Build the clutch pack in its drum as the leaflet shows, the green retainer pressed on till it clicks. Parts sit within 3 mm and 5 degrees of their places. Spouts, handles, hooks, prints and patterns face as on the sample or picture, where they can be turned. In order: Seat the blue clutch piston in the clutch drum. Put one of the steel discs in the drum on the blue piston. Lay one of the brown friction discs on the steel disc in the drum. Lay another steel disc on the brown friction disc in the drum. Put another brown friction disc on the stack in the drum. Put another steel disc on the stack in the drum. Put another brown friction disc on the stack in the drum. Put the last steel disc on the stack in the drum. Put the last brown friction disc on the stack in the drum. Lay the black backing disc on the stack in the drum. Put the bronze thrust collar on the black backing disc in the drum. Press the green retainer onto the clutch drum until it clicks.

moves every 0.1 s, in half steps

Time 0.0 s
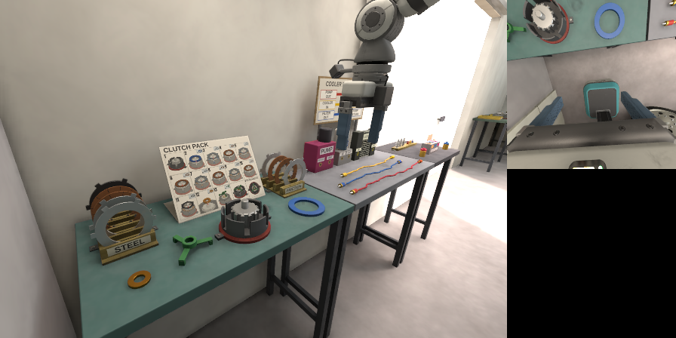C520 R560530370500600499583500556110e617423315

hold
B502500502
B508500508
B516500517
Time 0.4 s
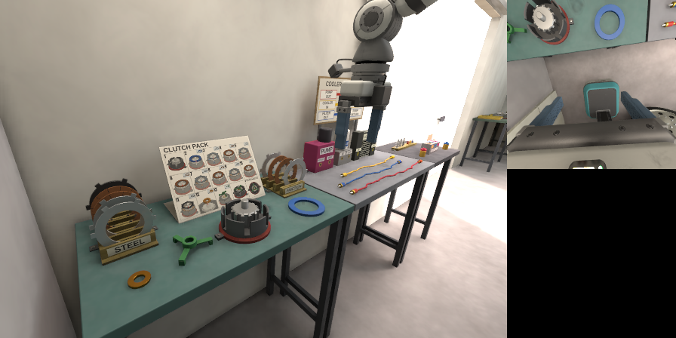C520 R559530371500600500583500556110e617423316

B524501528
R497502500 B531501539
R499500499 B538502548
B544503555
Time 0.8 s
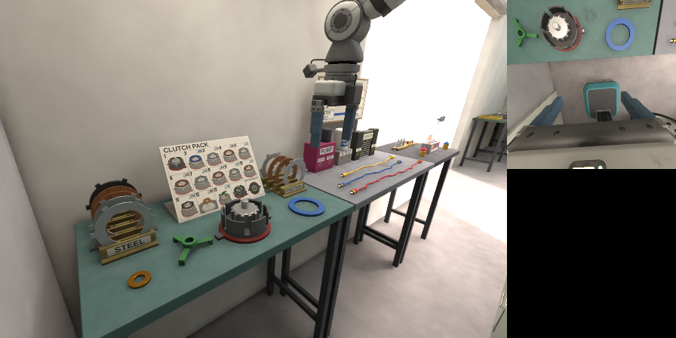C520 R544530375500600500578500563110e607423323

B548504562
B551504566
R499500498 B552506568
B553507566
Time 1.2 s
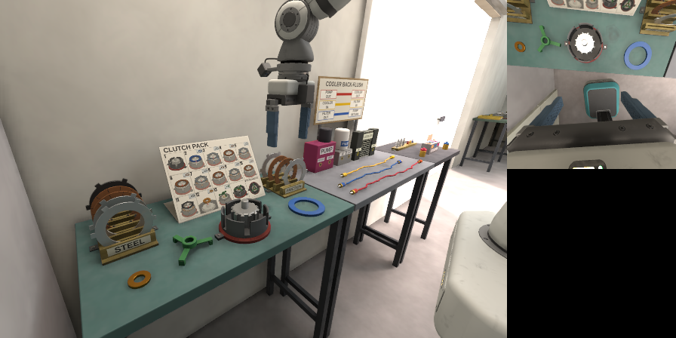C520 R518530375501600500567500574110e590423333

B550508562
B547509553
B542510542
R500500500 B537511531
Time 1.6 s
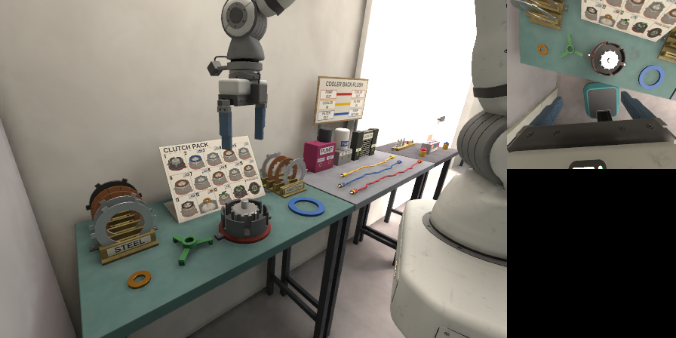C520 R495530370501600500555500584110e571423341

B530512523
B523513513
R503500501 B515514504
B509515495
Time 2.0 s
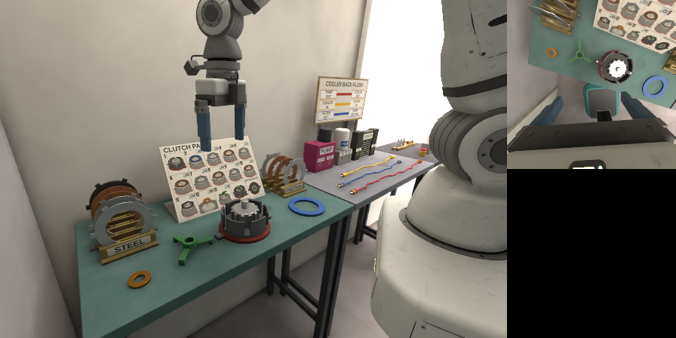C520 R486530368501600500550500587110e562423344

R503498501
hold
hold
hold
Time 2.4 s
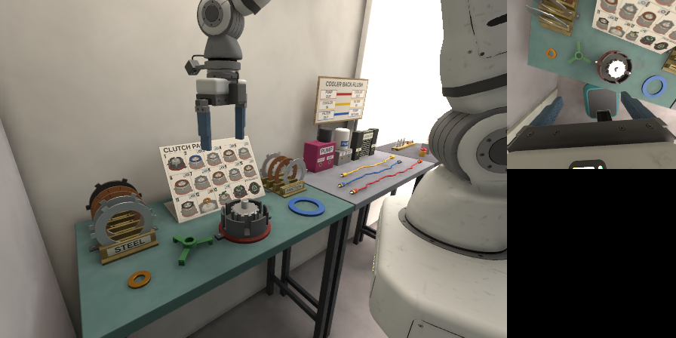C520 R486530369501600500550500586110e562423344

hold
hold
B500500500 E493503
E470511
E438523
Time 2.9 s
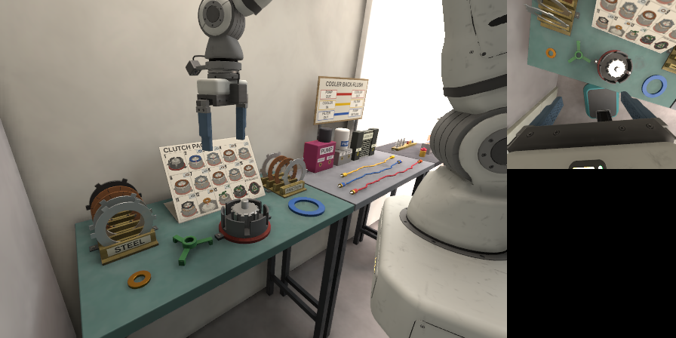C520 R487530369501600500551500586110e562423344

E410533
E398538
E408534
E437523
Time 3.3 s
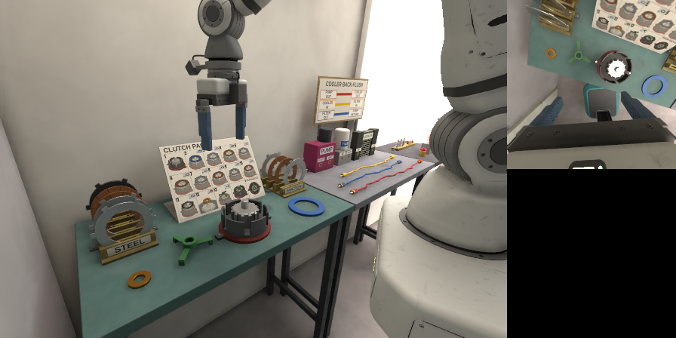C520 R487530369501600500551500586110e562423344

hold
hold
hold
hold
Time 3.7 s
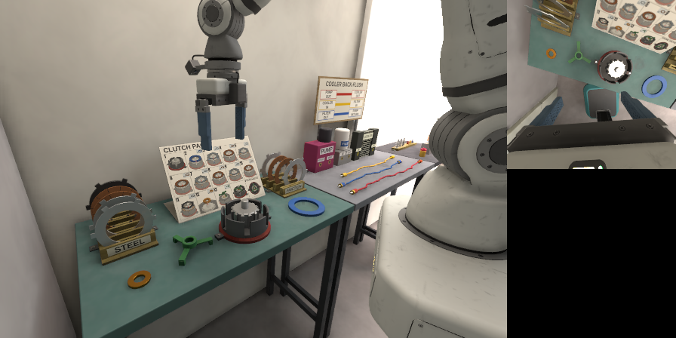C520 R486530369501600500551500586110e562423344

hold
hold
R509506508500502500460
R522516518500504500460
R541530536500506500460
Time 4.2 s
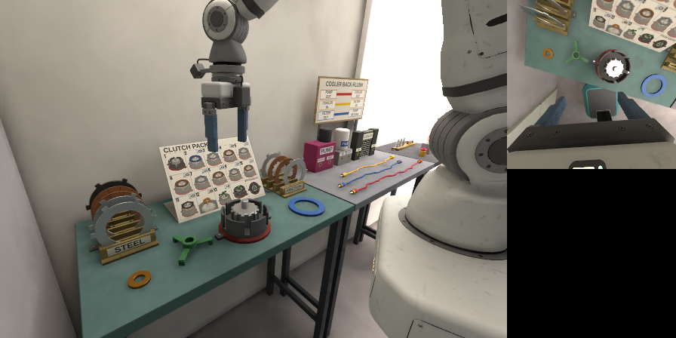C520 R489532372501600500552500585093e562422344

R556540548500508500460
R566548559500510500460
R569550561500510500460
R571552562500510500466
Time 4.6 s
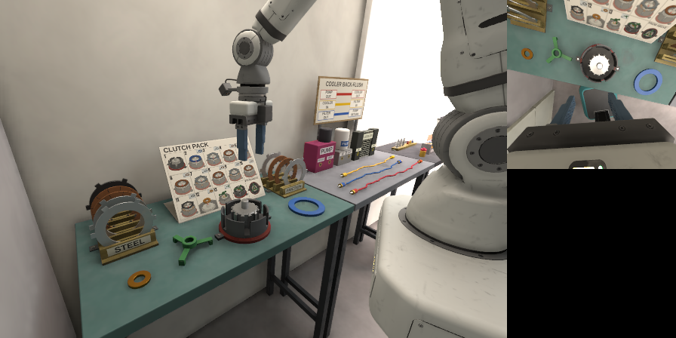C520 R503542383500600499558501582057e564422348

R572552561501512498500
R572552561503512500500
R570552562503512500500
R571552562500512500500
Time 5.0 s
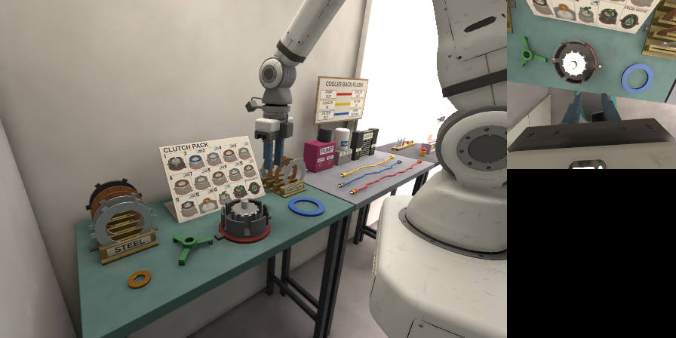C520 R518553396500600499565500576037e565424355

R570552562500510500500
R572552561501510498500
R572550561501512498500
R569550561501512498500
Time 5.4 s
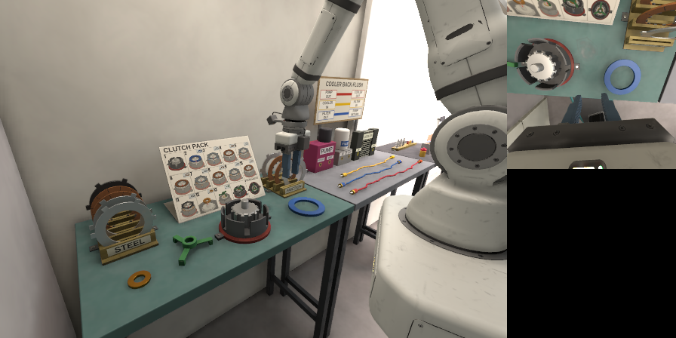C520 R533564408500600499571501571037e565427366

R571552562500512500500
R570554562500510500500
R571554562501510498500
R569554561501510498500
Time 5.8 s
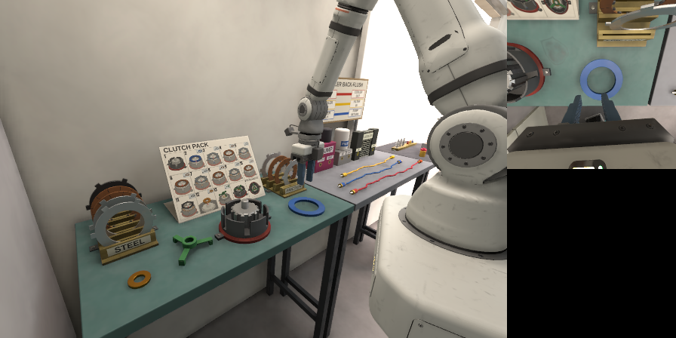C520 R547575421500600499576501565037e566433381

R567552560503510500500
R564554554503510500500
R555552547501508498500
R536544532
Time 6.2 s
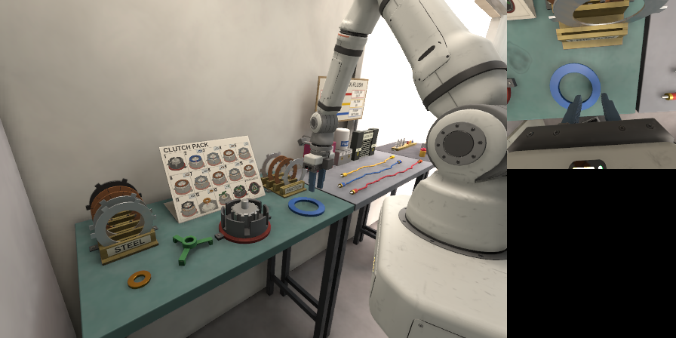C520 R560586431500600499580501560037e571441395

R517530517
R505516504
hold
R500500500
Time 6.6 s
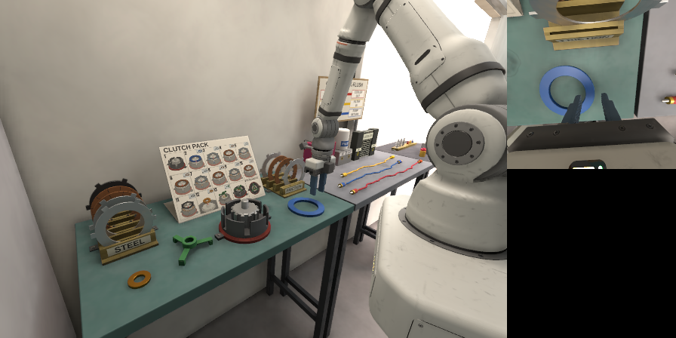C520 R561589433500600499580500560037e571444399

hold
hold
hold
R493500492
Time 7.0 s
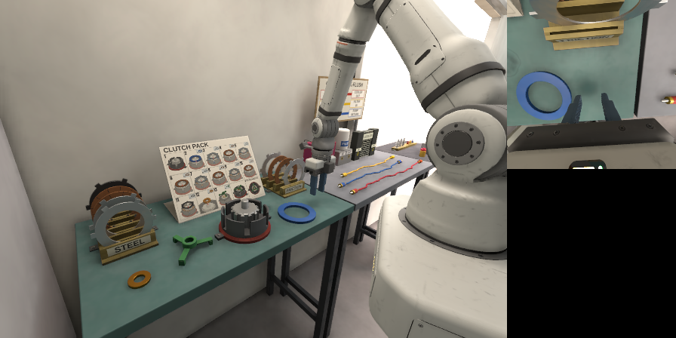C520 R561589433501600499580500560037e571444399

R485502483
R476508475
R475516474
R482530481
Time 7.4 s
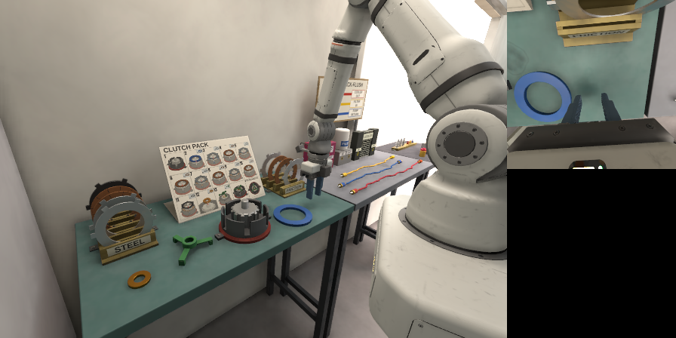C520 R556592428501600499580500560037e567444398

R493542492
R498538499
R500526500500502500463
R500512500
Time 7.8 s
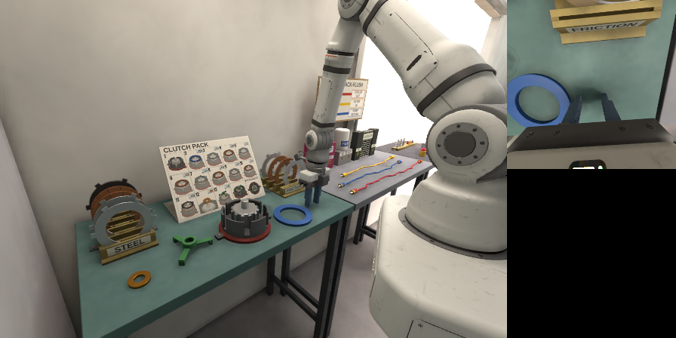C520 R556599427501600499580500560031e565450403

R500506500
hold
R500500500
hold
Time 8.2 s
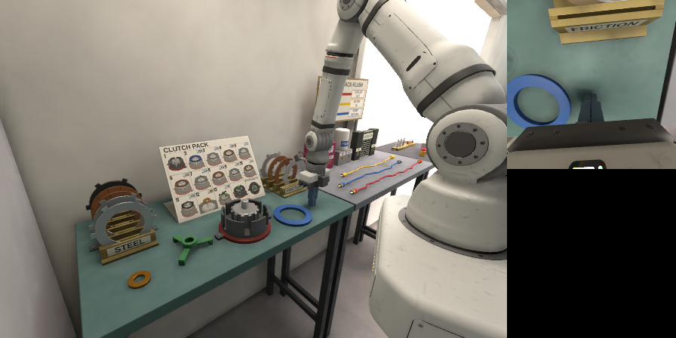C520 R556599427501600499580500560000e564450403

hold
hold
hold
R500486500499498502537
R498472499
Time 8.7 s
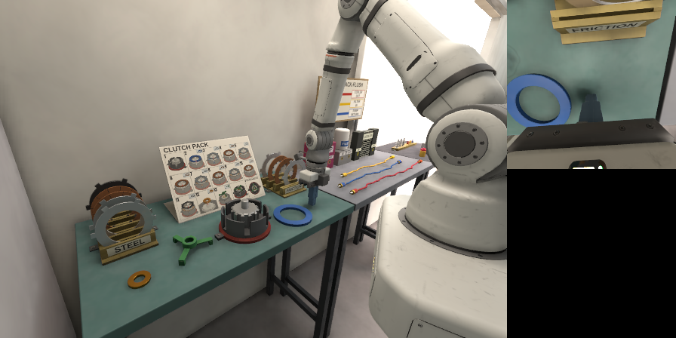C520 R556597427500600499580501560000e565450403

R489460494500494500500
R477456487498488499500
R462466474498482499500
R454482465500480500500
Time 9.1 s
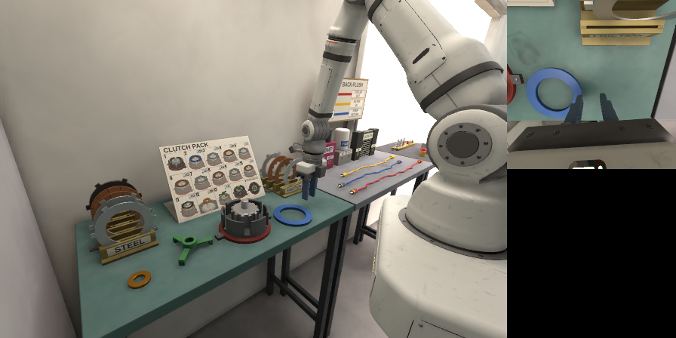C520 R550590424501600498574500568036e564444396

R458494466502482501500
R471498479502488501500
R486498489
R495498496500498500500
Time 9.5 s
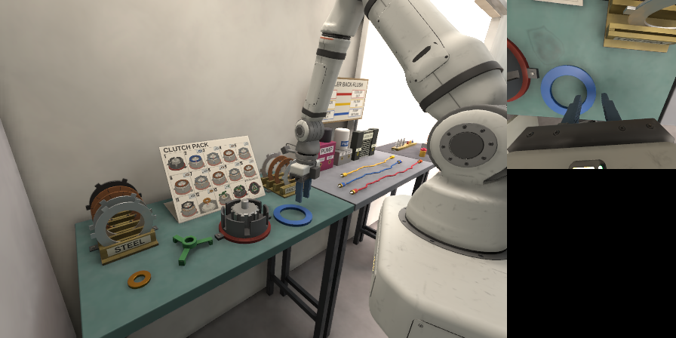C520 R545589420500600500569500573037e560442392

hold
hold
R502510501
R502522501
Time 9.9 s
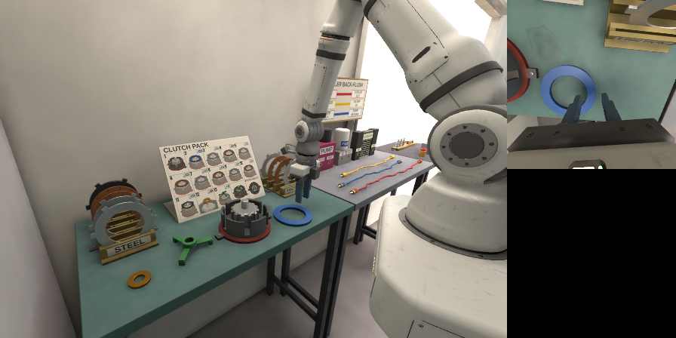C520 R545590420501600499568500573037e559443392

R502534501
R500540500
R500536500
R499524502500500500463
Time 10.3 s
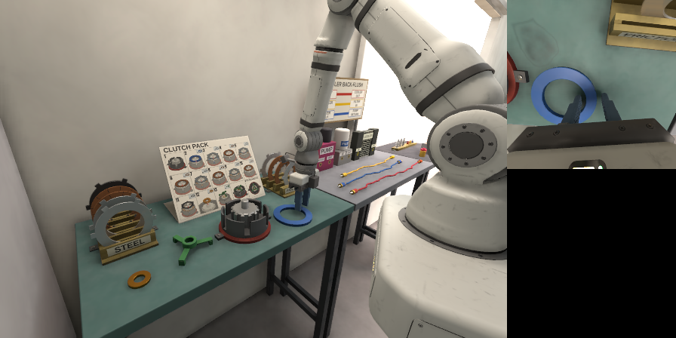C520 R545598420501600499568500573037e557448398

R500512500
hold
hold
R500500500
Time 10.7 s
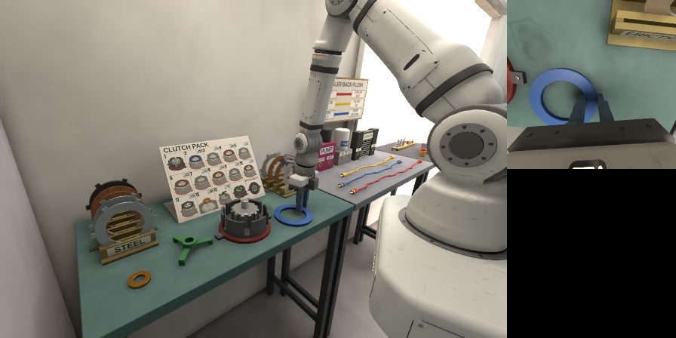C520 R545599420501600499568500573021e556450399

hold
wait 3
R500486500
R500466500
R491436495497500503500
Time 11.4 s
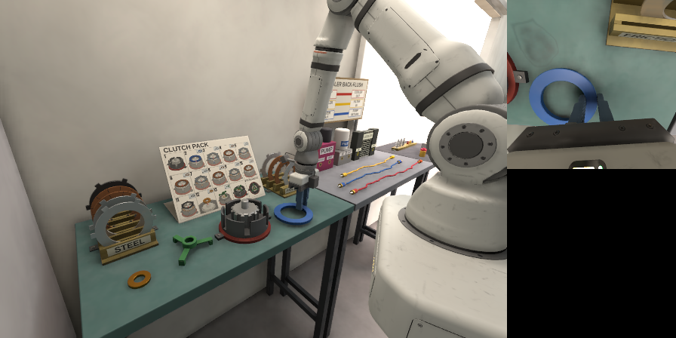C520 R545596420501600500568500573021e557447397

R480414489496500505500
R458410482496498505500
R439420474496498505500
R421436467
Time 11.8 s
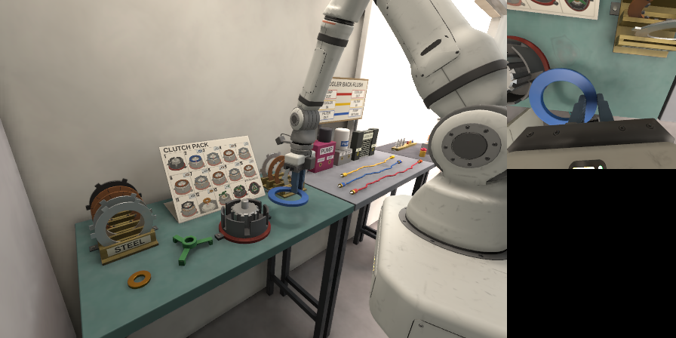C520 R537579417498600498568503573021e560436383

R412450462497500503500
R405464459499502502500
R405478459500502500500
R411496461503500497500
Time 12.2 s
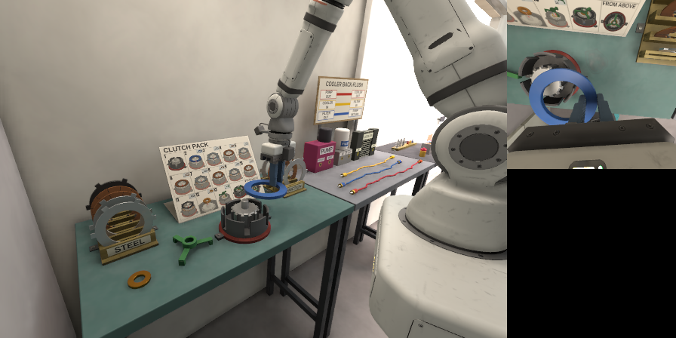C520 R518571409498600497568503573021e554434373

R424512464504500495500
R448522476
R473522489
R493514497
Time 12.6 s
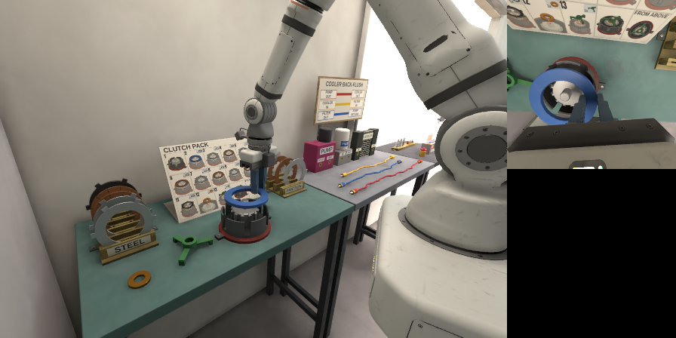C520 R507575403501600499568500573021e545437372

R497504500500500500500
hold
hold
R501508498
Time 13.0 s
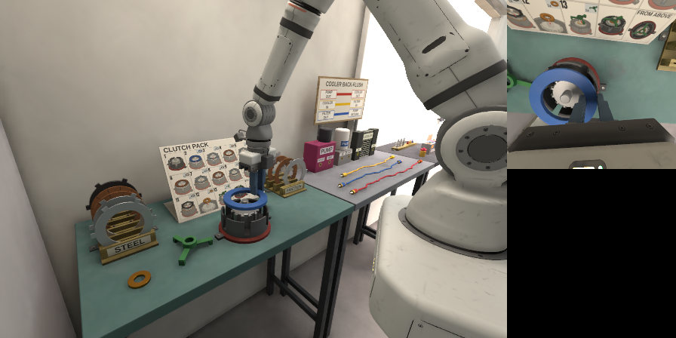C520 R506576404501600500568500573021e545438372

R500520500500500500500
R498526499501500498500
R497524500
R500518500
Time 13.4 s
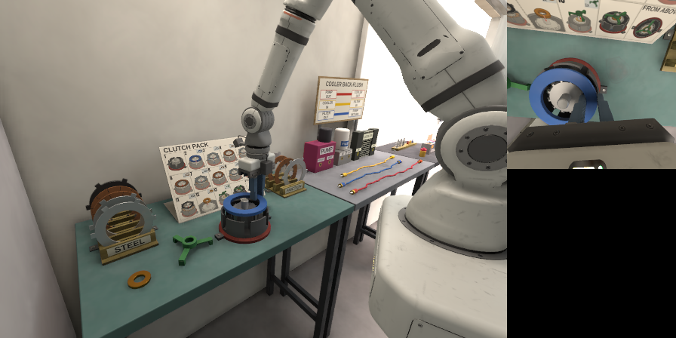C520 R506580403502600501568498573021e541441374

R500514500500502500510
R500508500
hold
R501500498
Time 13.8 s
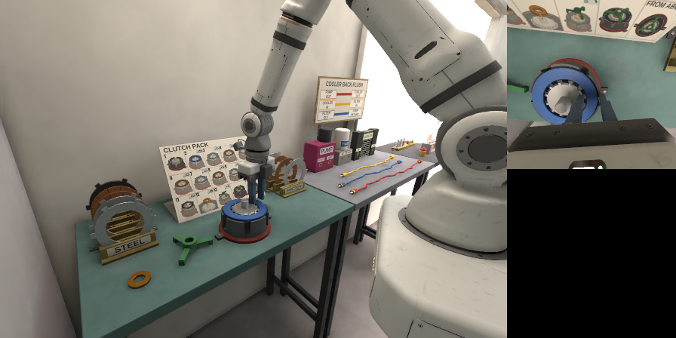C520 R506583403502600501569498572031e540442375

hold
hold
hold
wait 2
R500484500500500500523
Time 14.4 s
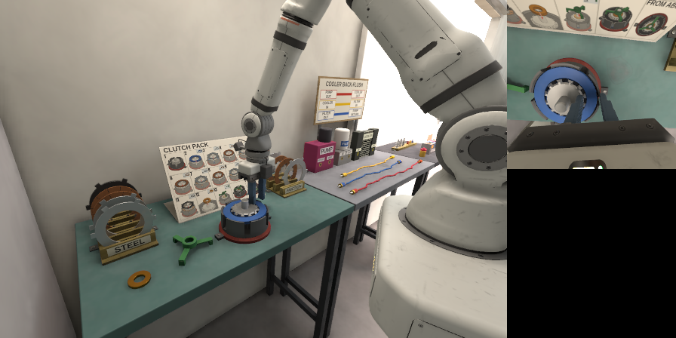C520 R506583403502600500569498572031e540442375

R500466500
R498458499
R495460493500502500500
R487472487500508500500
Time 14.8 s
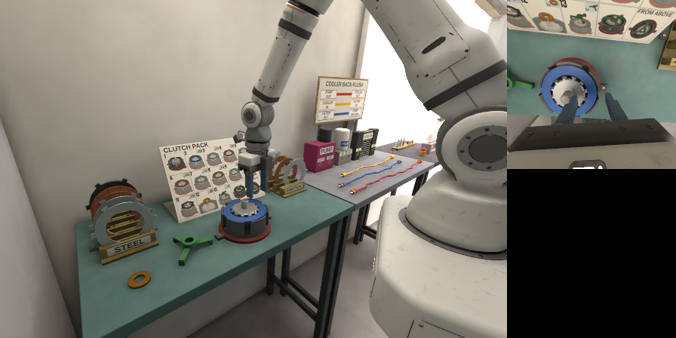C520 R506575403502600501569498572054e544438371

R481484479499512502537
R477494474499512502500
R476500473499512502500
R477506474499512502500
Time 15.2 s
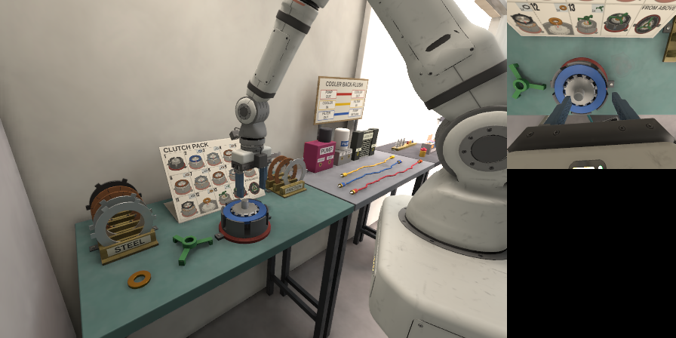C520 R501573398501600500575499566081e543437368

R479514478499512502500
R484524485500510500500
R489530488500506500500
R493534492499504502500
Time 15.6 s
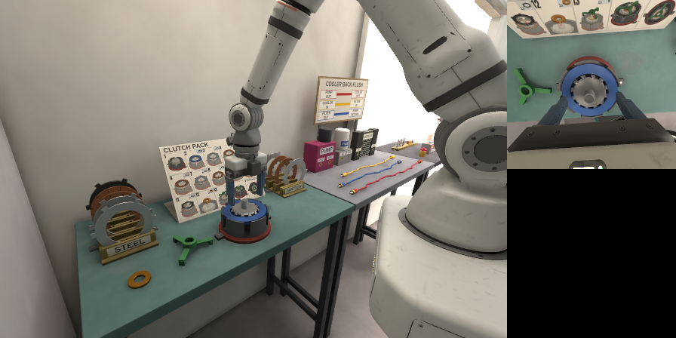C520 R498578394501600500580499560091e539439368

R498534496
R500534500
R500534500
R500532500
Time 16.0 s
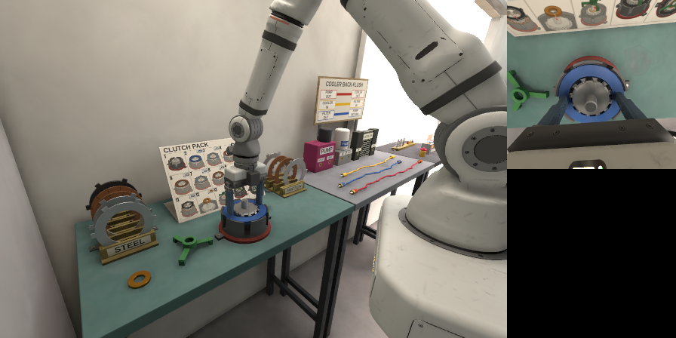C520 R498585394500600499580500560091e535444370

R498534499
R498536499500500500500
R498544499
R498552499
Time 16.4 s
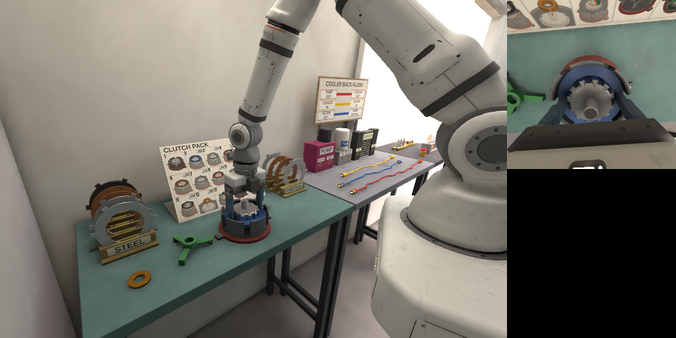C520 R498590394501600500580499560091e531447372

R498542499
R500526500
hold
hold
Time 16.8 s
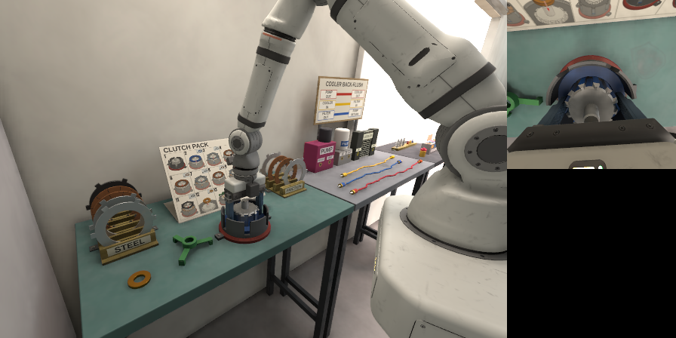C520 R497592394501600500580500560090e530449373

R500508500
R500488500
R500454500
R502420501
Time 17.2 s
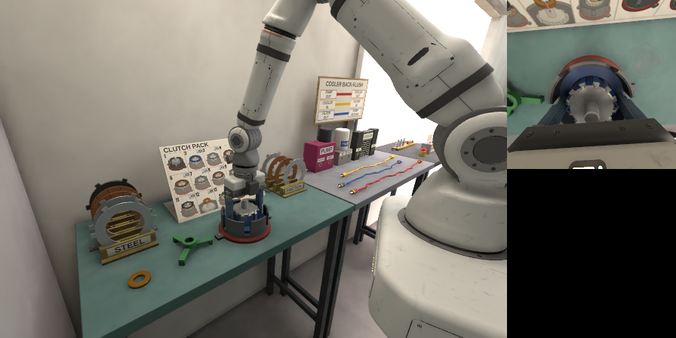C520 R497589394501600499580500560091e532446371

R506410505499502502500
R511420512497508500500
R524442527494518501500
R537460543490528502460
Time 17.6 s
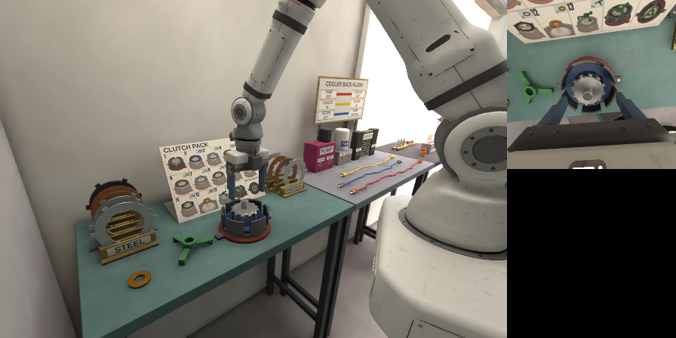C520 R500573397500600498584502555091e543437368

R548474555486534504460
R552480560485536503460
R552482560485538503460
R552480563487538503460
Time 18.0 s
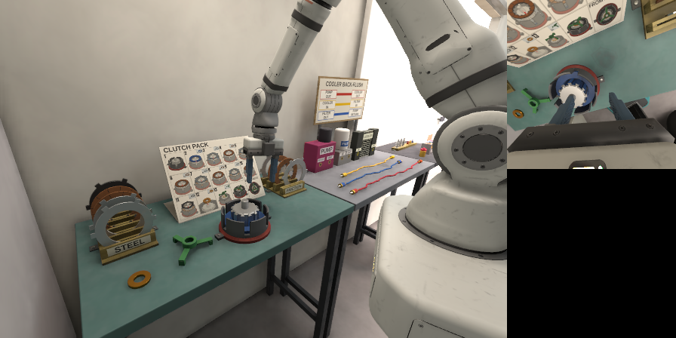C520 R510568408495599488595509531061e552435375

R553480561487538503462
R555482563487538503500
R554484564486538504500
R554484564486536504500
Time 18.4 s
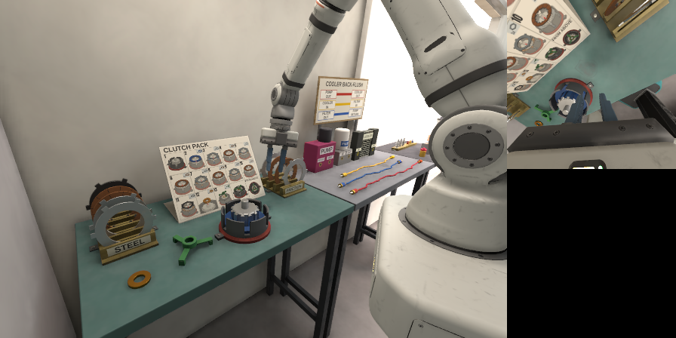C520 R521564421488597481599513503025e561435382

R552484563487536503500
R552484563486538501500
R552486563485538503500
R554486564486538504500
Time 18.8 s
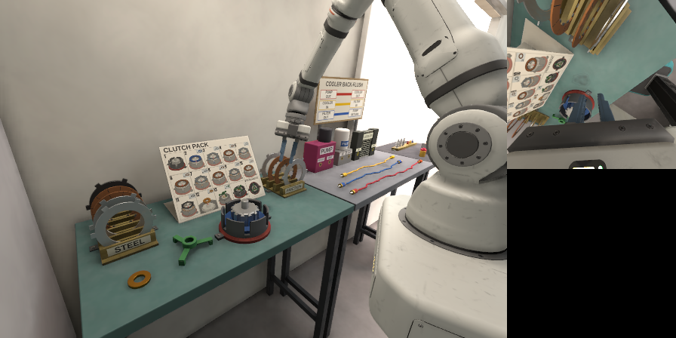C520 R532561434480595475596514475023e569437389

R554486564487538503500
R551488564487536503500
R550490566486536504500
R551492564486538504500
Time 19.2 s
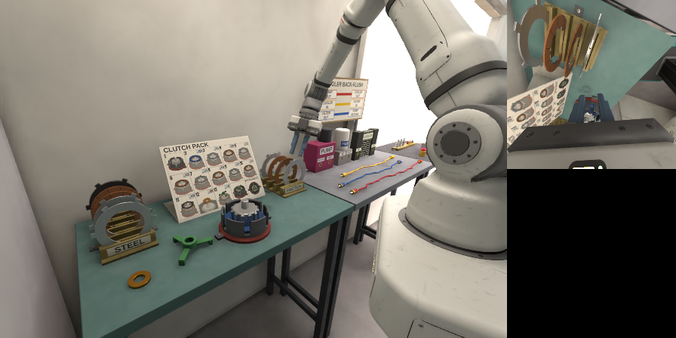C520 R543558448470591472585513449023e576441397

R551494564487538503500
R549500563487536503500
R545506559487534503500
R538512551487532503500
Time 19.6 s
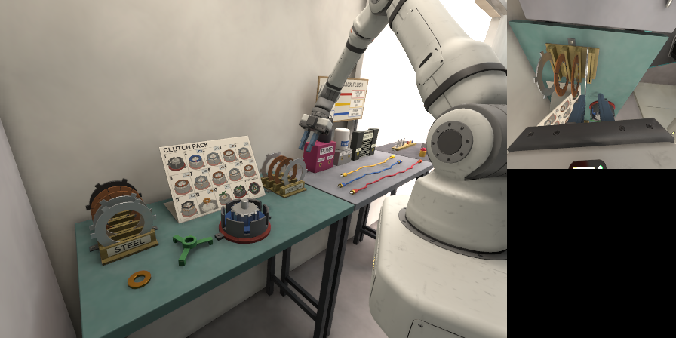C520 R553558461460588473568509428023e584447405

R522518533493524502500
R507520516496514502500
R501514506
hold
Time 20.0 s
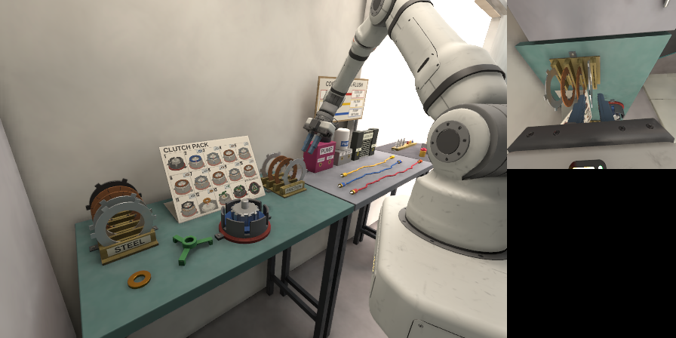C520 R556561466456586474559506420023e586451409

hold
hold
hold
R494510498
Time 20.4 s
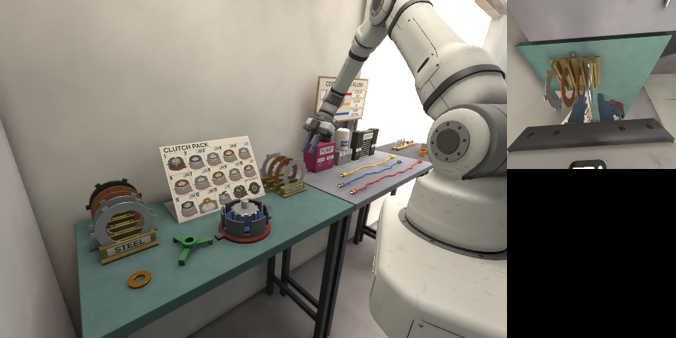C520 R556561466456586474559506420023e586451409

R487522494498500499500
R478538492498502499500
R476546491498502499500
R480540489
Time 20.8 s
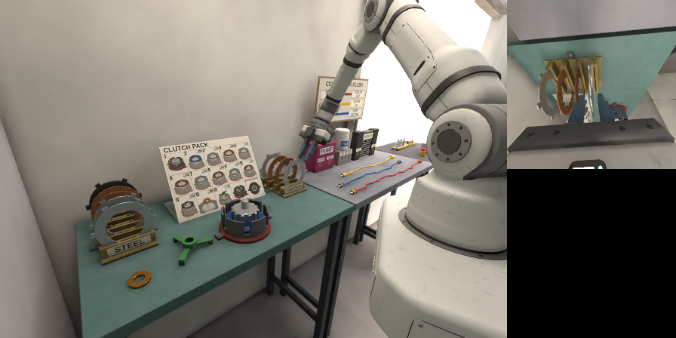C520 R552569464457586474559505419023e584454411

R486526491500500500478
R494512495
R498506499
hold
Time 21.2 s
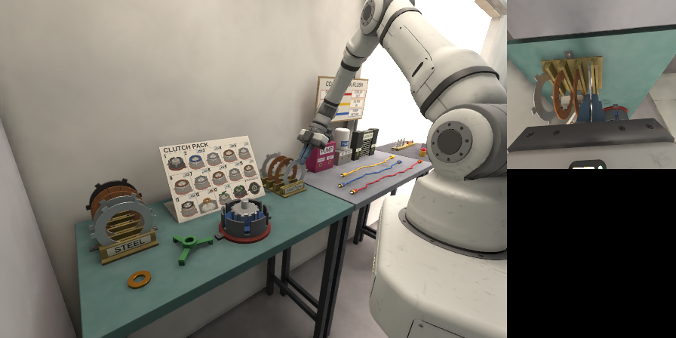C520 R550572463457586474559505419003e583455412

hold
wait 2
R500488500
R500474500
R498460499
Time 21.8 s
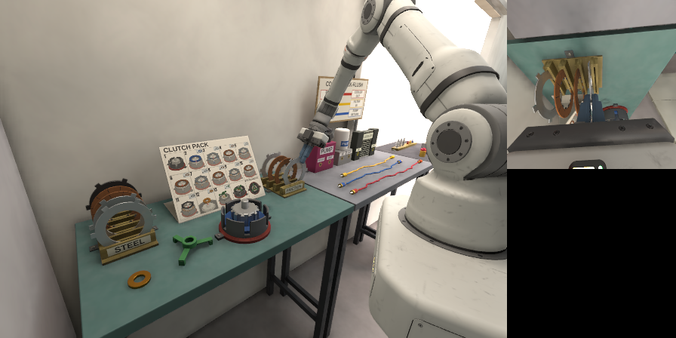C520 R550570463457586474559505419003e583454411

R500454497
R498452493502498504500
R494454485502494510500
R486466470506488518500
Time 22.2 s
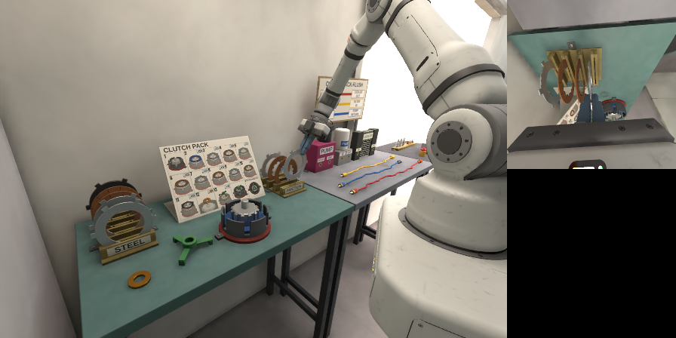C520 R550561462455586474560508420003e583449407

R479482460510484526500
R473494450513482531500
R472498446512482533500
R470502445512480533500
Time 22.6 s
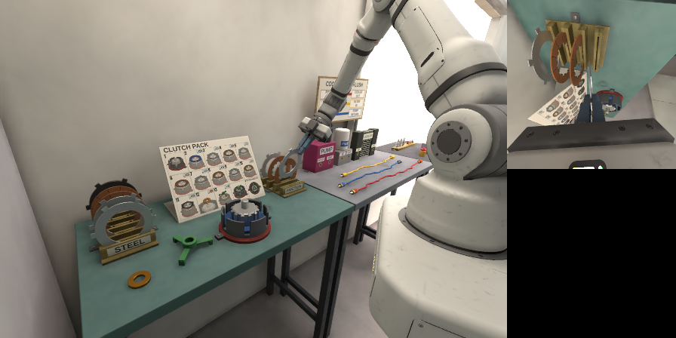C520 R544559452441577475565527429003e585445403

R469504446512480533500
R466504447513480534500
R466504447513482534500
R465506448513482534500
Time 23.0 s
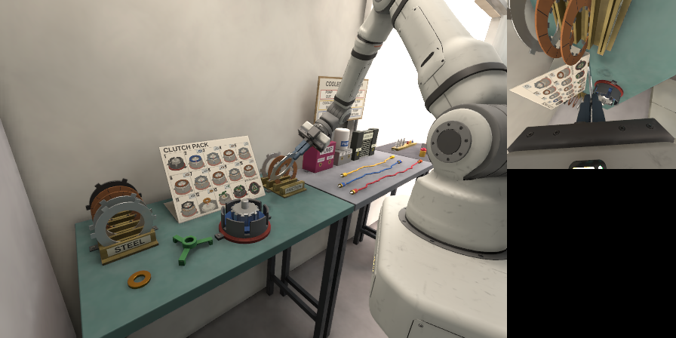C520 R537560441428564473565549442003e584445403

R465508448513480534500
R464508450513480534500
R462508451515480533500
R462508451513480531500
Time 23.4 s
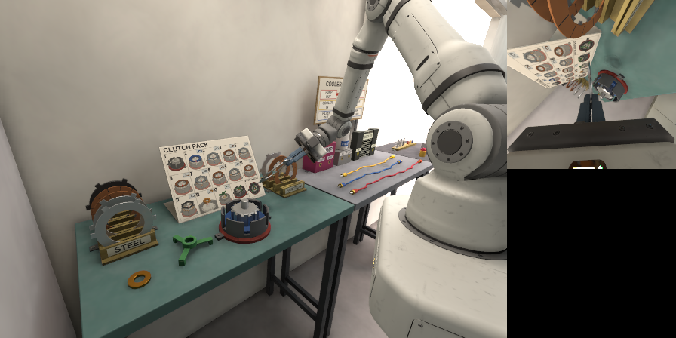C520 R529562431418549469558569457003e582449407

R462510451512482533500
R464510453513482534500
R464512453513482534500
R464512453513480534500
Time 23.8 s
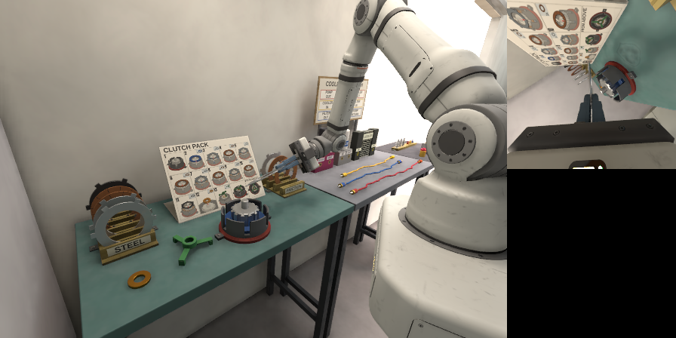C520 R521564421414532462545585472003e577457412

R464514453513480534500
R465512454513482534500
R465512454513482534500
R467514455515482533500
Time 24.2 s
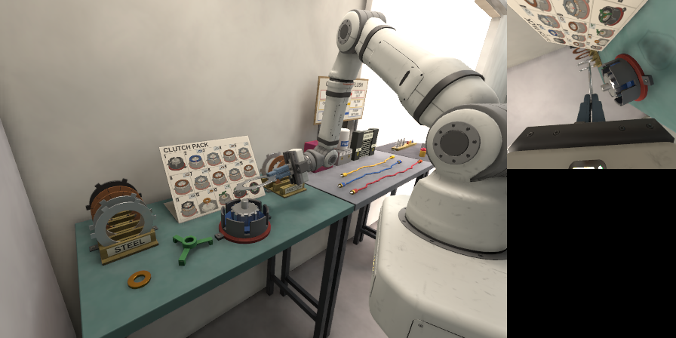C520 R514567411413516452525596486003e570466418

R468518456515482533500
R472522459513482531500
R475526464510484529500
R483530476506488521500
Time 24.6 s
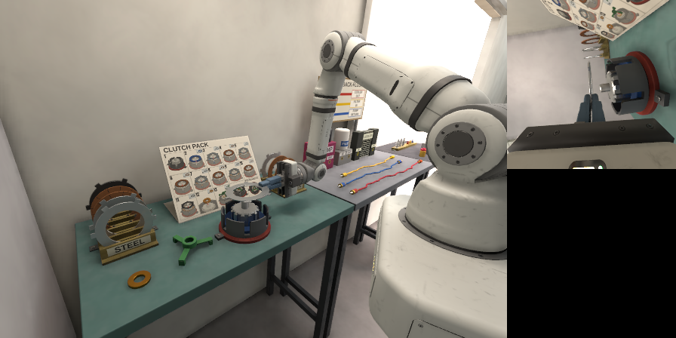C520 R507572403418503443505600497003e560478421

R492528488504494511500
R497518495
hold
R501498498499500502500
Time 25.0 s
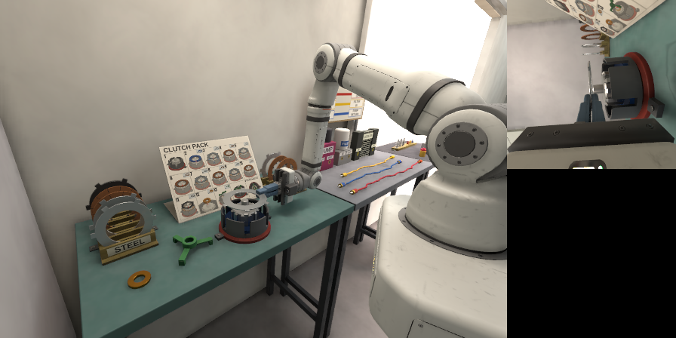C520 R506576401420500440500600500003e558483422

hold
hold
R500502500501500498500
R500504500504500495500
R498508499508500491500
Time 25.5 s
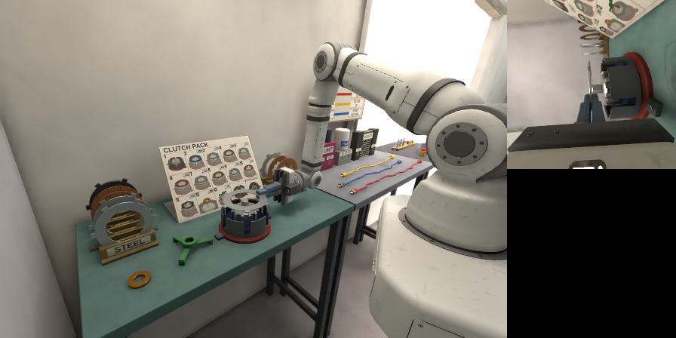C520 R506576401420502440502600501003e558482422

R500512497509500486500
R500516497510500485500
R500516500510500488500
R500514500508500491500
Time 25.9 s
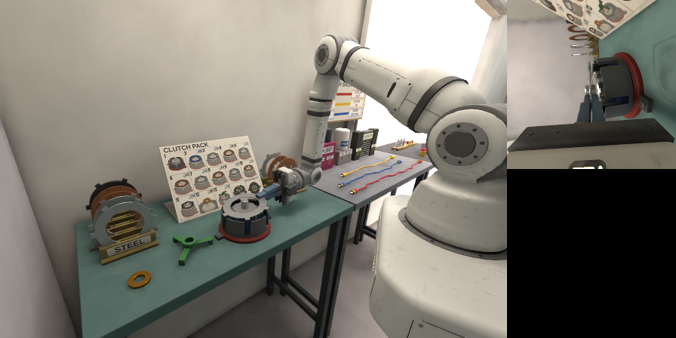C520 R506580401421515441513599508003e558478420

R498508499506500492510
R498504499
R500502500
hold
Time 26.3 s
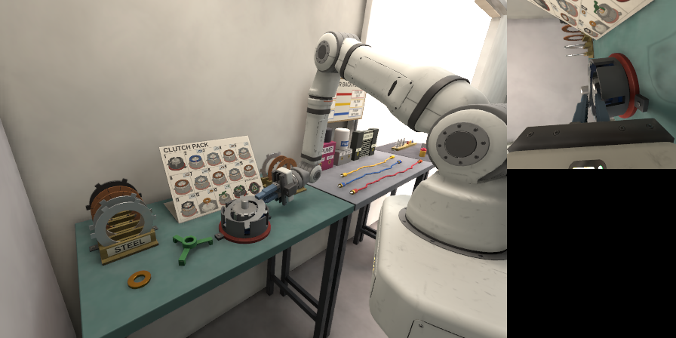C520 R506581400421520441516598511013e558477419

hold
hold
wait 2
R511498509
R525494517
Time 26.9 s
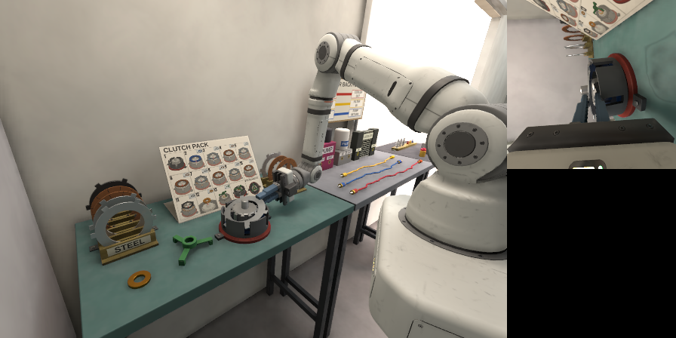C520 R507581401421519441516598511013e558477420

R532486524501500498500
R529478521505500494500
R511470509510500488500
R492468494514500483500
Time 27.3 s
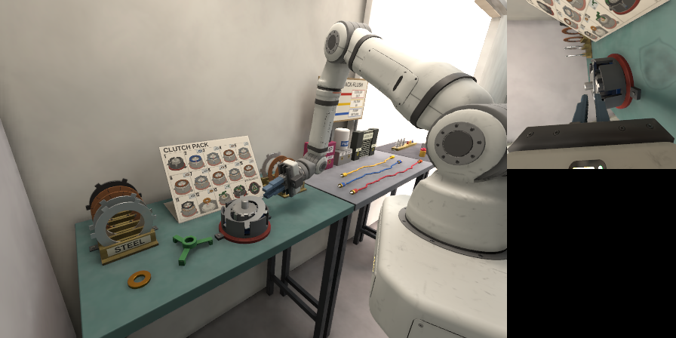C520 R511576405423527443522596516013e563471418

R477482481518500478500
R469502478516500477500
R477518484512500482500
R486530489509500489500
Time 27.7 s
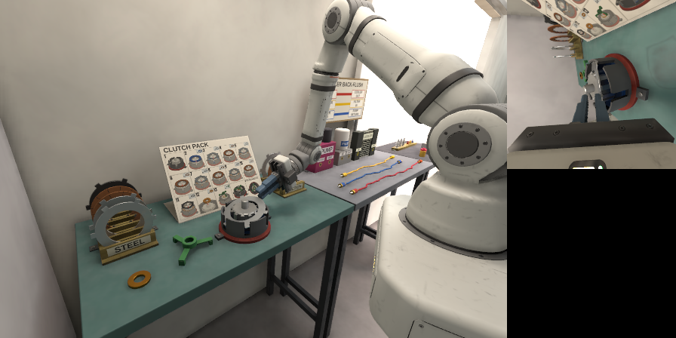C520 R507577401428543446535590525013e559461410

R495532496505500494500
R498526499504500495500
R500516500
hold
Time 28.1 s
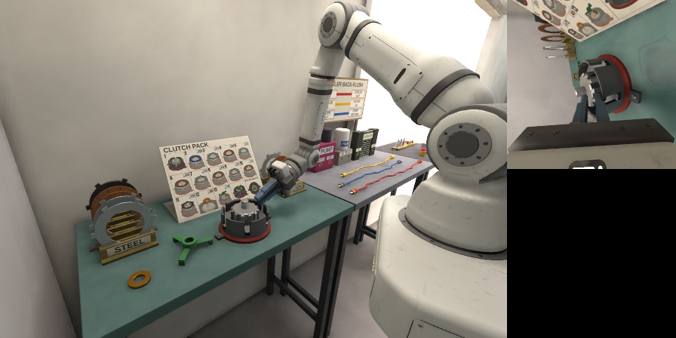C520 R506582401429546447537589527013e557463411

hold
hold
R505486507498502496510
R510474516495506493500
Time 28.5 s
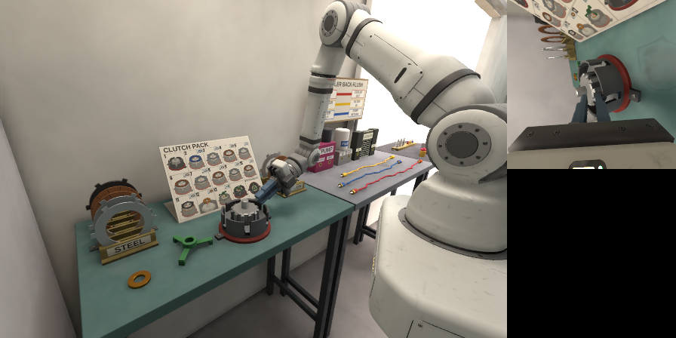C520 R507580402429547447539588526019e557463411

R520468532493514487500
R526470547488522480500
R531472556486526476500
R533476558485526475500
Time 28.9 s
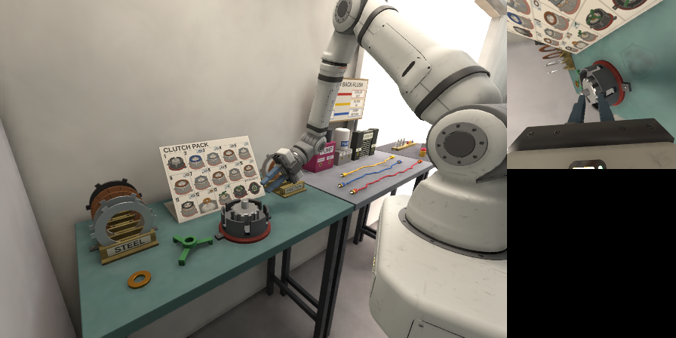C520 R513574411429553454554583511023e564456408

R533478561485528475500
R533478561485528475500
R535478562483526476500
R536478563483526476500
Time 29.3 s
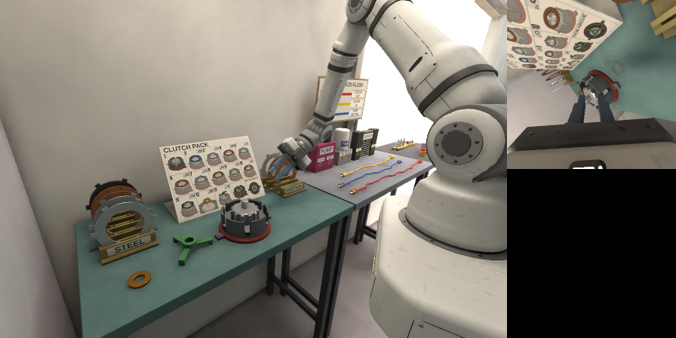C520 R520569424431561461569572490023e571451406

R536480563483528473500
R535480562483528473500
R535480562485526475500
R536482563485526475500
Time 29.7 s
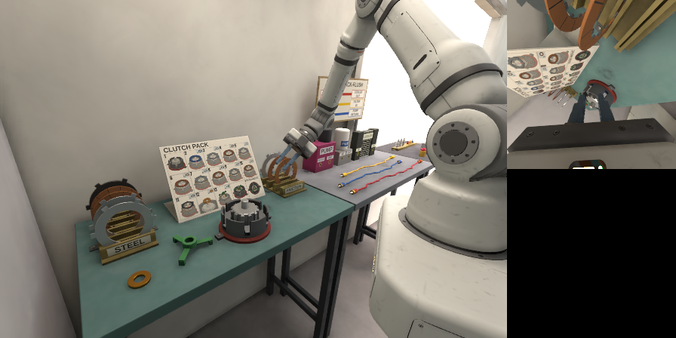C520 R527565437436569466577556468023e576448405

R538482562485528475500
R536484560485528475500
R536484560485526475500
R536486560483526473500
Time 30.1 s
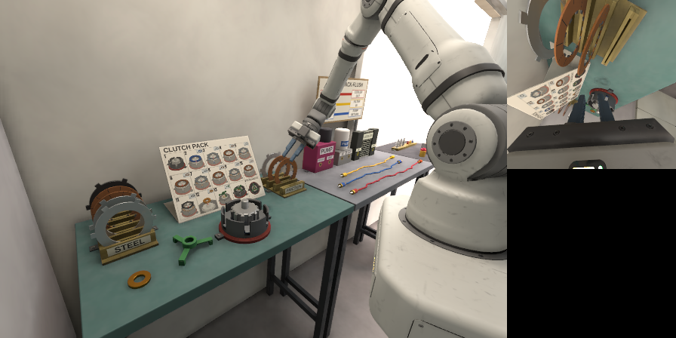C520 R535562450443576469577537448023e579448405

R538486562485528475500
R536488560485528475500
R535488559485528475500
R533492558485526475500
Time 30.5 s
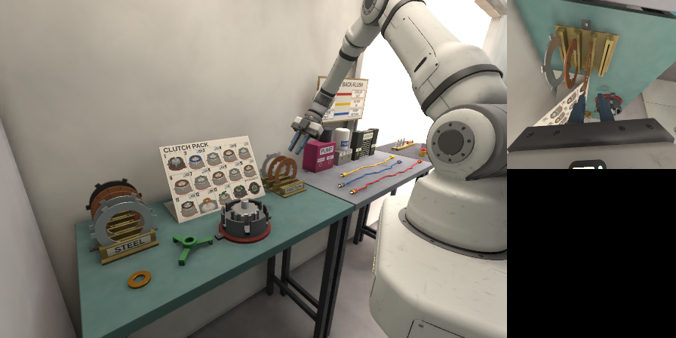C520 R543559462452583471570516430023e580451408

R531498554486526476500
R525502546486522479500
R513510529490516484500
R501516514495510491500
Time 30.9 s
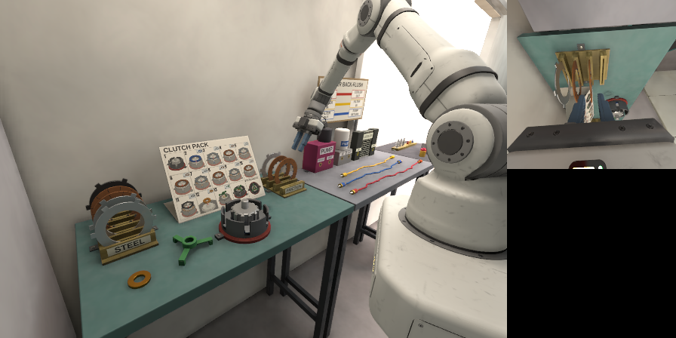C520 R547561470459586469561500421023e581456412

R497512503
hold
hold
R495510496
R491524492
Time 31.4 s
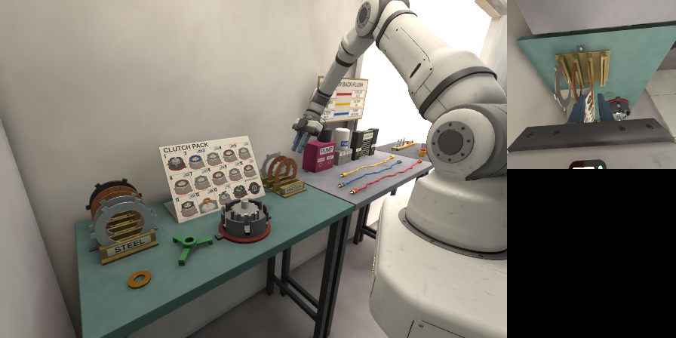C520 R546562470460586470560500420023e580457413

R483540486
R480546484
R481540485
R488526490501500498478
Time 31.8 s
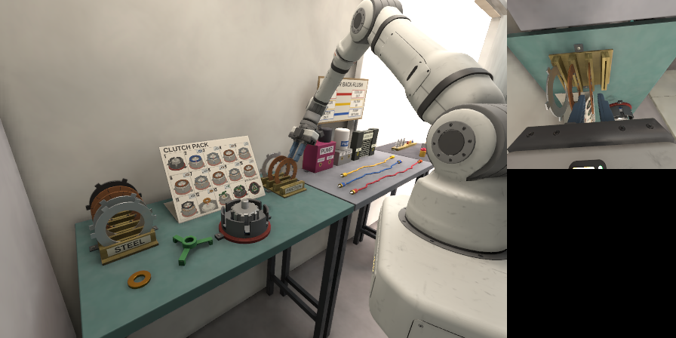C520 R543571468460586470560500420023e578460415

R494512495
R497506497
hold
hold
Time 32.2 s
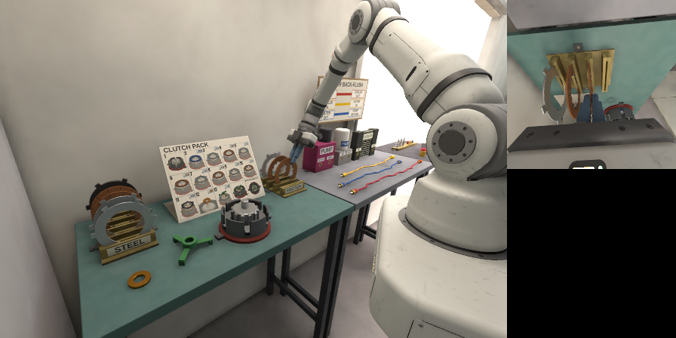C520 R542573467460587470560500420003e577460415

hold
hold
hold
R500488500
R500474500
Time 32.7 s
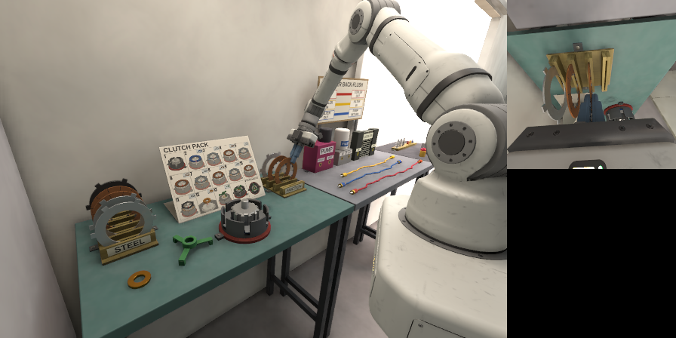C520 R542571467460587470560499420002e577460415

R500462500
R500458500
R498456496501498506500
R495456491502496510500
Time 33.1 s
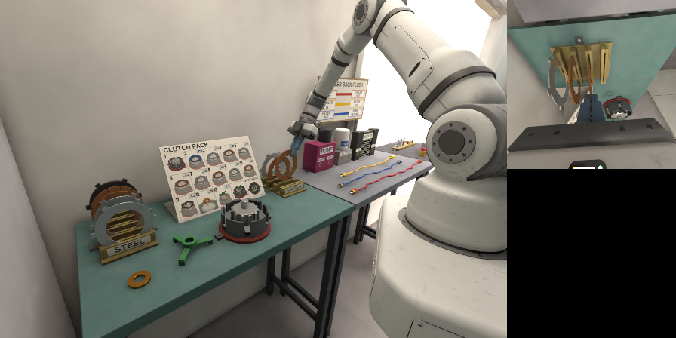C520 R541563466459586470561501420002e578455412

R486466479506492515500
R480478468510488523500
R474490459512484530500
R476496457513484531500
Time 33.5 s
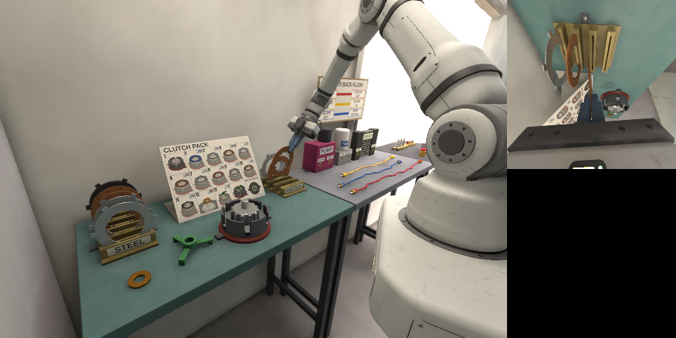C520 R537559459447580472566518427002e579450407

R473502454513484531500
R471502453513482531500
R471504450513482531500
R471504450512482533500
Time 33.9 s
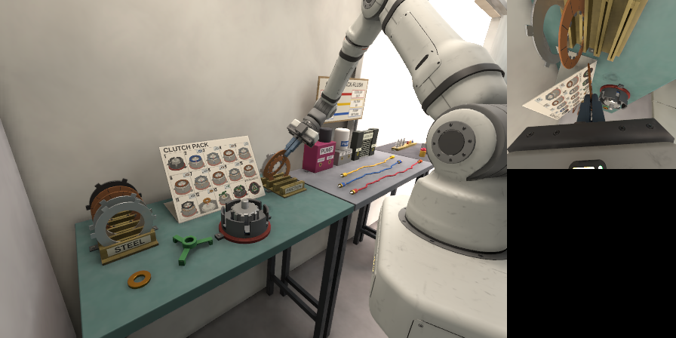C520 R531560450434569472567540438002e579448405

R472504449512482533500
R474506450513482531500
R472506449513482531500
R472506449513482531500
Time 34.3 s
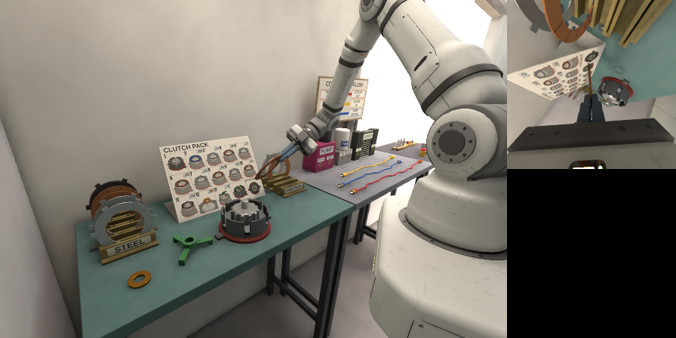C520 R525561439423556469563560451002e579450407

R474506450512482533500
R475508449512482533500
R475510449513484531500
R475510449513484531500
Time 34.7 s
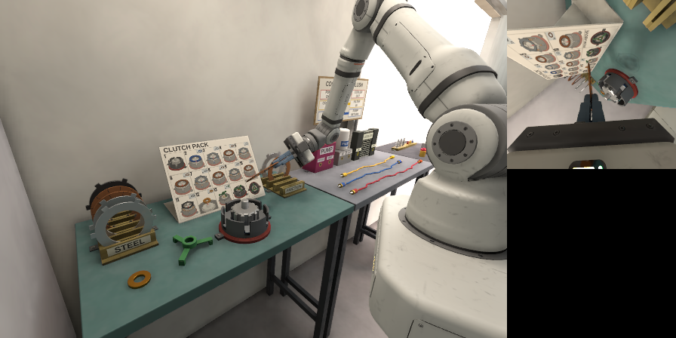C520 R519563429416541464552577465002e576454410

R475510449513482531500
R475510449512482533500
R475510449512482533500
R476512447515482533500
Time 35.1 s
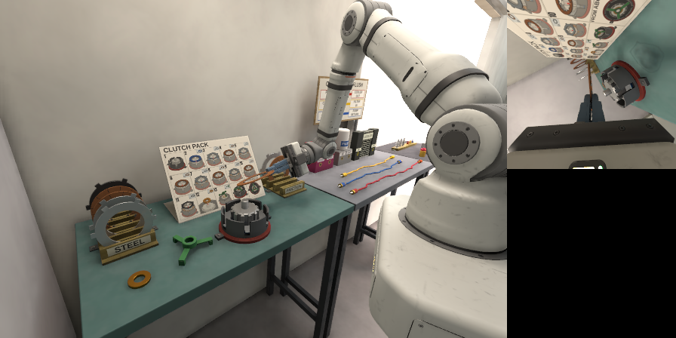C520 R514565418413525457536591478002e572461414

R476512450515482533500
R478512451513482531500
R479514452513484531500
R481516454513484531500
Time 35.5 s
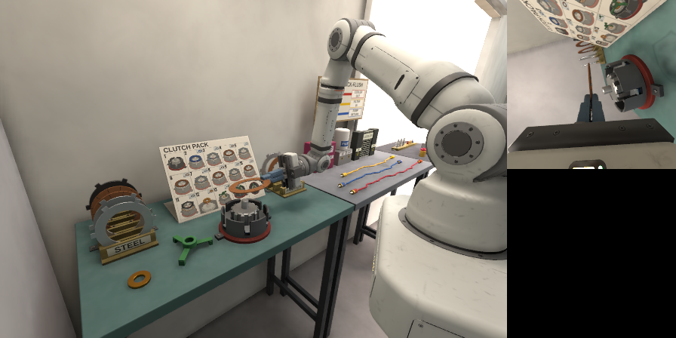C520 R509568408415510448517598492002e565470418

R481522456512484530500
R485526462510484526500
R490530474506490518500
R496526486504494511500
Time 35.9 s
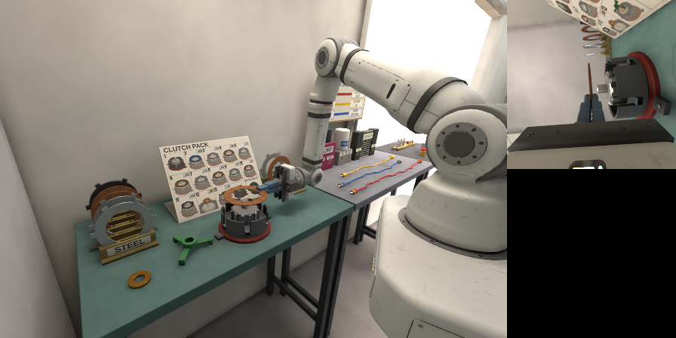C520 R506574401419500441501600499002e559480421

R499516494
hold
hold
hold
R500502500501500498500
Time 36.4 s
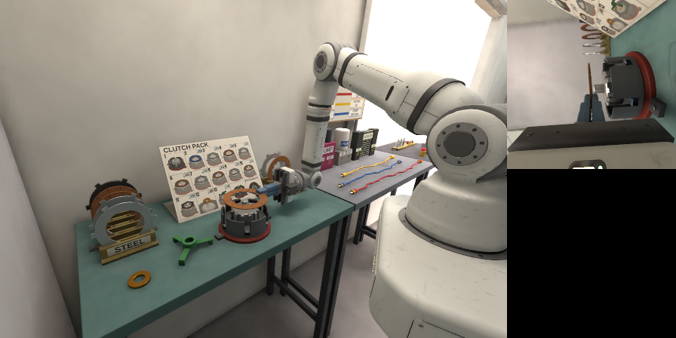C520 R506575401420500440500600500002e558483422

R500506500505500494500
R498512499507502488500
R497514500510502485500
R498518499511500486500
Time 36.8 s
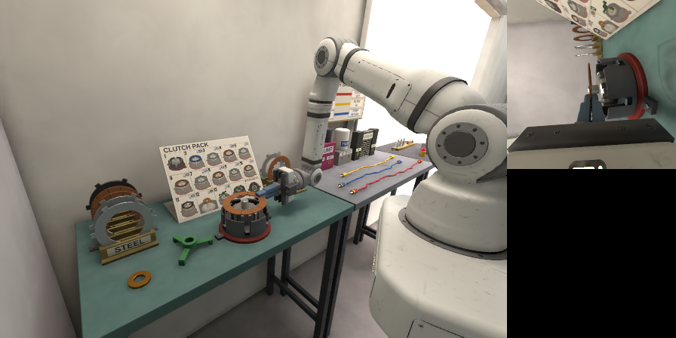C520 R506578401420511441509599506002e558480421

R500518500510500488500
R500514500509500489500
R500508500506500492511
R498504499
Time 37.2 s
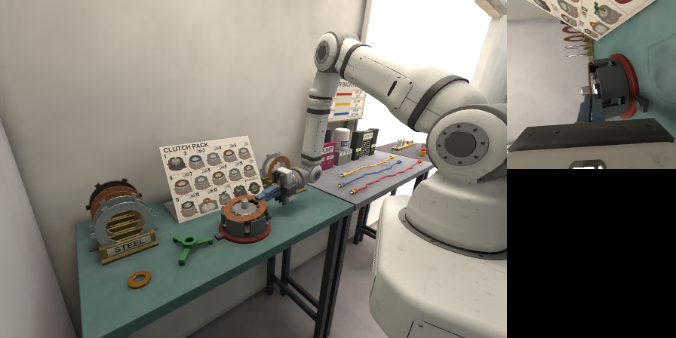C520 R506581401421520442516598511002e558477419

R498502499501500498500
R500502500
hold
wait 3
R512498507
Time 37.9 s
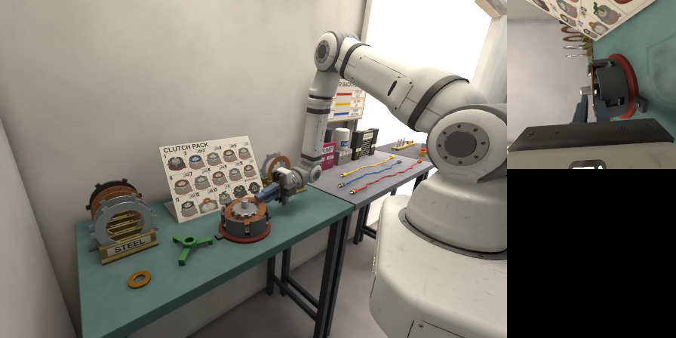C520 R506581401421521442517598512013e557477419

R521494515
R534488525
R535482526503500497500
R514476509506500489500
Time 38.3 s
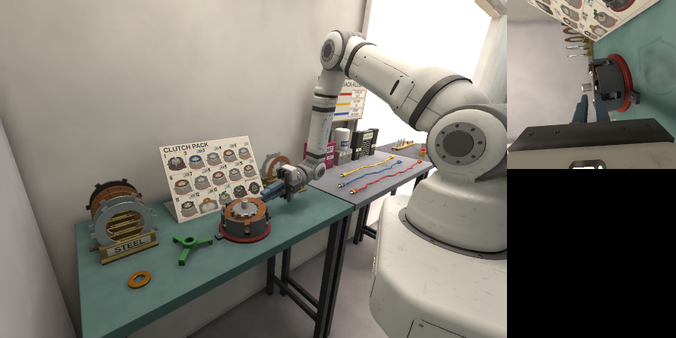C520 R511579404421521442517598512013e562475420

R492474494511500483500
R478482482515502479500
R475496480518500478500
R481512485515500481500
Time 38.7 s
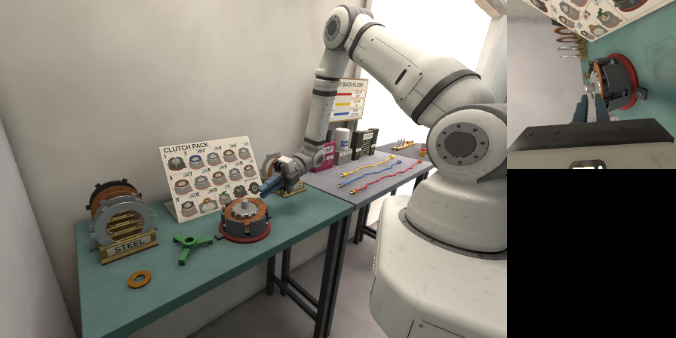C520 R508576402425537445531593522013e560463412

R489524494511500486500
R497528497508500491500
R498524499505500494500
R498514499
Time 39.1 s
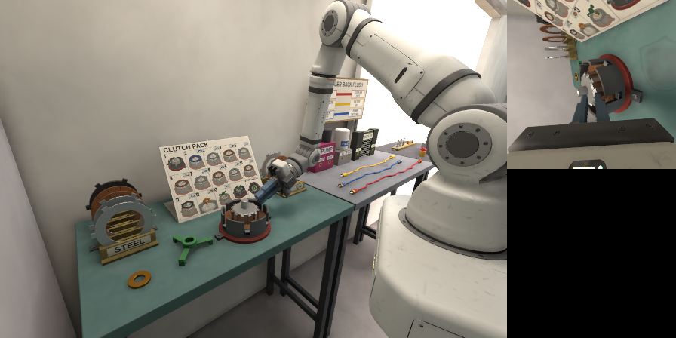C520 R506581401429546448538589527013e557463411

hold
hold
hold
R496486502497502497509
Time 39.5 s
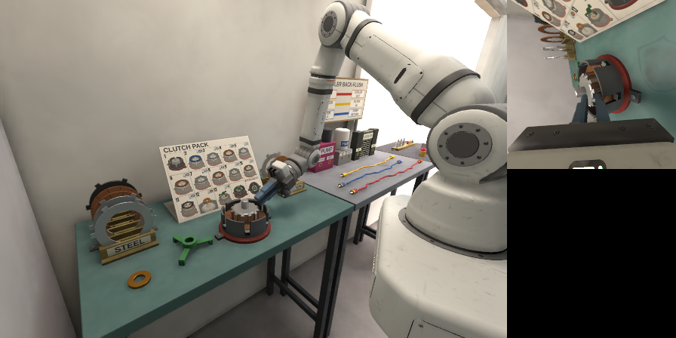C520 R506581401429547448538588527013e557463411

R489472501495506493500
R473460499493514487500
R455456495488522480500
R445458491485526477500
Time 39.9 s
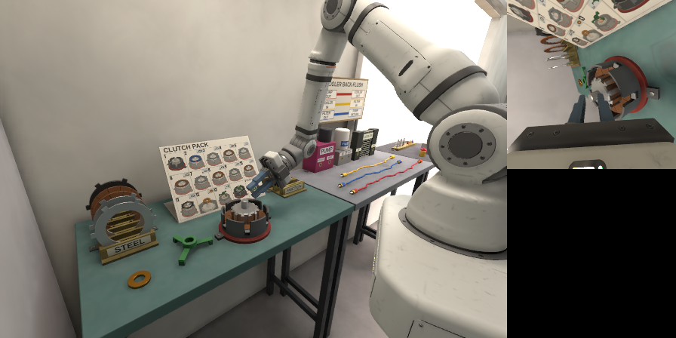C520 R499573400428551453550585516022e555455404

R442464489485526475500
R440468485485526475500
R437472482483528476500
R437476482483528476500
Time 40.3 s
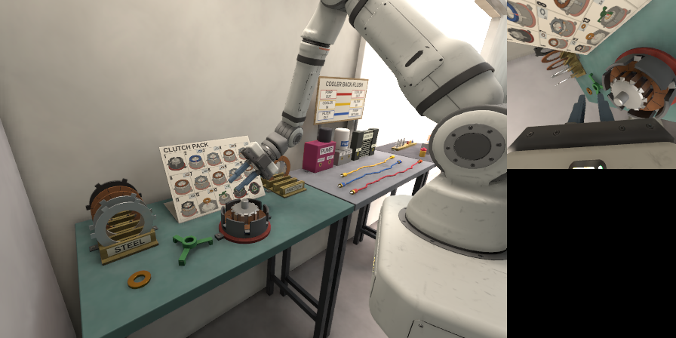C520 R487567397430559460566575495022e550447392

R438478481485528475500
R438480478485526475500
R438482475485526475500
R438484475483528476500
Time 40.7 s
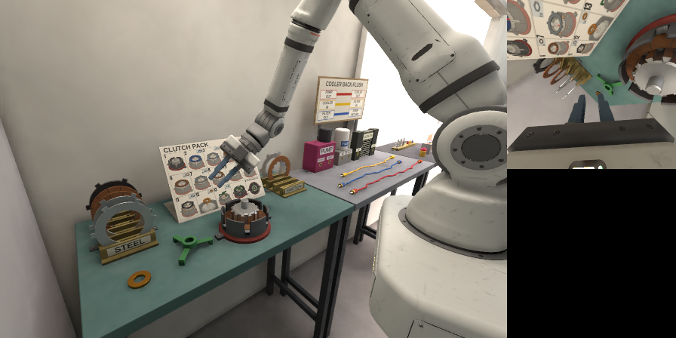C520 R474564393435568466576560474022e545443381

R438486475483528476500
R439488474485528475500
R439490474485526475500
R440490472485528475500
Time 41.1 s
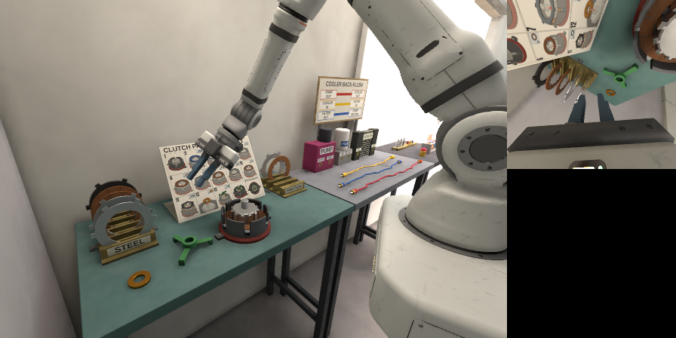C520 R461561387442575470578542453022e540441373

R440490472485528475500
R440490472483528476500
R439490471483528476500
R442492470483528473500
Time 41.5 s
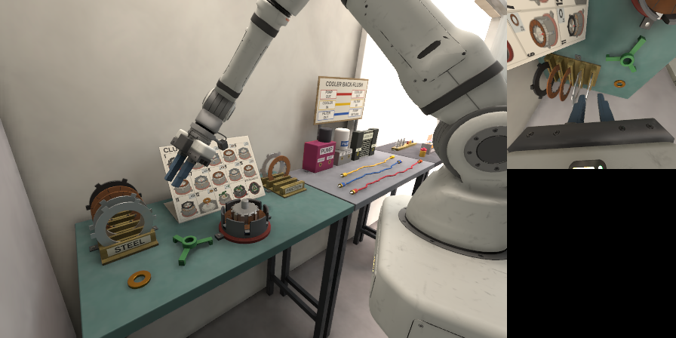C520 R448559382450582471573521435022e534443367

R442494470483526473500
R446498471483526476500
R449502474486524479500
R461510478491518485500
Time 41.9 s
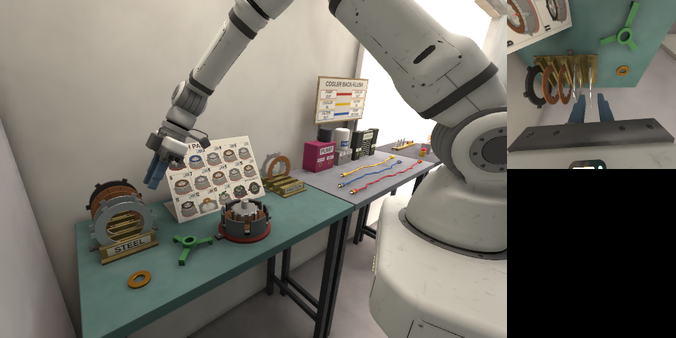C520 R437559376460587470562502422022e527447364

R474514484494510492500
R488512493
hold
hold
hold
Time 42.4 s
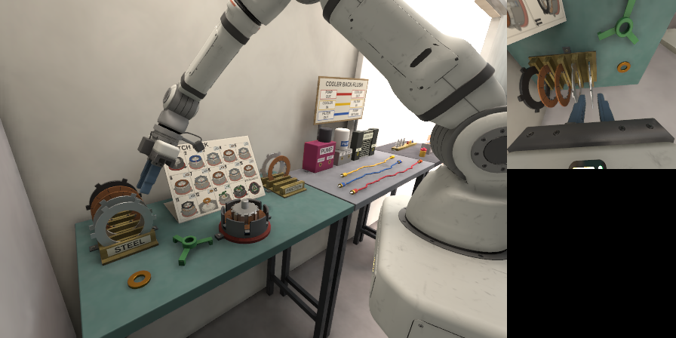C520 R435562375461587470560499420022e523450363

R495510496
R489522491500502500500
R482538488
R479544485
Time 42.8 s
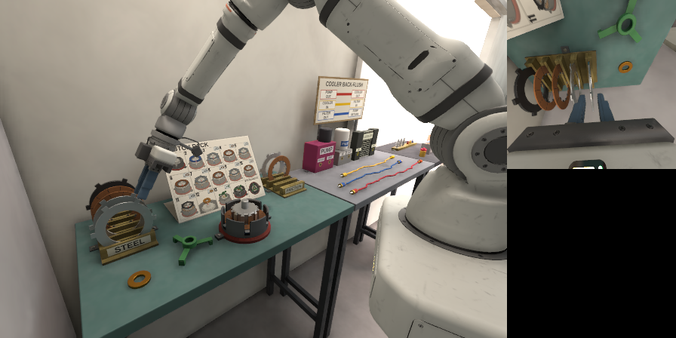C520 R432566373460587470560499420022e521453363

R482540488
R488526490500500500478
R494512495
hold
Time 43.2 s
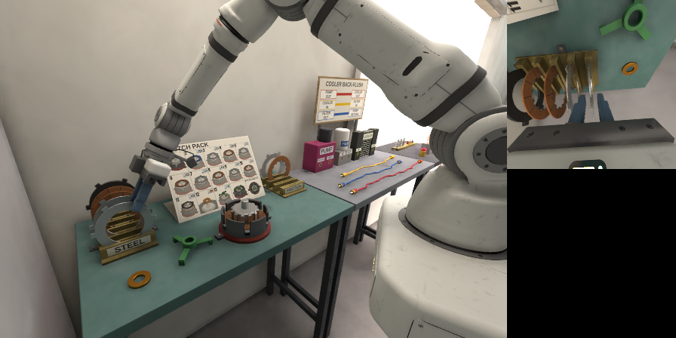C520 R430572371461587470560499420017e517458363

hold
R500500500
hold
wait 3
R501488498
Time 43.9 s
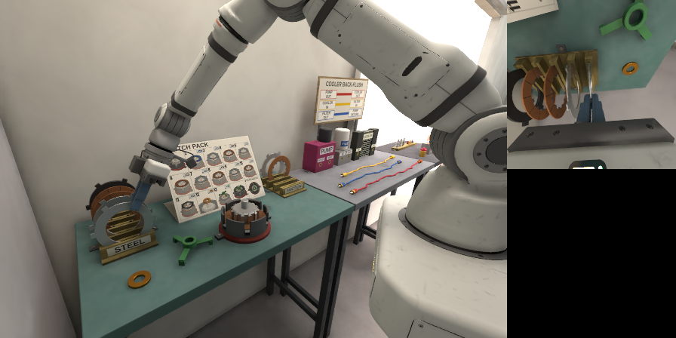C520 R429572371461587470560499420003e517458363

R501476498
R500462500
R502454501
R506452502500498503500
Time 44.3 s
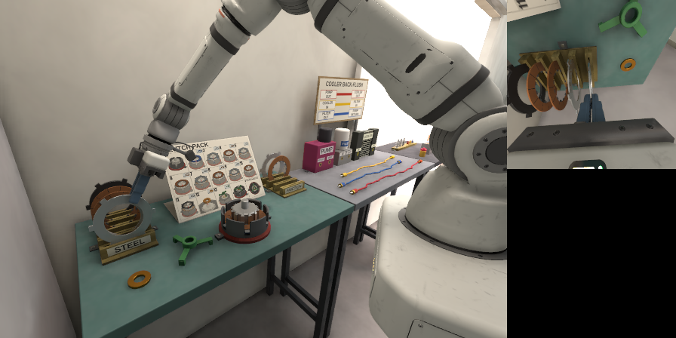C520 R430566371461587470560499420003e519454362

R512454504502496510500
R526464509506492518500
R540478514508488525500
R552492519511484527500
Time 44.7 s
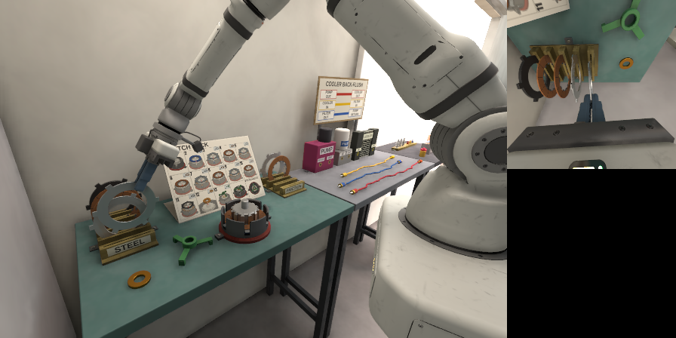C520 R434559373453583471563509423003e526447362

R555498521513482531500
R556500523513482531500
R556502523513482531500
R556504523513482531500
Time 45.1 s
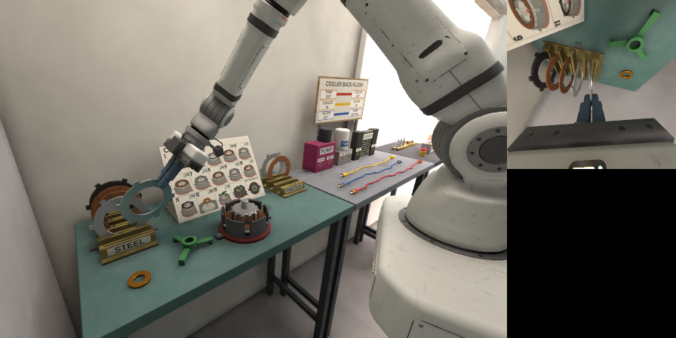C520 R446559377439574472568531433003e533443365

R556504523515482533500
R558504524515482533500
R558506524513482531500
R555506524513482531500
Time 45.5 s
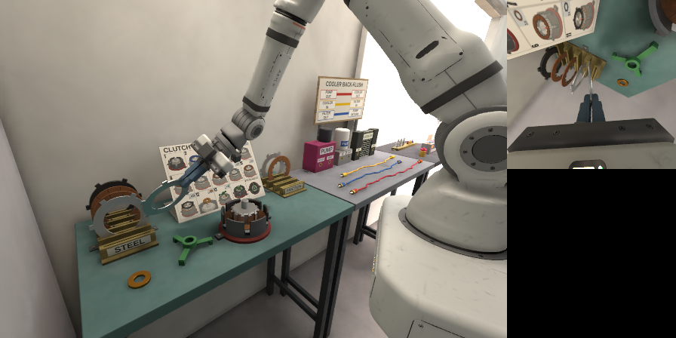C520 R458560382427561470566552446003e538442372

R555506524515482533500
R558508524515482533500
R558508524513482531500
R558508524513482531500
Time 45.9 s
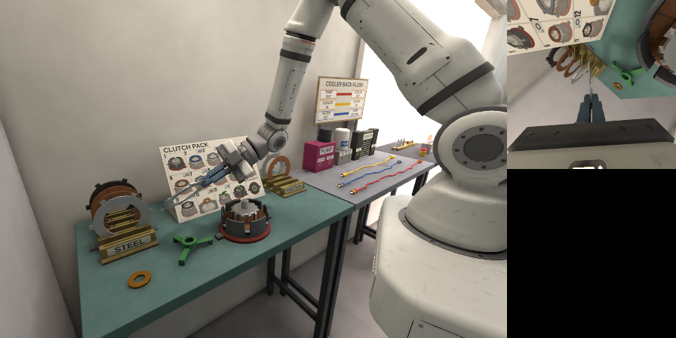C520 R470562387418547466558571460003e541447383

R558508524513484531500
R559510522512484533500
R558510524512482533500
R558512524513482531500
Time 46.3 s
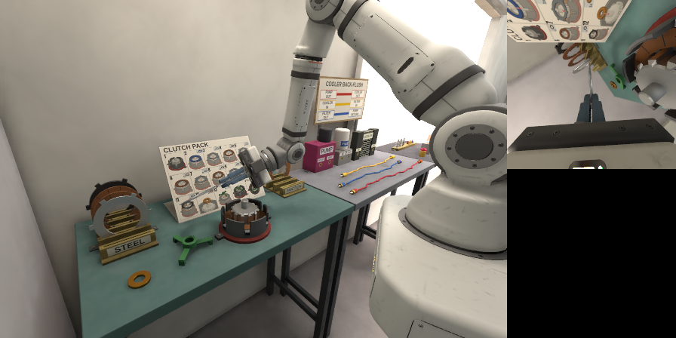C520 R482564392414531459544586473003e545455397

R558512524513484531500
R558512521513484534500
R558512521512482533500
R555514521513482531500
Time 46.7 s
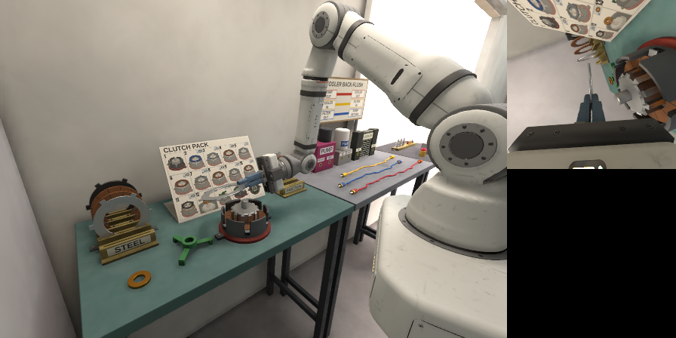C520 R494567396414515451525596487003e551466410

R553516520513484531500
R550524518512486530500
R544530515510486526500
R530530511508490519500
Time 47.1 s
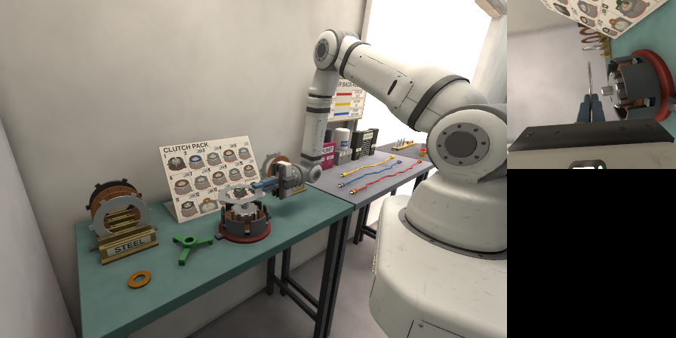C520 R504571400418503442505600497003e557478419

R515526507504496511500
R504516501
hold
hold
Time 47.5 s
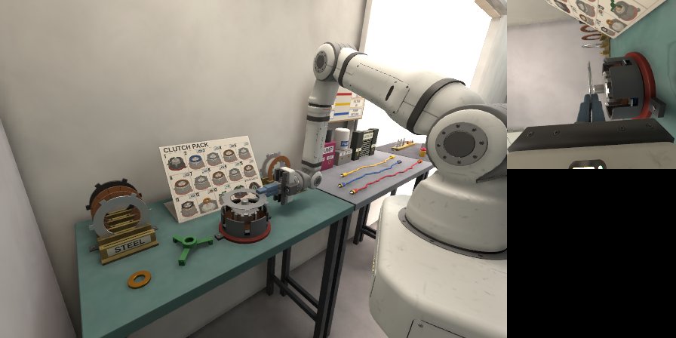C520 R506575401419500441501600499003e558483422

hold
R500502500501498498500
R500506500504498495500
R500510500508500491500
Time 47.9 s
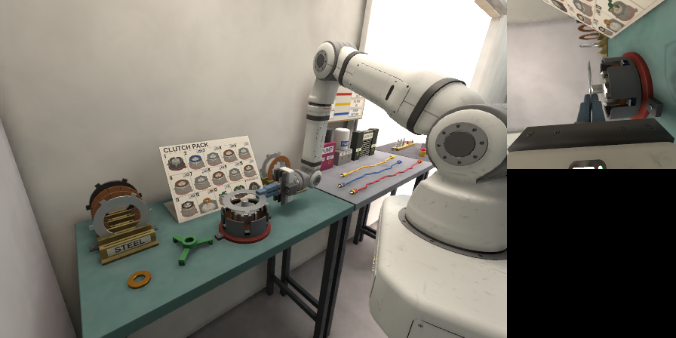C520 R506576401420504440504600502003e558482422

R500514500510500488500
R500516500511500486500
R498516499510500488500
R500512497508500491500
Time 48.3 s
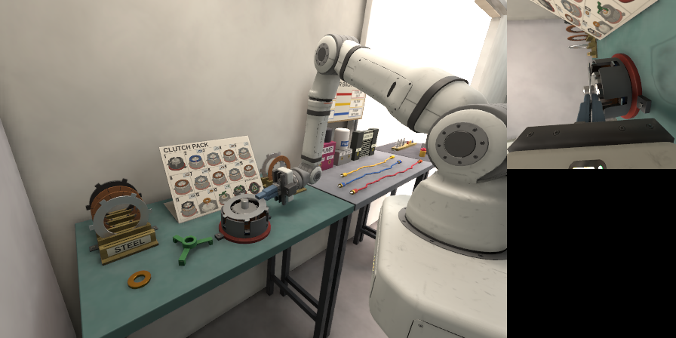C520 R506580401421517441514599509003e558478420

R501508498505500494510
R500504500503500497500
R500502500
hold
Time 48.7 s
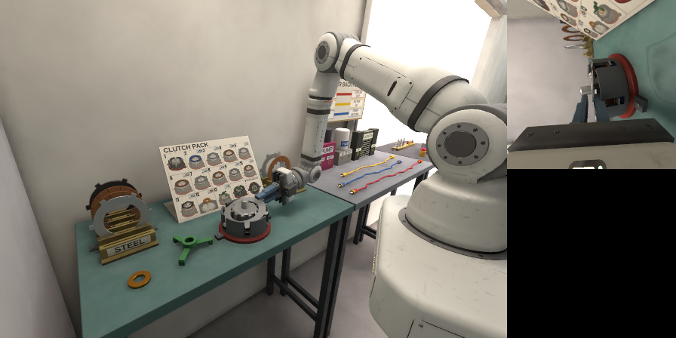C520 R506581401421520441516598511013e558477419

R500500500
hold
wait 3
R511496509
R523492516
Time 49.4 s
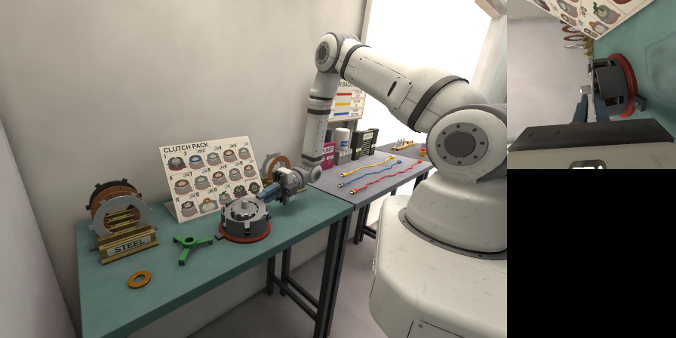C520 R507581401421519441516598511013e558477420

R531486522503500497500
R531480522505500494500
R514474509509502489500
R495472496512502482500
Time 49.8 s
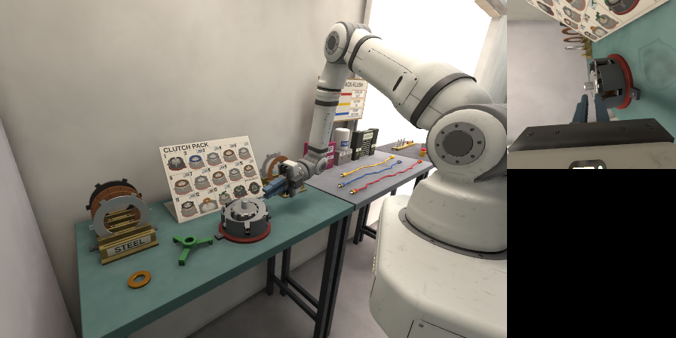C520 R511577405422527443522596515013e563472419

R477482481515500479500
R469498478518500478500
R477516481514500483500
R489526491509500486500
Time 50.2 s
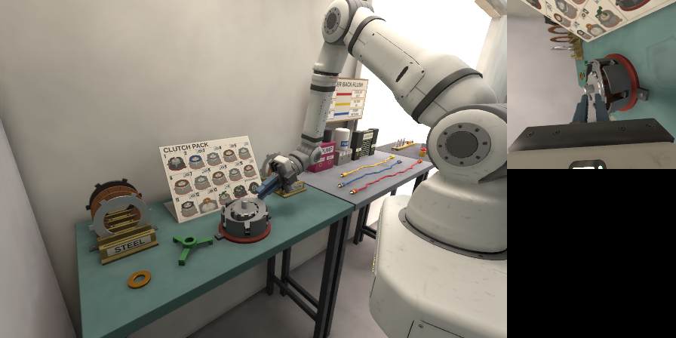C520 R506577401427543447535590525013e559461410

R497530497505500491500
R498526499504500495500
R498516499
hold
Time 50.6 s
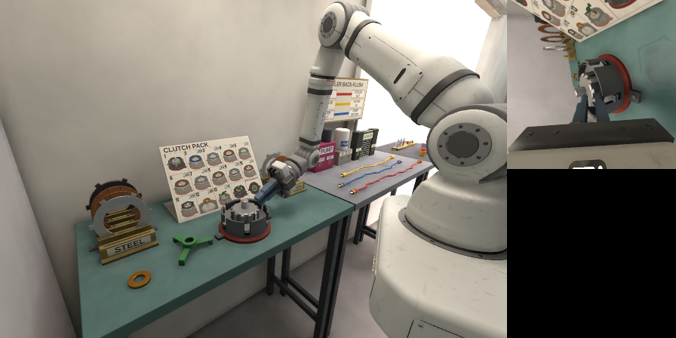C520 R506582401429546447538589527013e557463411

hold
hold
R504486508498502496510
R510474519496506492500
R519468536493514487500
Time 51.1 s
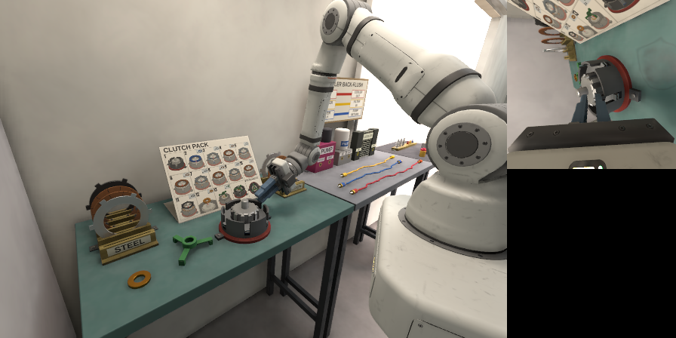C520 R507579402429548448541588525019e558461410

R524472550487522481500
R526474563485526477500
R527476565485526475500
R528478567485526475500
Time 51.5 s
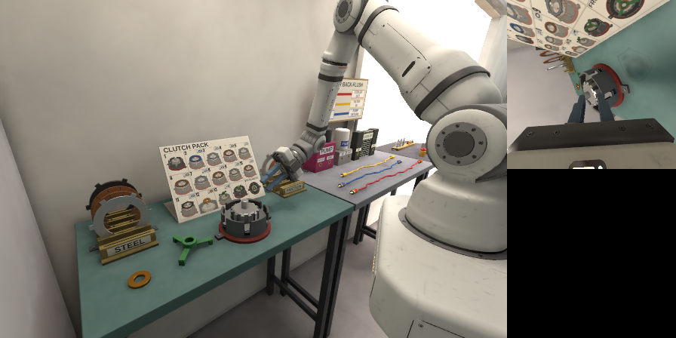C520 R512574414429554455557582508023e565455408

R530480568485528475500
R531480569485528475500
R531478569485526475500
R530480571485526475500
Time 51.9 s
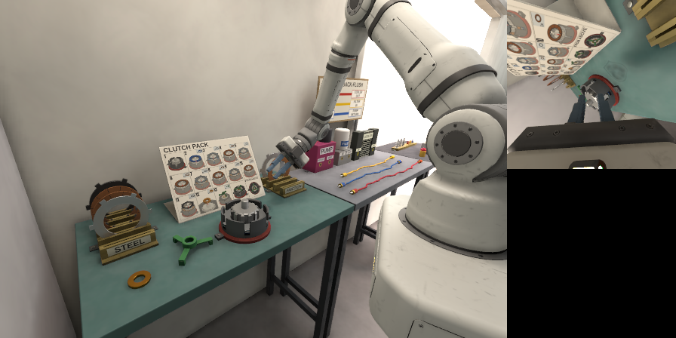C520 R519569429431562462570570487023e571451406

R530482571483528473500
R530482568483528473500
R531482566485528475500
R531484569485526475500
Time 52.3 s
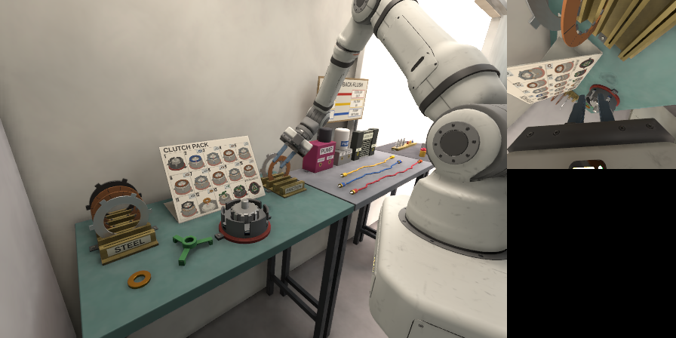C520 R525566443437570467577553465023e575450406

R531484569485526475500
R531484569485528475500
R531484566485528475500
R531484566485528475500
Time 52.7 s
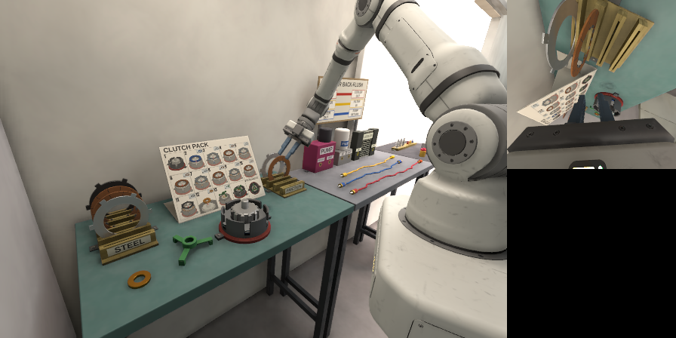C520 R532562457444577470577534445023e577452408

R530486568485528475500
R529488565485528475500
R531490564485526475500
R526496560485526477500
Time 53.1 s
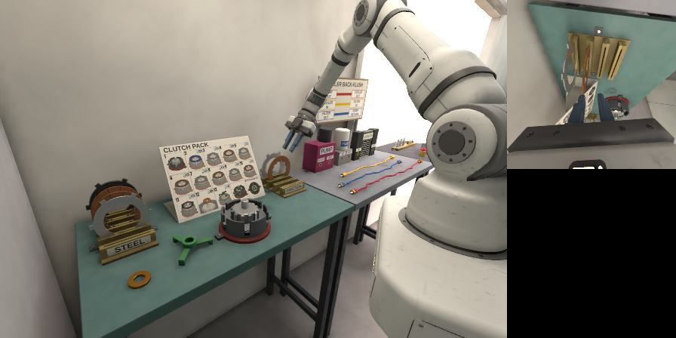C520 R538560471453584471569513429023e578457413

R520500552486522479500
R510510532490516484500
R501514514495510491500
R497510503
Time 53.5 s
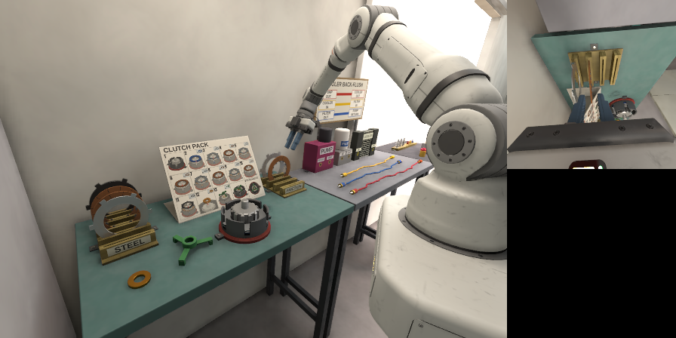C520 R541561478460586469560500420023e577463417

R499504502
hold
hold
R495510496
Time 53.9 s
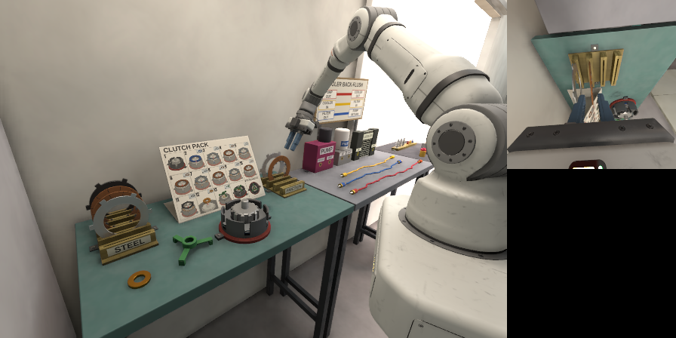C520 R541562479460586470560500420023e577463417

R489522491
R480538486
R479546485
R481540485
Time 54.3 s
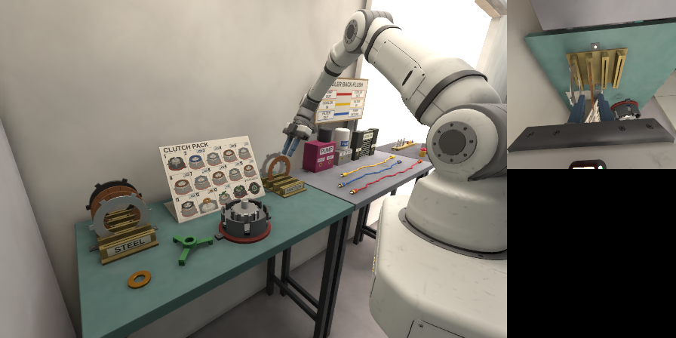C520 R537569476460586470560500420023e575465418

R488526490500500500478
R494512495
R498506499
hold
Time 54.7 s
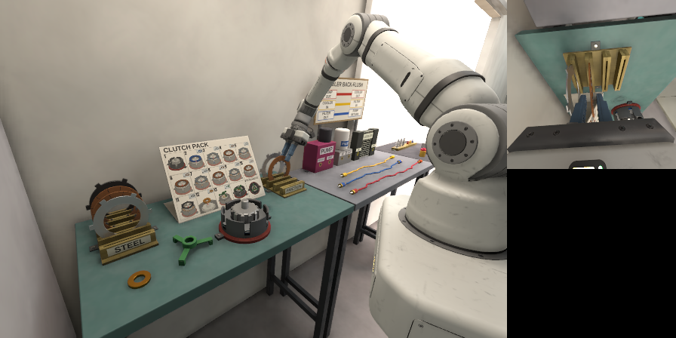C520 R536573475460586470560500420014e574467419

hold
hold
hold
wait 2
R500486500
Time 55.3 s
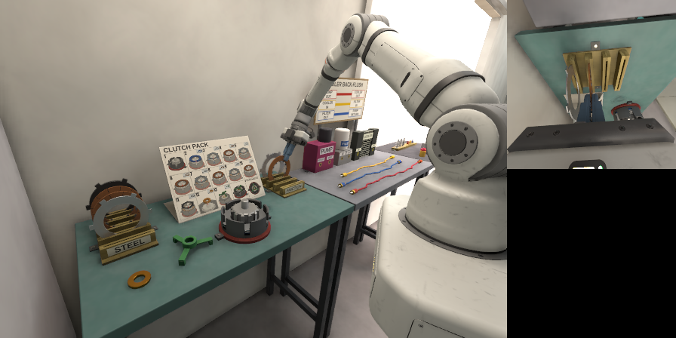C520 R536573475460586469560499420002e574467419

R500474500
R500464500
R500460497
R499456494502498504500
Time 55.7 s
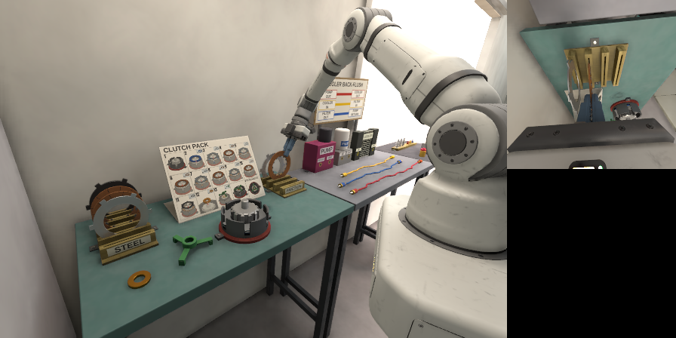C520 R536567475460586470560499420002e574463417

R497454487504496508500
R493464474507492516500
R487474461510488523500
R485486452510484529500
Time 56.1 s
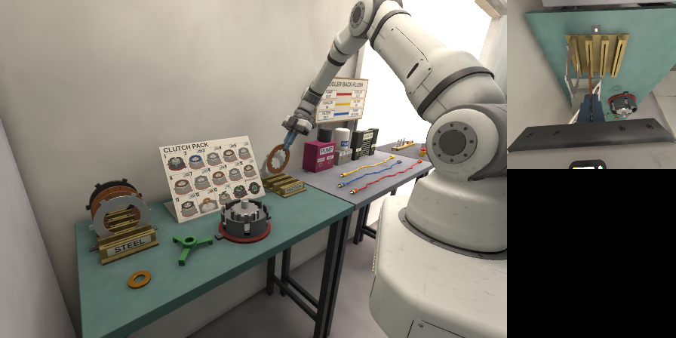C520 R534559470453583472563510423002e576456412

R483494448510482532500
R483500445512482533500
R483500445513482531500
R481500444513482531500
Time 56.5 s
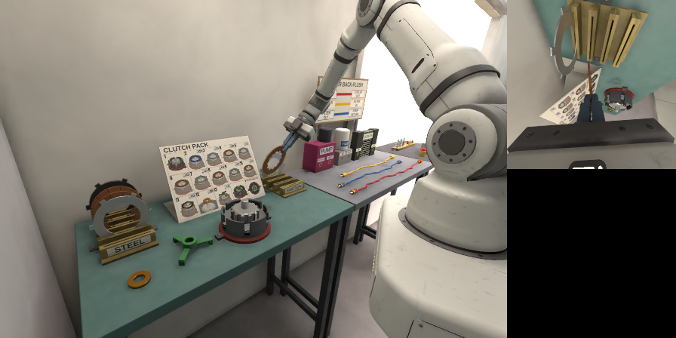C520 R530559459438574472568531434002e578451408

R480502445513482531500
R479504444513482531500
R477506443512482533500
R477506443512482533500
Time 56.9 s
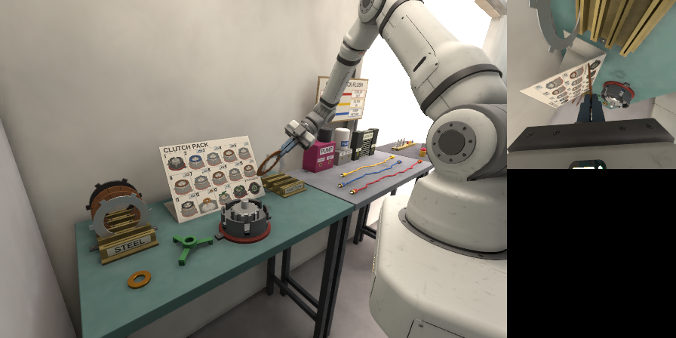C520 R526559447427561470566553446002e578450407

R477508443512482533500
R476508444513482531500
R476508444513482531500
R476510444513482531500
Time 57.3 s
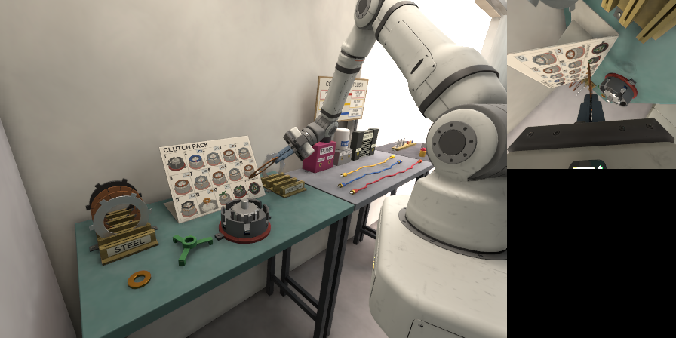C520 R521561436418546466558571460002e577453409

R476512444512484533500
R476512444512484533500
R476512444513482531500
R476512444515482533500
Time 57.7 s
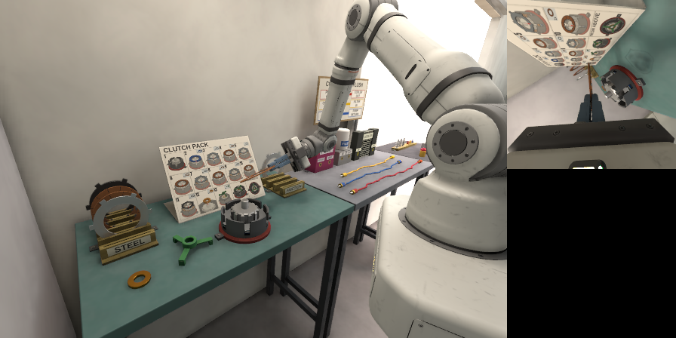C520 R515564424414531459543586473002e573459413

R476512444515482533500
R479514444512484533500
R480514445512484533500
R480516448513482531500
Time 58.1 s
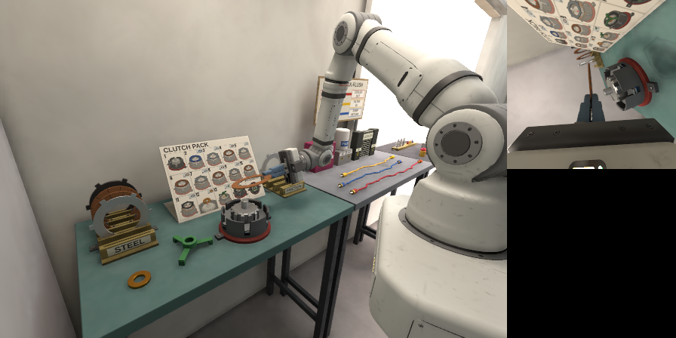C520 R511567412414515451524596487002e567468418

R481518451513482531500
R482524452512484530500
R486528457510486526500
R490530471506490518500
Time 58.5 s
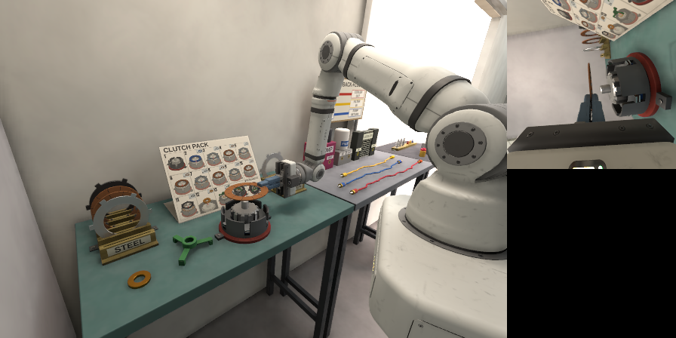C520 R507572403418502442505600497002e560478421

R494526485504494511500
R499516494
hold
R500500500
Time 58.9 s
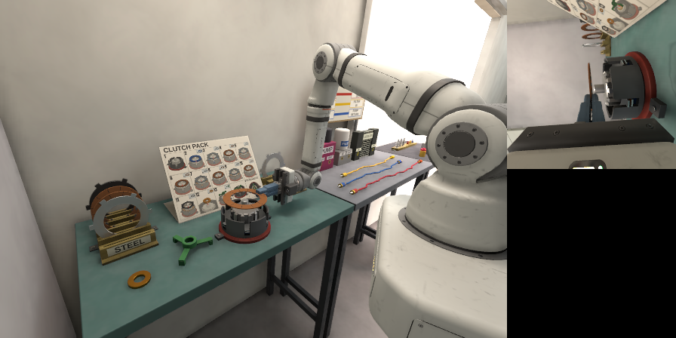C520 R506575401420499440500600499002e558483422

hold
hold
R500502500503500497500
R500506500505502494500
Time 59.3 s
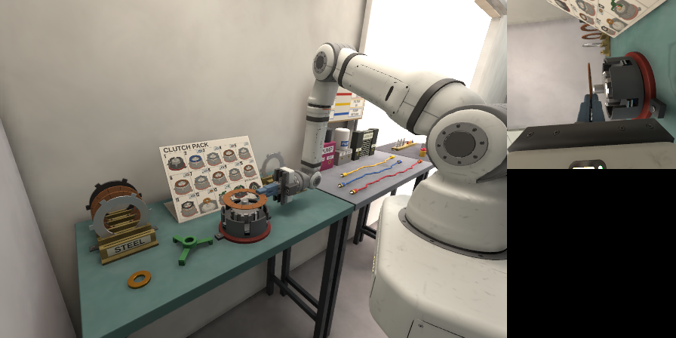C520 R506576401420501440501600500002e558483422

R500510500509502489500
R500514500510500485500
R500518500510500485500
R498518499510500488500
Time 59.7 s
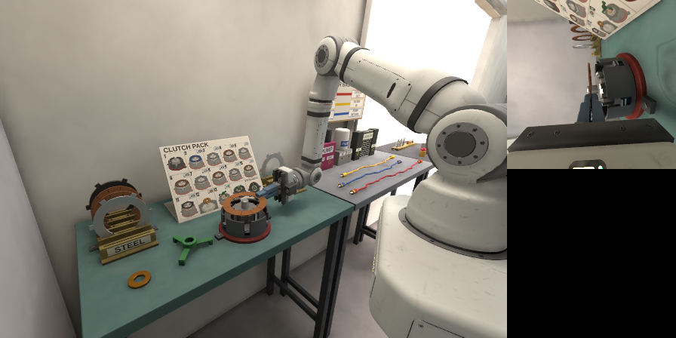C520 R506579401420512441511599507002e558479420

R498514499509500489500
R500508500506500492511
R500504500504500495500
R500504500
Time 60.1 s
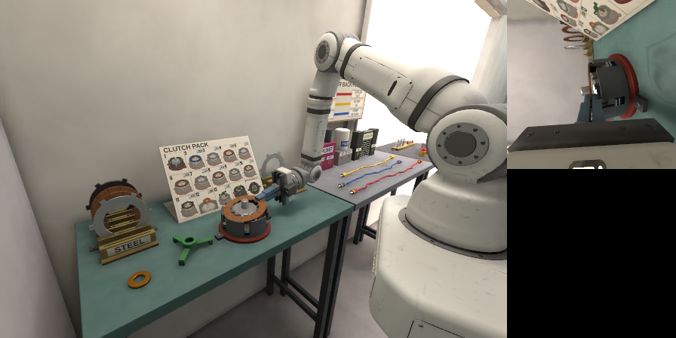C520 R506581401421520442517598512002e558477419

hold
hold
hold
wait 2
R511498506
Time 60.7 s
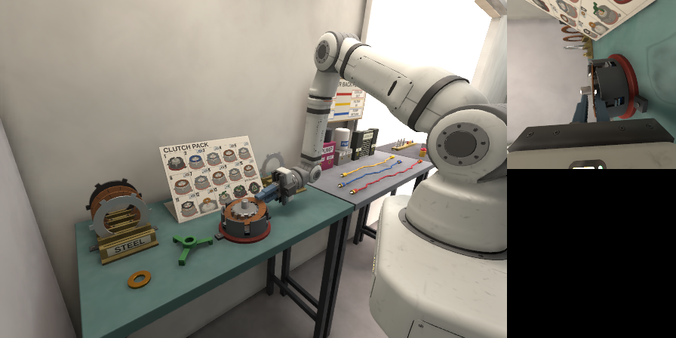C520 R506581401421520442517598512013e557477419

R521494515
R531490522
R529486524503500497500
R514480511508500491500
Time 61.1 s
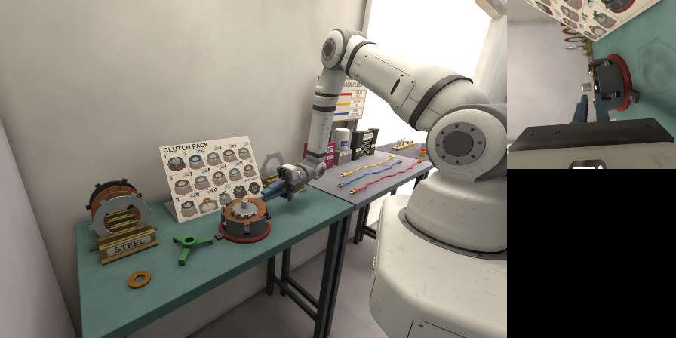C520 R511579405422522442518598513013e562475420

R495476496511502486500
R480480481514502480500
R474494479516500477500
R480510484515500479500
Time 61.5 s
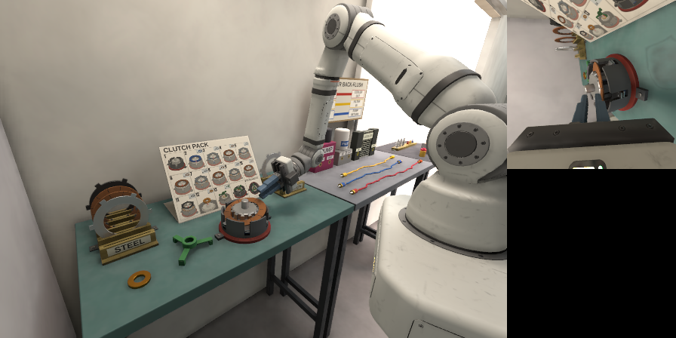C520 R507576402426539446532592522013e560464413

R489522491511500486500
R497526497508500491500
R498524499505500494500
R498514499
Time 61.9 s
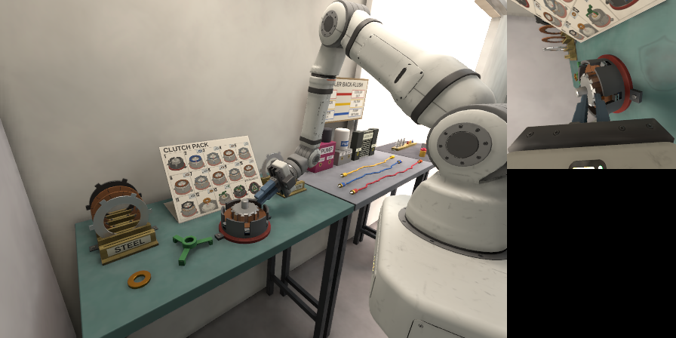C520 R506581401428546448538589527013e557463411

R500506500501500498500
hold
hold
R494486501497502497509
R486472504495506493500
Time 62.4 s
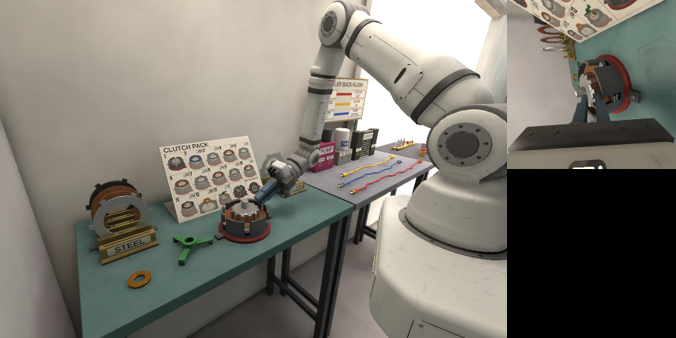C520 R506581401429547448539588526013e557462410

R467464502493514487500
R450464501488522480500
R438468496485526477500
R434472495483526476500
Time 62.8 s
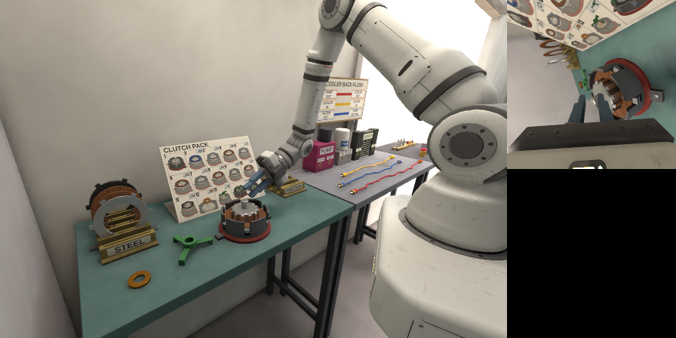C520 R497574401428552454553584513022e553455402

R434476493485526475500
R432476491485528475500
R432476489485528475500
R432478486483528476500
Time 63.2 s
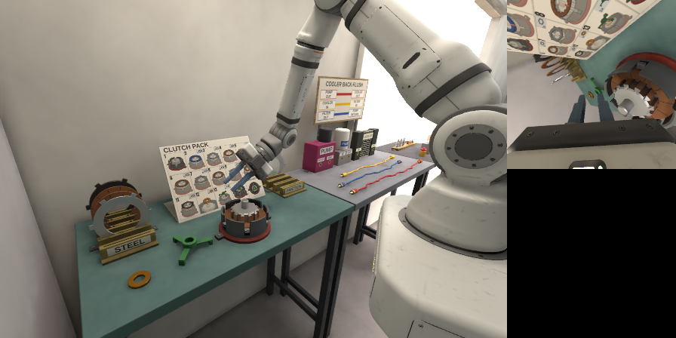C520 R483569399431561461568573492022e547448391

R432480486483526476500
R433482484485526475500
R434482483485528475500
R434484480485528475500
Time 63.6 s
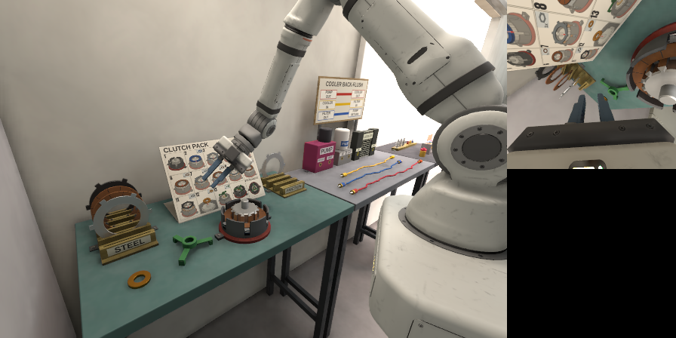C520 R469565396436569466577557471022e541445382

R434484480485528475500
R435484481485528475500
R435484481483528476500
R434486480483528476500
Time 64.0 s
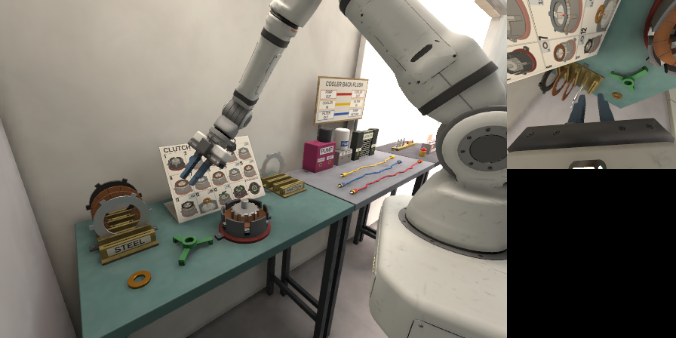C520 R455562392443576470578539450022e536445375

R434488480483526476500
R435488478485526475500
R438488478485528475500
R438490478485528475500
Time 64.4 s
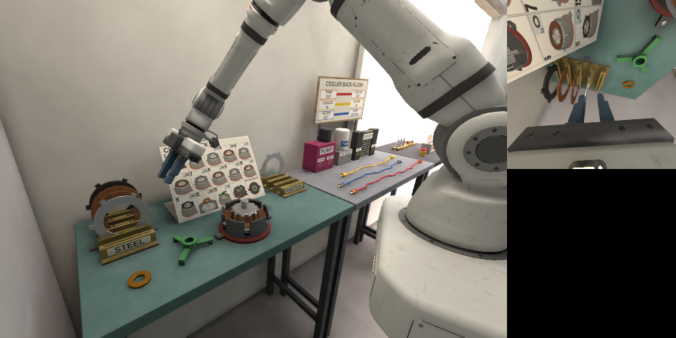C520 R441560388452583471572519433022e529448370

R441494478483528476500
R445500479484524479500
R458508482489518486500
R473514486495510491500
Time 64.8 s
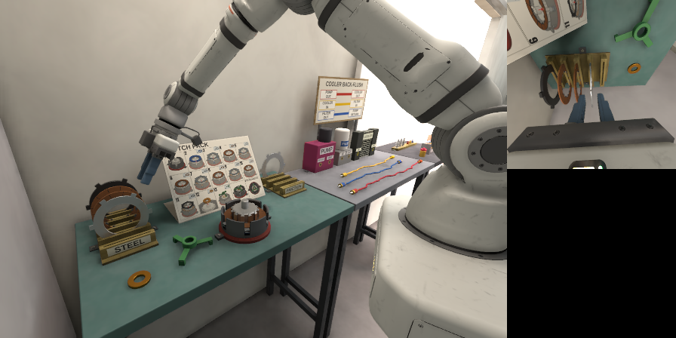C520 R430560384460586470561501421022e522454368

R488510493
hold
hold
R500498500
R498500499
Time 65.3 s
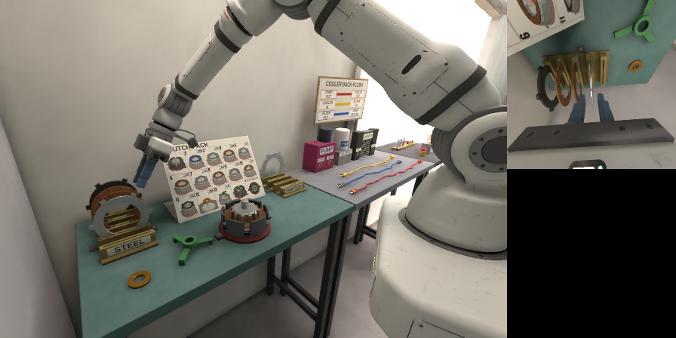C520 R428561383461587470560499420022e520456367

R495510496
R491522492
R483538486
R478546482
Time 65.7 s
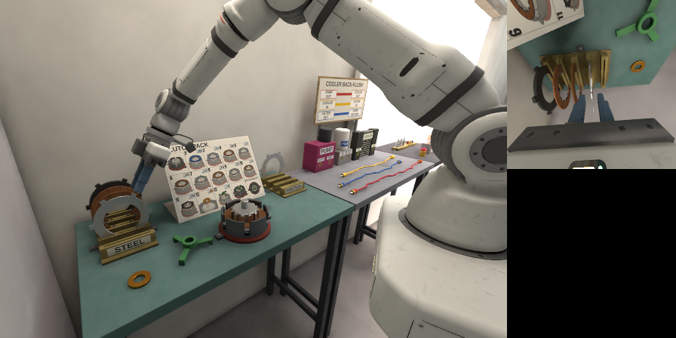C520 R426566381461587470560500420022e518459367

R483540486
R488526493499502502478
R494510495
R498506496500500500500
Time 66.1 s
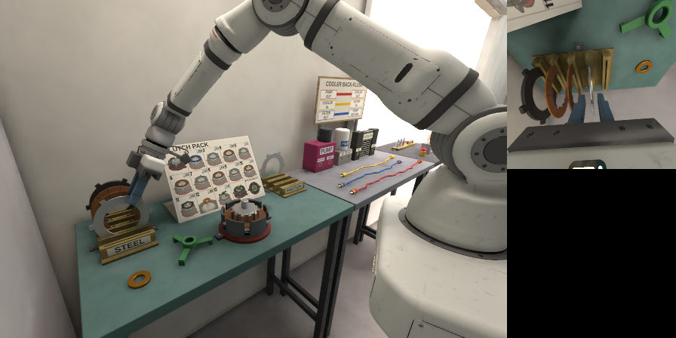C520 R424572379460586470559499420022e514463367

hold
R500500500
hold
hold
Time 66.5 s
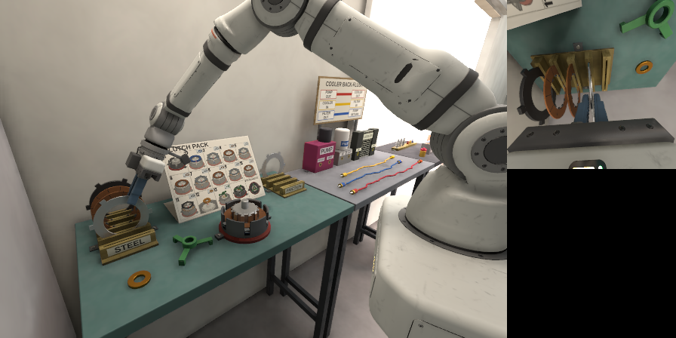C520 R423572379460587470560499420004e514463367

hold
hold
R500488500
R500474500
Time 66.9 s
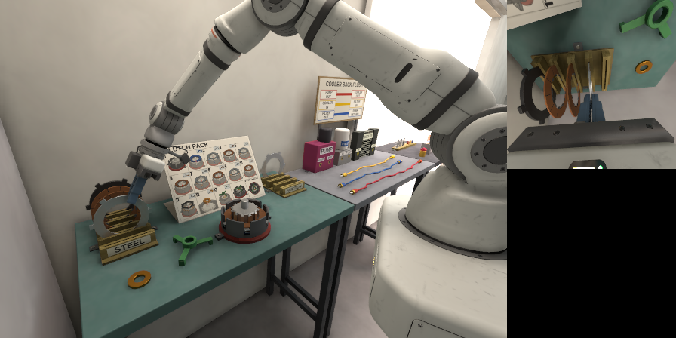C520 R423571379461587470560499420003e514463367

R500462500
R503456500
R506452502502498504500
R513452506502496510500
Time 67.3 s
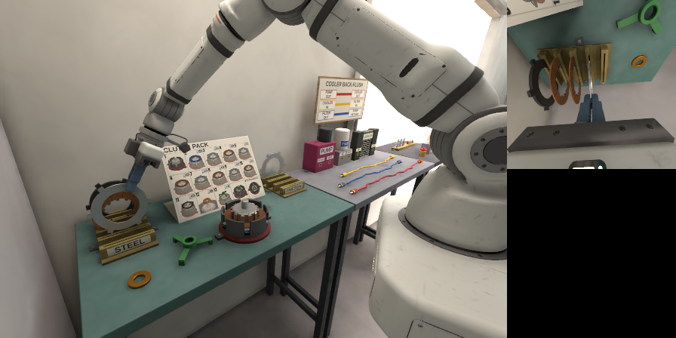C520 R424563379460587470561501420003e517459366

R528464510505492517500
R543478514508488525500
R551490516513484529500
R556496517514482530500
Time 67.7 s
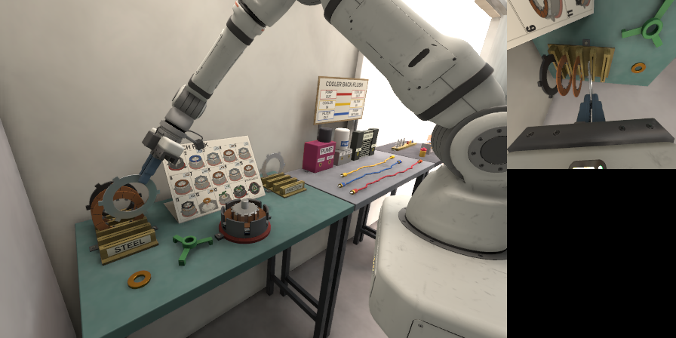C520 R433559382447580472566518427003e525450366

R557502518513482531500
R559504520513482531500
R560504521513482531500
R560504518513482531500
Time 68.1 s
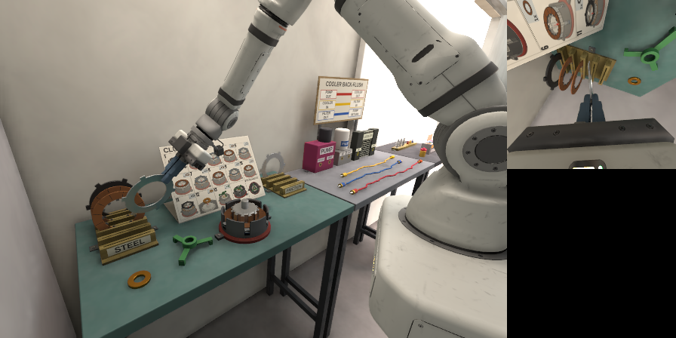C520 R445560386434570472568539438003e532446370

R560506518513482531500
R560506518513482531500
R561504516515482533500
R563506518515482533500
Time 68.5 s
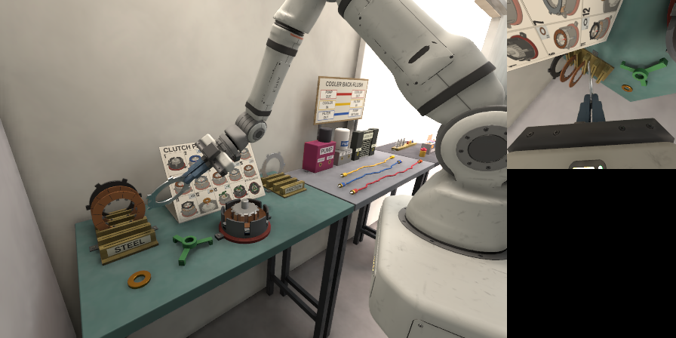C520 R458561389423556469563560451003e537446377

R563508518513482531500
R561510516513482531500
R561508516512482533500
R564508516512482533500
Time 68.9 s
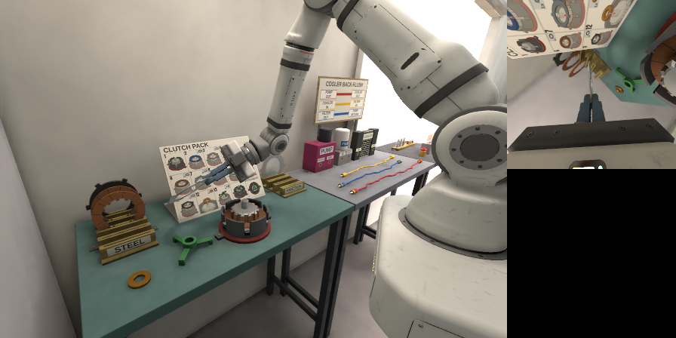C520 R471563393416541463553577465003e541450388

R564510516515482533500
R564512516515484533500
R564512513513484531500
R564512516512482533500
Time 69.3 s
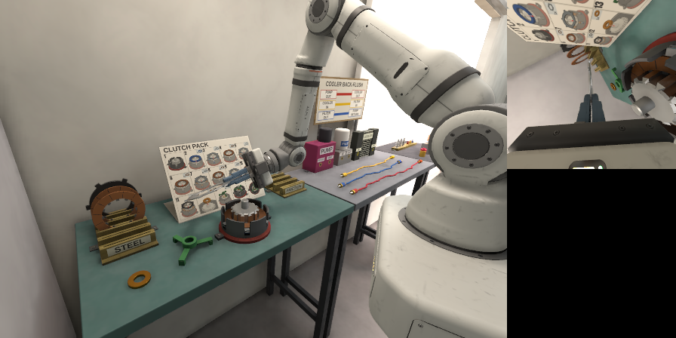C520 R484565396414525457537590479003e546458401

R563512515512482533500
R563514515513482531500
R561514514513484531500
R560516512513484531500
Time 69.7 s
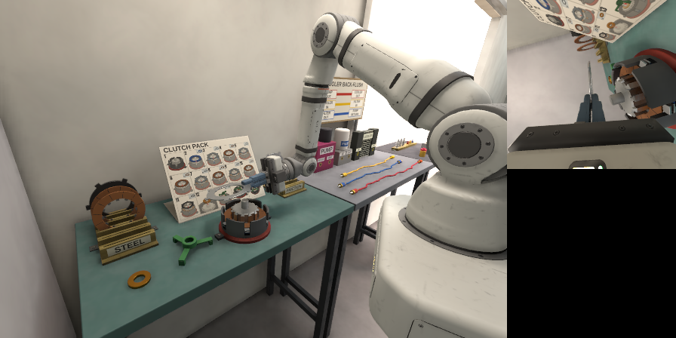C520 R497568399415510448517598491003e553469413

R555522511512484530500
R549528509510486526500
R533530507506490518500
R517526504504494511500
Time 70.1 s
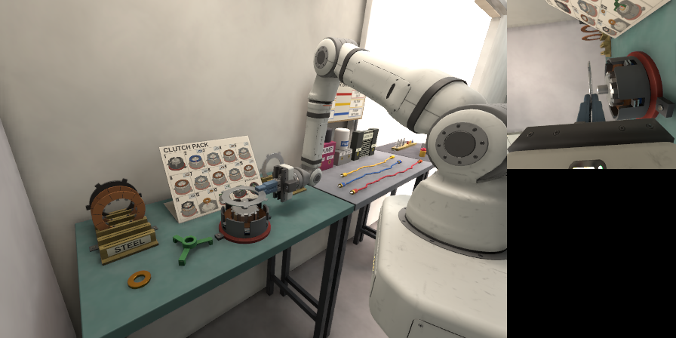C520 R506574401420501440502600499003e558480421

R506516499
hold
hold
R500498500
hold
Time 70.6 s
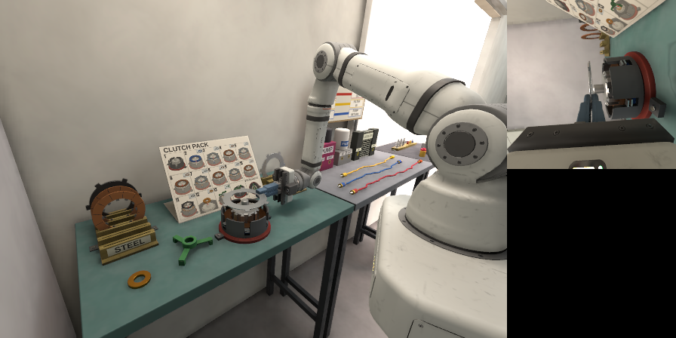C520 R506575401420500440501600500003e558483422

R500502500501500498500
R500504500504500495500
R500510500508500491500
R500514500510500488500
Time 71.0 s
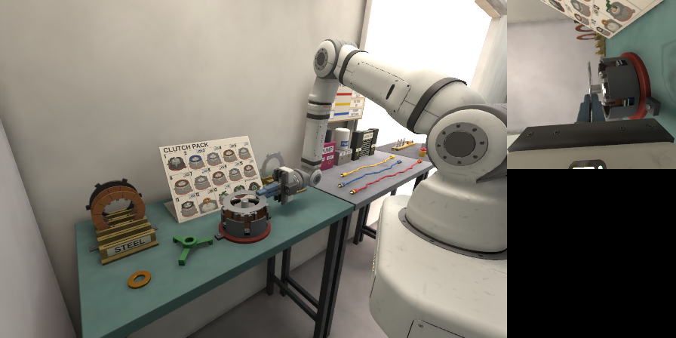C520 R506577401420507440506600504003e558481421

R498516499511500486500
R498516499510500488500
R500512497508500491500
R500508500505500494510
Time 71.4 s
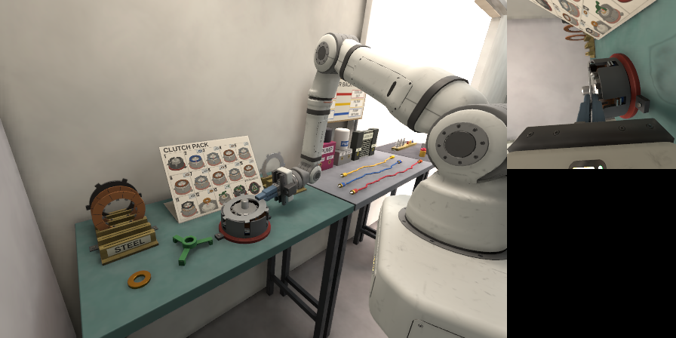C520 R506581401421519441515598511003e558478420

R500504500503500497500
R500502500
hold
R500500500
hold
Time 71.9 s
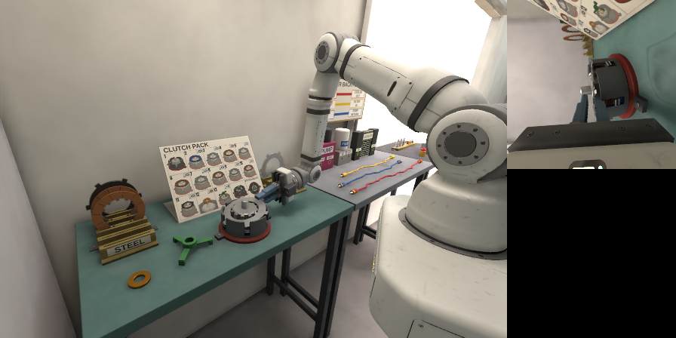C520 R506581401422520441516598511013e557477419

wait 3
R512496507
R525494517
R531492522
R528492523
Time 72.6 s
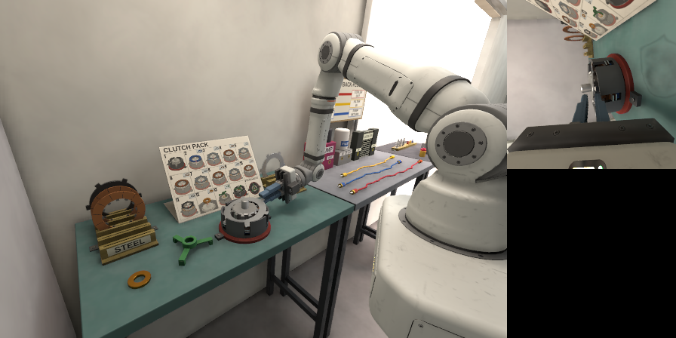C520 R510580403422520441516598511013e561477421

R517494514
hold
hold
hold
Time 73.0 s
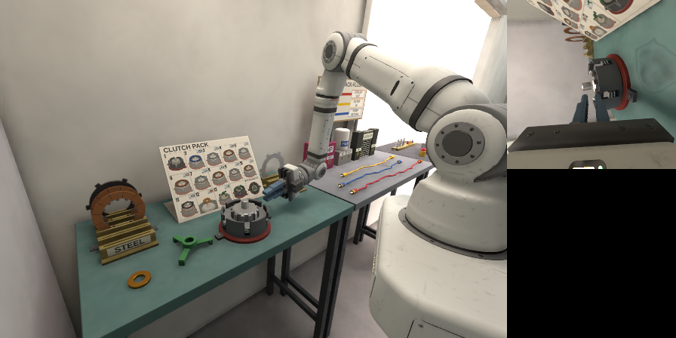C520 R512580405422519441516598511013e563476421

R500490503498502496510
R497478507496506492500
R478466508493512484500
R459464503488516477500
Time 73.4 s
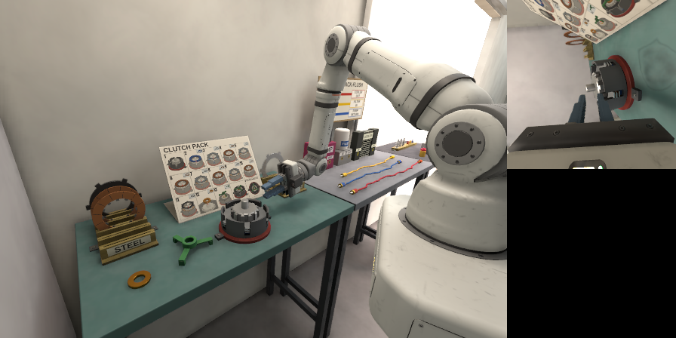C520 R510576406420523444522597508023e563471418

R441464496486520473500
R435470494487522471500
R431474493486522470500
R429478492486520470500
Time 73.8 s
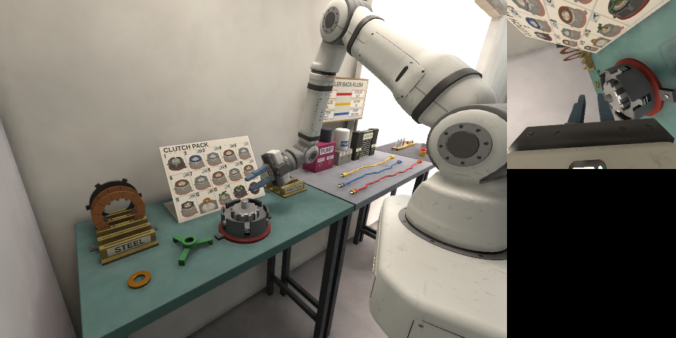C520 R497569405419534453542591493023e556460408

R426482489486522470500
R426484489486522470500
R426486489486522470500
R426488489487522471500
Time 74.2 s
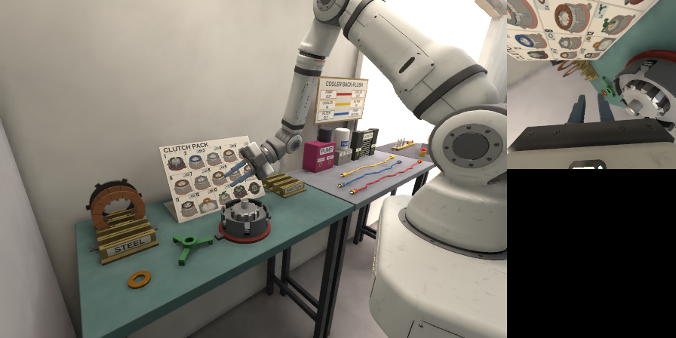C520 R482566403421547461558578477023e548452397

R426488486487522471500
R426486486486522470500
R428486488486522470500
R428488488486522470500
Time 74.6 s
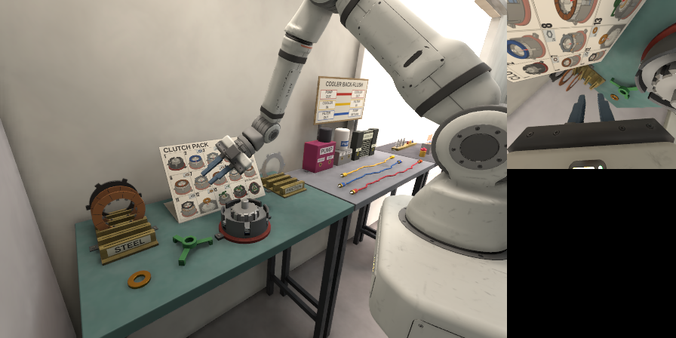C520 R466564401427560467568561460023e542448386

R429490486486522470500
R427490485486522470500
R427488485484522472500
R427488485484522472500
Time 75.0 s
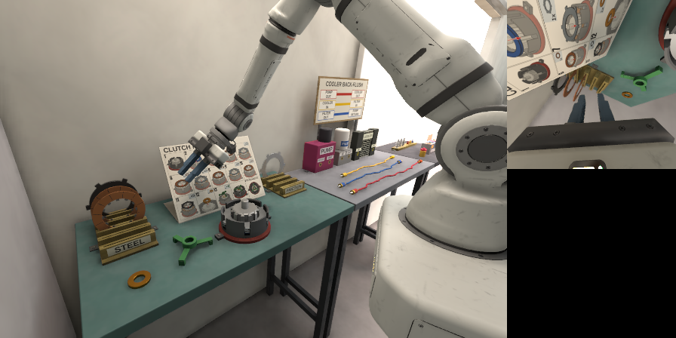C520 R451562398436571471572541444023e535448378

R429490486486522470500
R429492486486522470500
R430492484486522470500
R433494484486522470500
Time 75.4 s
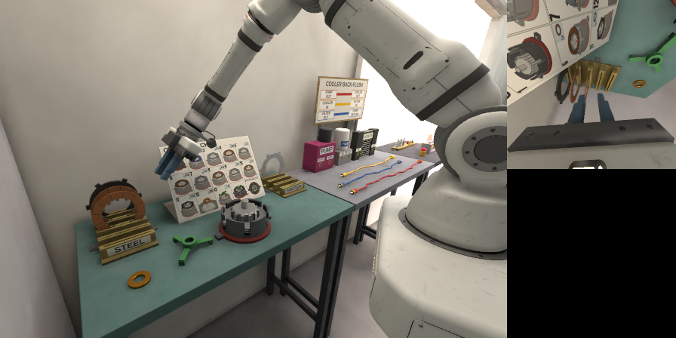C520 R436560395448581471569519430023e527452374

R436496484487522471500
R441502483487520474500
R455510486491514482500
R470514489495508491500
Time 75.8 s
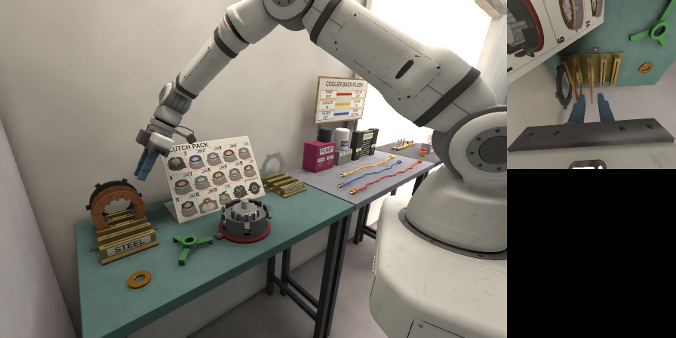C520 R424561392460587470561501421023e518461372

R487510494
R495502496
hold
hold
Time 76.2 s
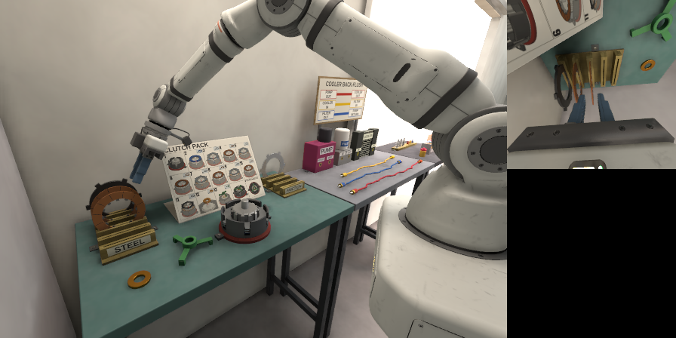C520 R422562391461587470560500420023e517463372

R495510496
R491522492
R483538486
R480544484
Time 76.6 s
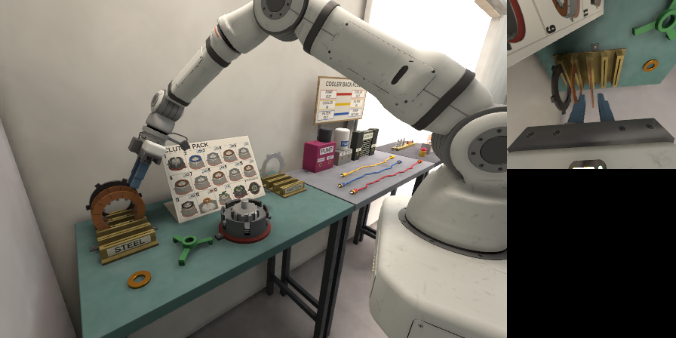C520 R420566389460587470560500420023e515466371

R483540486
R489526491500500500478
R494512495
R497504497
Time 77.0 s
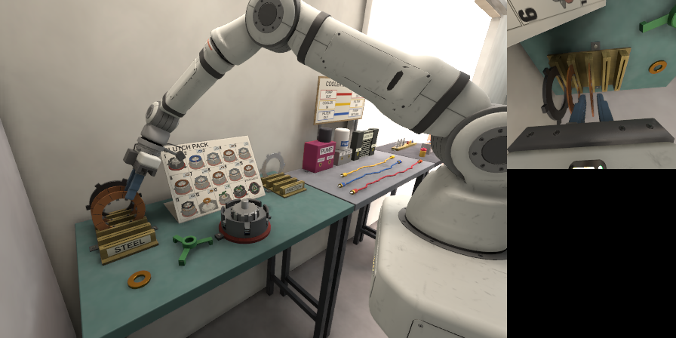C520 R418573387461587470560500420016e511470371

R498502499
hold
hold
hold
hold
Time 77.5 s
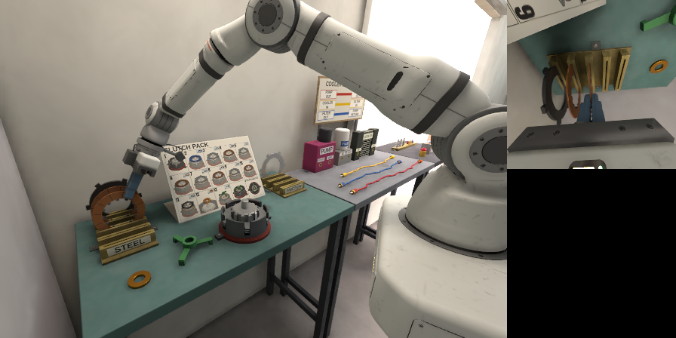C520 R417573387460587470559500420002e511470371

R500488500
R500476500
R500462500
R503456500
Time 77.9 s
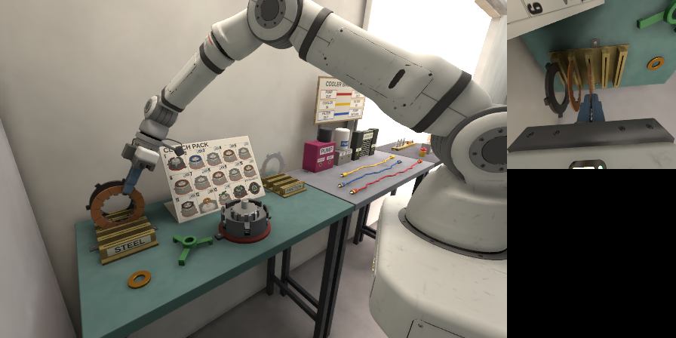C520 R417568387461587470559500420002e512468370

R507454501499498504500
R514454501501496508500
R530464504505490517500
R545476505510486523500
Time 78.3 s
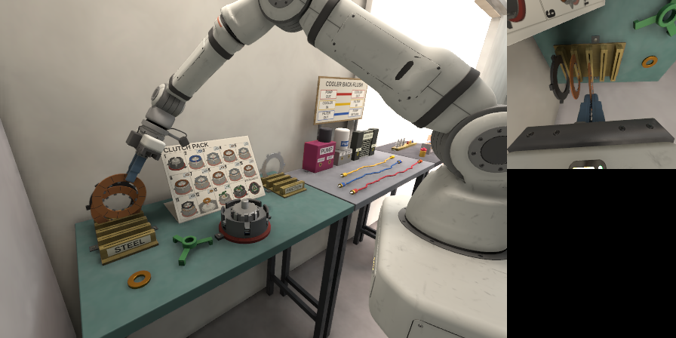C520 R422560387455584470563507423002e517461370

R556490510513484529500
R561496511513484531500
R563502508513484531500
R565502509513482531500
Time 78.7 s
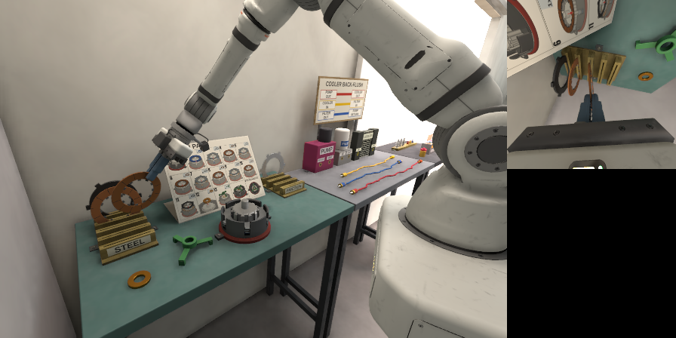C520 R434559389440575472567528432002e526451371

R565502509513482531500
R565502509513482531500
R565504509513482531500
R566504510513482531500
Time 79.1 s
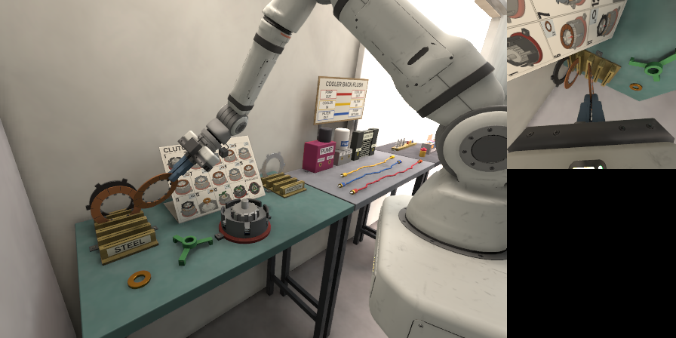C520 R448560391428563470566549444002e533447375

R565506512515482533500
R565506512515482533500
R566508510513482531500
R568508511513482531500
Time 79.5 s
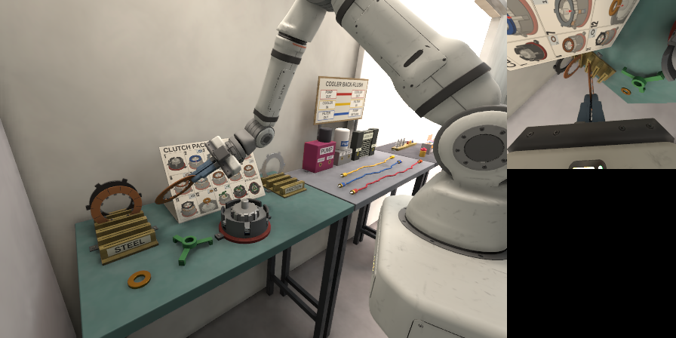C520 R462562393419549467559568457002e538448383

R567510513513482531500
R567510513515482533500
R568512511515482533500
R568512511512482533500
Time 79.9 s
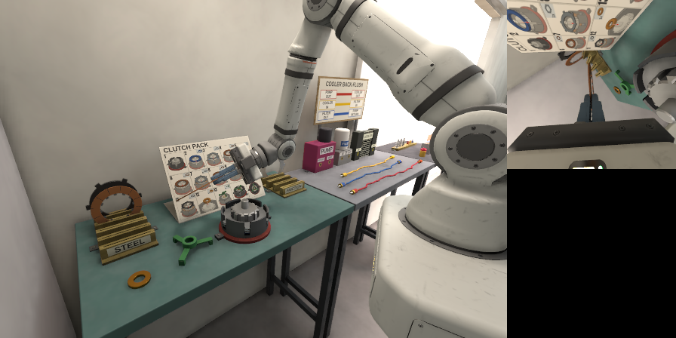C520 R476564396414533460546585472002e543454394

R568512511512482533500
R567512513513482531500
R567512513513482531500
R565514512513482531500
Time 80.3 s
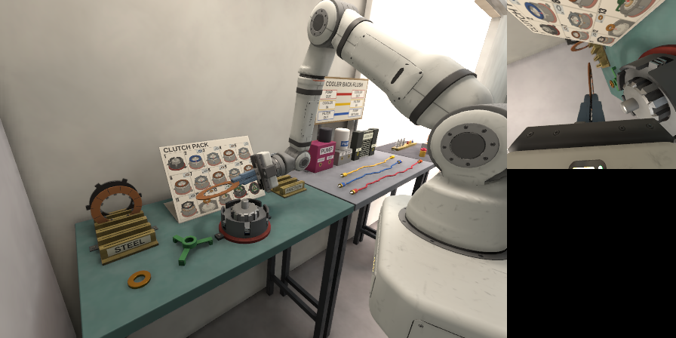C520 R490566398414517452528595485002e549463407

R565516512513484531500
R564518510513484531500
R561524508512484530500
R551528508510486526500
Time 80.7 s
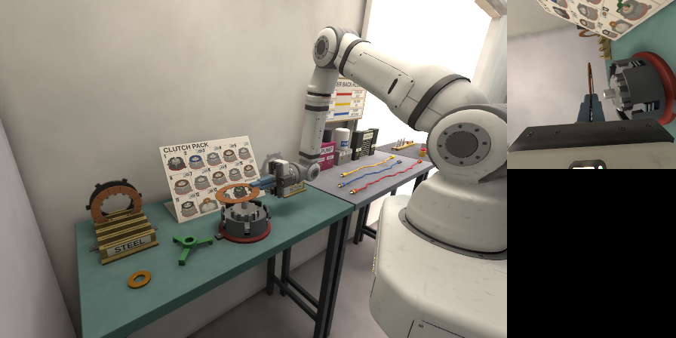C520 R503571400418504443507600496002e556475417

R535530505506490518500
R519528502505494509500
R506518499502498504500
hold
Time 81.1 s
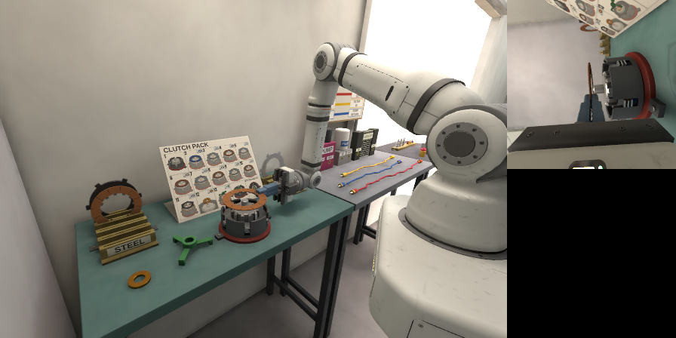C520 R506575401420500440501600499002e558483422

hold
hold
R500502500501500498500
R500506500504500495500
R500510500508502491500
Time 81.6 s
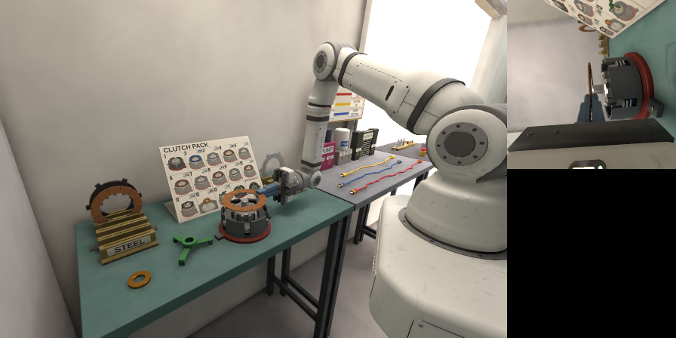C520 R506576401420502440502600501002e558482422

R501514498510502488500
R501516498510502488500
R500518500510500488500
R500514500508500491500
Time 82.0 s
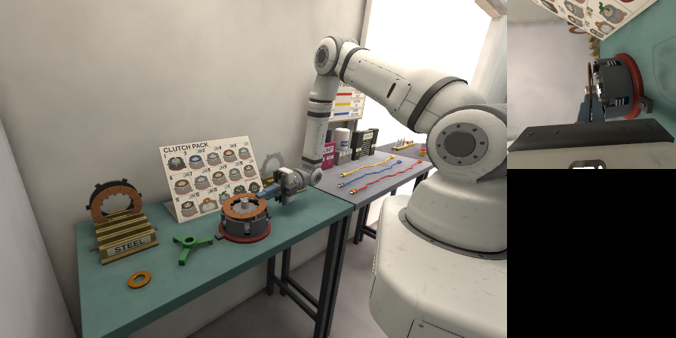C520 R506580401420514442511599508002e558479420

R500508500505500494511
R500506500
R500502500501500498500
hold
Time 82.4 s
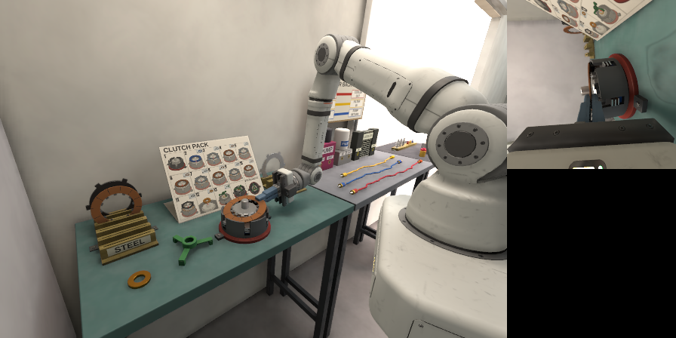C520 R506581401421518442515598510002e558478420

hold
hold
R500500500
hold
hold
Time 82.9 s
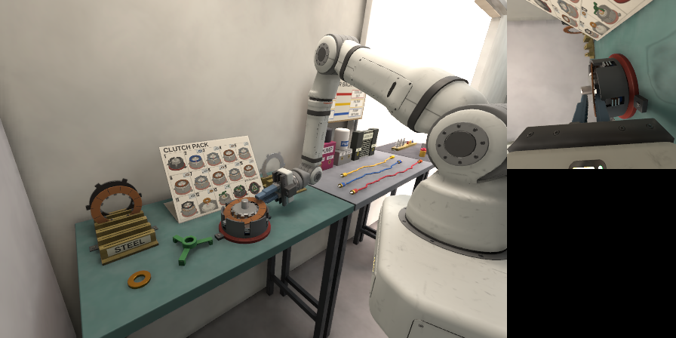C520 R506581401421518442515598510013e558478420

R512498510
R525494520
R539486534500502497500
R544478544498506493500
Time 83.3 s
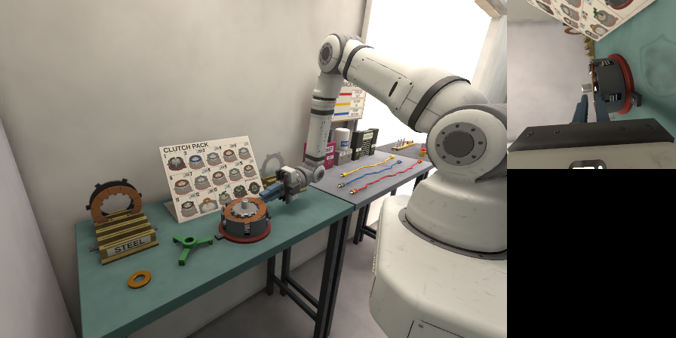C520 R510580404420518442515598510013e562477421

R538474554493512484500
R527474558487516474509
R519474565486520470500
R515478564486520470500
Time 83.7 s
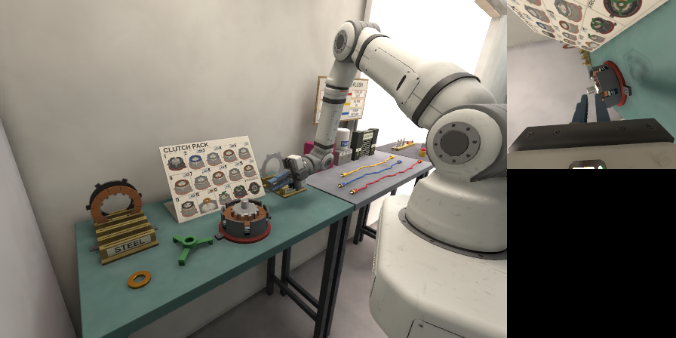C520 R517575416418527449531595500017e571469420

R515480564486522470500
R517480565486522470500
R518480566486522470500
R518480566486520470500
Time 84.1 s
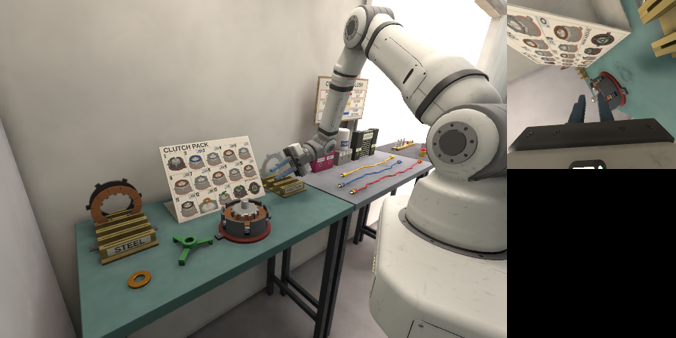C520 R520570430418539458549586484022e575462416

R517480565486520470500
R515480567486520470500
R518480566486522470500
R518480566486522470500
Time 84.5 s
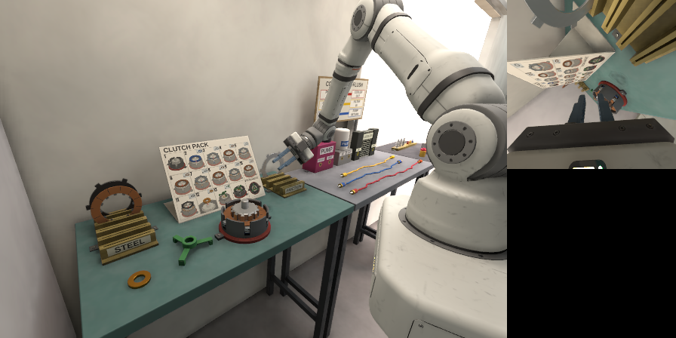C520 R524566444422552465563571467022e578458413

R518482564486522470500
R518482564486520470500
R518482564486520470500
R518482564486522470500
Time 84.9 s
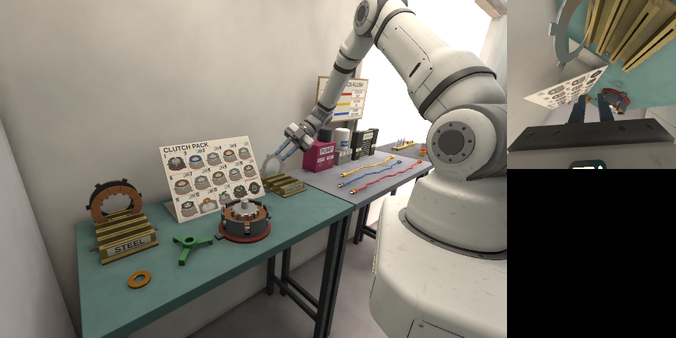C520 R528563457430565469570552451022e579456412

R518484564486522470500
R518486564486522470500
R518486564486520470500
R516488562486520470500
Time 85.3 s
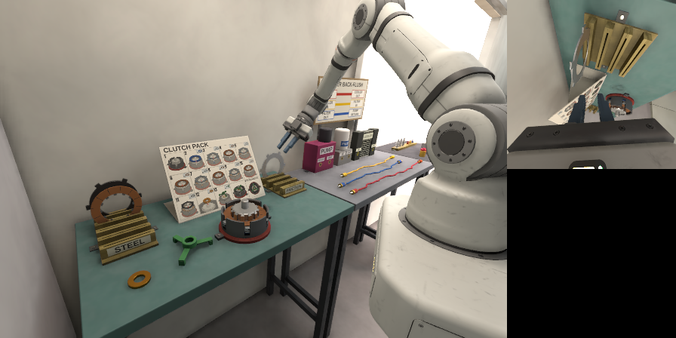C520 R532560470441575471570531436022e578458414

R516492562486522470500
R515494561486522470500
R510500554487520471500
R506506546487518474500
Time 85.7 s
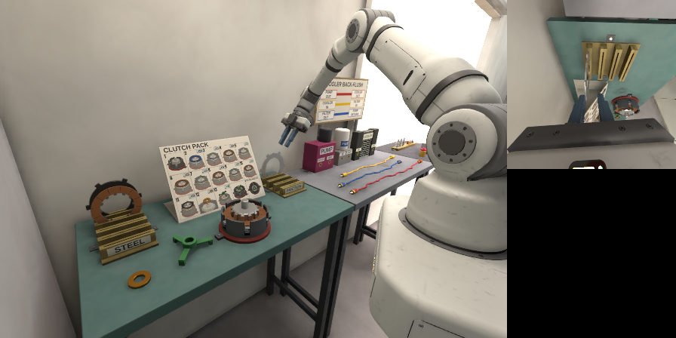C520 R535558483454584471564509424022e576466418

R502514530491512482500
R499516514496508489500
R495512503
hold
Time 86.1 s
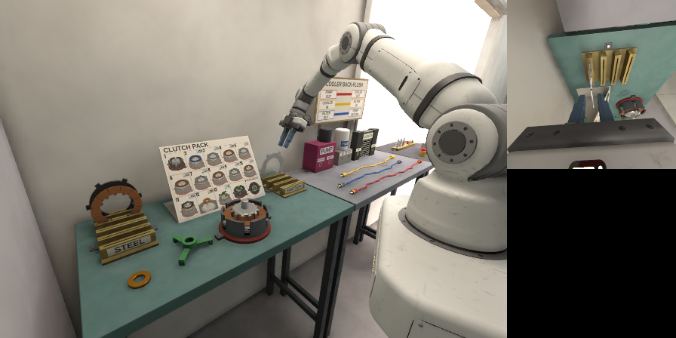C520 R535561487460587470559499420022e574471421

hold
hold
R497510495
R491522492
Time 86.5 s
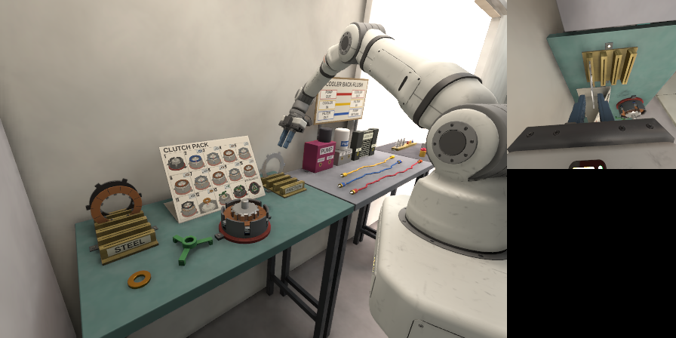C520 R534562487460587470559500420022e574471421

R483538486
R480544484
R481540485
R486526491500500500478
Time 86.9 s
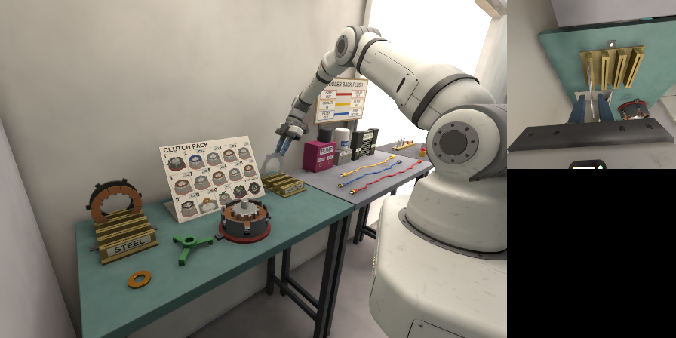C520 R531570484460587470559500420022e572473422

R494514495
hold
hold
R500500500
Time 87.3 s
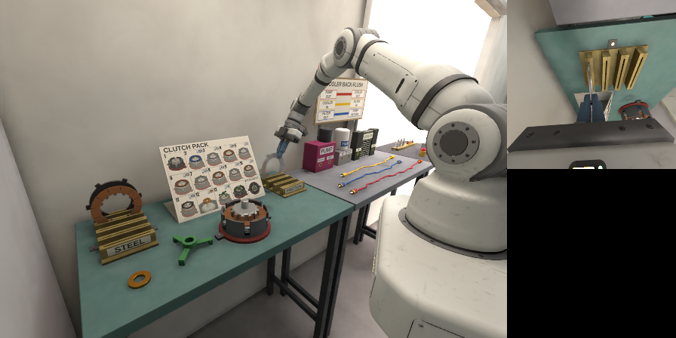C520 R530572483460587470559499420003e571474422

hold
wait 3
R500488500
R500476500
R498462499
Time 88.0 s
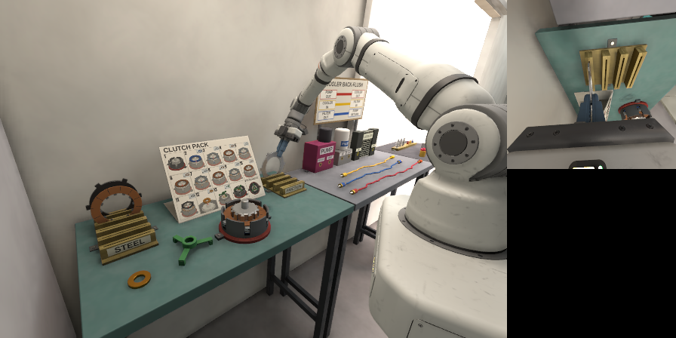C520 R530570483460587470560499420003e571473421

R501454498
R502450494499498504500
R504452485501496508500
R505458468506490518500
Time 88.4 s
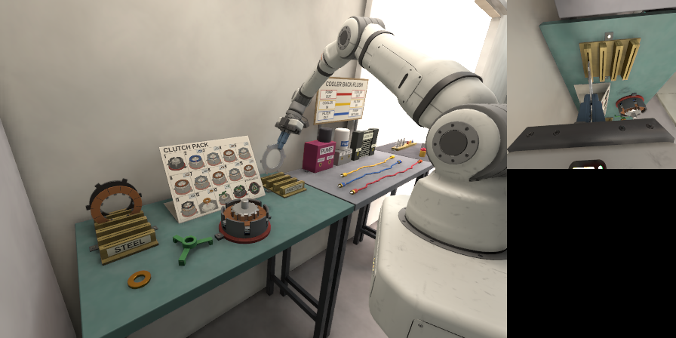C520 R530561482458586470561501420003e572467419

R509468451510486523500
R508478439510482529500
R508486437512482530500
R503492436512482533500
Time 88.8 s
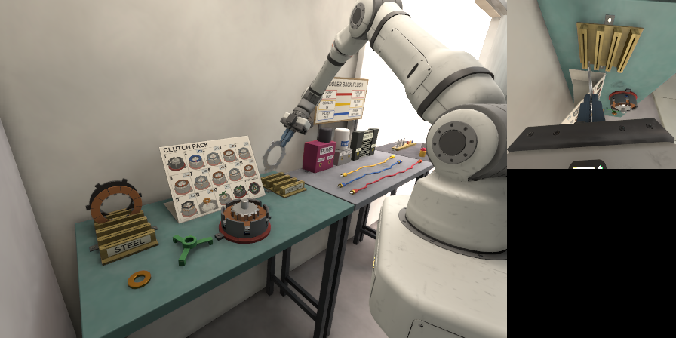C520 R531556470446579471567520429003e577456412

R499494432512482533500
R495496434512480530500
R491498436512480530500
R486502435512482533500
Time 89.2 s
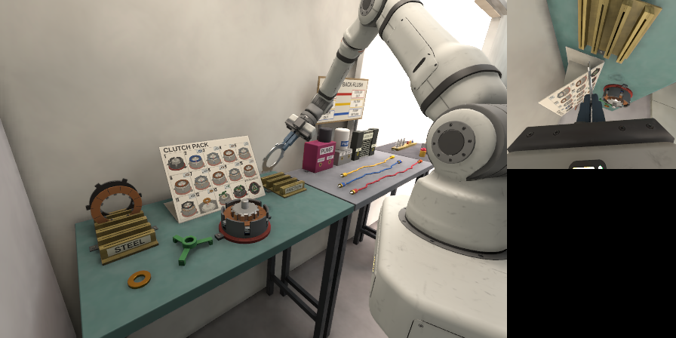C520 R530556457433568470569541440003e579451408

R483506435512484533500
R481508438513482531500
R478508438513482531500
R477510440512482533500
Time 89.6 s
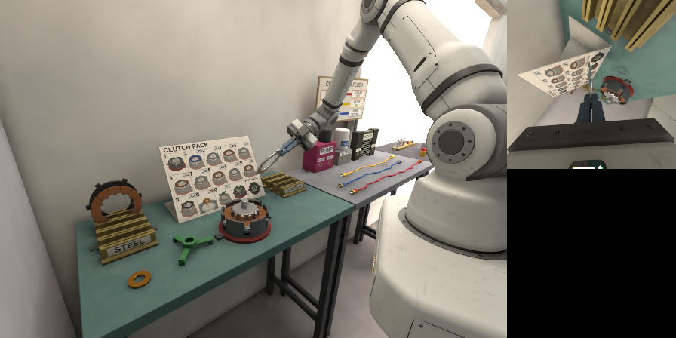C520 R526557444423554467563562453003e580450407

R474512440512482533500
R473514442512482533500
R473514442512484533500
R474514440513484534500
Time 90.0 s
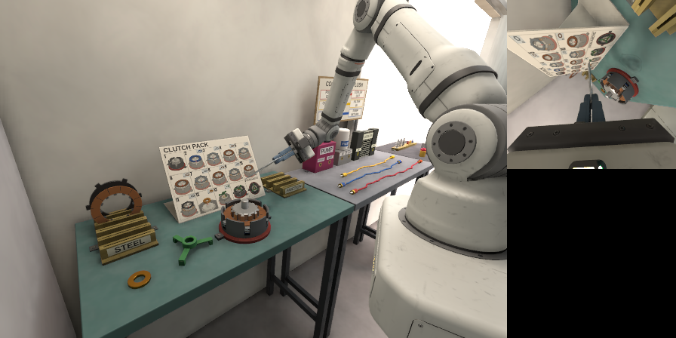C520 R520560431416539462552579467003e577455411

R474514440513484534500
R473516442512482533500
R473518442513482531500
R474518443513484531500
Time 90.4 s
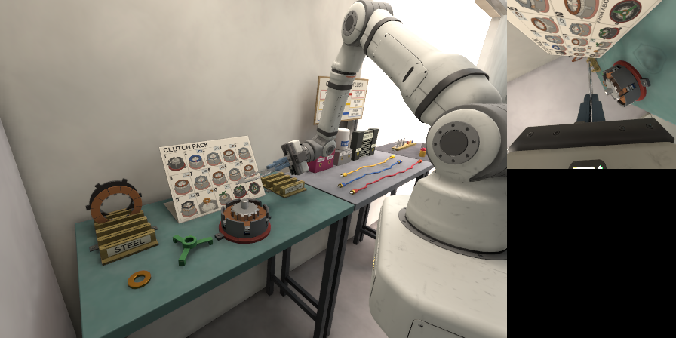C520 R514564419414523454535592481003e572462415

R474518443512484533500
R476520444512484533500
R476522447512484533500
R479526450512484530500
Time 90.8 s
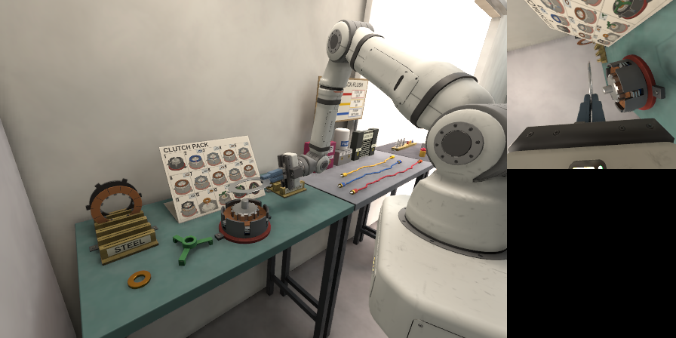C520 R509568408416508446514599493003e564472419

R481530456511486527500
R488532470508490519500
R494528485504494511500
R499516494
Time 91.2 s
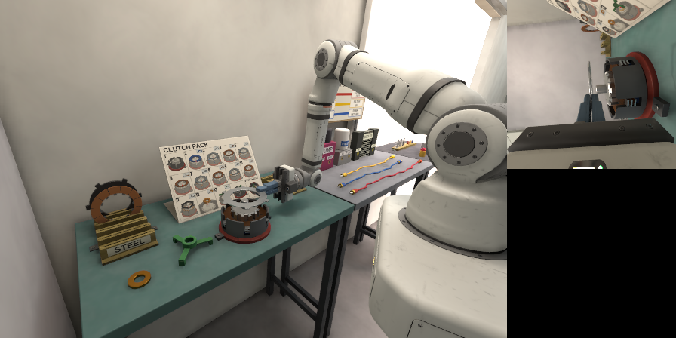C520 R506575401420500440501600499003e558482422

hold
hold
hold
R502504501503500497500
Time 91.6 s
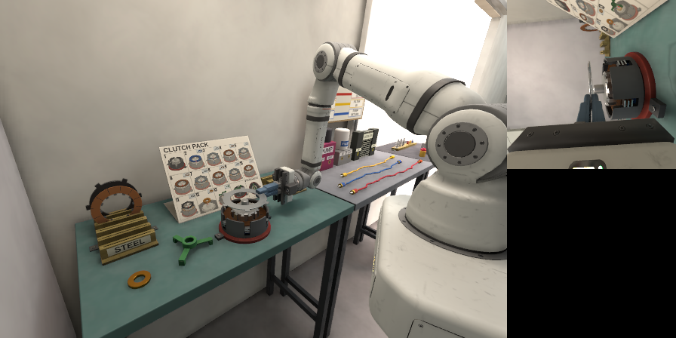C520 R506575401420500440500600500003e558483422

R502510501505500494500
R500516500507500488500
R498520499509502486500
R498516499510500488500
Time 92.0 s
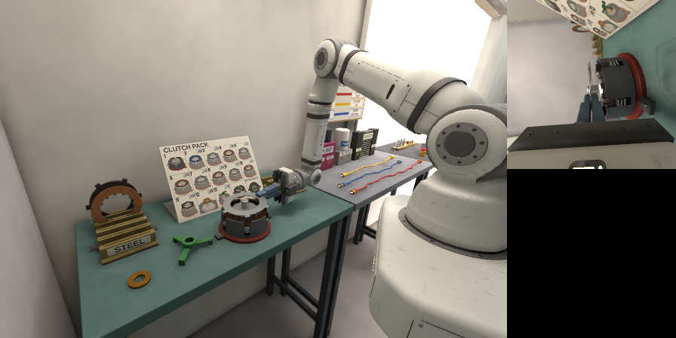C520 R506579401420510441509599505003e558481421

R500512500508500491510
R500508500504500495500
hold
hold
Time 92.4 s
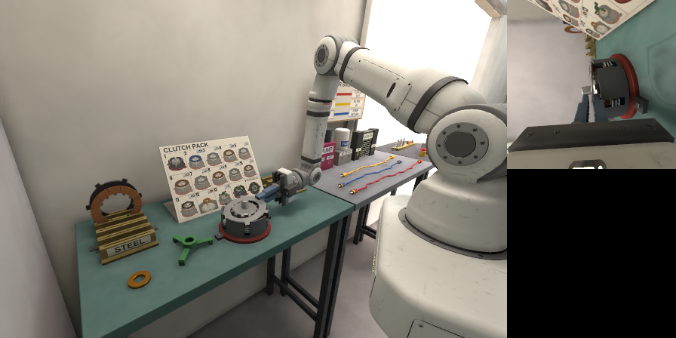C520 R506581401421516441513599509013e558479420

hold
hold
hold
R512498510
R525494517
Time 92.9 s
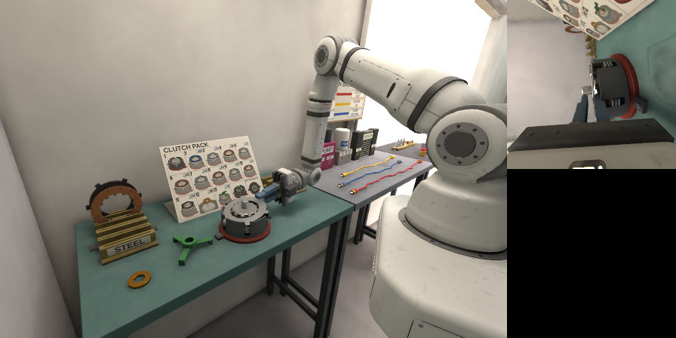C520 R506581401421516441513599509013e558479421

R533486526500502497500
R530478530499504494500
R505470525496508489500
R476466514492512481510
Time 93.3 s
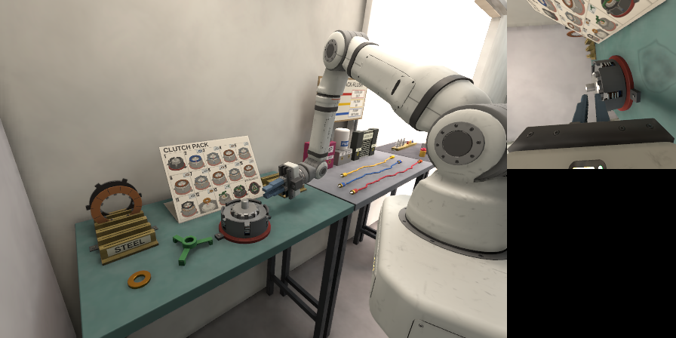C520 R511577407420518443517598507013e564475420

R449464505490518474500
R436464500490522471500
R432470499490522471500
R429474499490522471500
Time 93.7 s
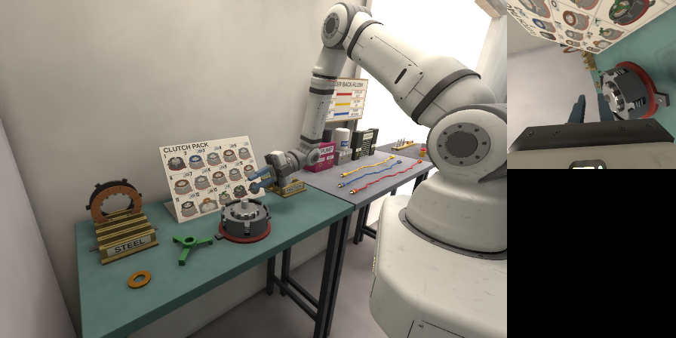C520 R499570407417531453536593496023e558462411

R426480496488522470500
R424482495488522470500
R424486495488522470500
R424486495490524471500
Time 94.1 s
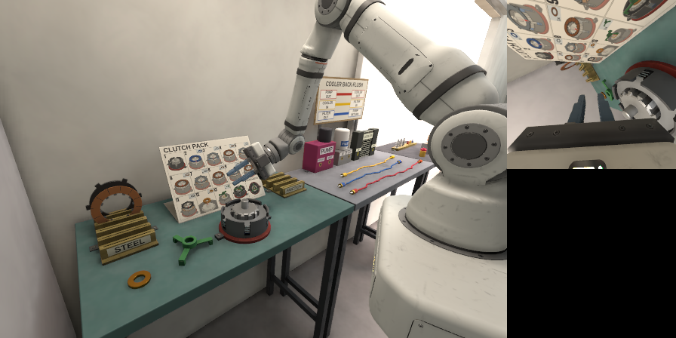C520 R483566407419545462554582482023e550453399

R424486492490524471500
R425486491490522471500
R425488493488522470500
R425488493488522470500
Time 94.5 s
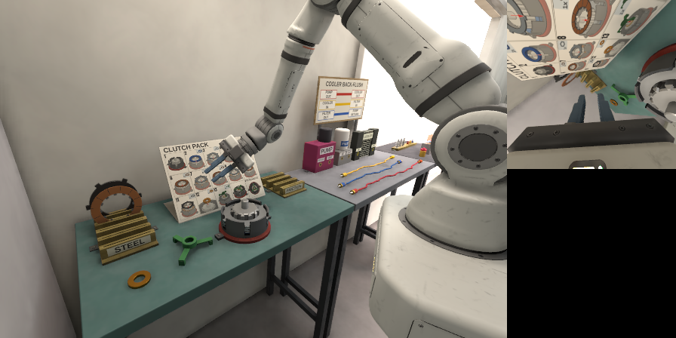C520 R468564405425559471566567466023e543448387

R427488492488522470500
R427486492491522470500
R427486492491524470500
R425488491488524470500
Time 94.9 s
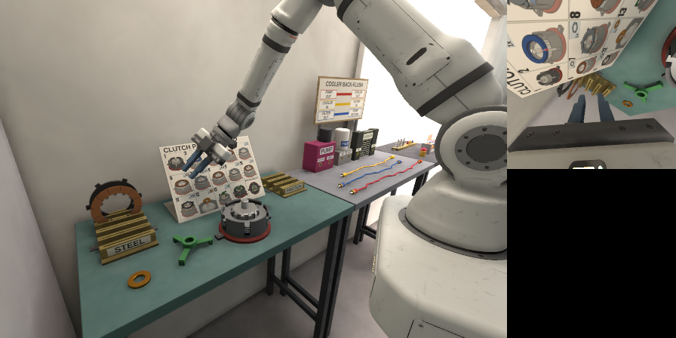C520 R452562404436573477572549451023e536447379

R426490489488522470500
R427490492488522470500
R428490490488524470500
R429492489488524470500
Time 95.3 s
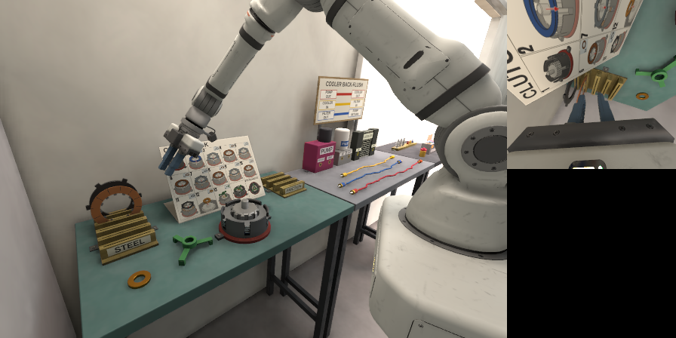C520 R437560402449584480572528437023e528452374

R429494489488522470500
R431494490488522470500
R435500491490522471500
R441504490492520475500
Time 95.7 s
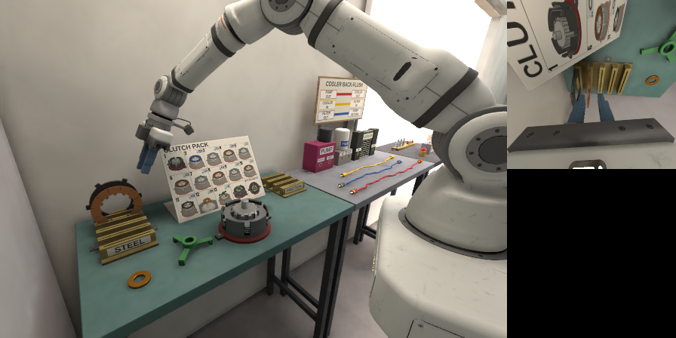C520 R422559400465591479565508425023e517463373

R455512492493516484500
R472514493495510491500
R490510497
hold
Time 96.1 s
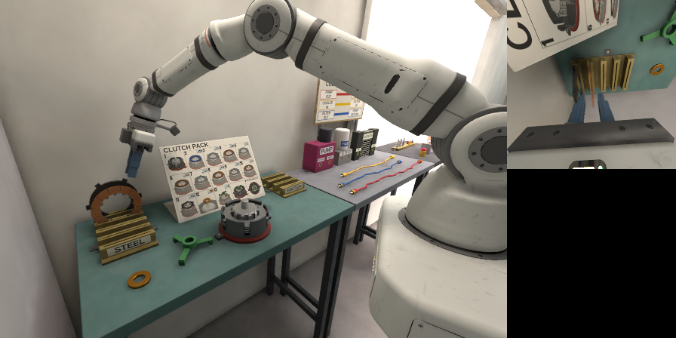C520 R416561398472594478560499420023e511473373

hold
hold
R495512496
R492524494
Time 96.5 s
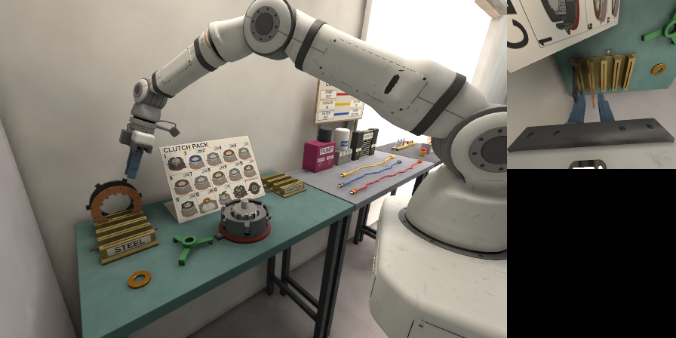C520 R415563398472593478560499420023e510473373

R488542490
R486548489
R486542489
R491528492500500500478
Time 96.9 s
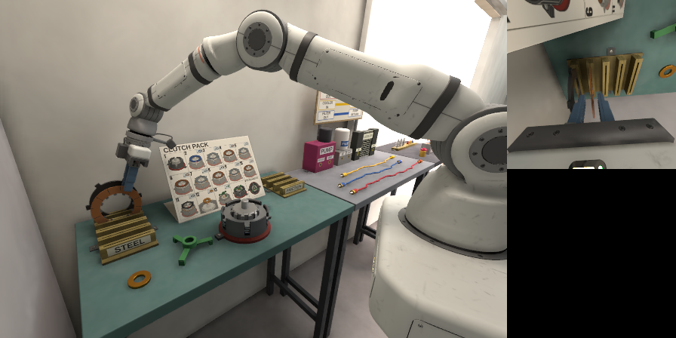C520 R412572396472593478560499420023e507479372

R495514496
hold
R500500500
hold
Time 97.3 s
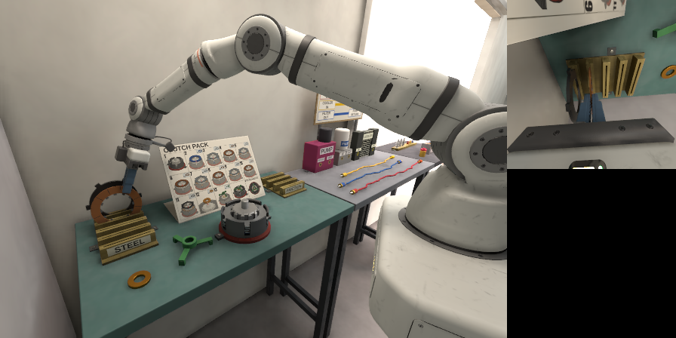C520 R412573396472593478560499420003e506481372

hold
hold
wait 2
R500486500502500501500
R500474500
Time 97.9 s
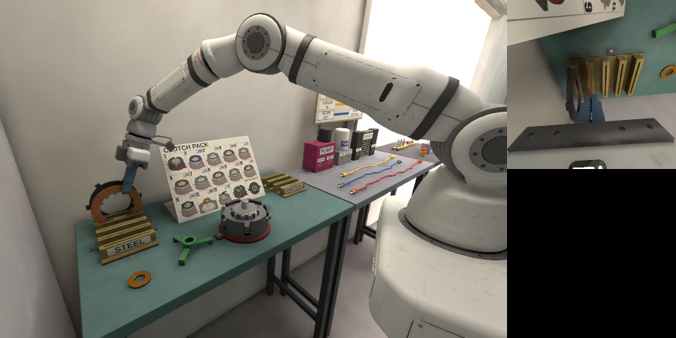C520 R412572396472593478560499420002e507481372

R500462500
R502460501
R506454499502498504500
R514452499504496508500
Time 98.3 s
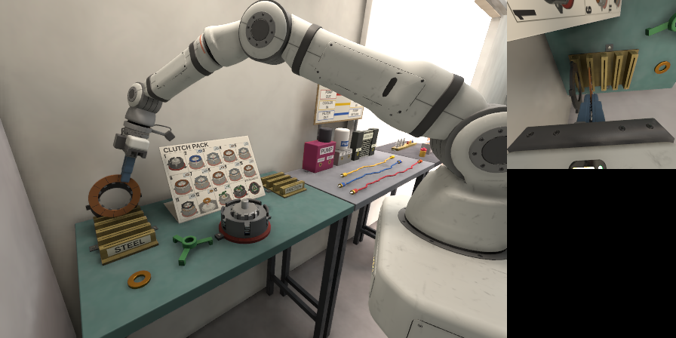C520 R413563396471593479560501420002e509476371

R532462495507492516500
R549476494508488525500
R560486492510484529500
R566490492512482530500
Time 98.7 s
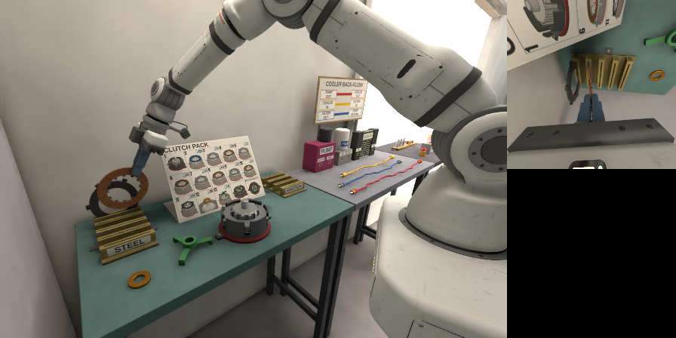C520 R423558394456588482566518427002e518459369

R568496493512482530500
R570498493513482531500
R572500494513482531500
R571502496512482530500
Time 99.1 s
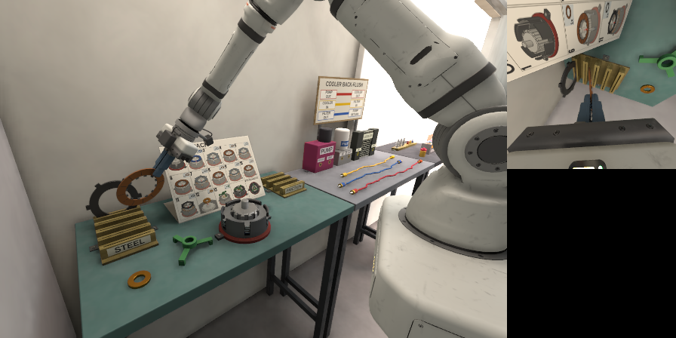C520 R437558393439578483568539438002e529447369

R569504497512482530500
R568504501512482533500
R569504504513482534500
R569506507515482533500
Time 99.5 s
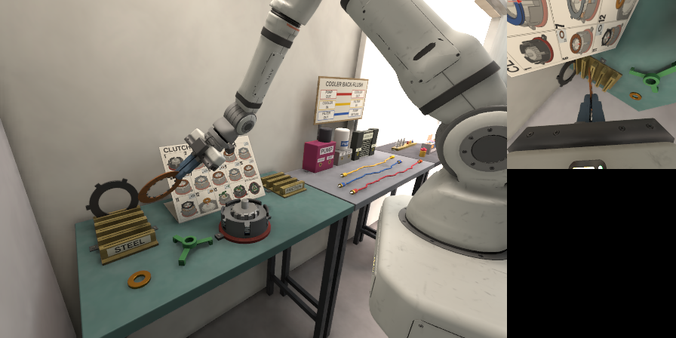C520 R452559393425564481563559450002e536444373

R568508509515482533500
R569510510515482533500
R570510513515482533500
R570512513515484533500
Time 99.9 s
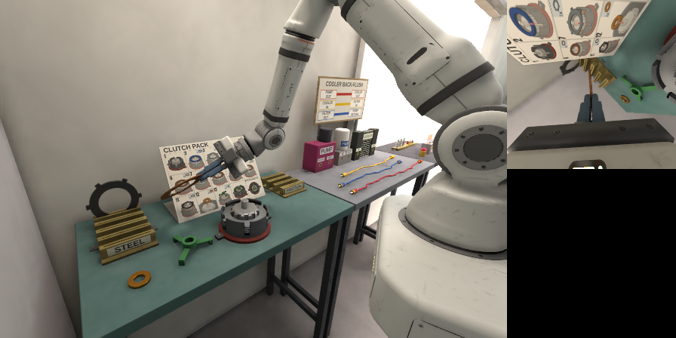C520 R466561395415547477553577465002e541446382

R571514511513484531500
R571514511513482531500
R572514512513482531500
R572516512513482531500
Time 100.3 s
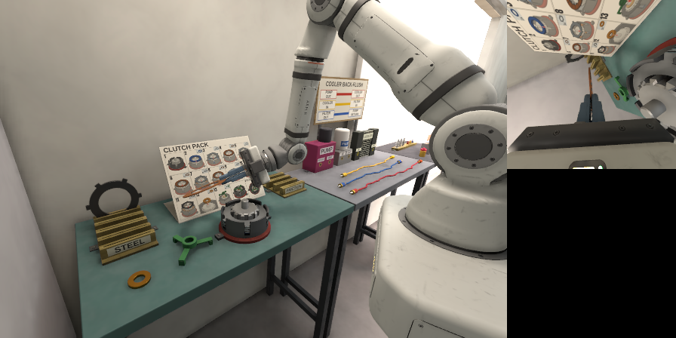C520 R481564398409530470537590478002e545454396

R570516513513484531500
R570516513515484533500
R568518511515484533500
R568520511513482531500
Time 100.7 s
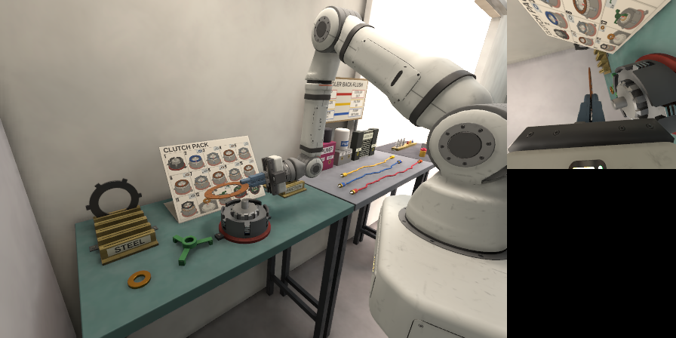C520 R496568400408512462517598492002e553466411

R562524512512484530500
R555530509510486526500
R537532505506490518500
R519528502505494509500
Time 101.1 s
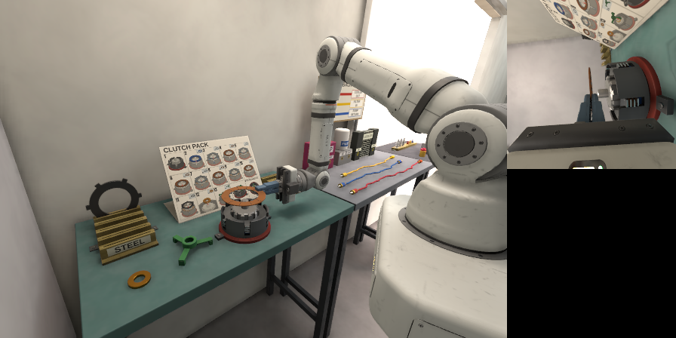C520 R506574402411500454501600499002e559479421

R506516502502498504500
hold
hold
hold
R500504497503500497500
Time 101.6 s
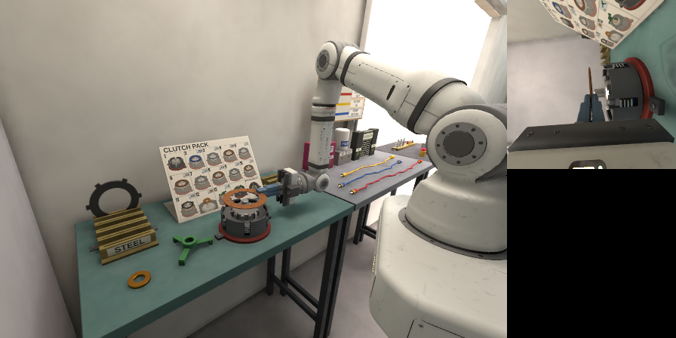C520 R506575402411500454501600499002e560482422

R501510498506500492500
R500516500509500489500
R500518500509500489500
R500518500509500489500
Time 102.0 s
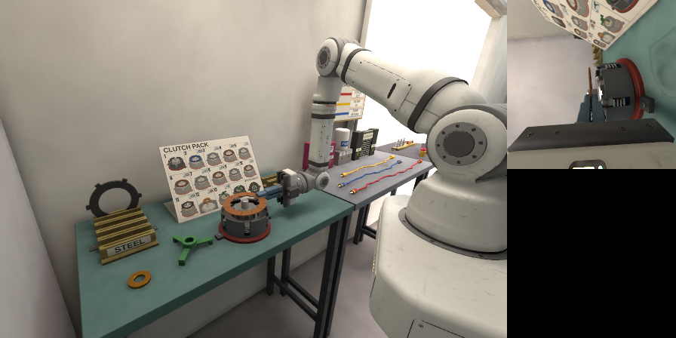C520 R506579402412510454508600506002e560480422

R500514500508500491511
R500508500
R498504499
hold
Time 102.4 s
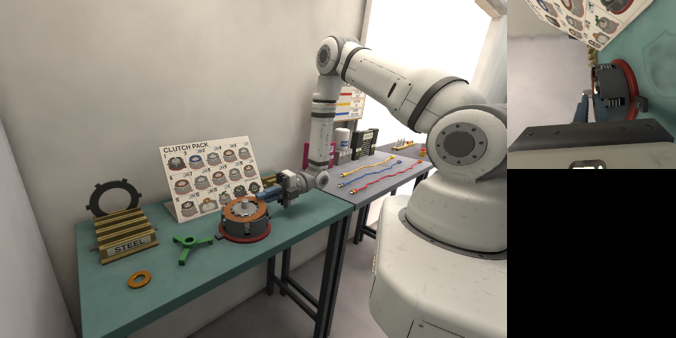C520 R506581402412514454511599508013e559479421

hold
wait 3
R515498507
R527496514
R536488522500502497500
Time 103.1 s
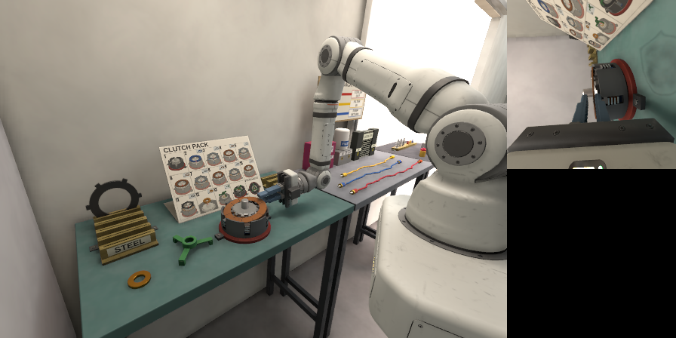C520 R508580403412514454511599508013e562479422

R532480524497504495500
R505468519493508489500
R470460512490512481509
R438456506486514473500
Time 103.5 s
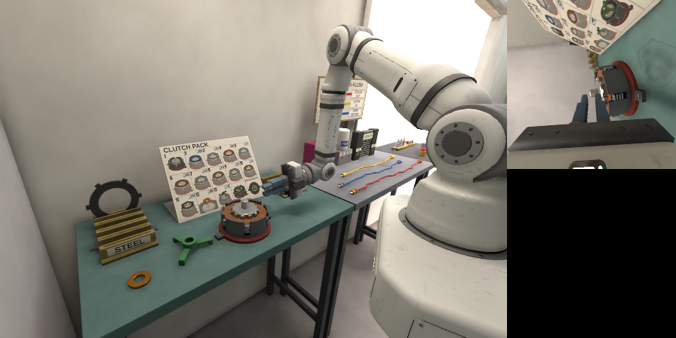C520 R509574407411519458519598503013e565471419

R425458503483516471500
R418464500483518471500
R416468499483520471500
R414472497483520471500
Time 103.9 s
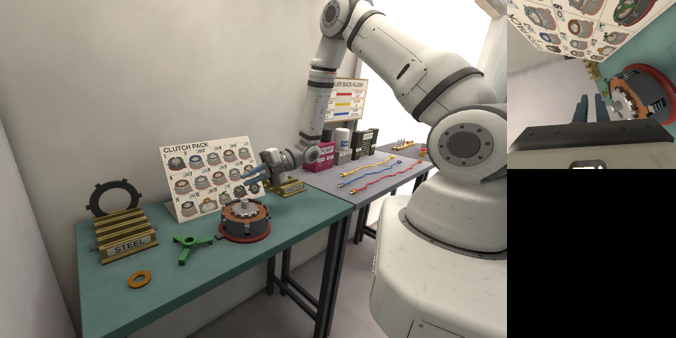C520 R493567407412533465539591487013e555457405

R413476496483520471500
R411480495483518471500
R411480495483518471500
R413480496483518471500
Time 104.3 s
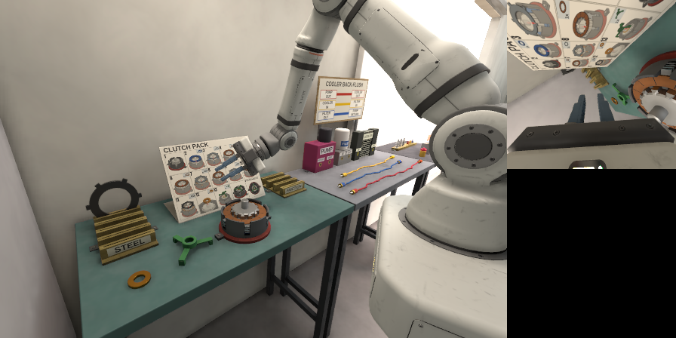C520 R474563406417548472555578470022e547449392

R414480495484520469500
R414480495484520469500
R414480495483520471500
R414480495483518471500
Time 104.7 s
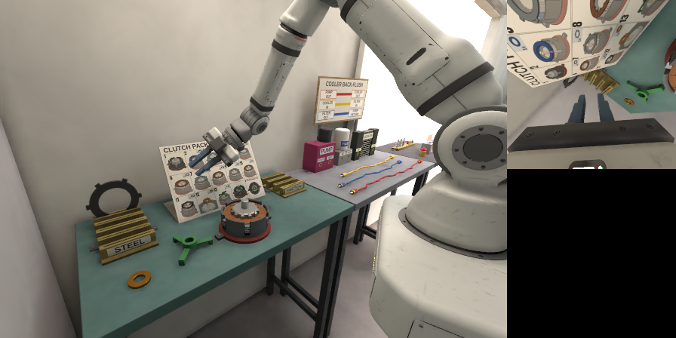C520 R456559405425562476565560454022e540447382

R414480495483518471500
R413480496481520469500
R413482496481520469500
R413488499483520471500
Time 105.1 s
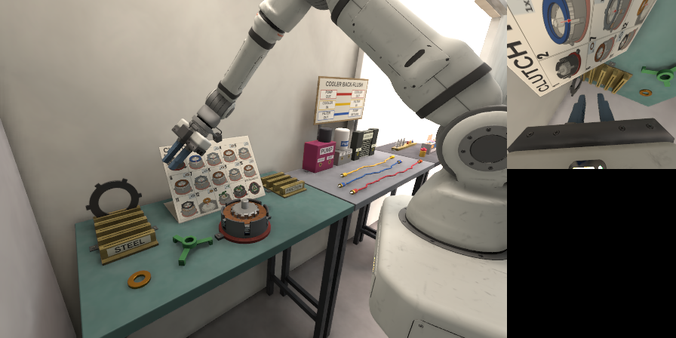C520 R438555405437574476569538439022e532450377

R415492500483520471500
R415498503481520469500
R417506504481520469500
R421516505483518471500
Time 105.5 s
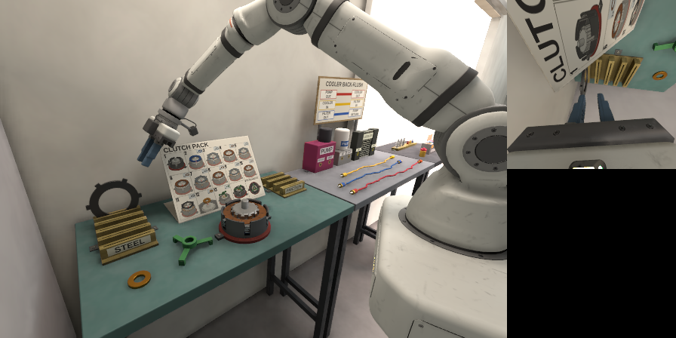C520 R420555405452583473566514426022e520463377

R429520504485518475500
R448522501490512484500
R467520499495508493500
R486510499
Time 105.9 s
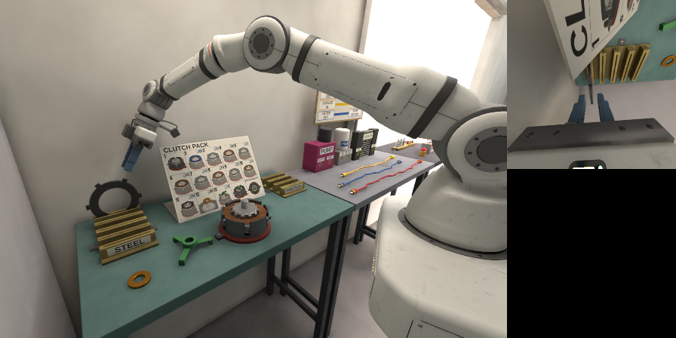C520 R409560405461587470560500420022e510481379

hold
R500498500500500500500
hold
hold
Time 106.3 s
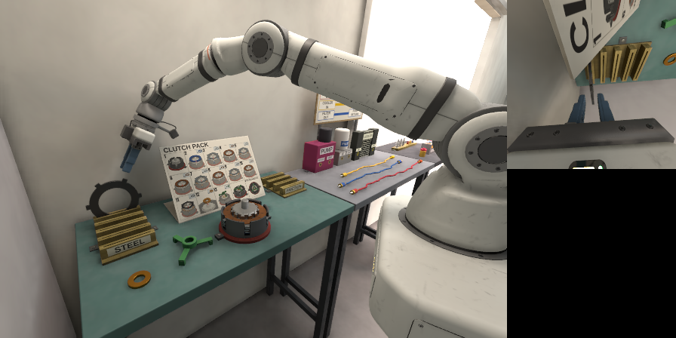C520 R408560405461587470560499420022e510482379

R495510496
R489522491
R481538485
R477546484
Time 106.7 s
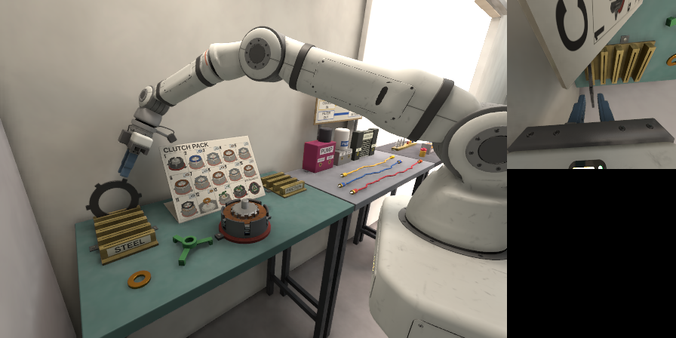C520 R406564404461587470560499420022e508485379

R482540488
R488526493499500502478
R495512496
R498504496
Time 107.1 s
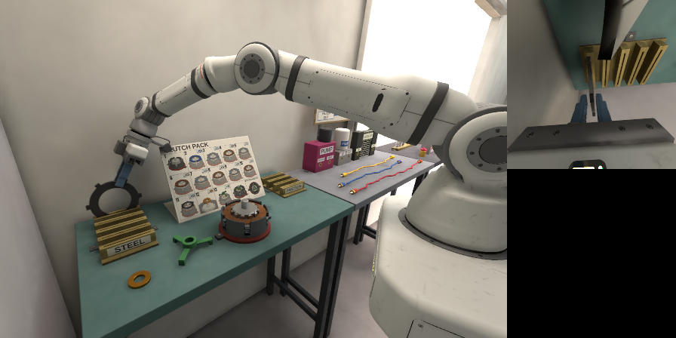C520 R404571402460587470560499420012e506491378

hold
hold
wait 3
R500488500
R500476500
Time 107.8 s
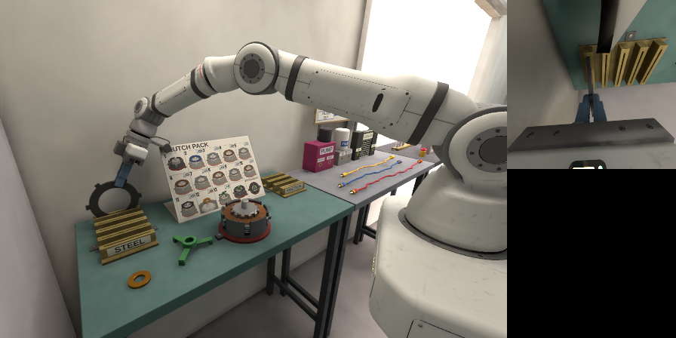C520 R404570402461587470560499420006e506491378

R500460500
R503450500
R508444499502498504500
R517448495502496510500
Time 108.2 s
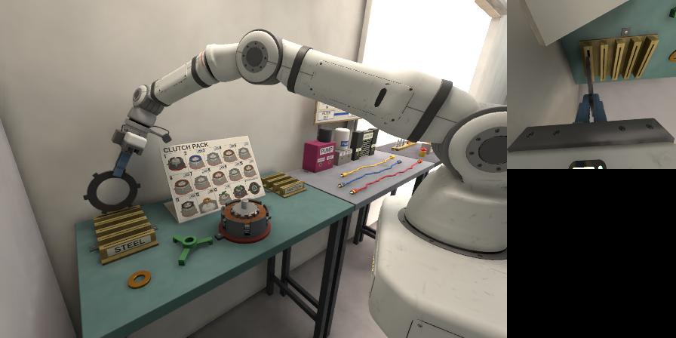C520 R404561401460587470560501420006e507486377

R533456485503492518500
R553468476507486526500
R568478473510484529500
R574484472512482530500
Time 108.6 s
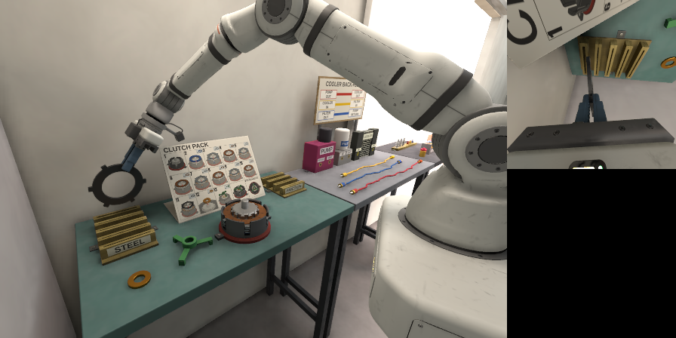C520 R415556397447580471566517427006e516466374

R574490472510482532500
R574492472510482532500
R577494475512482533500
R577494478512482533500
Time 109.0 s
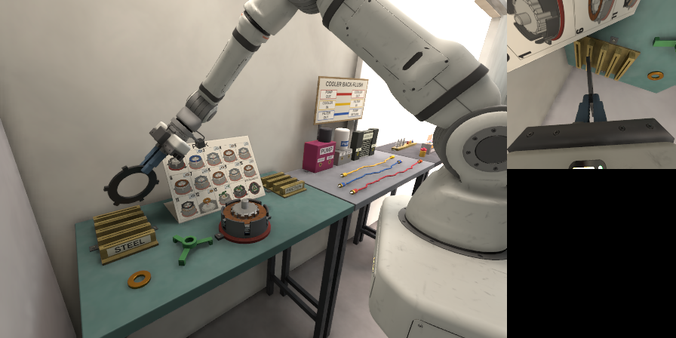C520 R430555391433568470568539437006e527452373

R578498481513482531500
R577500488513482531500
R579502492513482534500
R579504497513482534500
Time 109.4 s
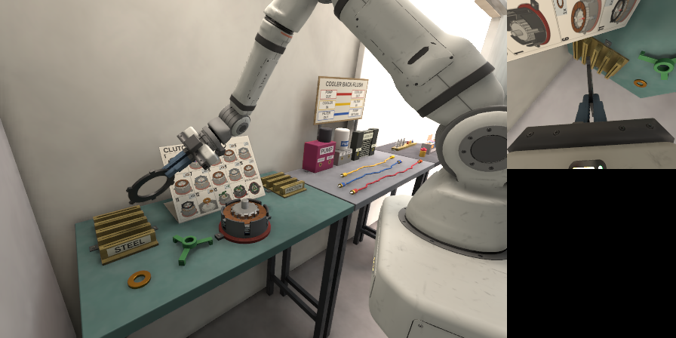C520 R447556389423554467563559450006e534447375

R580508503513482534500
R579510507513482531500
R579514510513484531500
R581514512513484534500
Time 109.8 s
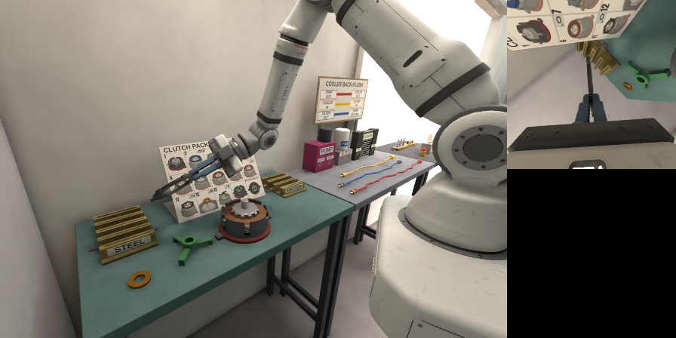C520 R463558390417540462553577464006e539449384

R581516512513484534500
R580518516515484533500
R580520516515482533500
R583520516513482534500
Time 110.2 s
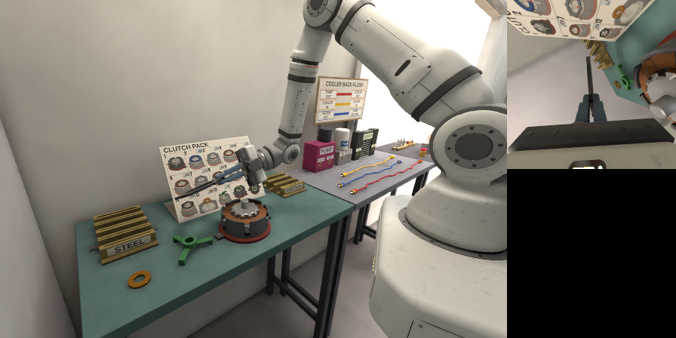C520 R480562393414525455537590478006e544456397

R580520516513484534500
R580520516513484534500
R578522515515484533500
R577526516515484533500
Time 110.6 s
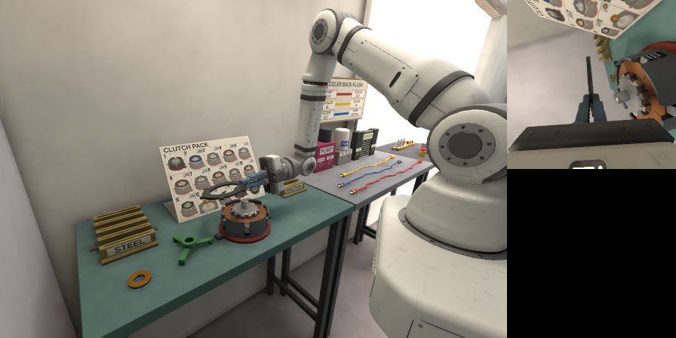C520 R496567396416510447517598491006e551467411

R573530515513484531500
R564536513510486529500
R543534507506490521500
R522530502
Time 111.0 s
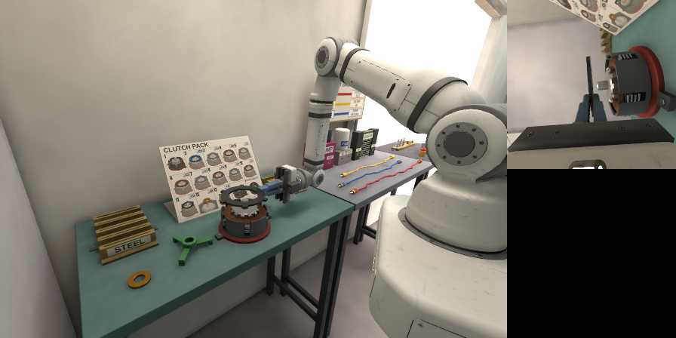C520 R507574399419500441501600499006e558480421

R506516499502498504500
hold
hold
hold
R503502500500500500500
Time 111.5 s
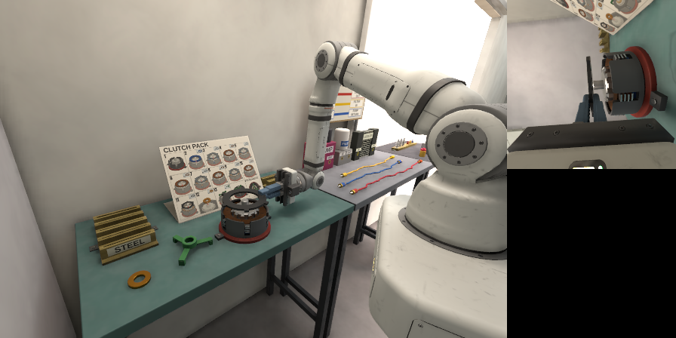C520 R508575399420501440501600500006e559482422

R503508500501498496500
R502514501502498494500
R500518500503500493500
R500514500503500493500
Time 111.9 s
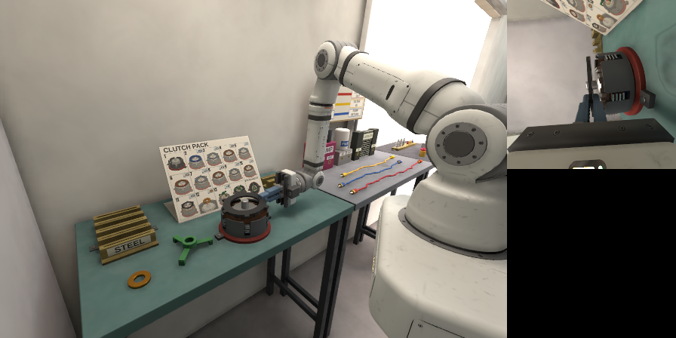C520 R508579399420508440508600503006e559482422

R501510498503500493510
R500506500501500498507
R500502500
R500500500
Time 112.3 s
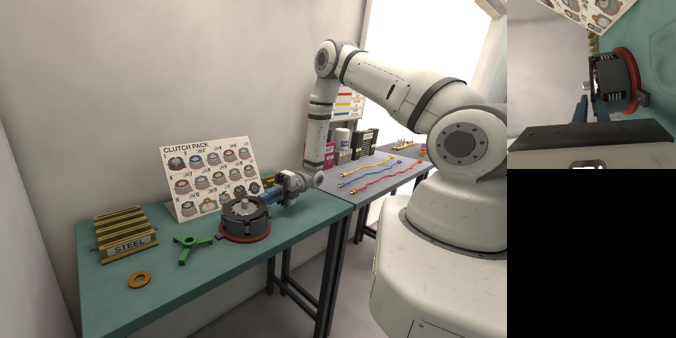C520 R508580399421511440510599504013e558481422

hold
R500500500500500500500
hold
hold
hold
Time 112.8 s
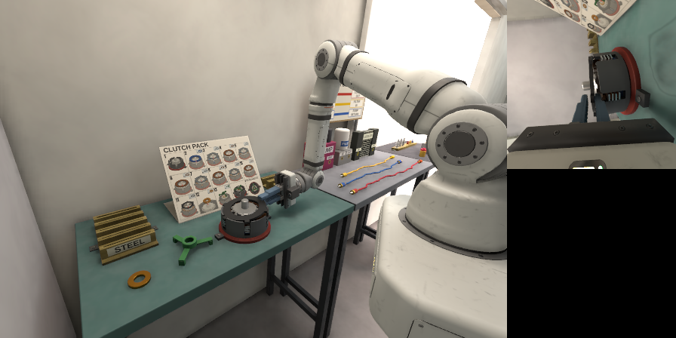C520 R508580399421511440510599504013e558481422

R512498507
R525496517
R537490527
R541482528503500497500
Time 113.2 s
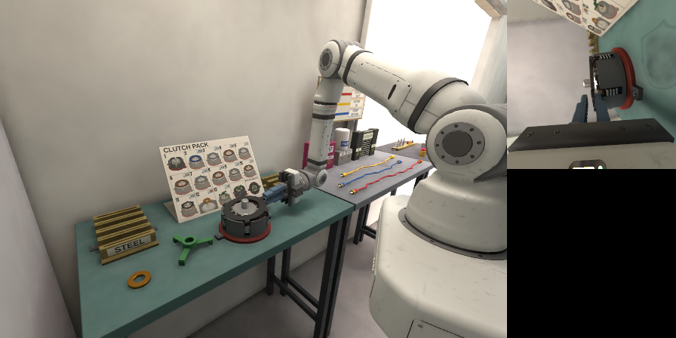C520 R513579402421511440510599504013e562481423

R531464510509500489500
R514452483515498481540
R492450462520498475540
R476456450520500472540
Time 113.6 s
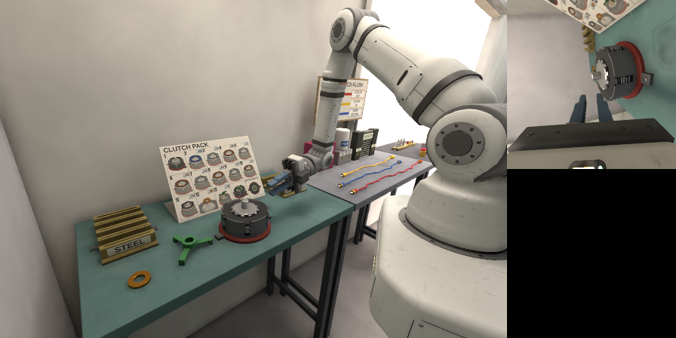C520 R514570398424528442524596515024e565465415

R458468440521500471540
R445482437522498469533
R434496436522498469500
R426504435524500471500
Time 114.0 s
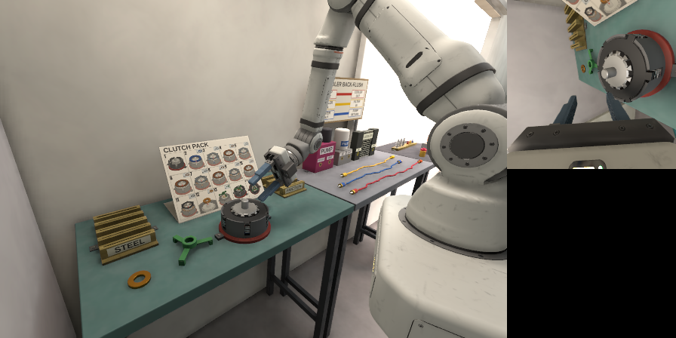C520 R502567385433553448544585530060e556448396

R422510434523500472500
R422512437523500472500
R423516440524500471500
R423518443524500471500
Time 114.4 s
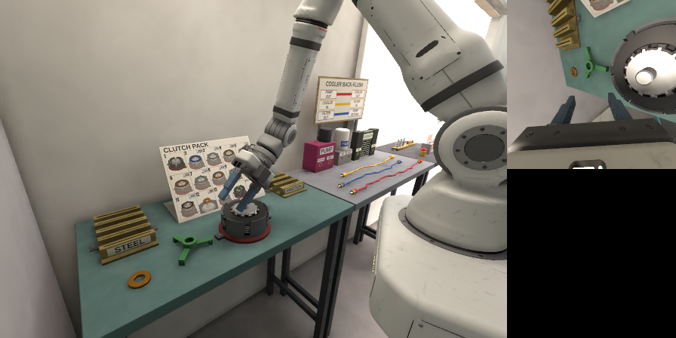C520 R486571372447574458560567543061e544440377

R422520444523500472500
R422524447523500472500
R422526447524500471500
R422528447522500469500
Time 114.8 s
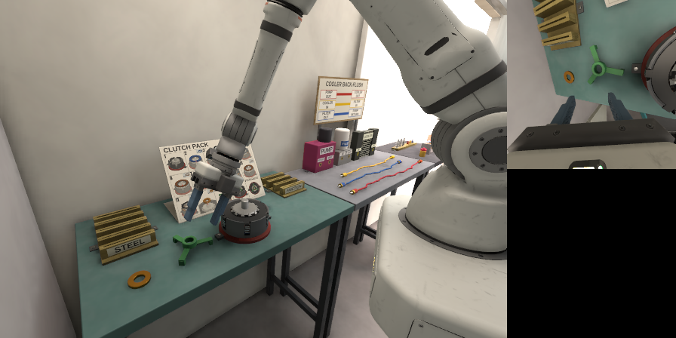C520 R470576361465589472572545553061e533441361

R424528448521500471500
R425528452521500474500
R425528452521500474500
R425530452523500472500
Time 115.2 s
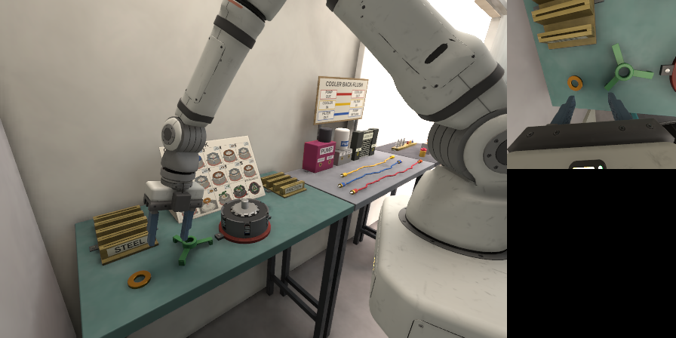C520 R454582351484598486578521559061e521449349

R429534455523500472500
R438536460522502476500
R456532472515502484500
R476526485508500491500
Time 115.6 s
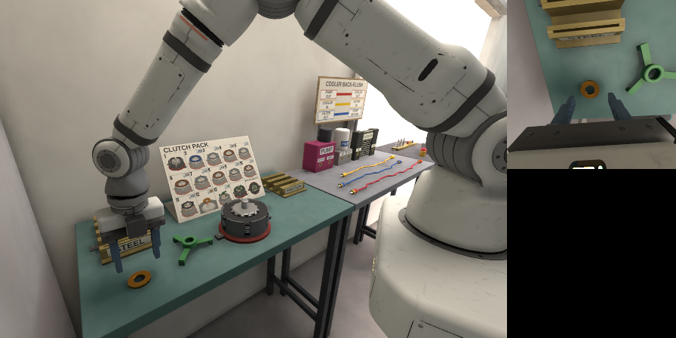C520 R442589344499600499580501560061e508462340

R491516495503500497500
hold
hold
hold
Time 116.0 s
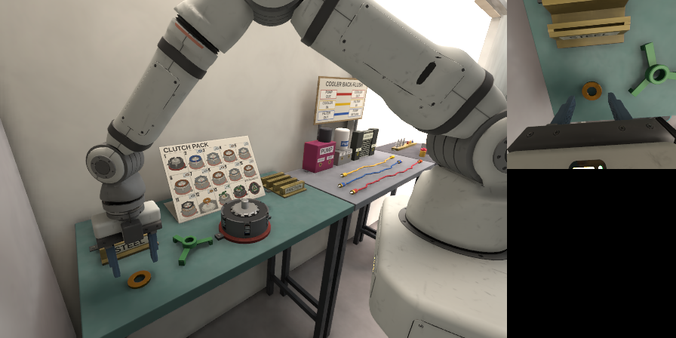C520 R442591343500600500580500560061e507465339

R502508501
R500520500
R500534500
R500540500500502500500
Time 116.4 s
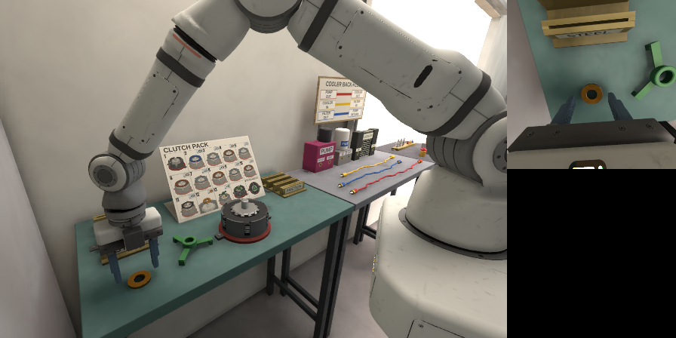C520 R442596343500600500580500560061e505467339

R500532500
R500522500500500500460
R500510500500500500460
R500504500500500500460
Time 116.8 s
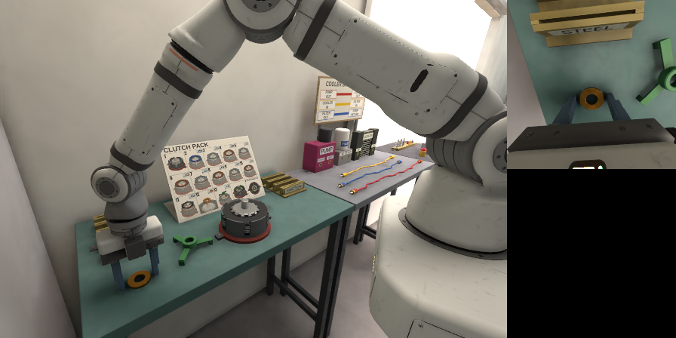C520 R442600343500600500580500559053e503471339

R500500500500500500460
R500500500500500500460
R500500500500500500490
R500500500500500500490
R500500500500500500490
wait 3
R502484501
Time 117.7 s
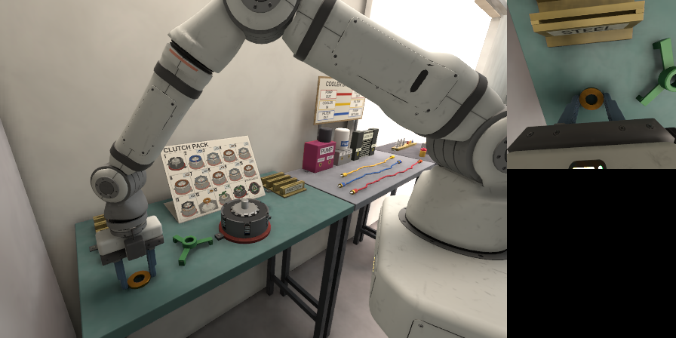C520 R442600343500600500580500559045e503471339

R505466504
R519450518
R539444534
R560446554
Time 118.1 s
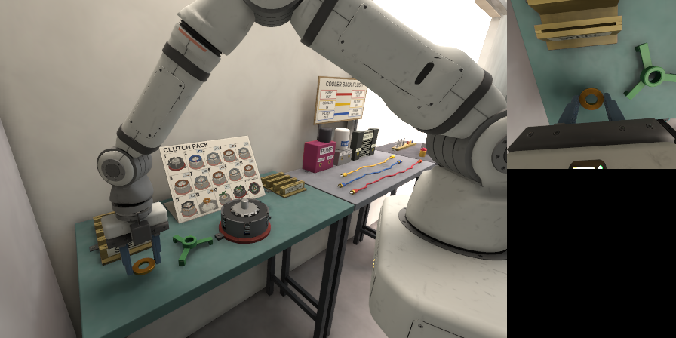C520 R445591347500600500580500559045e508463341

R572452566
R579460574
R579462574
R580462573
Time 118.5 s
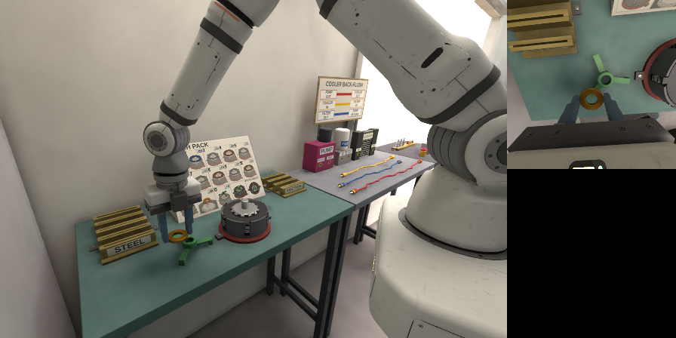C520 R461582361500600499580500559045e519451349

R580462573
R582464574
R582466574
R582468574
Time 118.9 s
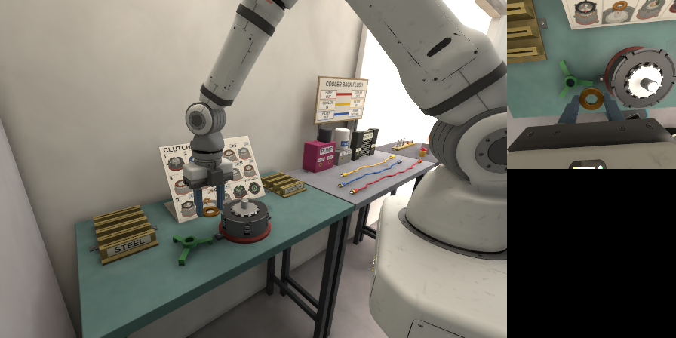C520 R478575376500600499580501559045e531441357

R579472574
R576484572
R569496567
R550510546
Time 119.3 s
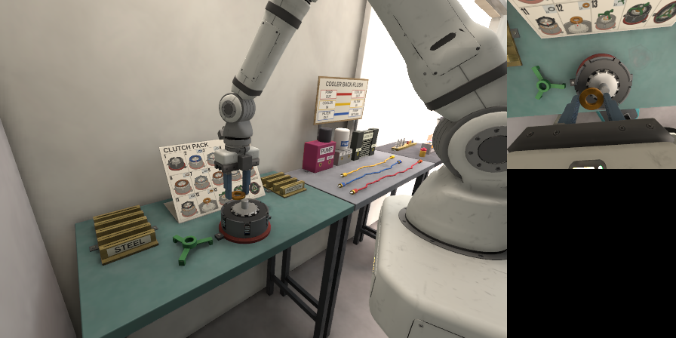C520 R494571391500600499580501559045e541437363

R528516526
R508514509
hold
R500500500
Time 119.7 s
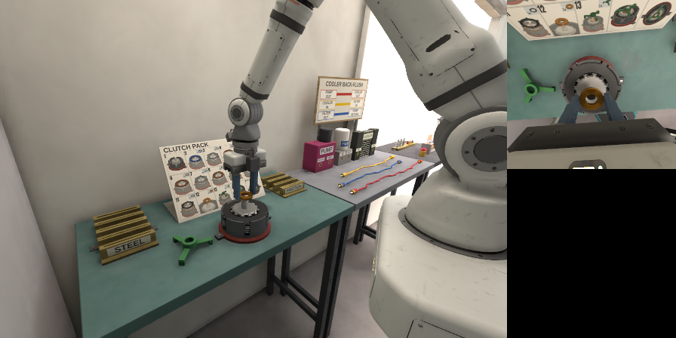C520 R497574394500600499580500559045e541437366

hold
hold
R500506500498500499500
R500512500497502497500
R500518500497502497500
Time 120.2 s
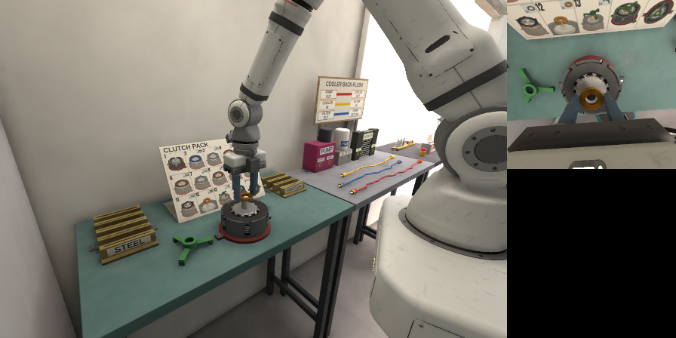C520 R497575394501600498581500559045e540438367

R500522500
R500524500
R500524500
R500520500
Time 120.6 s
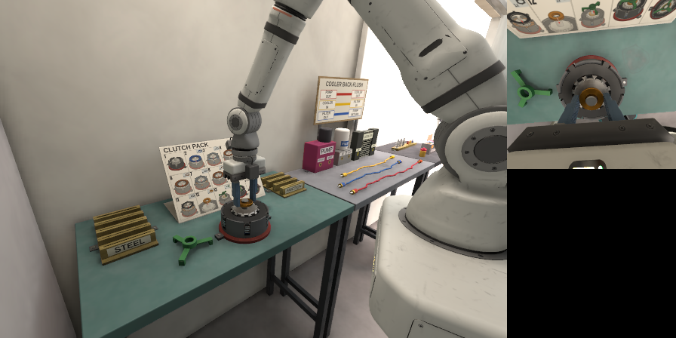C520 R497580394502600498581500559045e537441369

R500516500498500499510
R500510500
R500504500500500500500
hold
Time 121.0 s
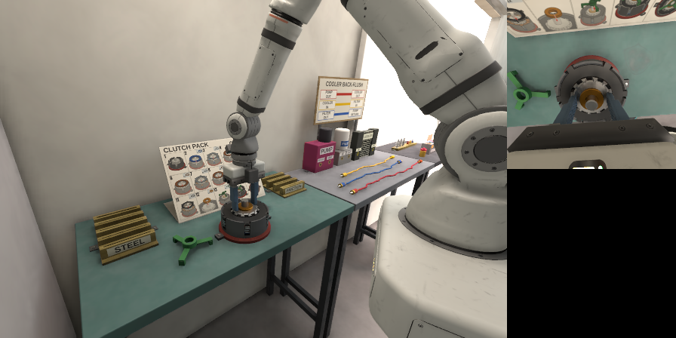C520 R497583394502600497581500559055e535443370

hold
hold
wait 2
R500484500
R498466499
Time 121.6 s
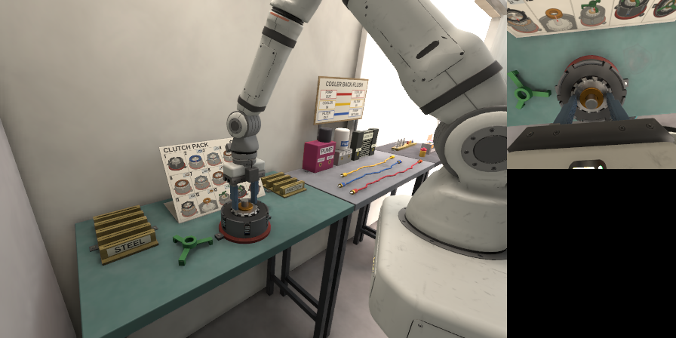C520 R497581394502600497581500559055e536442370

R489446491500496500500
R475438480501490498500
R455452466503486500500
R440476456502482501500
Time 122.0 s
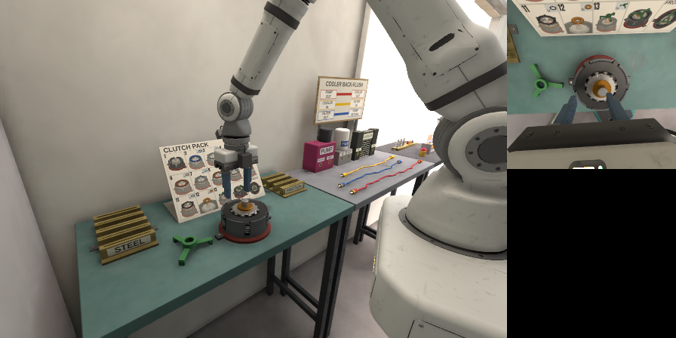C520 R491570389502600499576499565055e540437363

R428506446500480500500
R419526442500478500500
R417540438500478503500
R420544440500478503500
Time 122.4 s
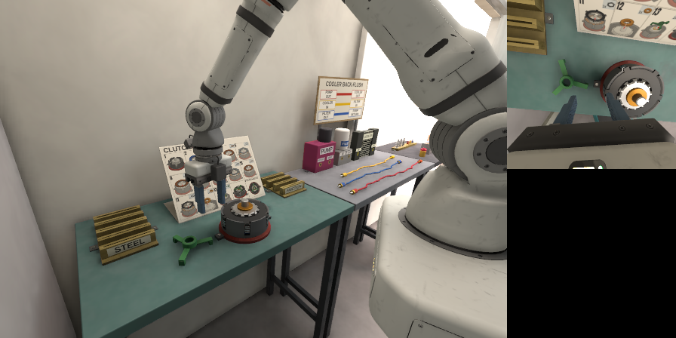C520 R474576377502600499565499576055e529443358

R426546445500480503500
R435546453500484503500
R458540469500490503500
R482530488499494502500
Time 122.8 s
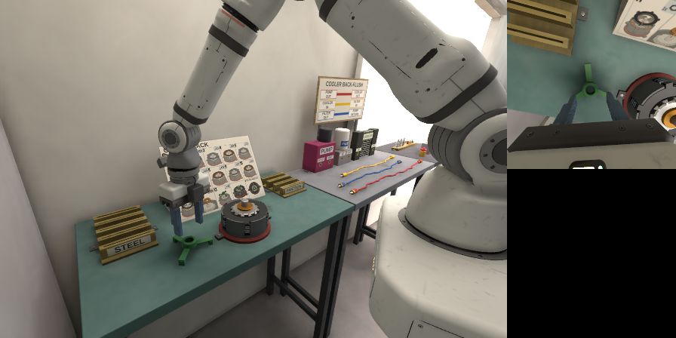C520 R463585369501600500557499582055e519452354

R494516498
hold
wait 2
R502500501
hold
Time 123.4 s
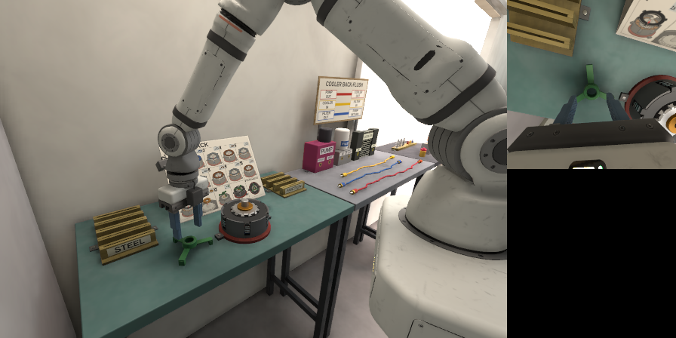C520 R462586369501600499557500582055e517454354

R502504501
R500512500
R500526500
R500538500
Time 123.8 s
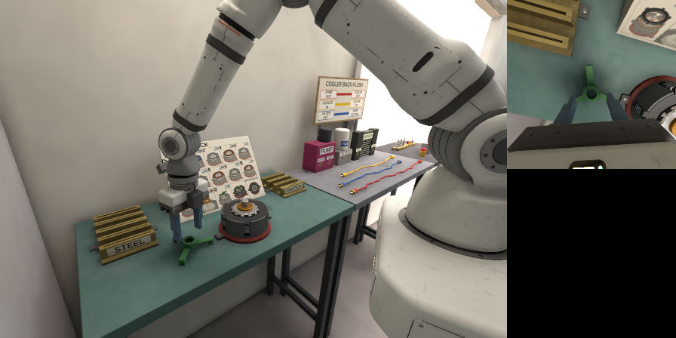C520 R462589369501600499557500582055e516455354

R500538500
R500528500
R500516500502500501460
R500506500502500501460
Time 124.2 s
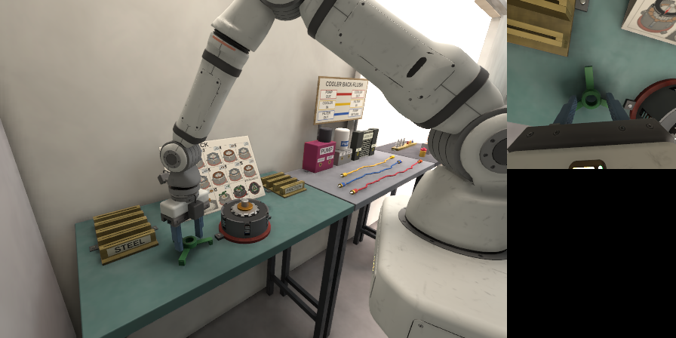C520 R463595369501600500557500582055e513459355

R500502500500500500460
R501500498500500500460
R500500500500500500460
hold
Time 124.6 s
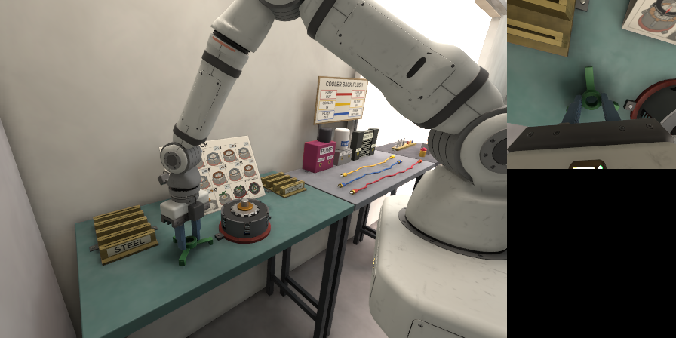C520 R463596369501600500557500582036e513459355

hold
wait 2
R500484500
R503464500500502500500
R509434505500504500500
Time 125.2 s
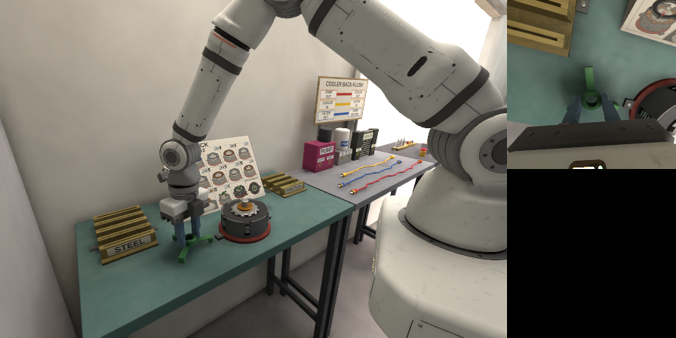C520 R463593369501600500557500582036e514457355

R520410514500508500500
R535404526501514498500
R554414539501518498500
R569432548501520498500
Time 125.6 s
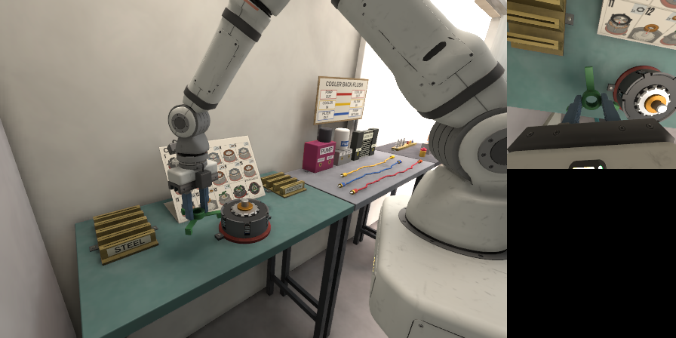C520 R469575374501600500564499577036e526445355

R577446557501520498500
R584466561501520498500
R586484562500520500500
R582504561500518500500
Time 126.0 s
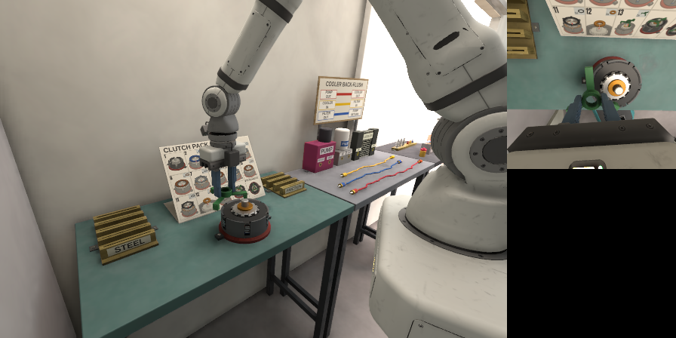C520 R486567386501600500575499566036e539436359

R572518554499516502500
R548526536499512502500
R525526517
R508516506
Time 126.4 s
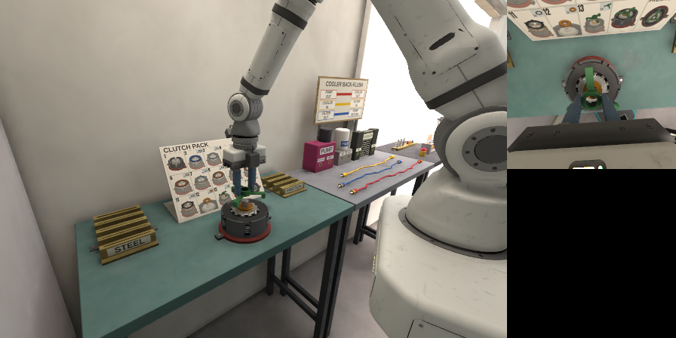C520 R497572394500600499580500560036e542436365

hold
hold
hold
R500508497498500499500
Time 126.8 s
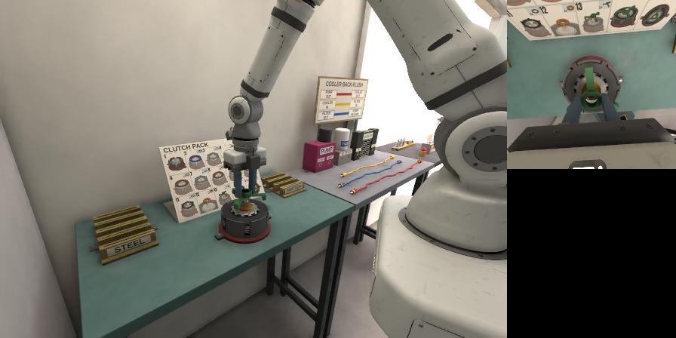C520 R497573394500600499580500560036e542437366

R500516497
R500524500498500499500
R500524500
R500524500
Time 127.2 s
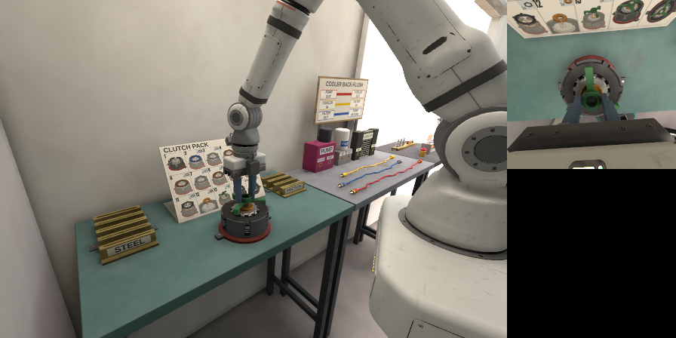C520 R497577394501600498580500560036e539439368

R500522500
R500518500
R500514500
R500520500
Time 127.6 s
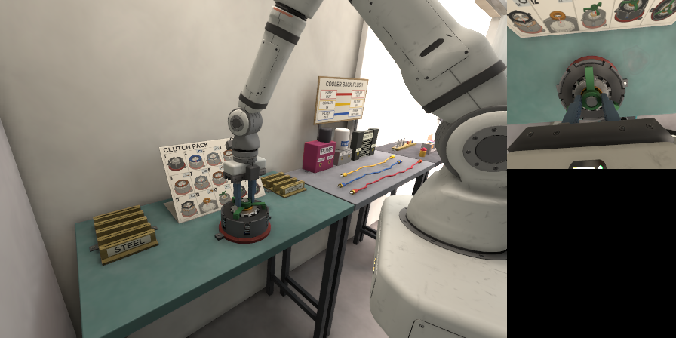C520 R497580394501600499580500560036e537441369

R500524500
R500526500
hold
hold
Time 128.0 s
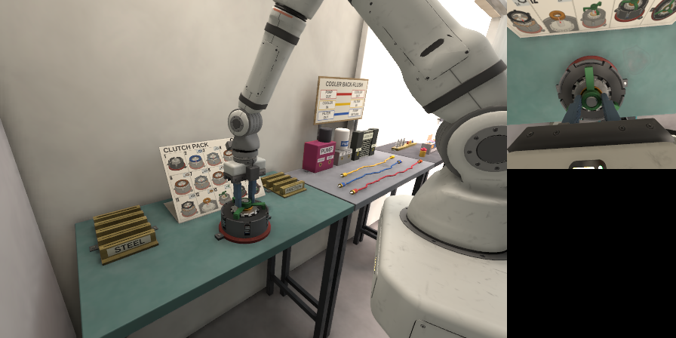C520 R497580394501600499580500560036e537441369

R500510500
R501496498
R501494498
hold
hold
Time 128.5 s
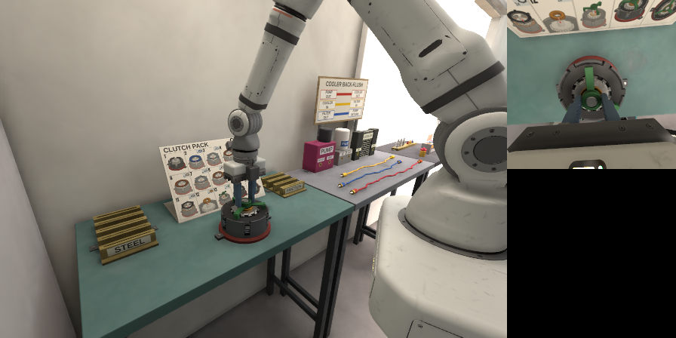C520 R497580394501600499580500560036e537441368

R501498498498500499516
R500500500
hold
hold
R501500498500500500500
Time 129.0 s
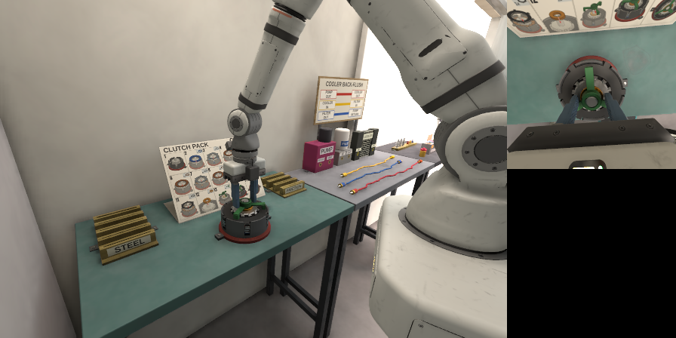C520 R497580394501600498580500560052e537441369

hold
hold
hold
R500488500
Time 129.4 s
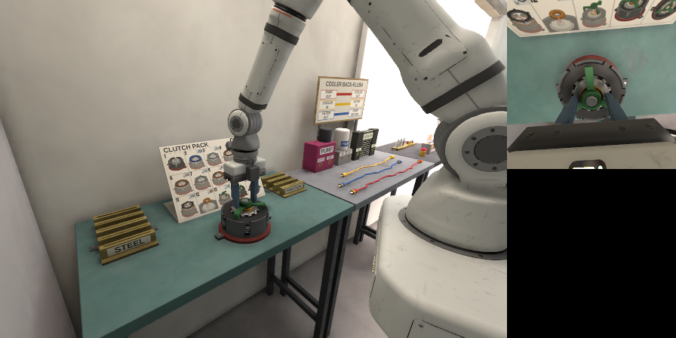C520 R497580394501600498580500560052e537441369

R502474501
R505450504
R512430507
R520418514
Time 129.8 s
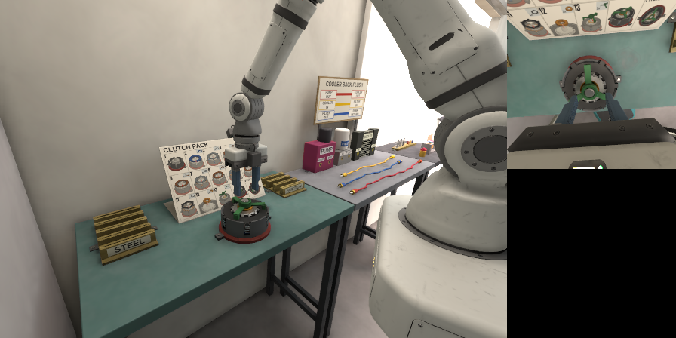C520 R499569395501600499580500560052e543436365

R529416521
R535426526
R535440526
R529462521
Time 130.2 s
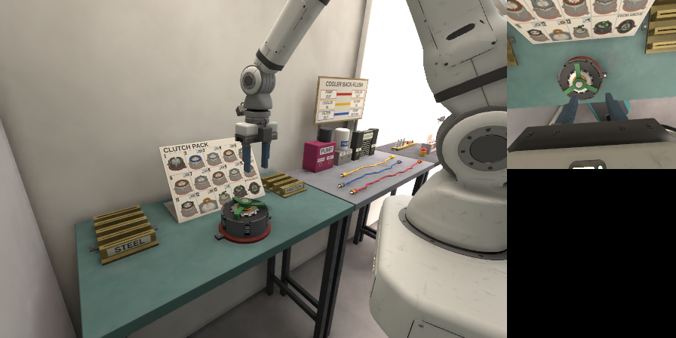C520 R505554400501600498580500560052e555429361

R519478515
R509492508
hold
hold
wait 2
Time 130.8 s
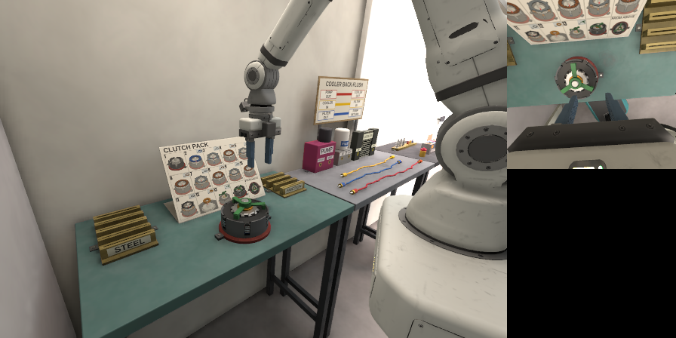C520 R507553401501600498580500560052e558427361

hold
R500498500
hold
hold
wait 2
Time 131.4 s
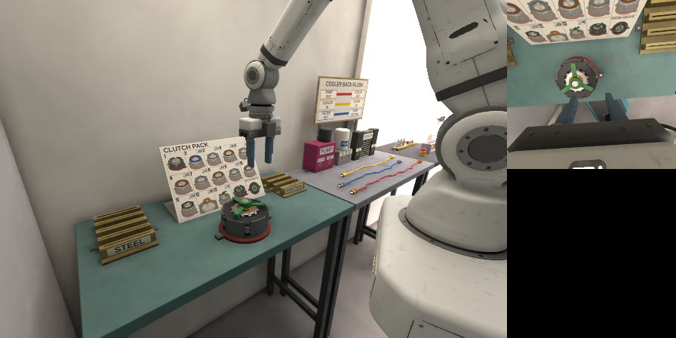C520 R507553401501600498580500560052e558427361

hold
hold
hold
hold
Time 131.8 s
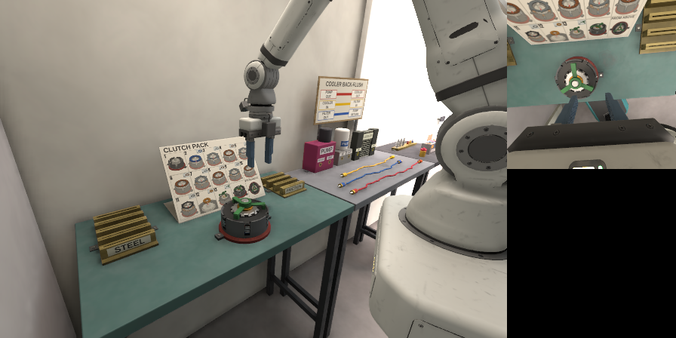C520 R507553401501600498580500560052e558427361

done
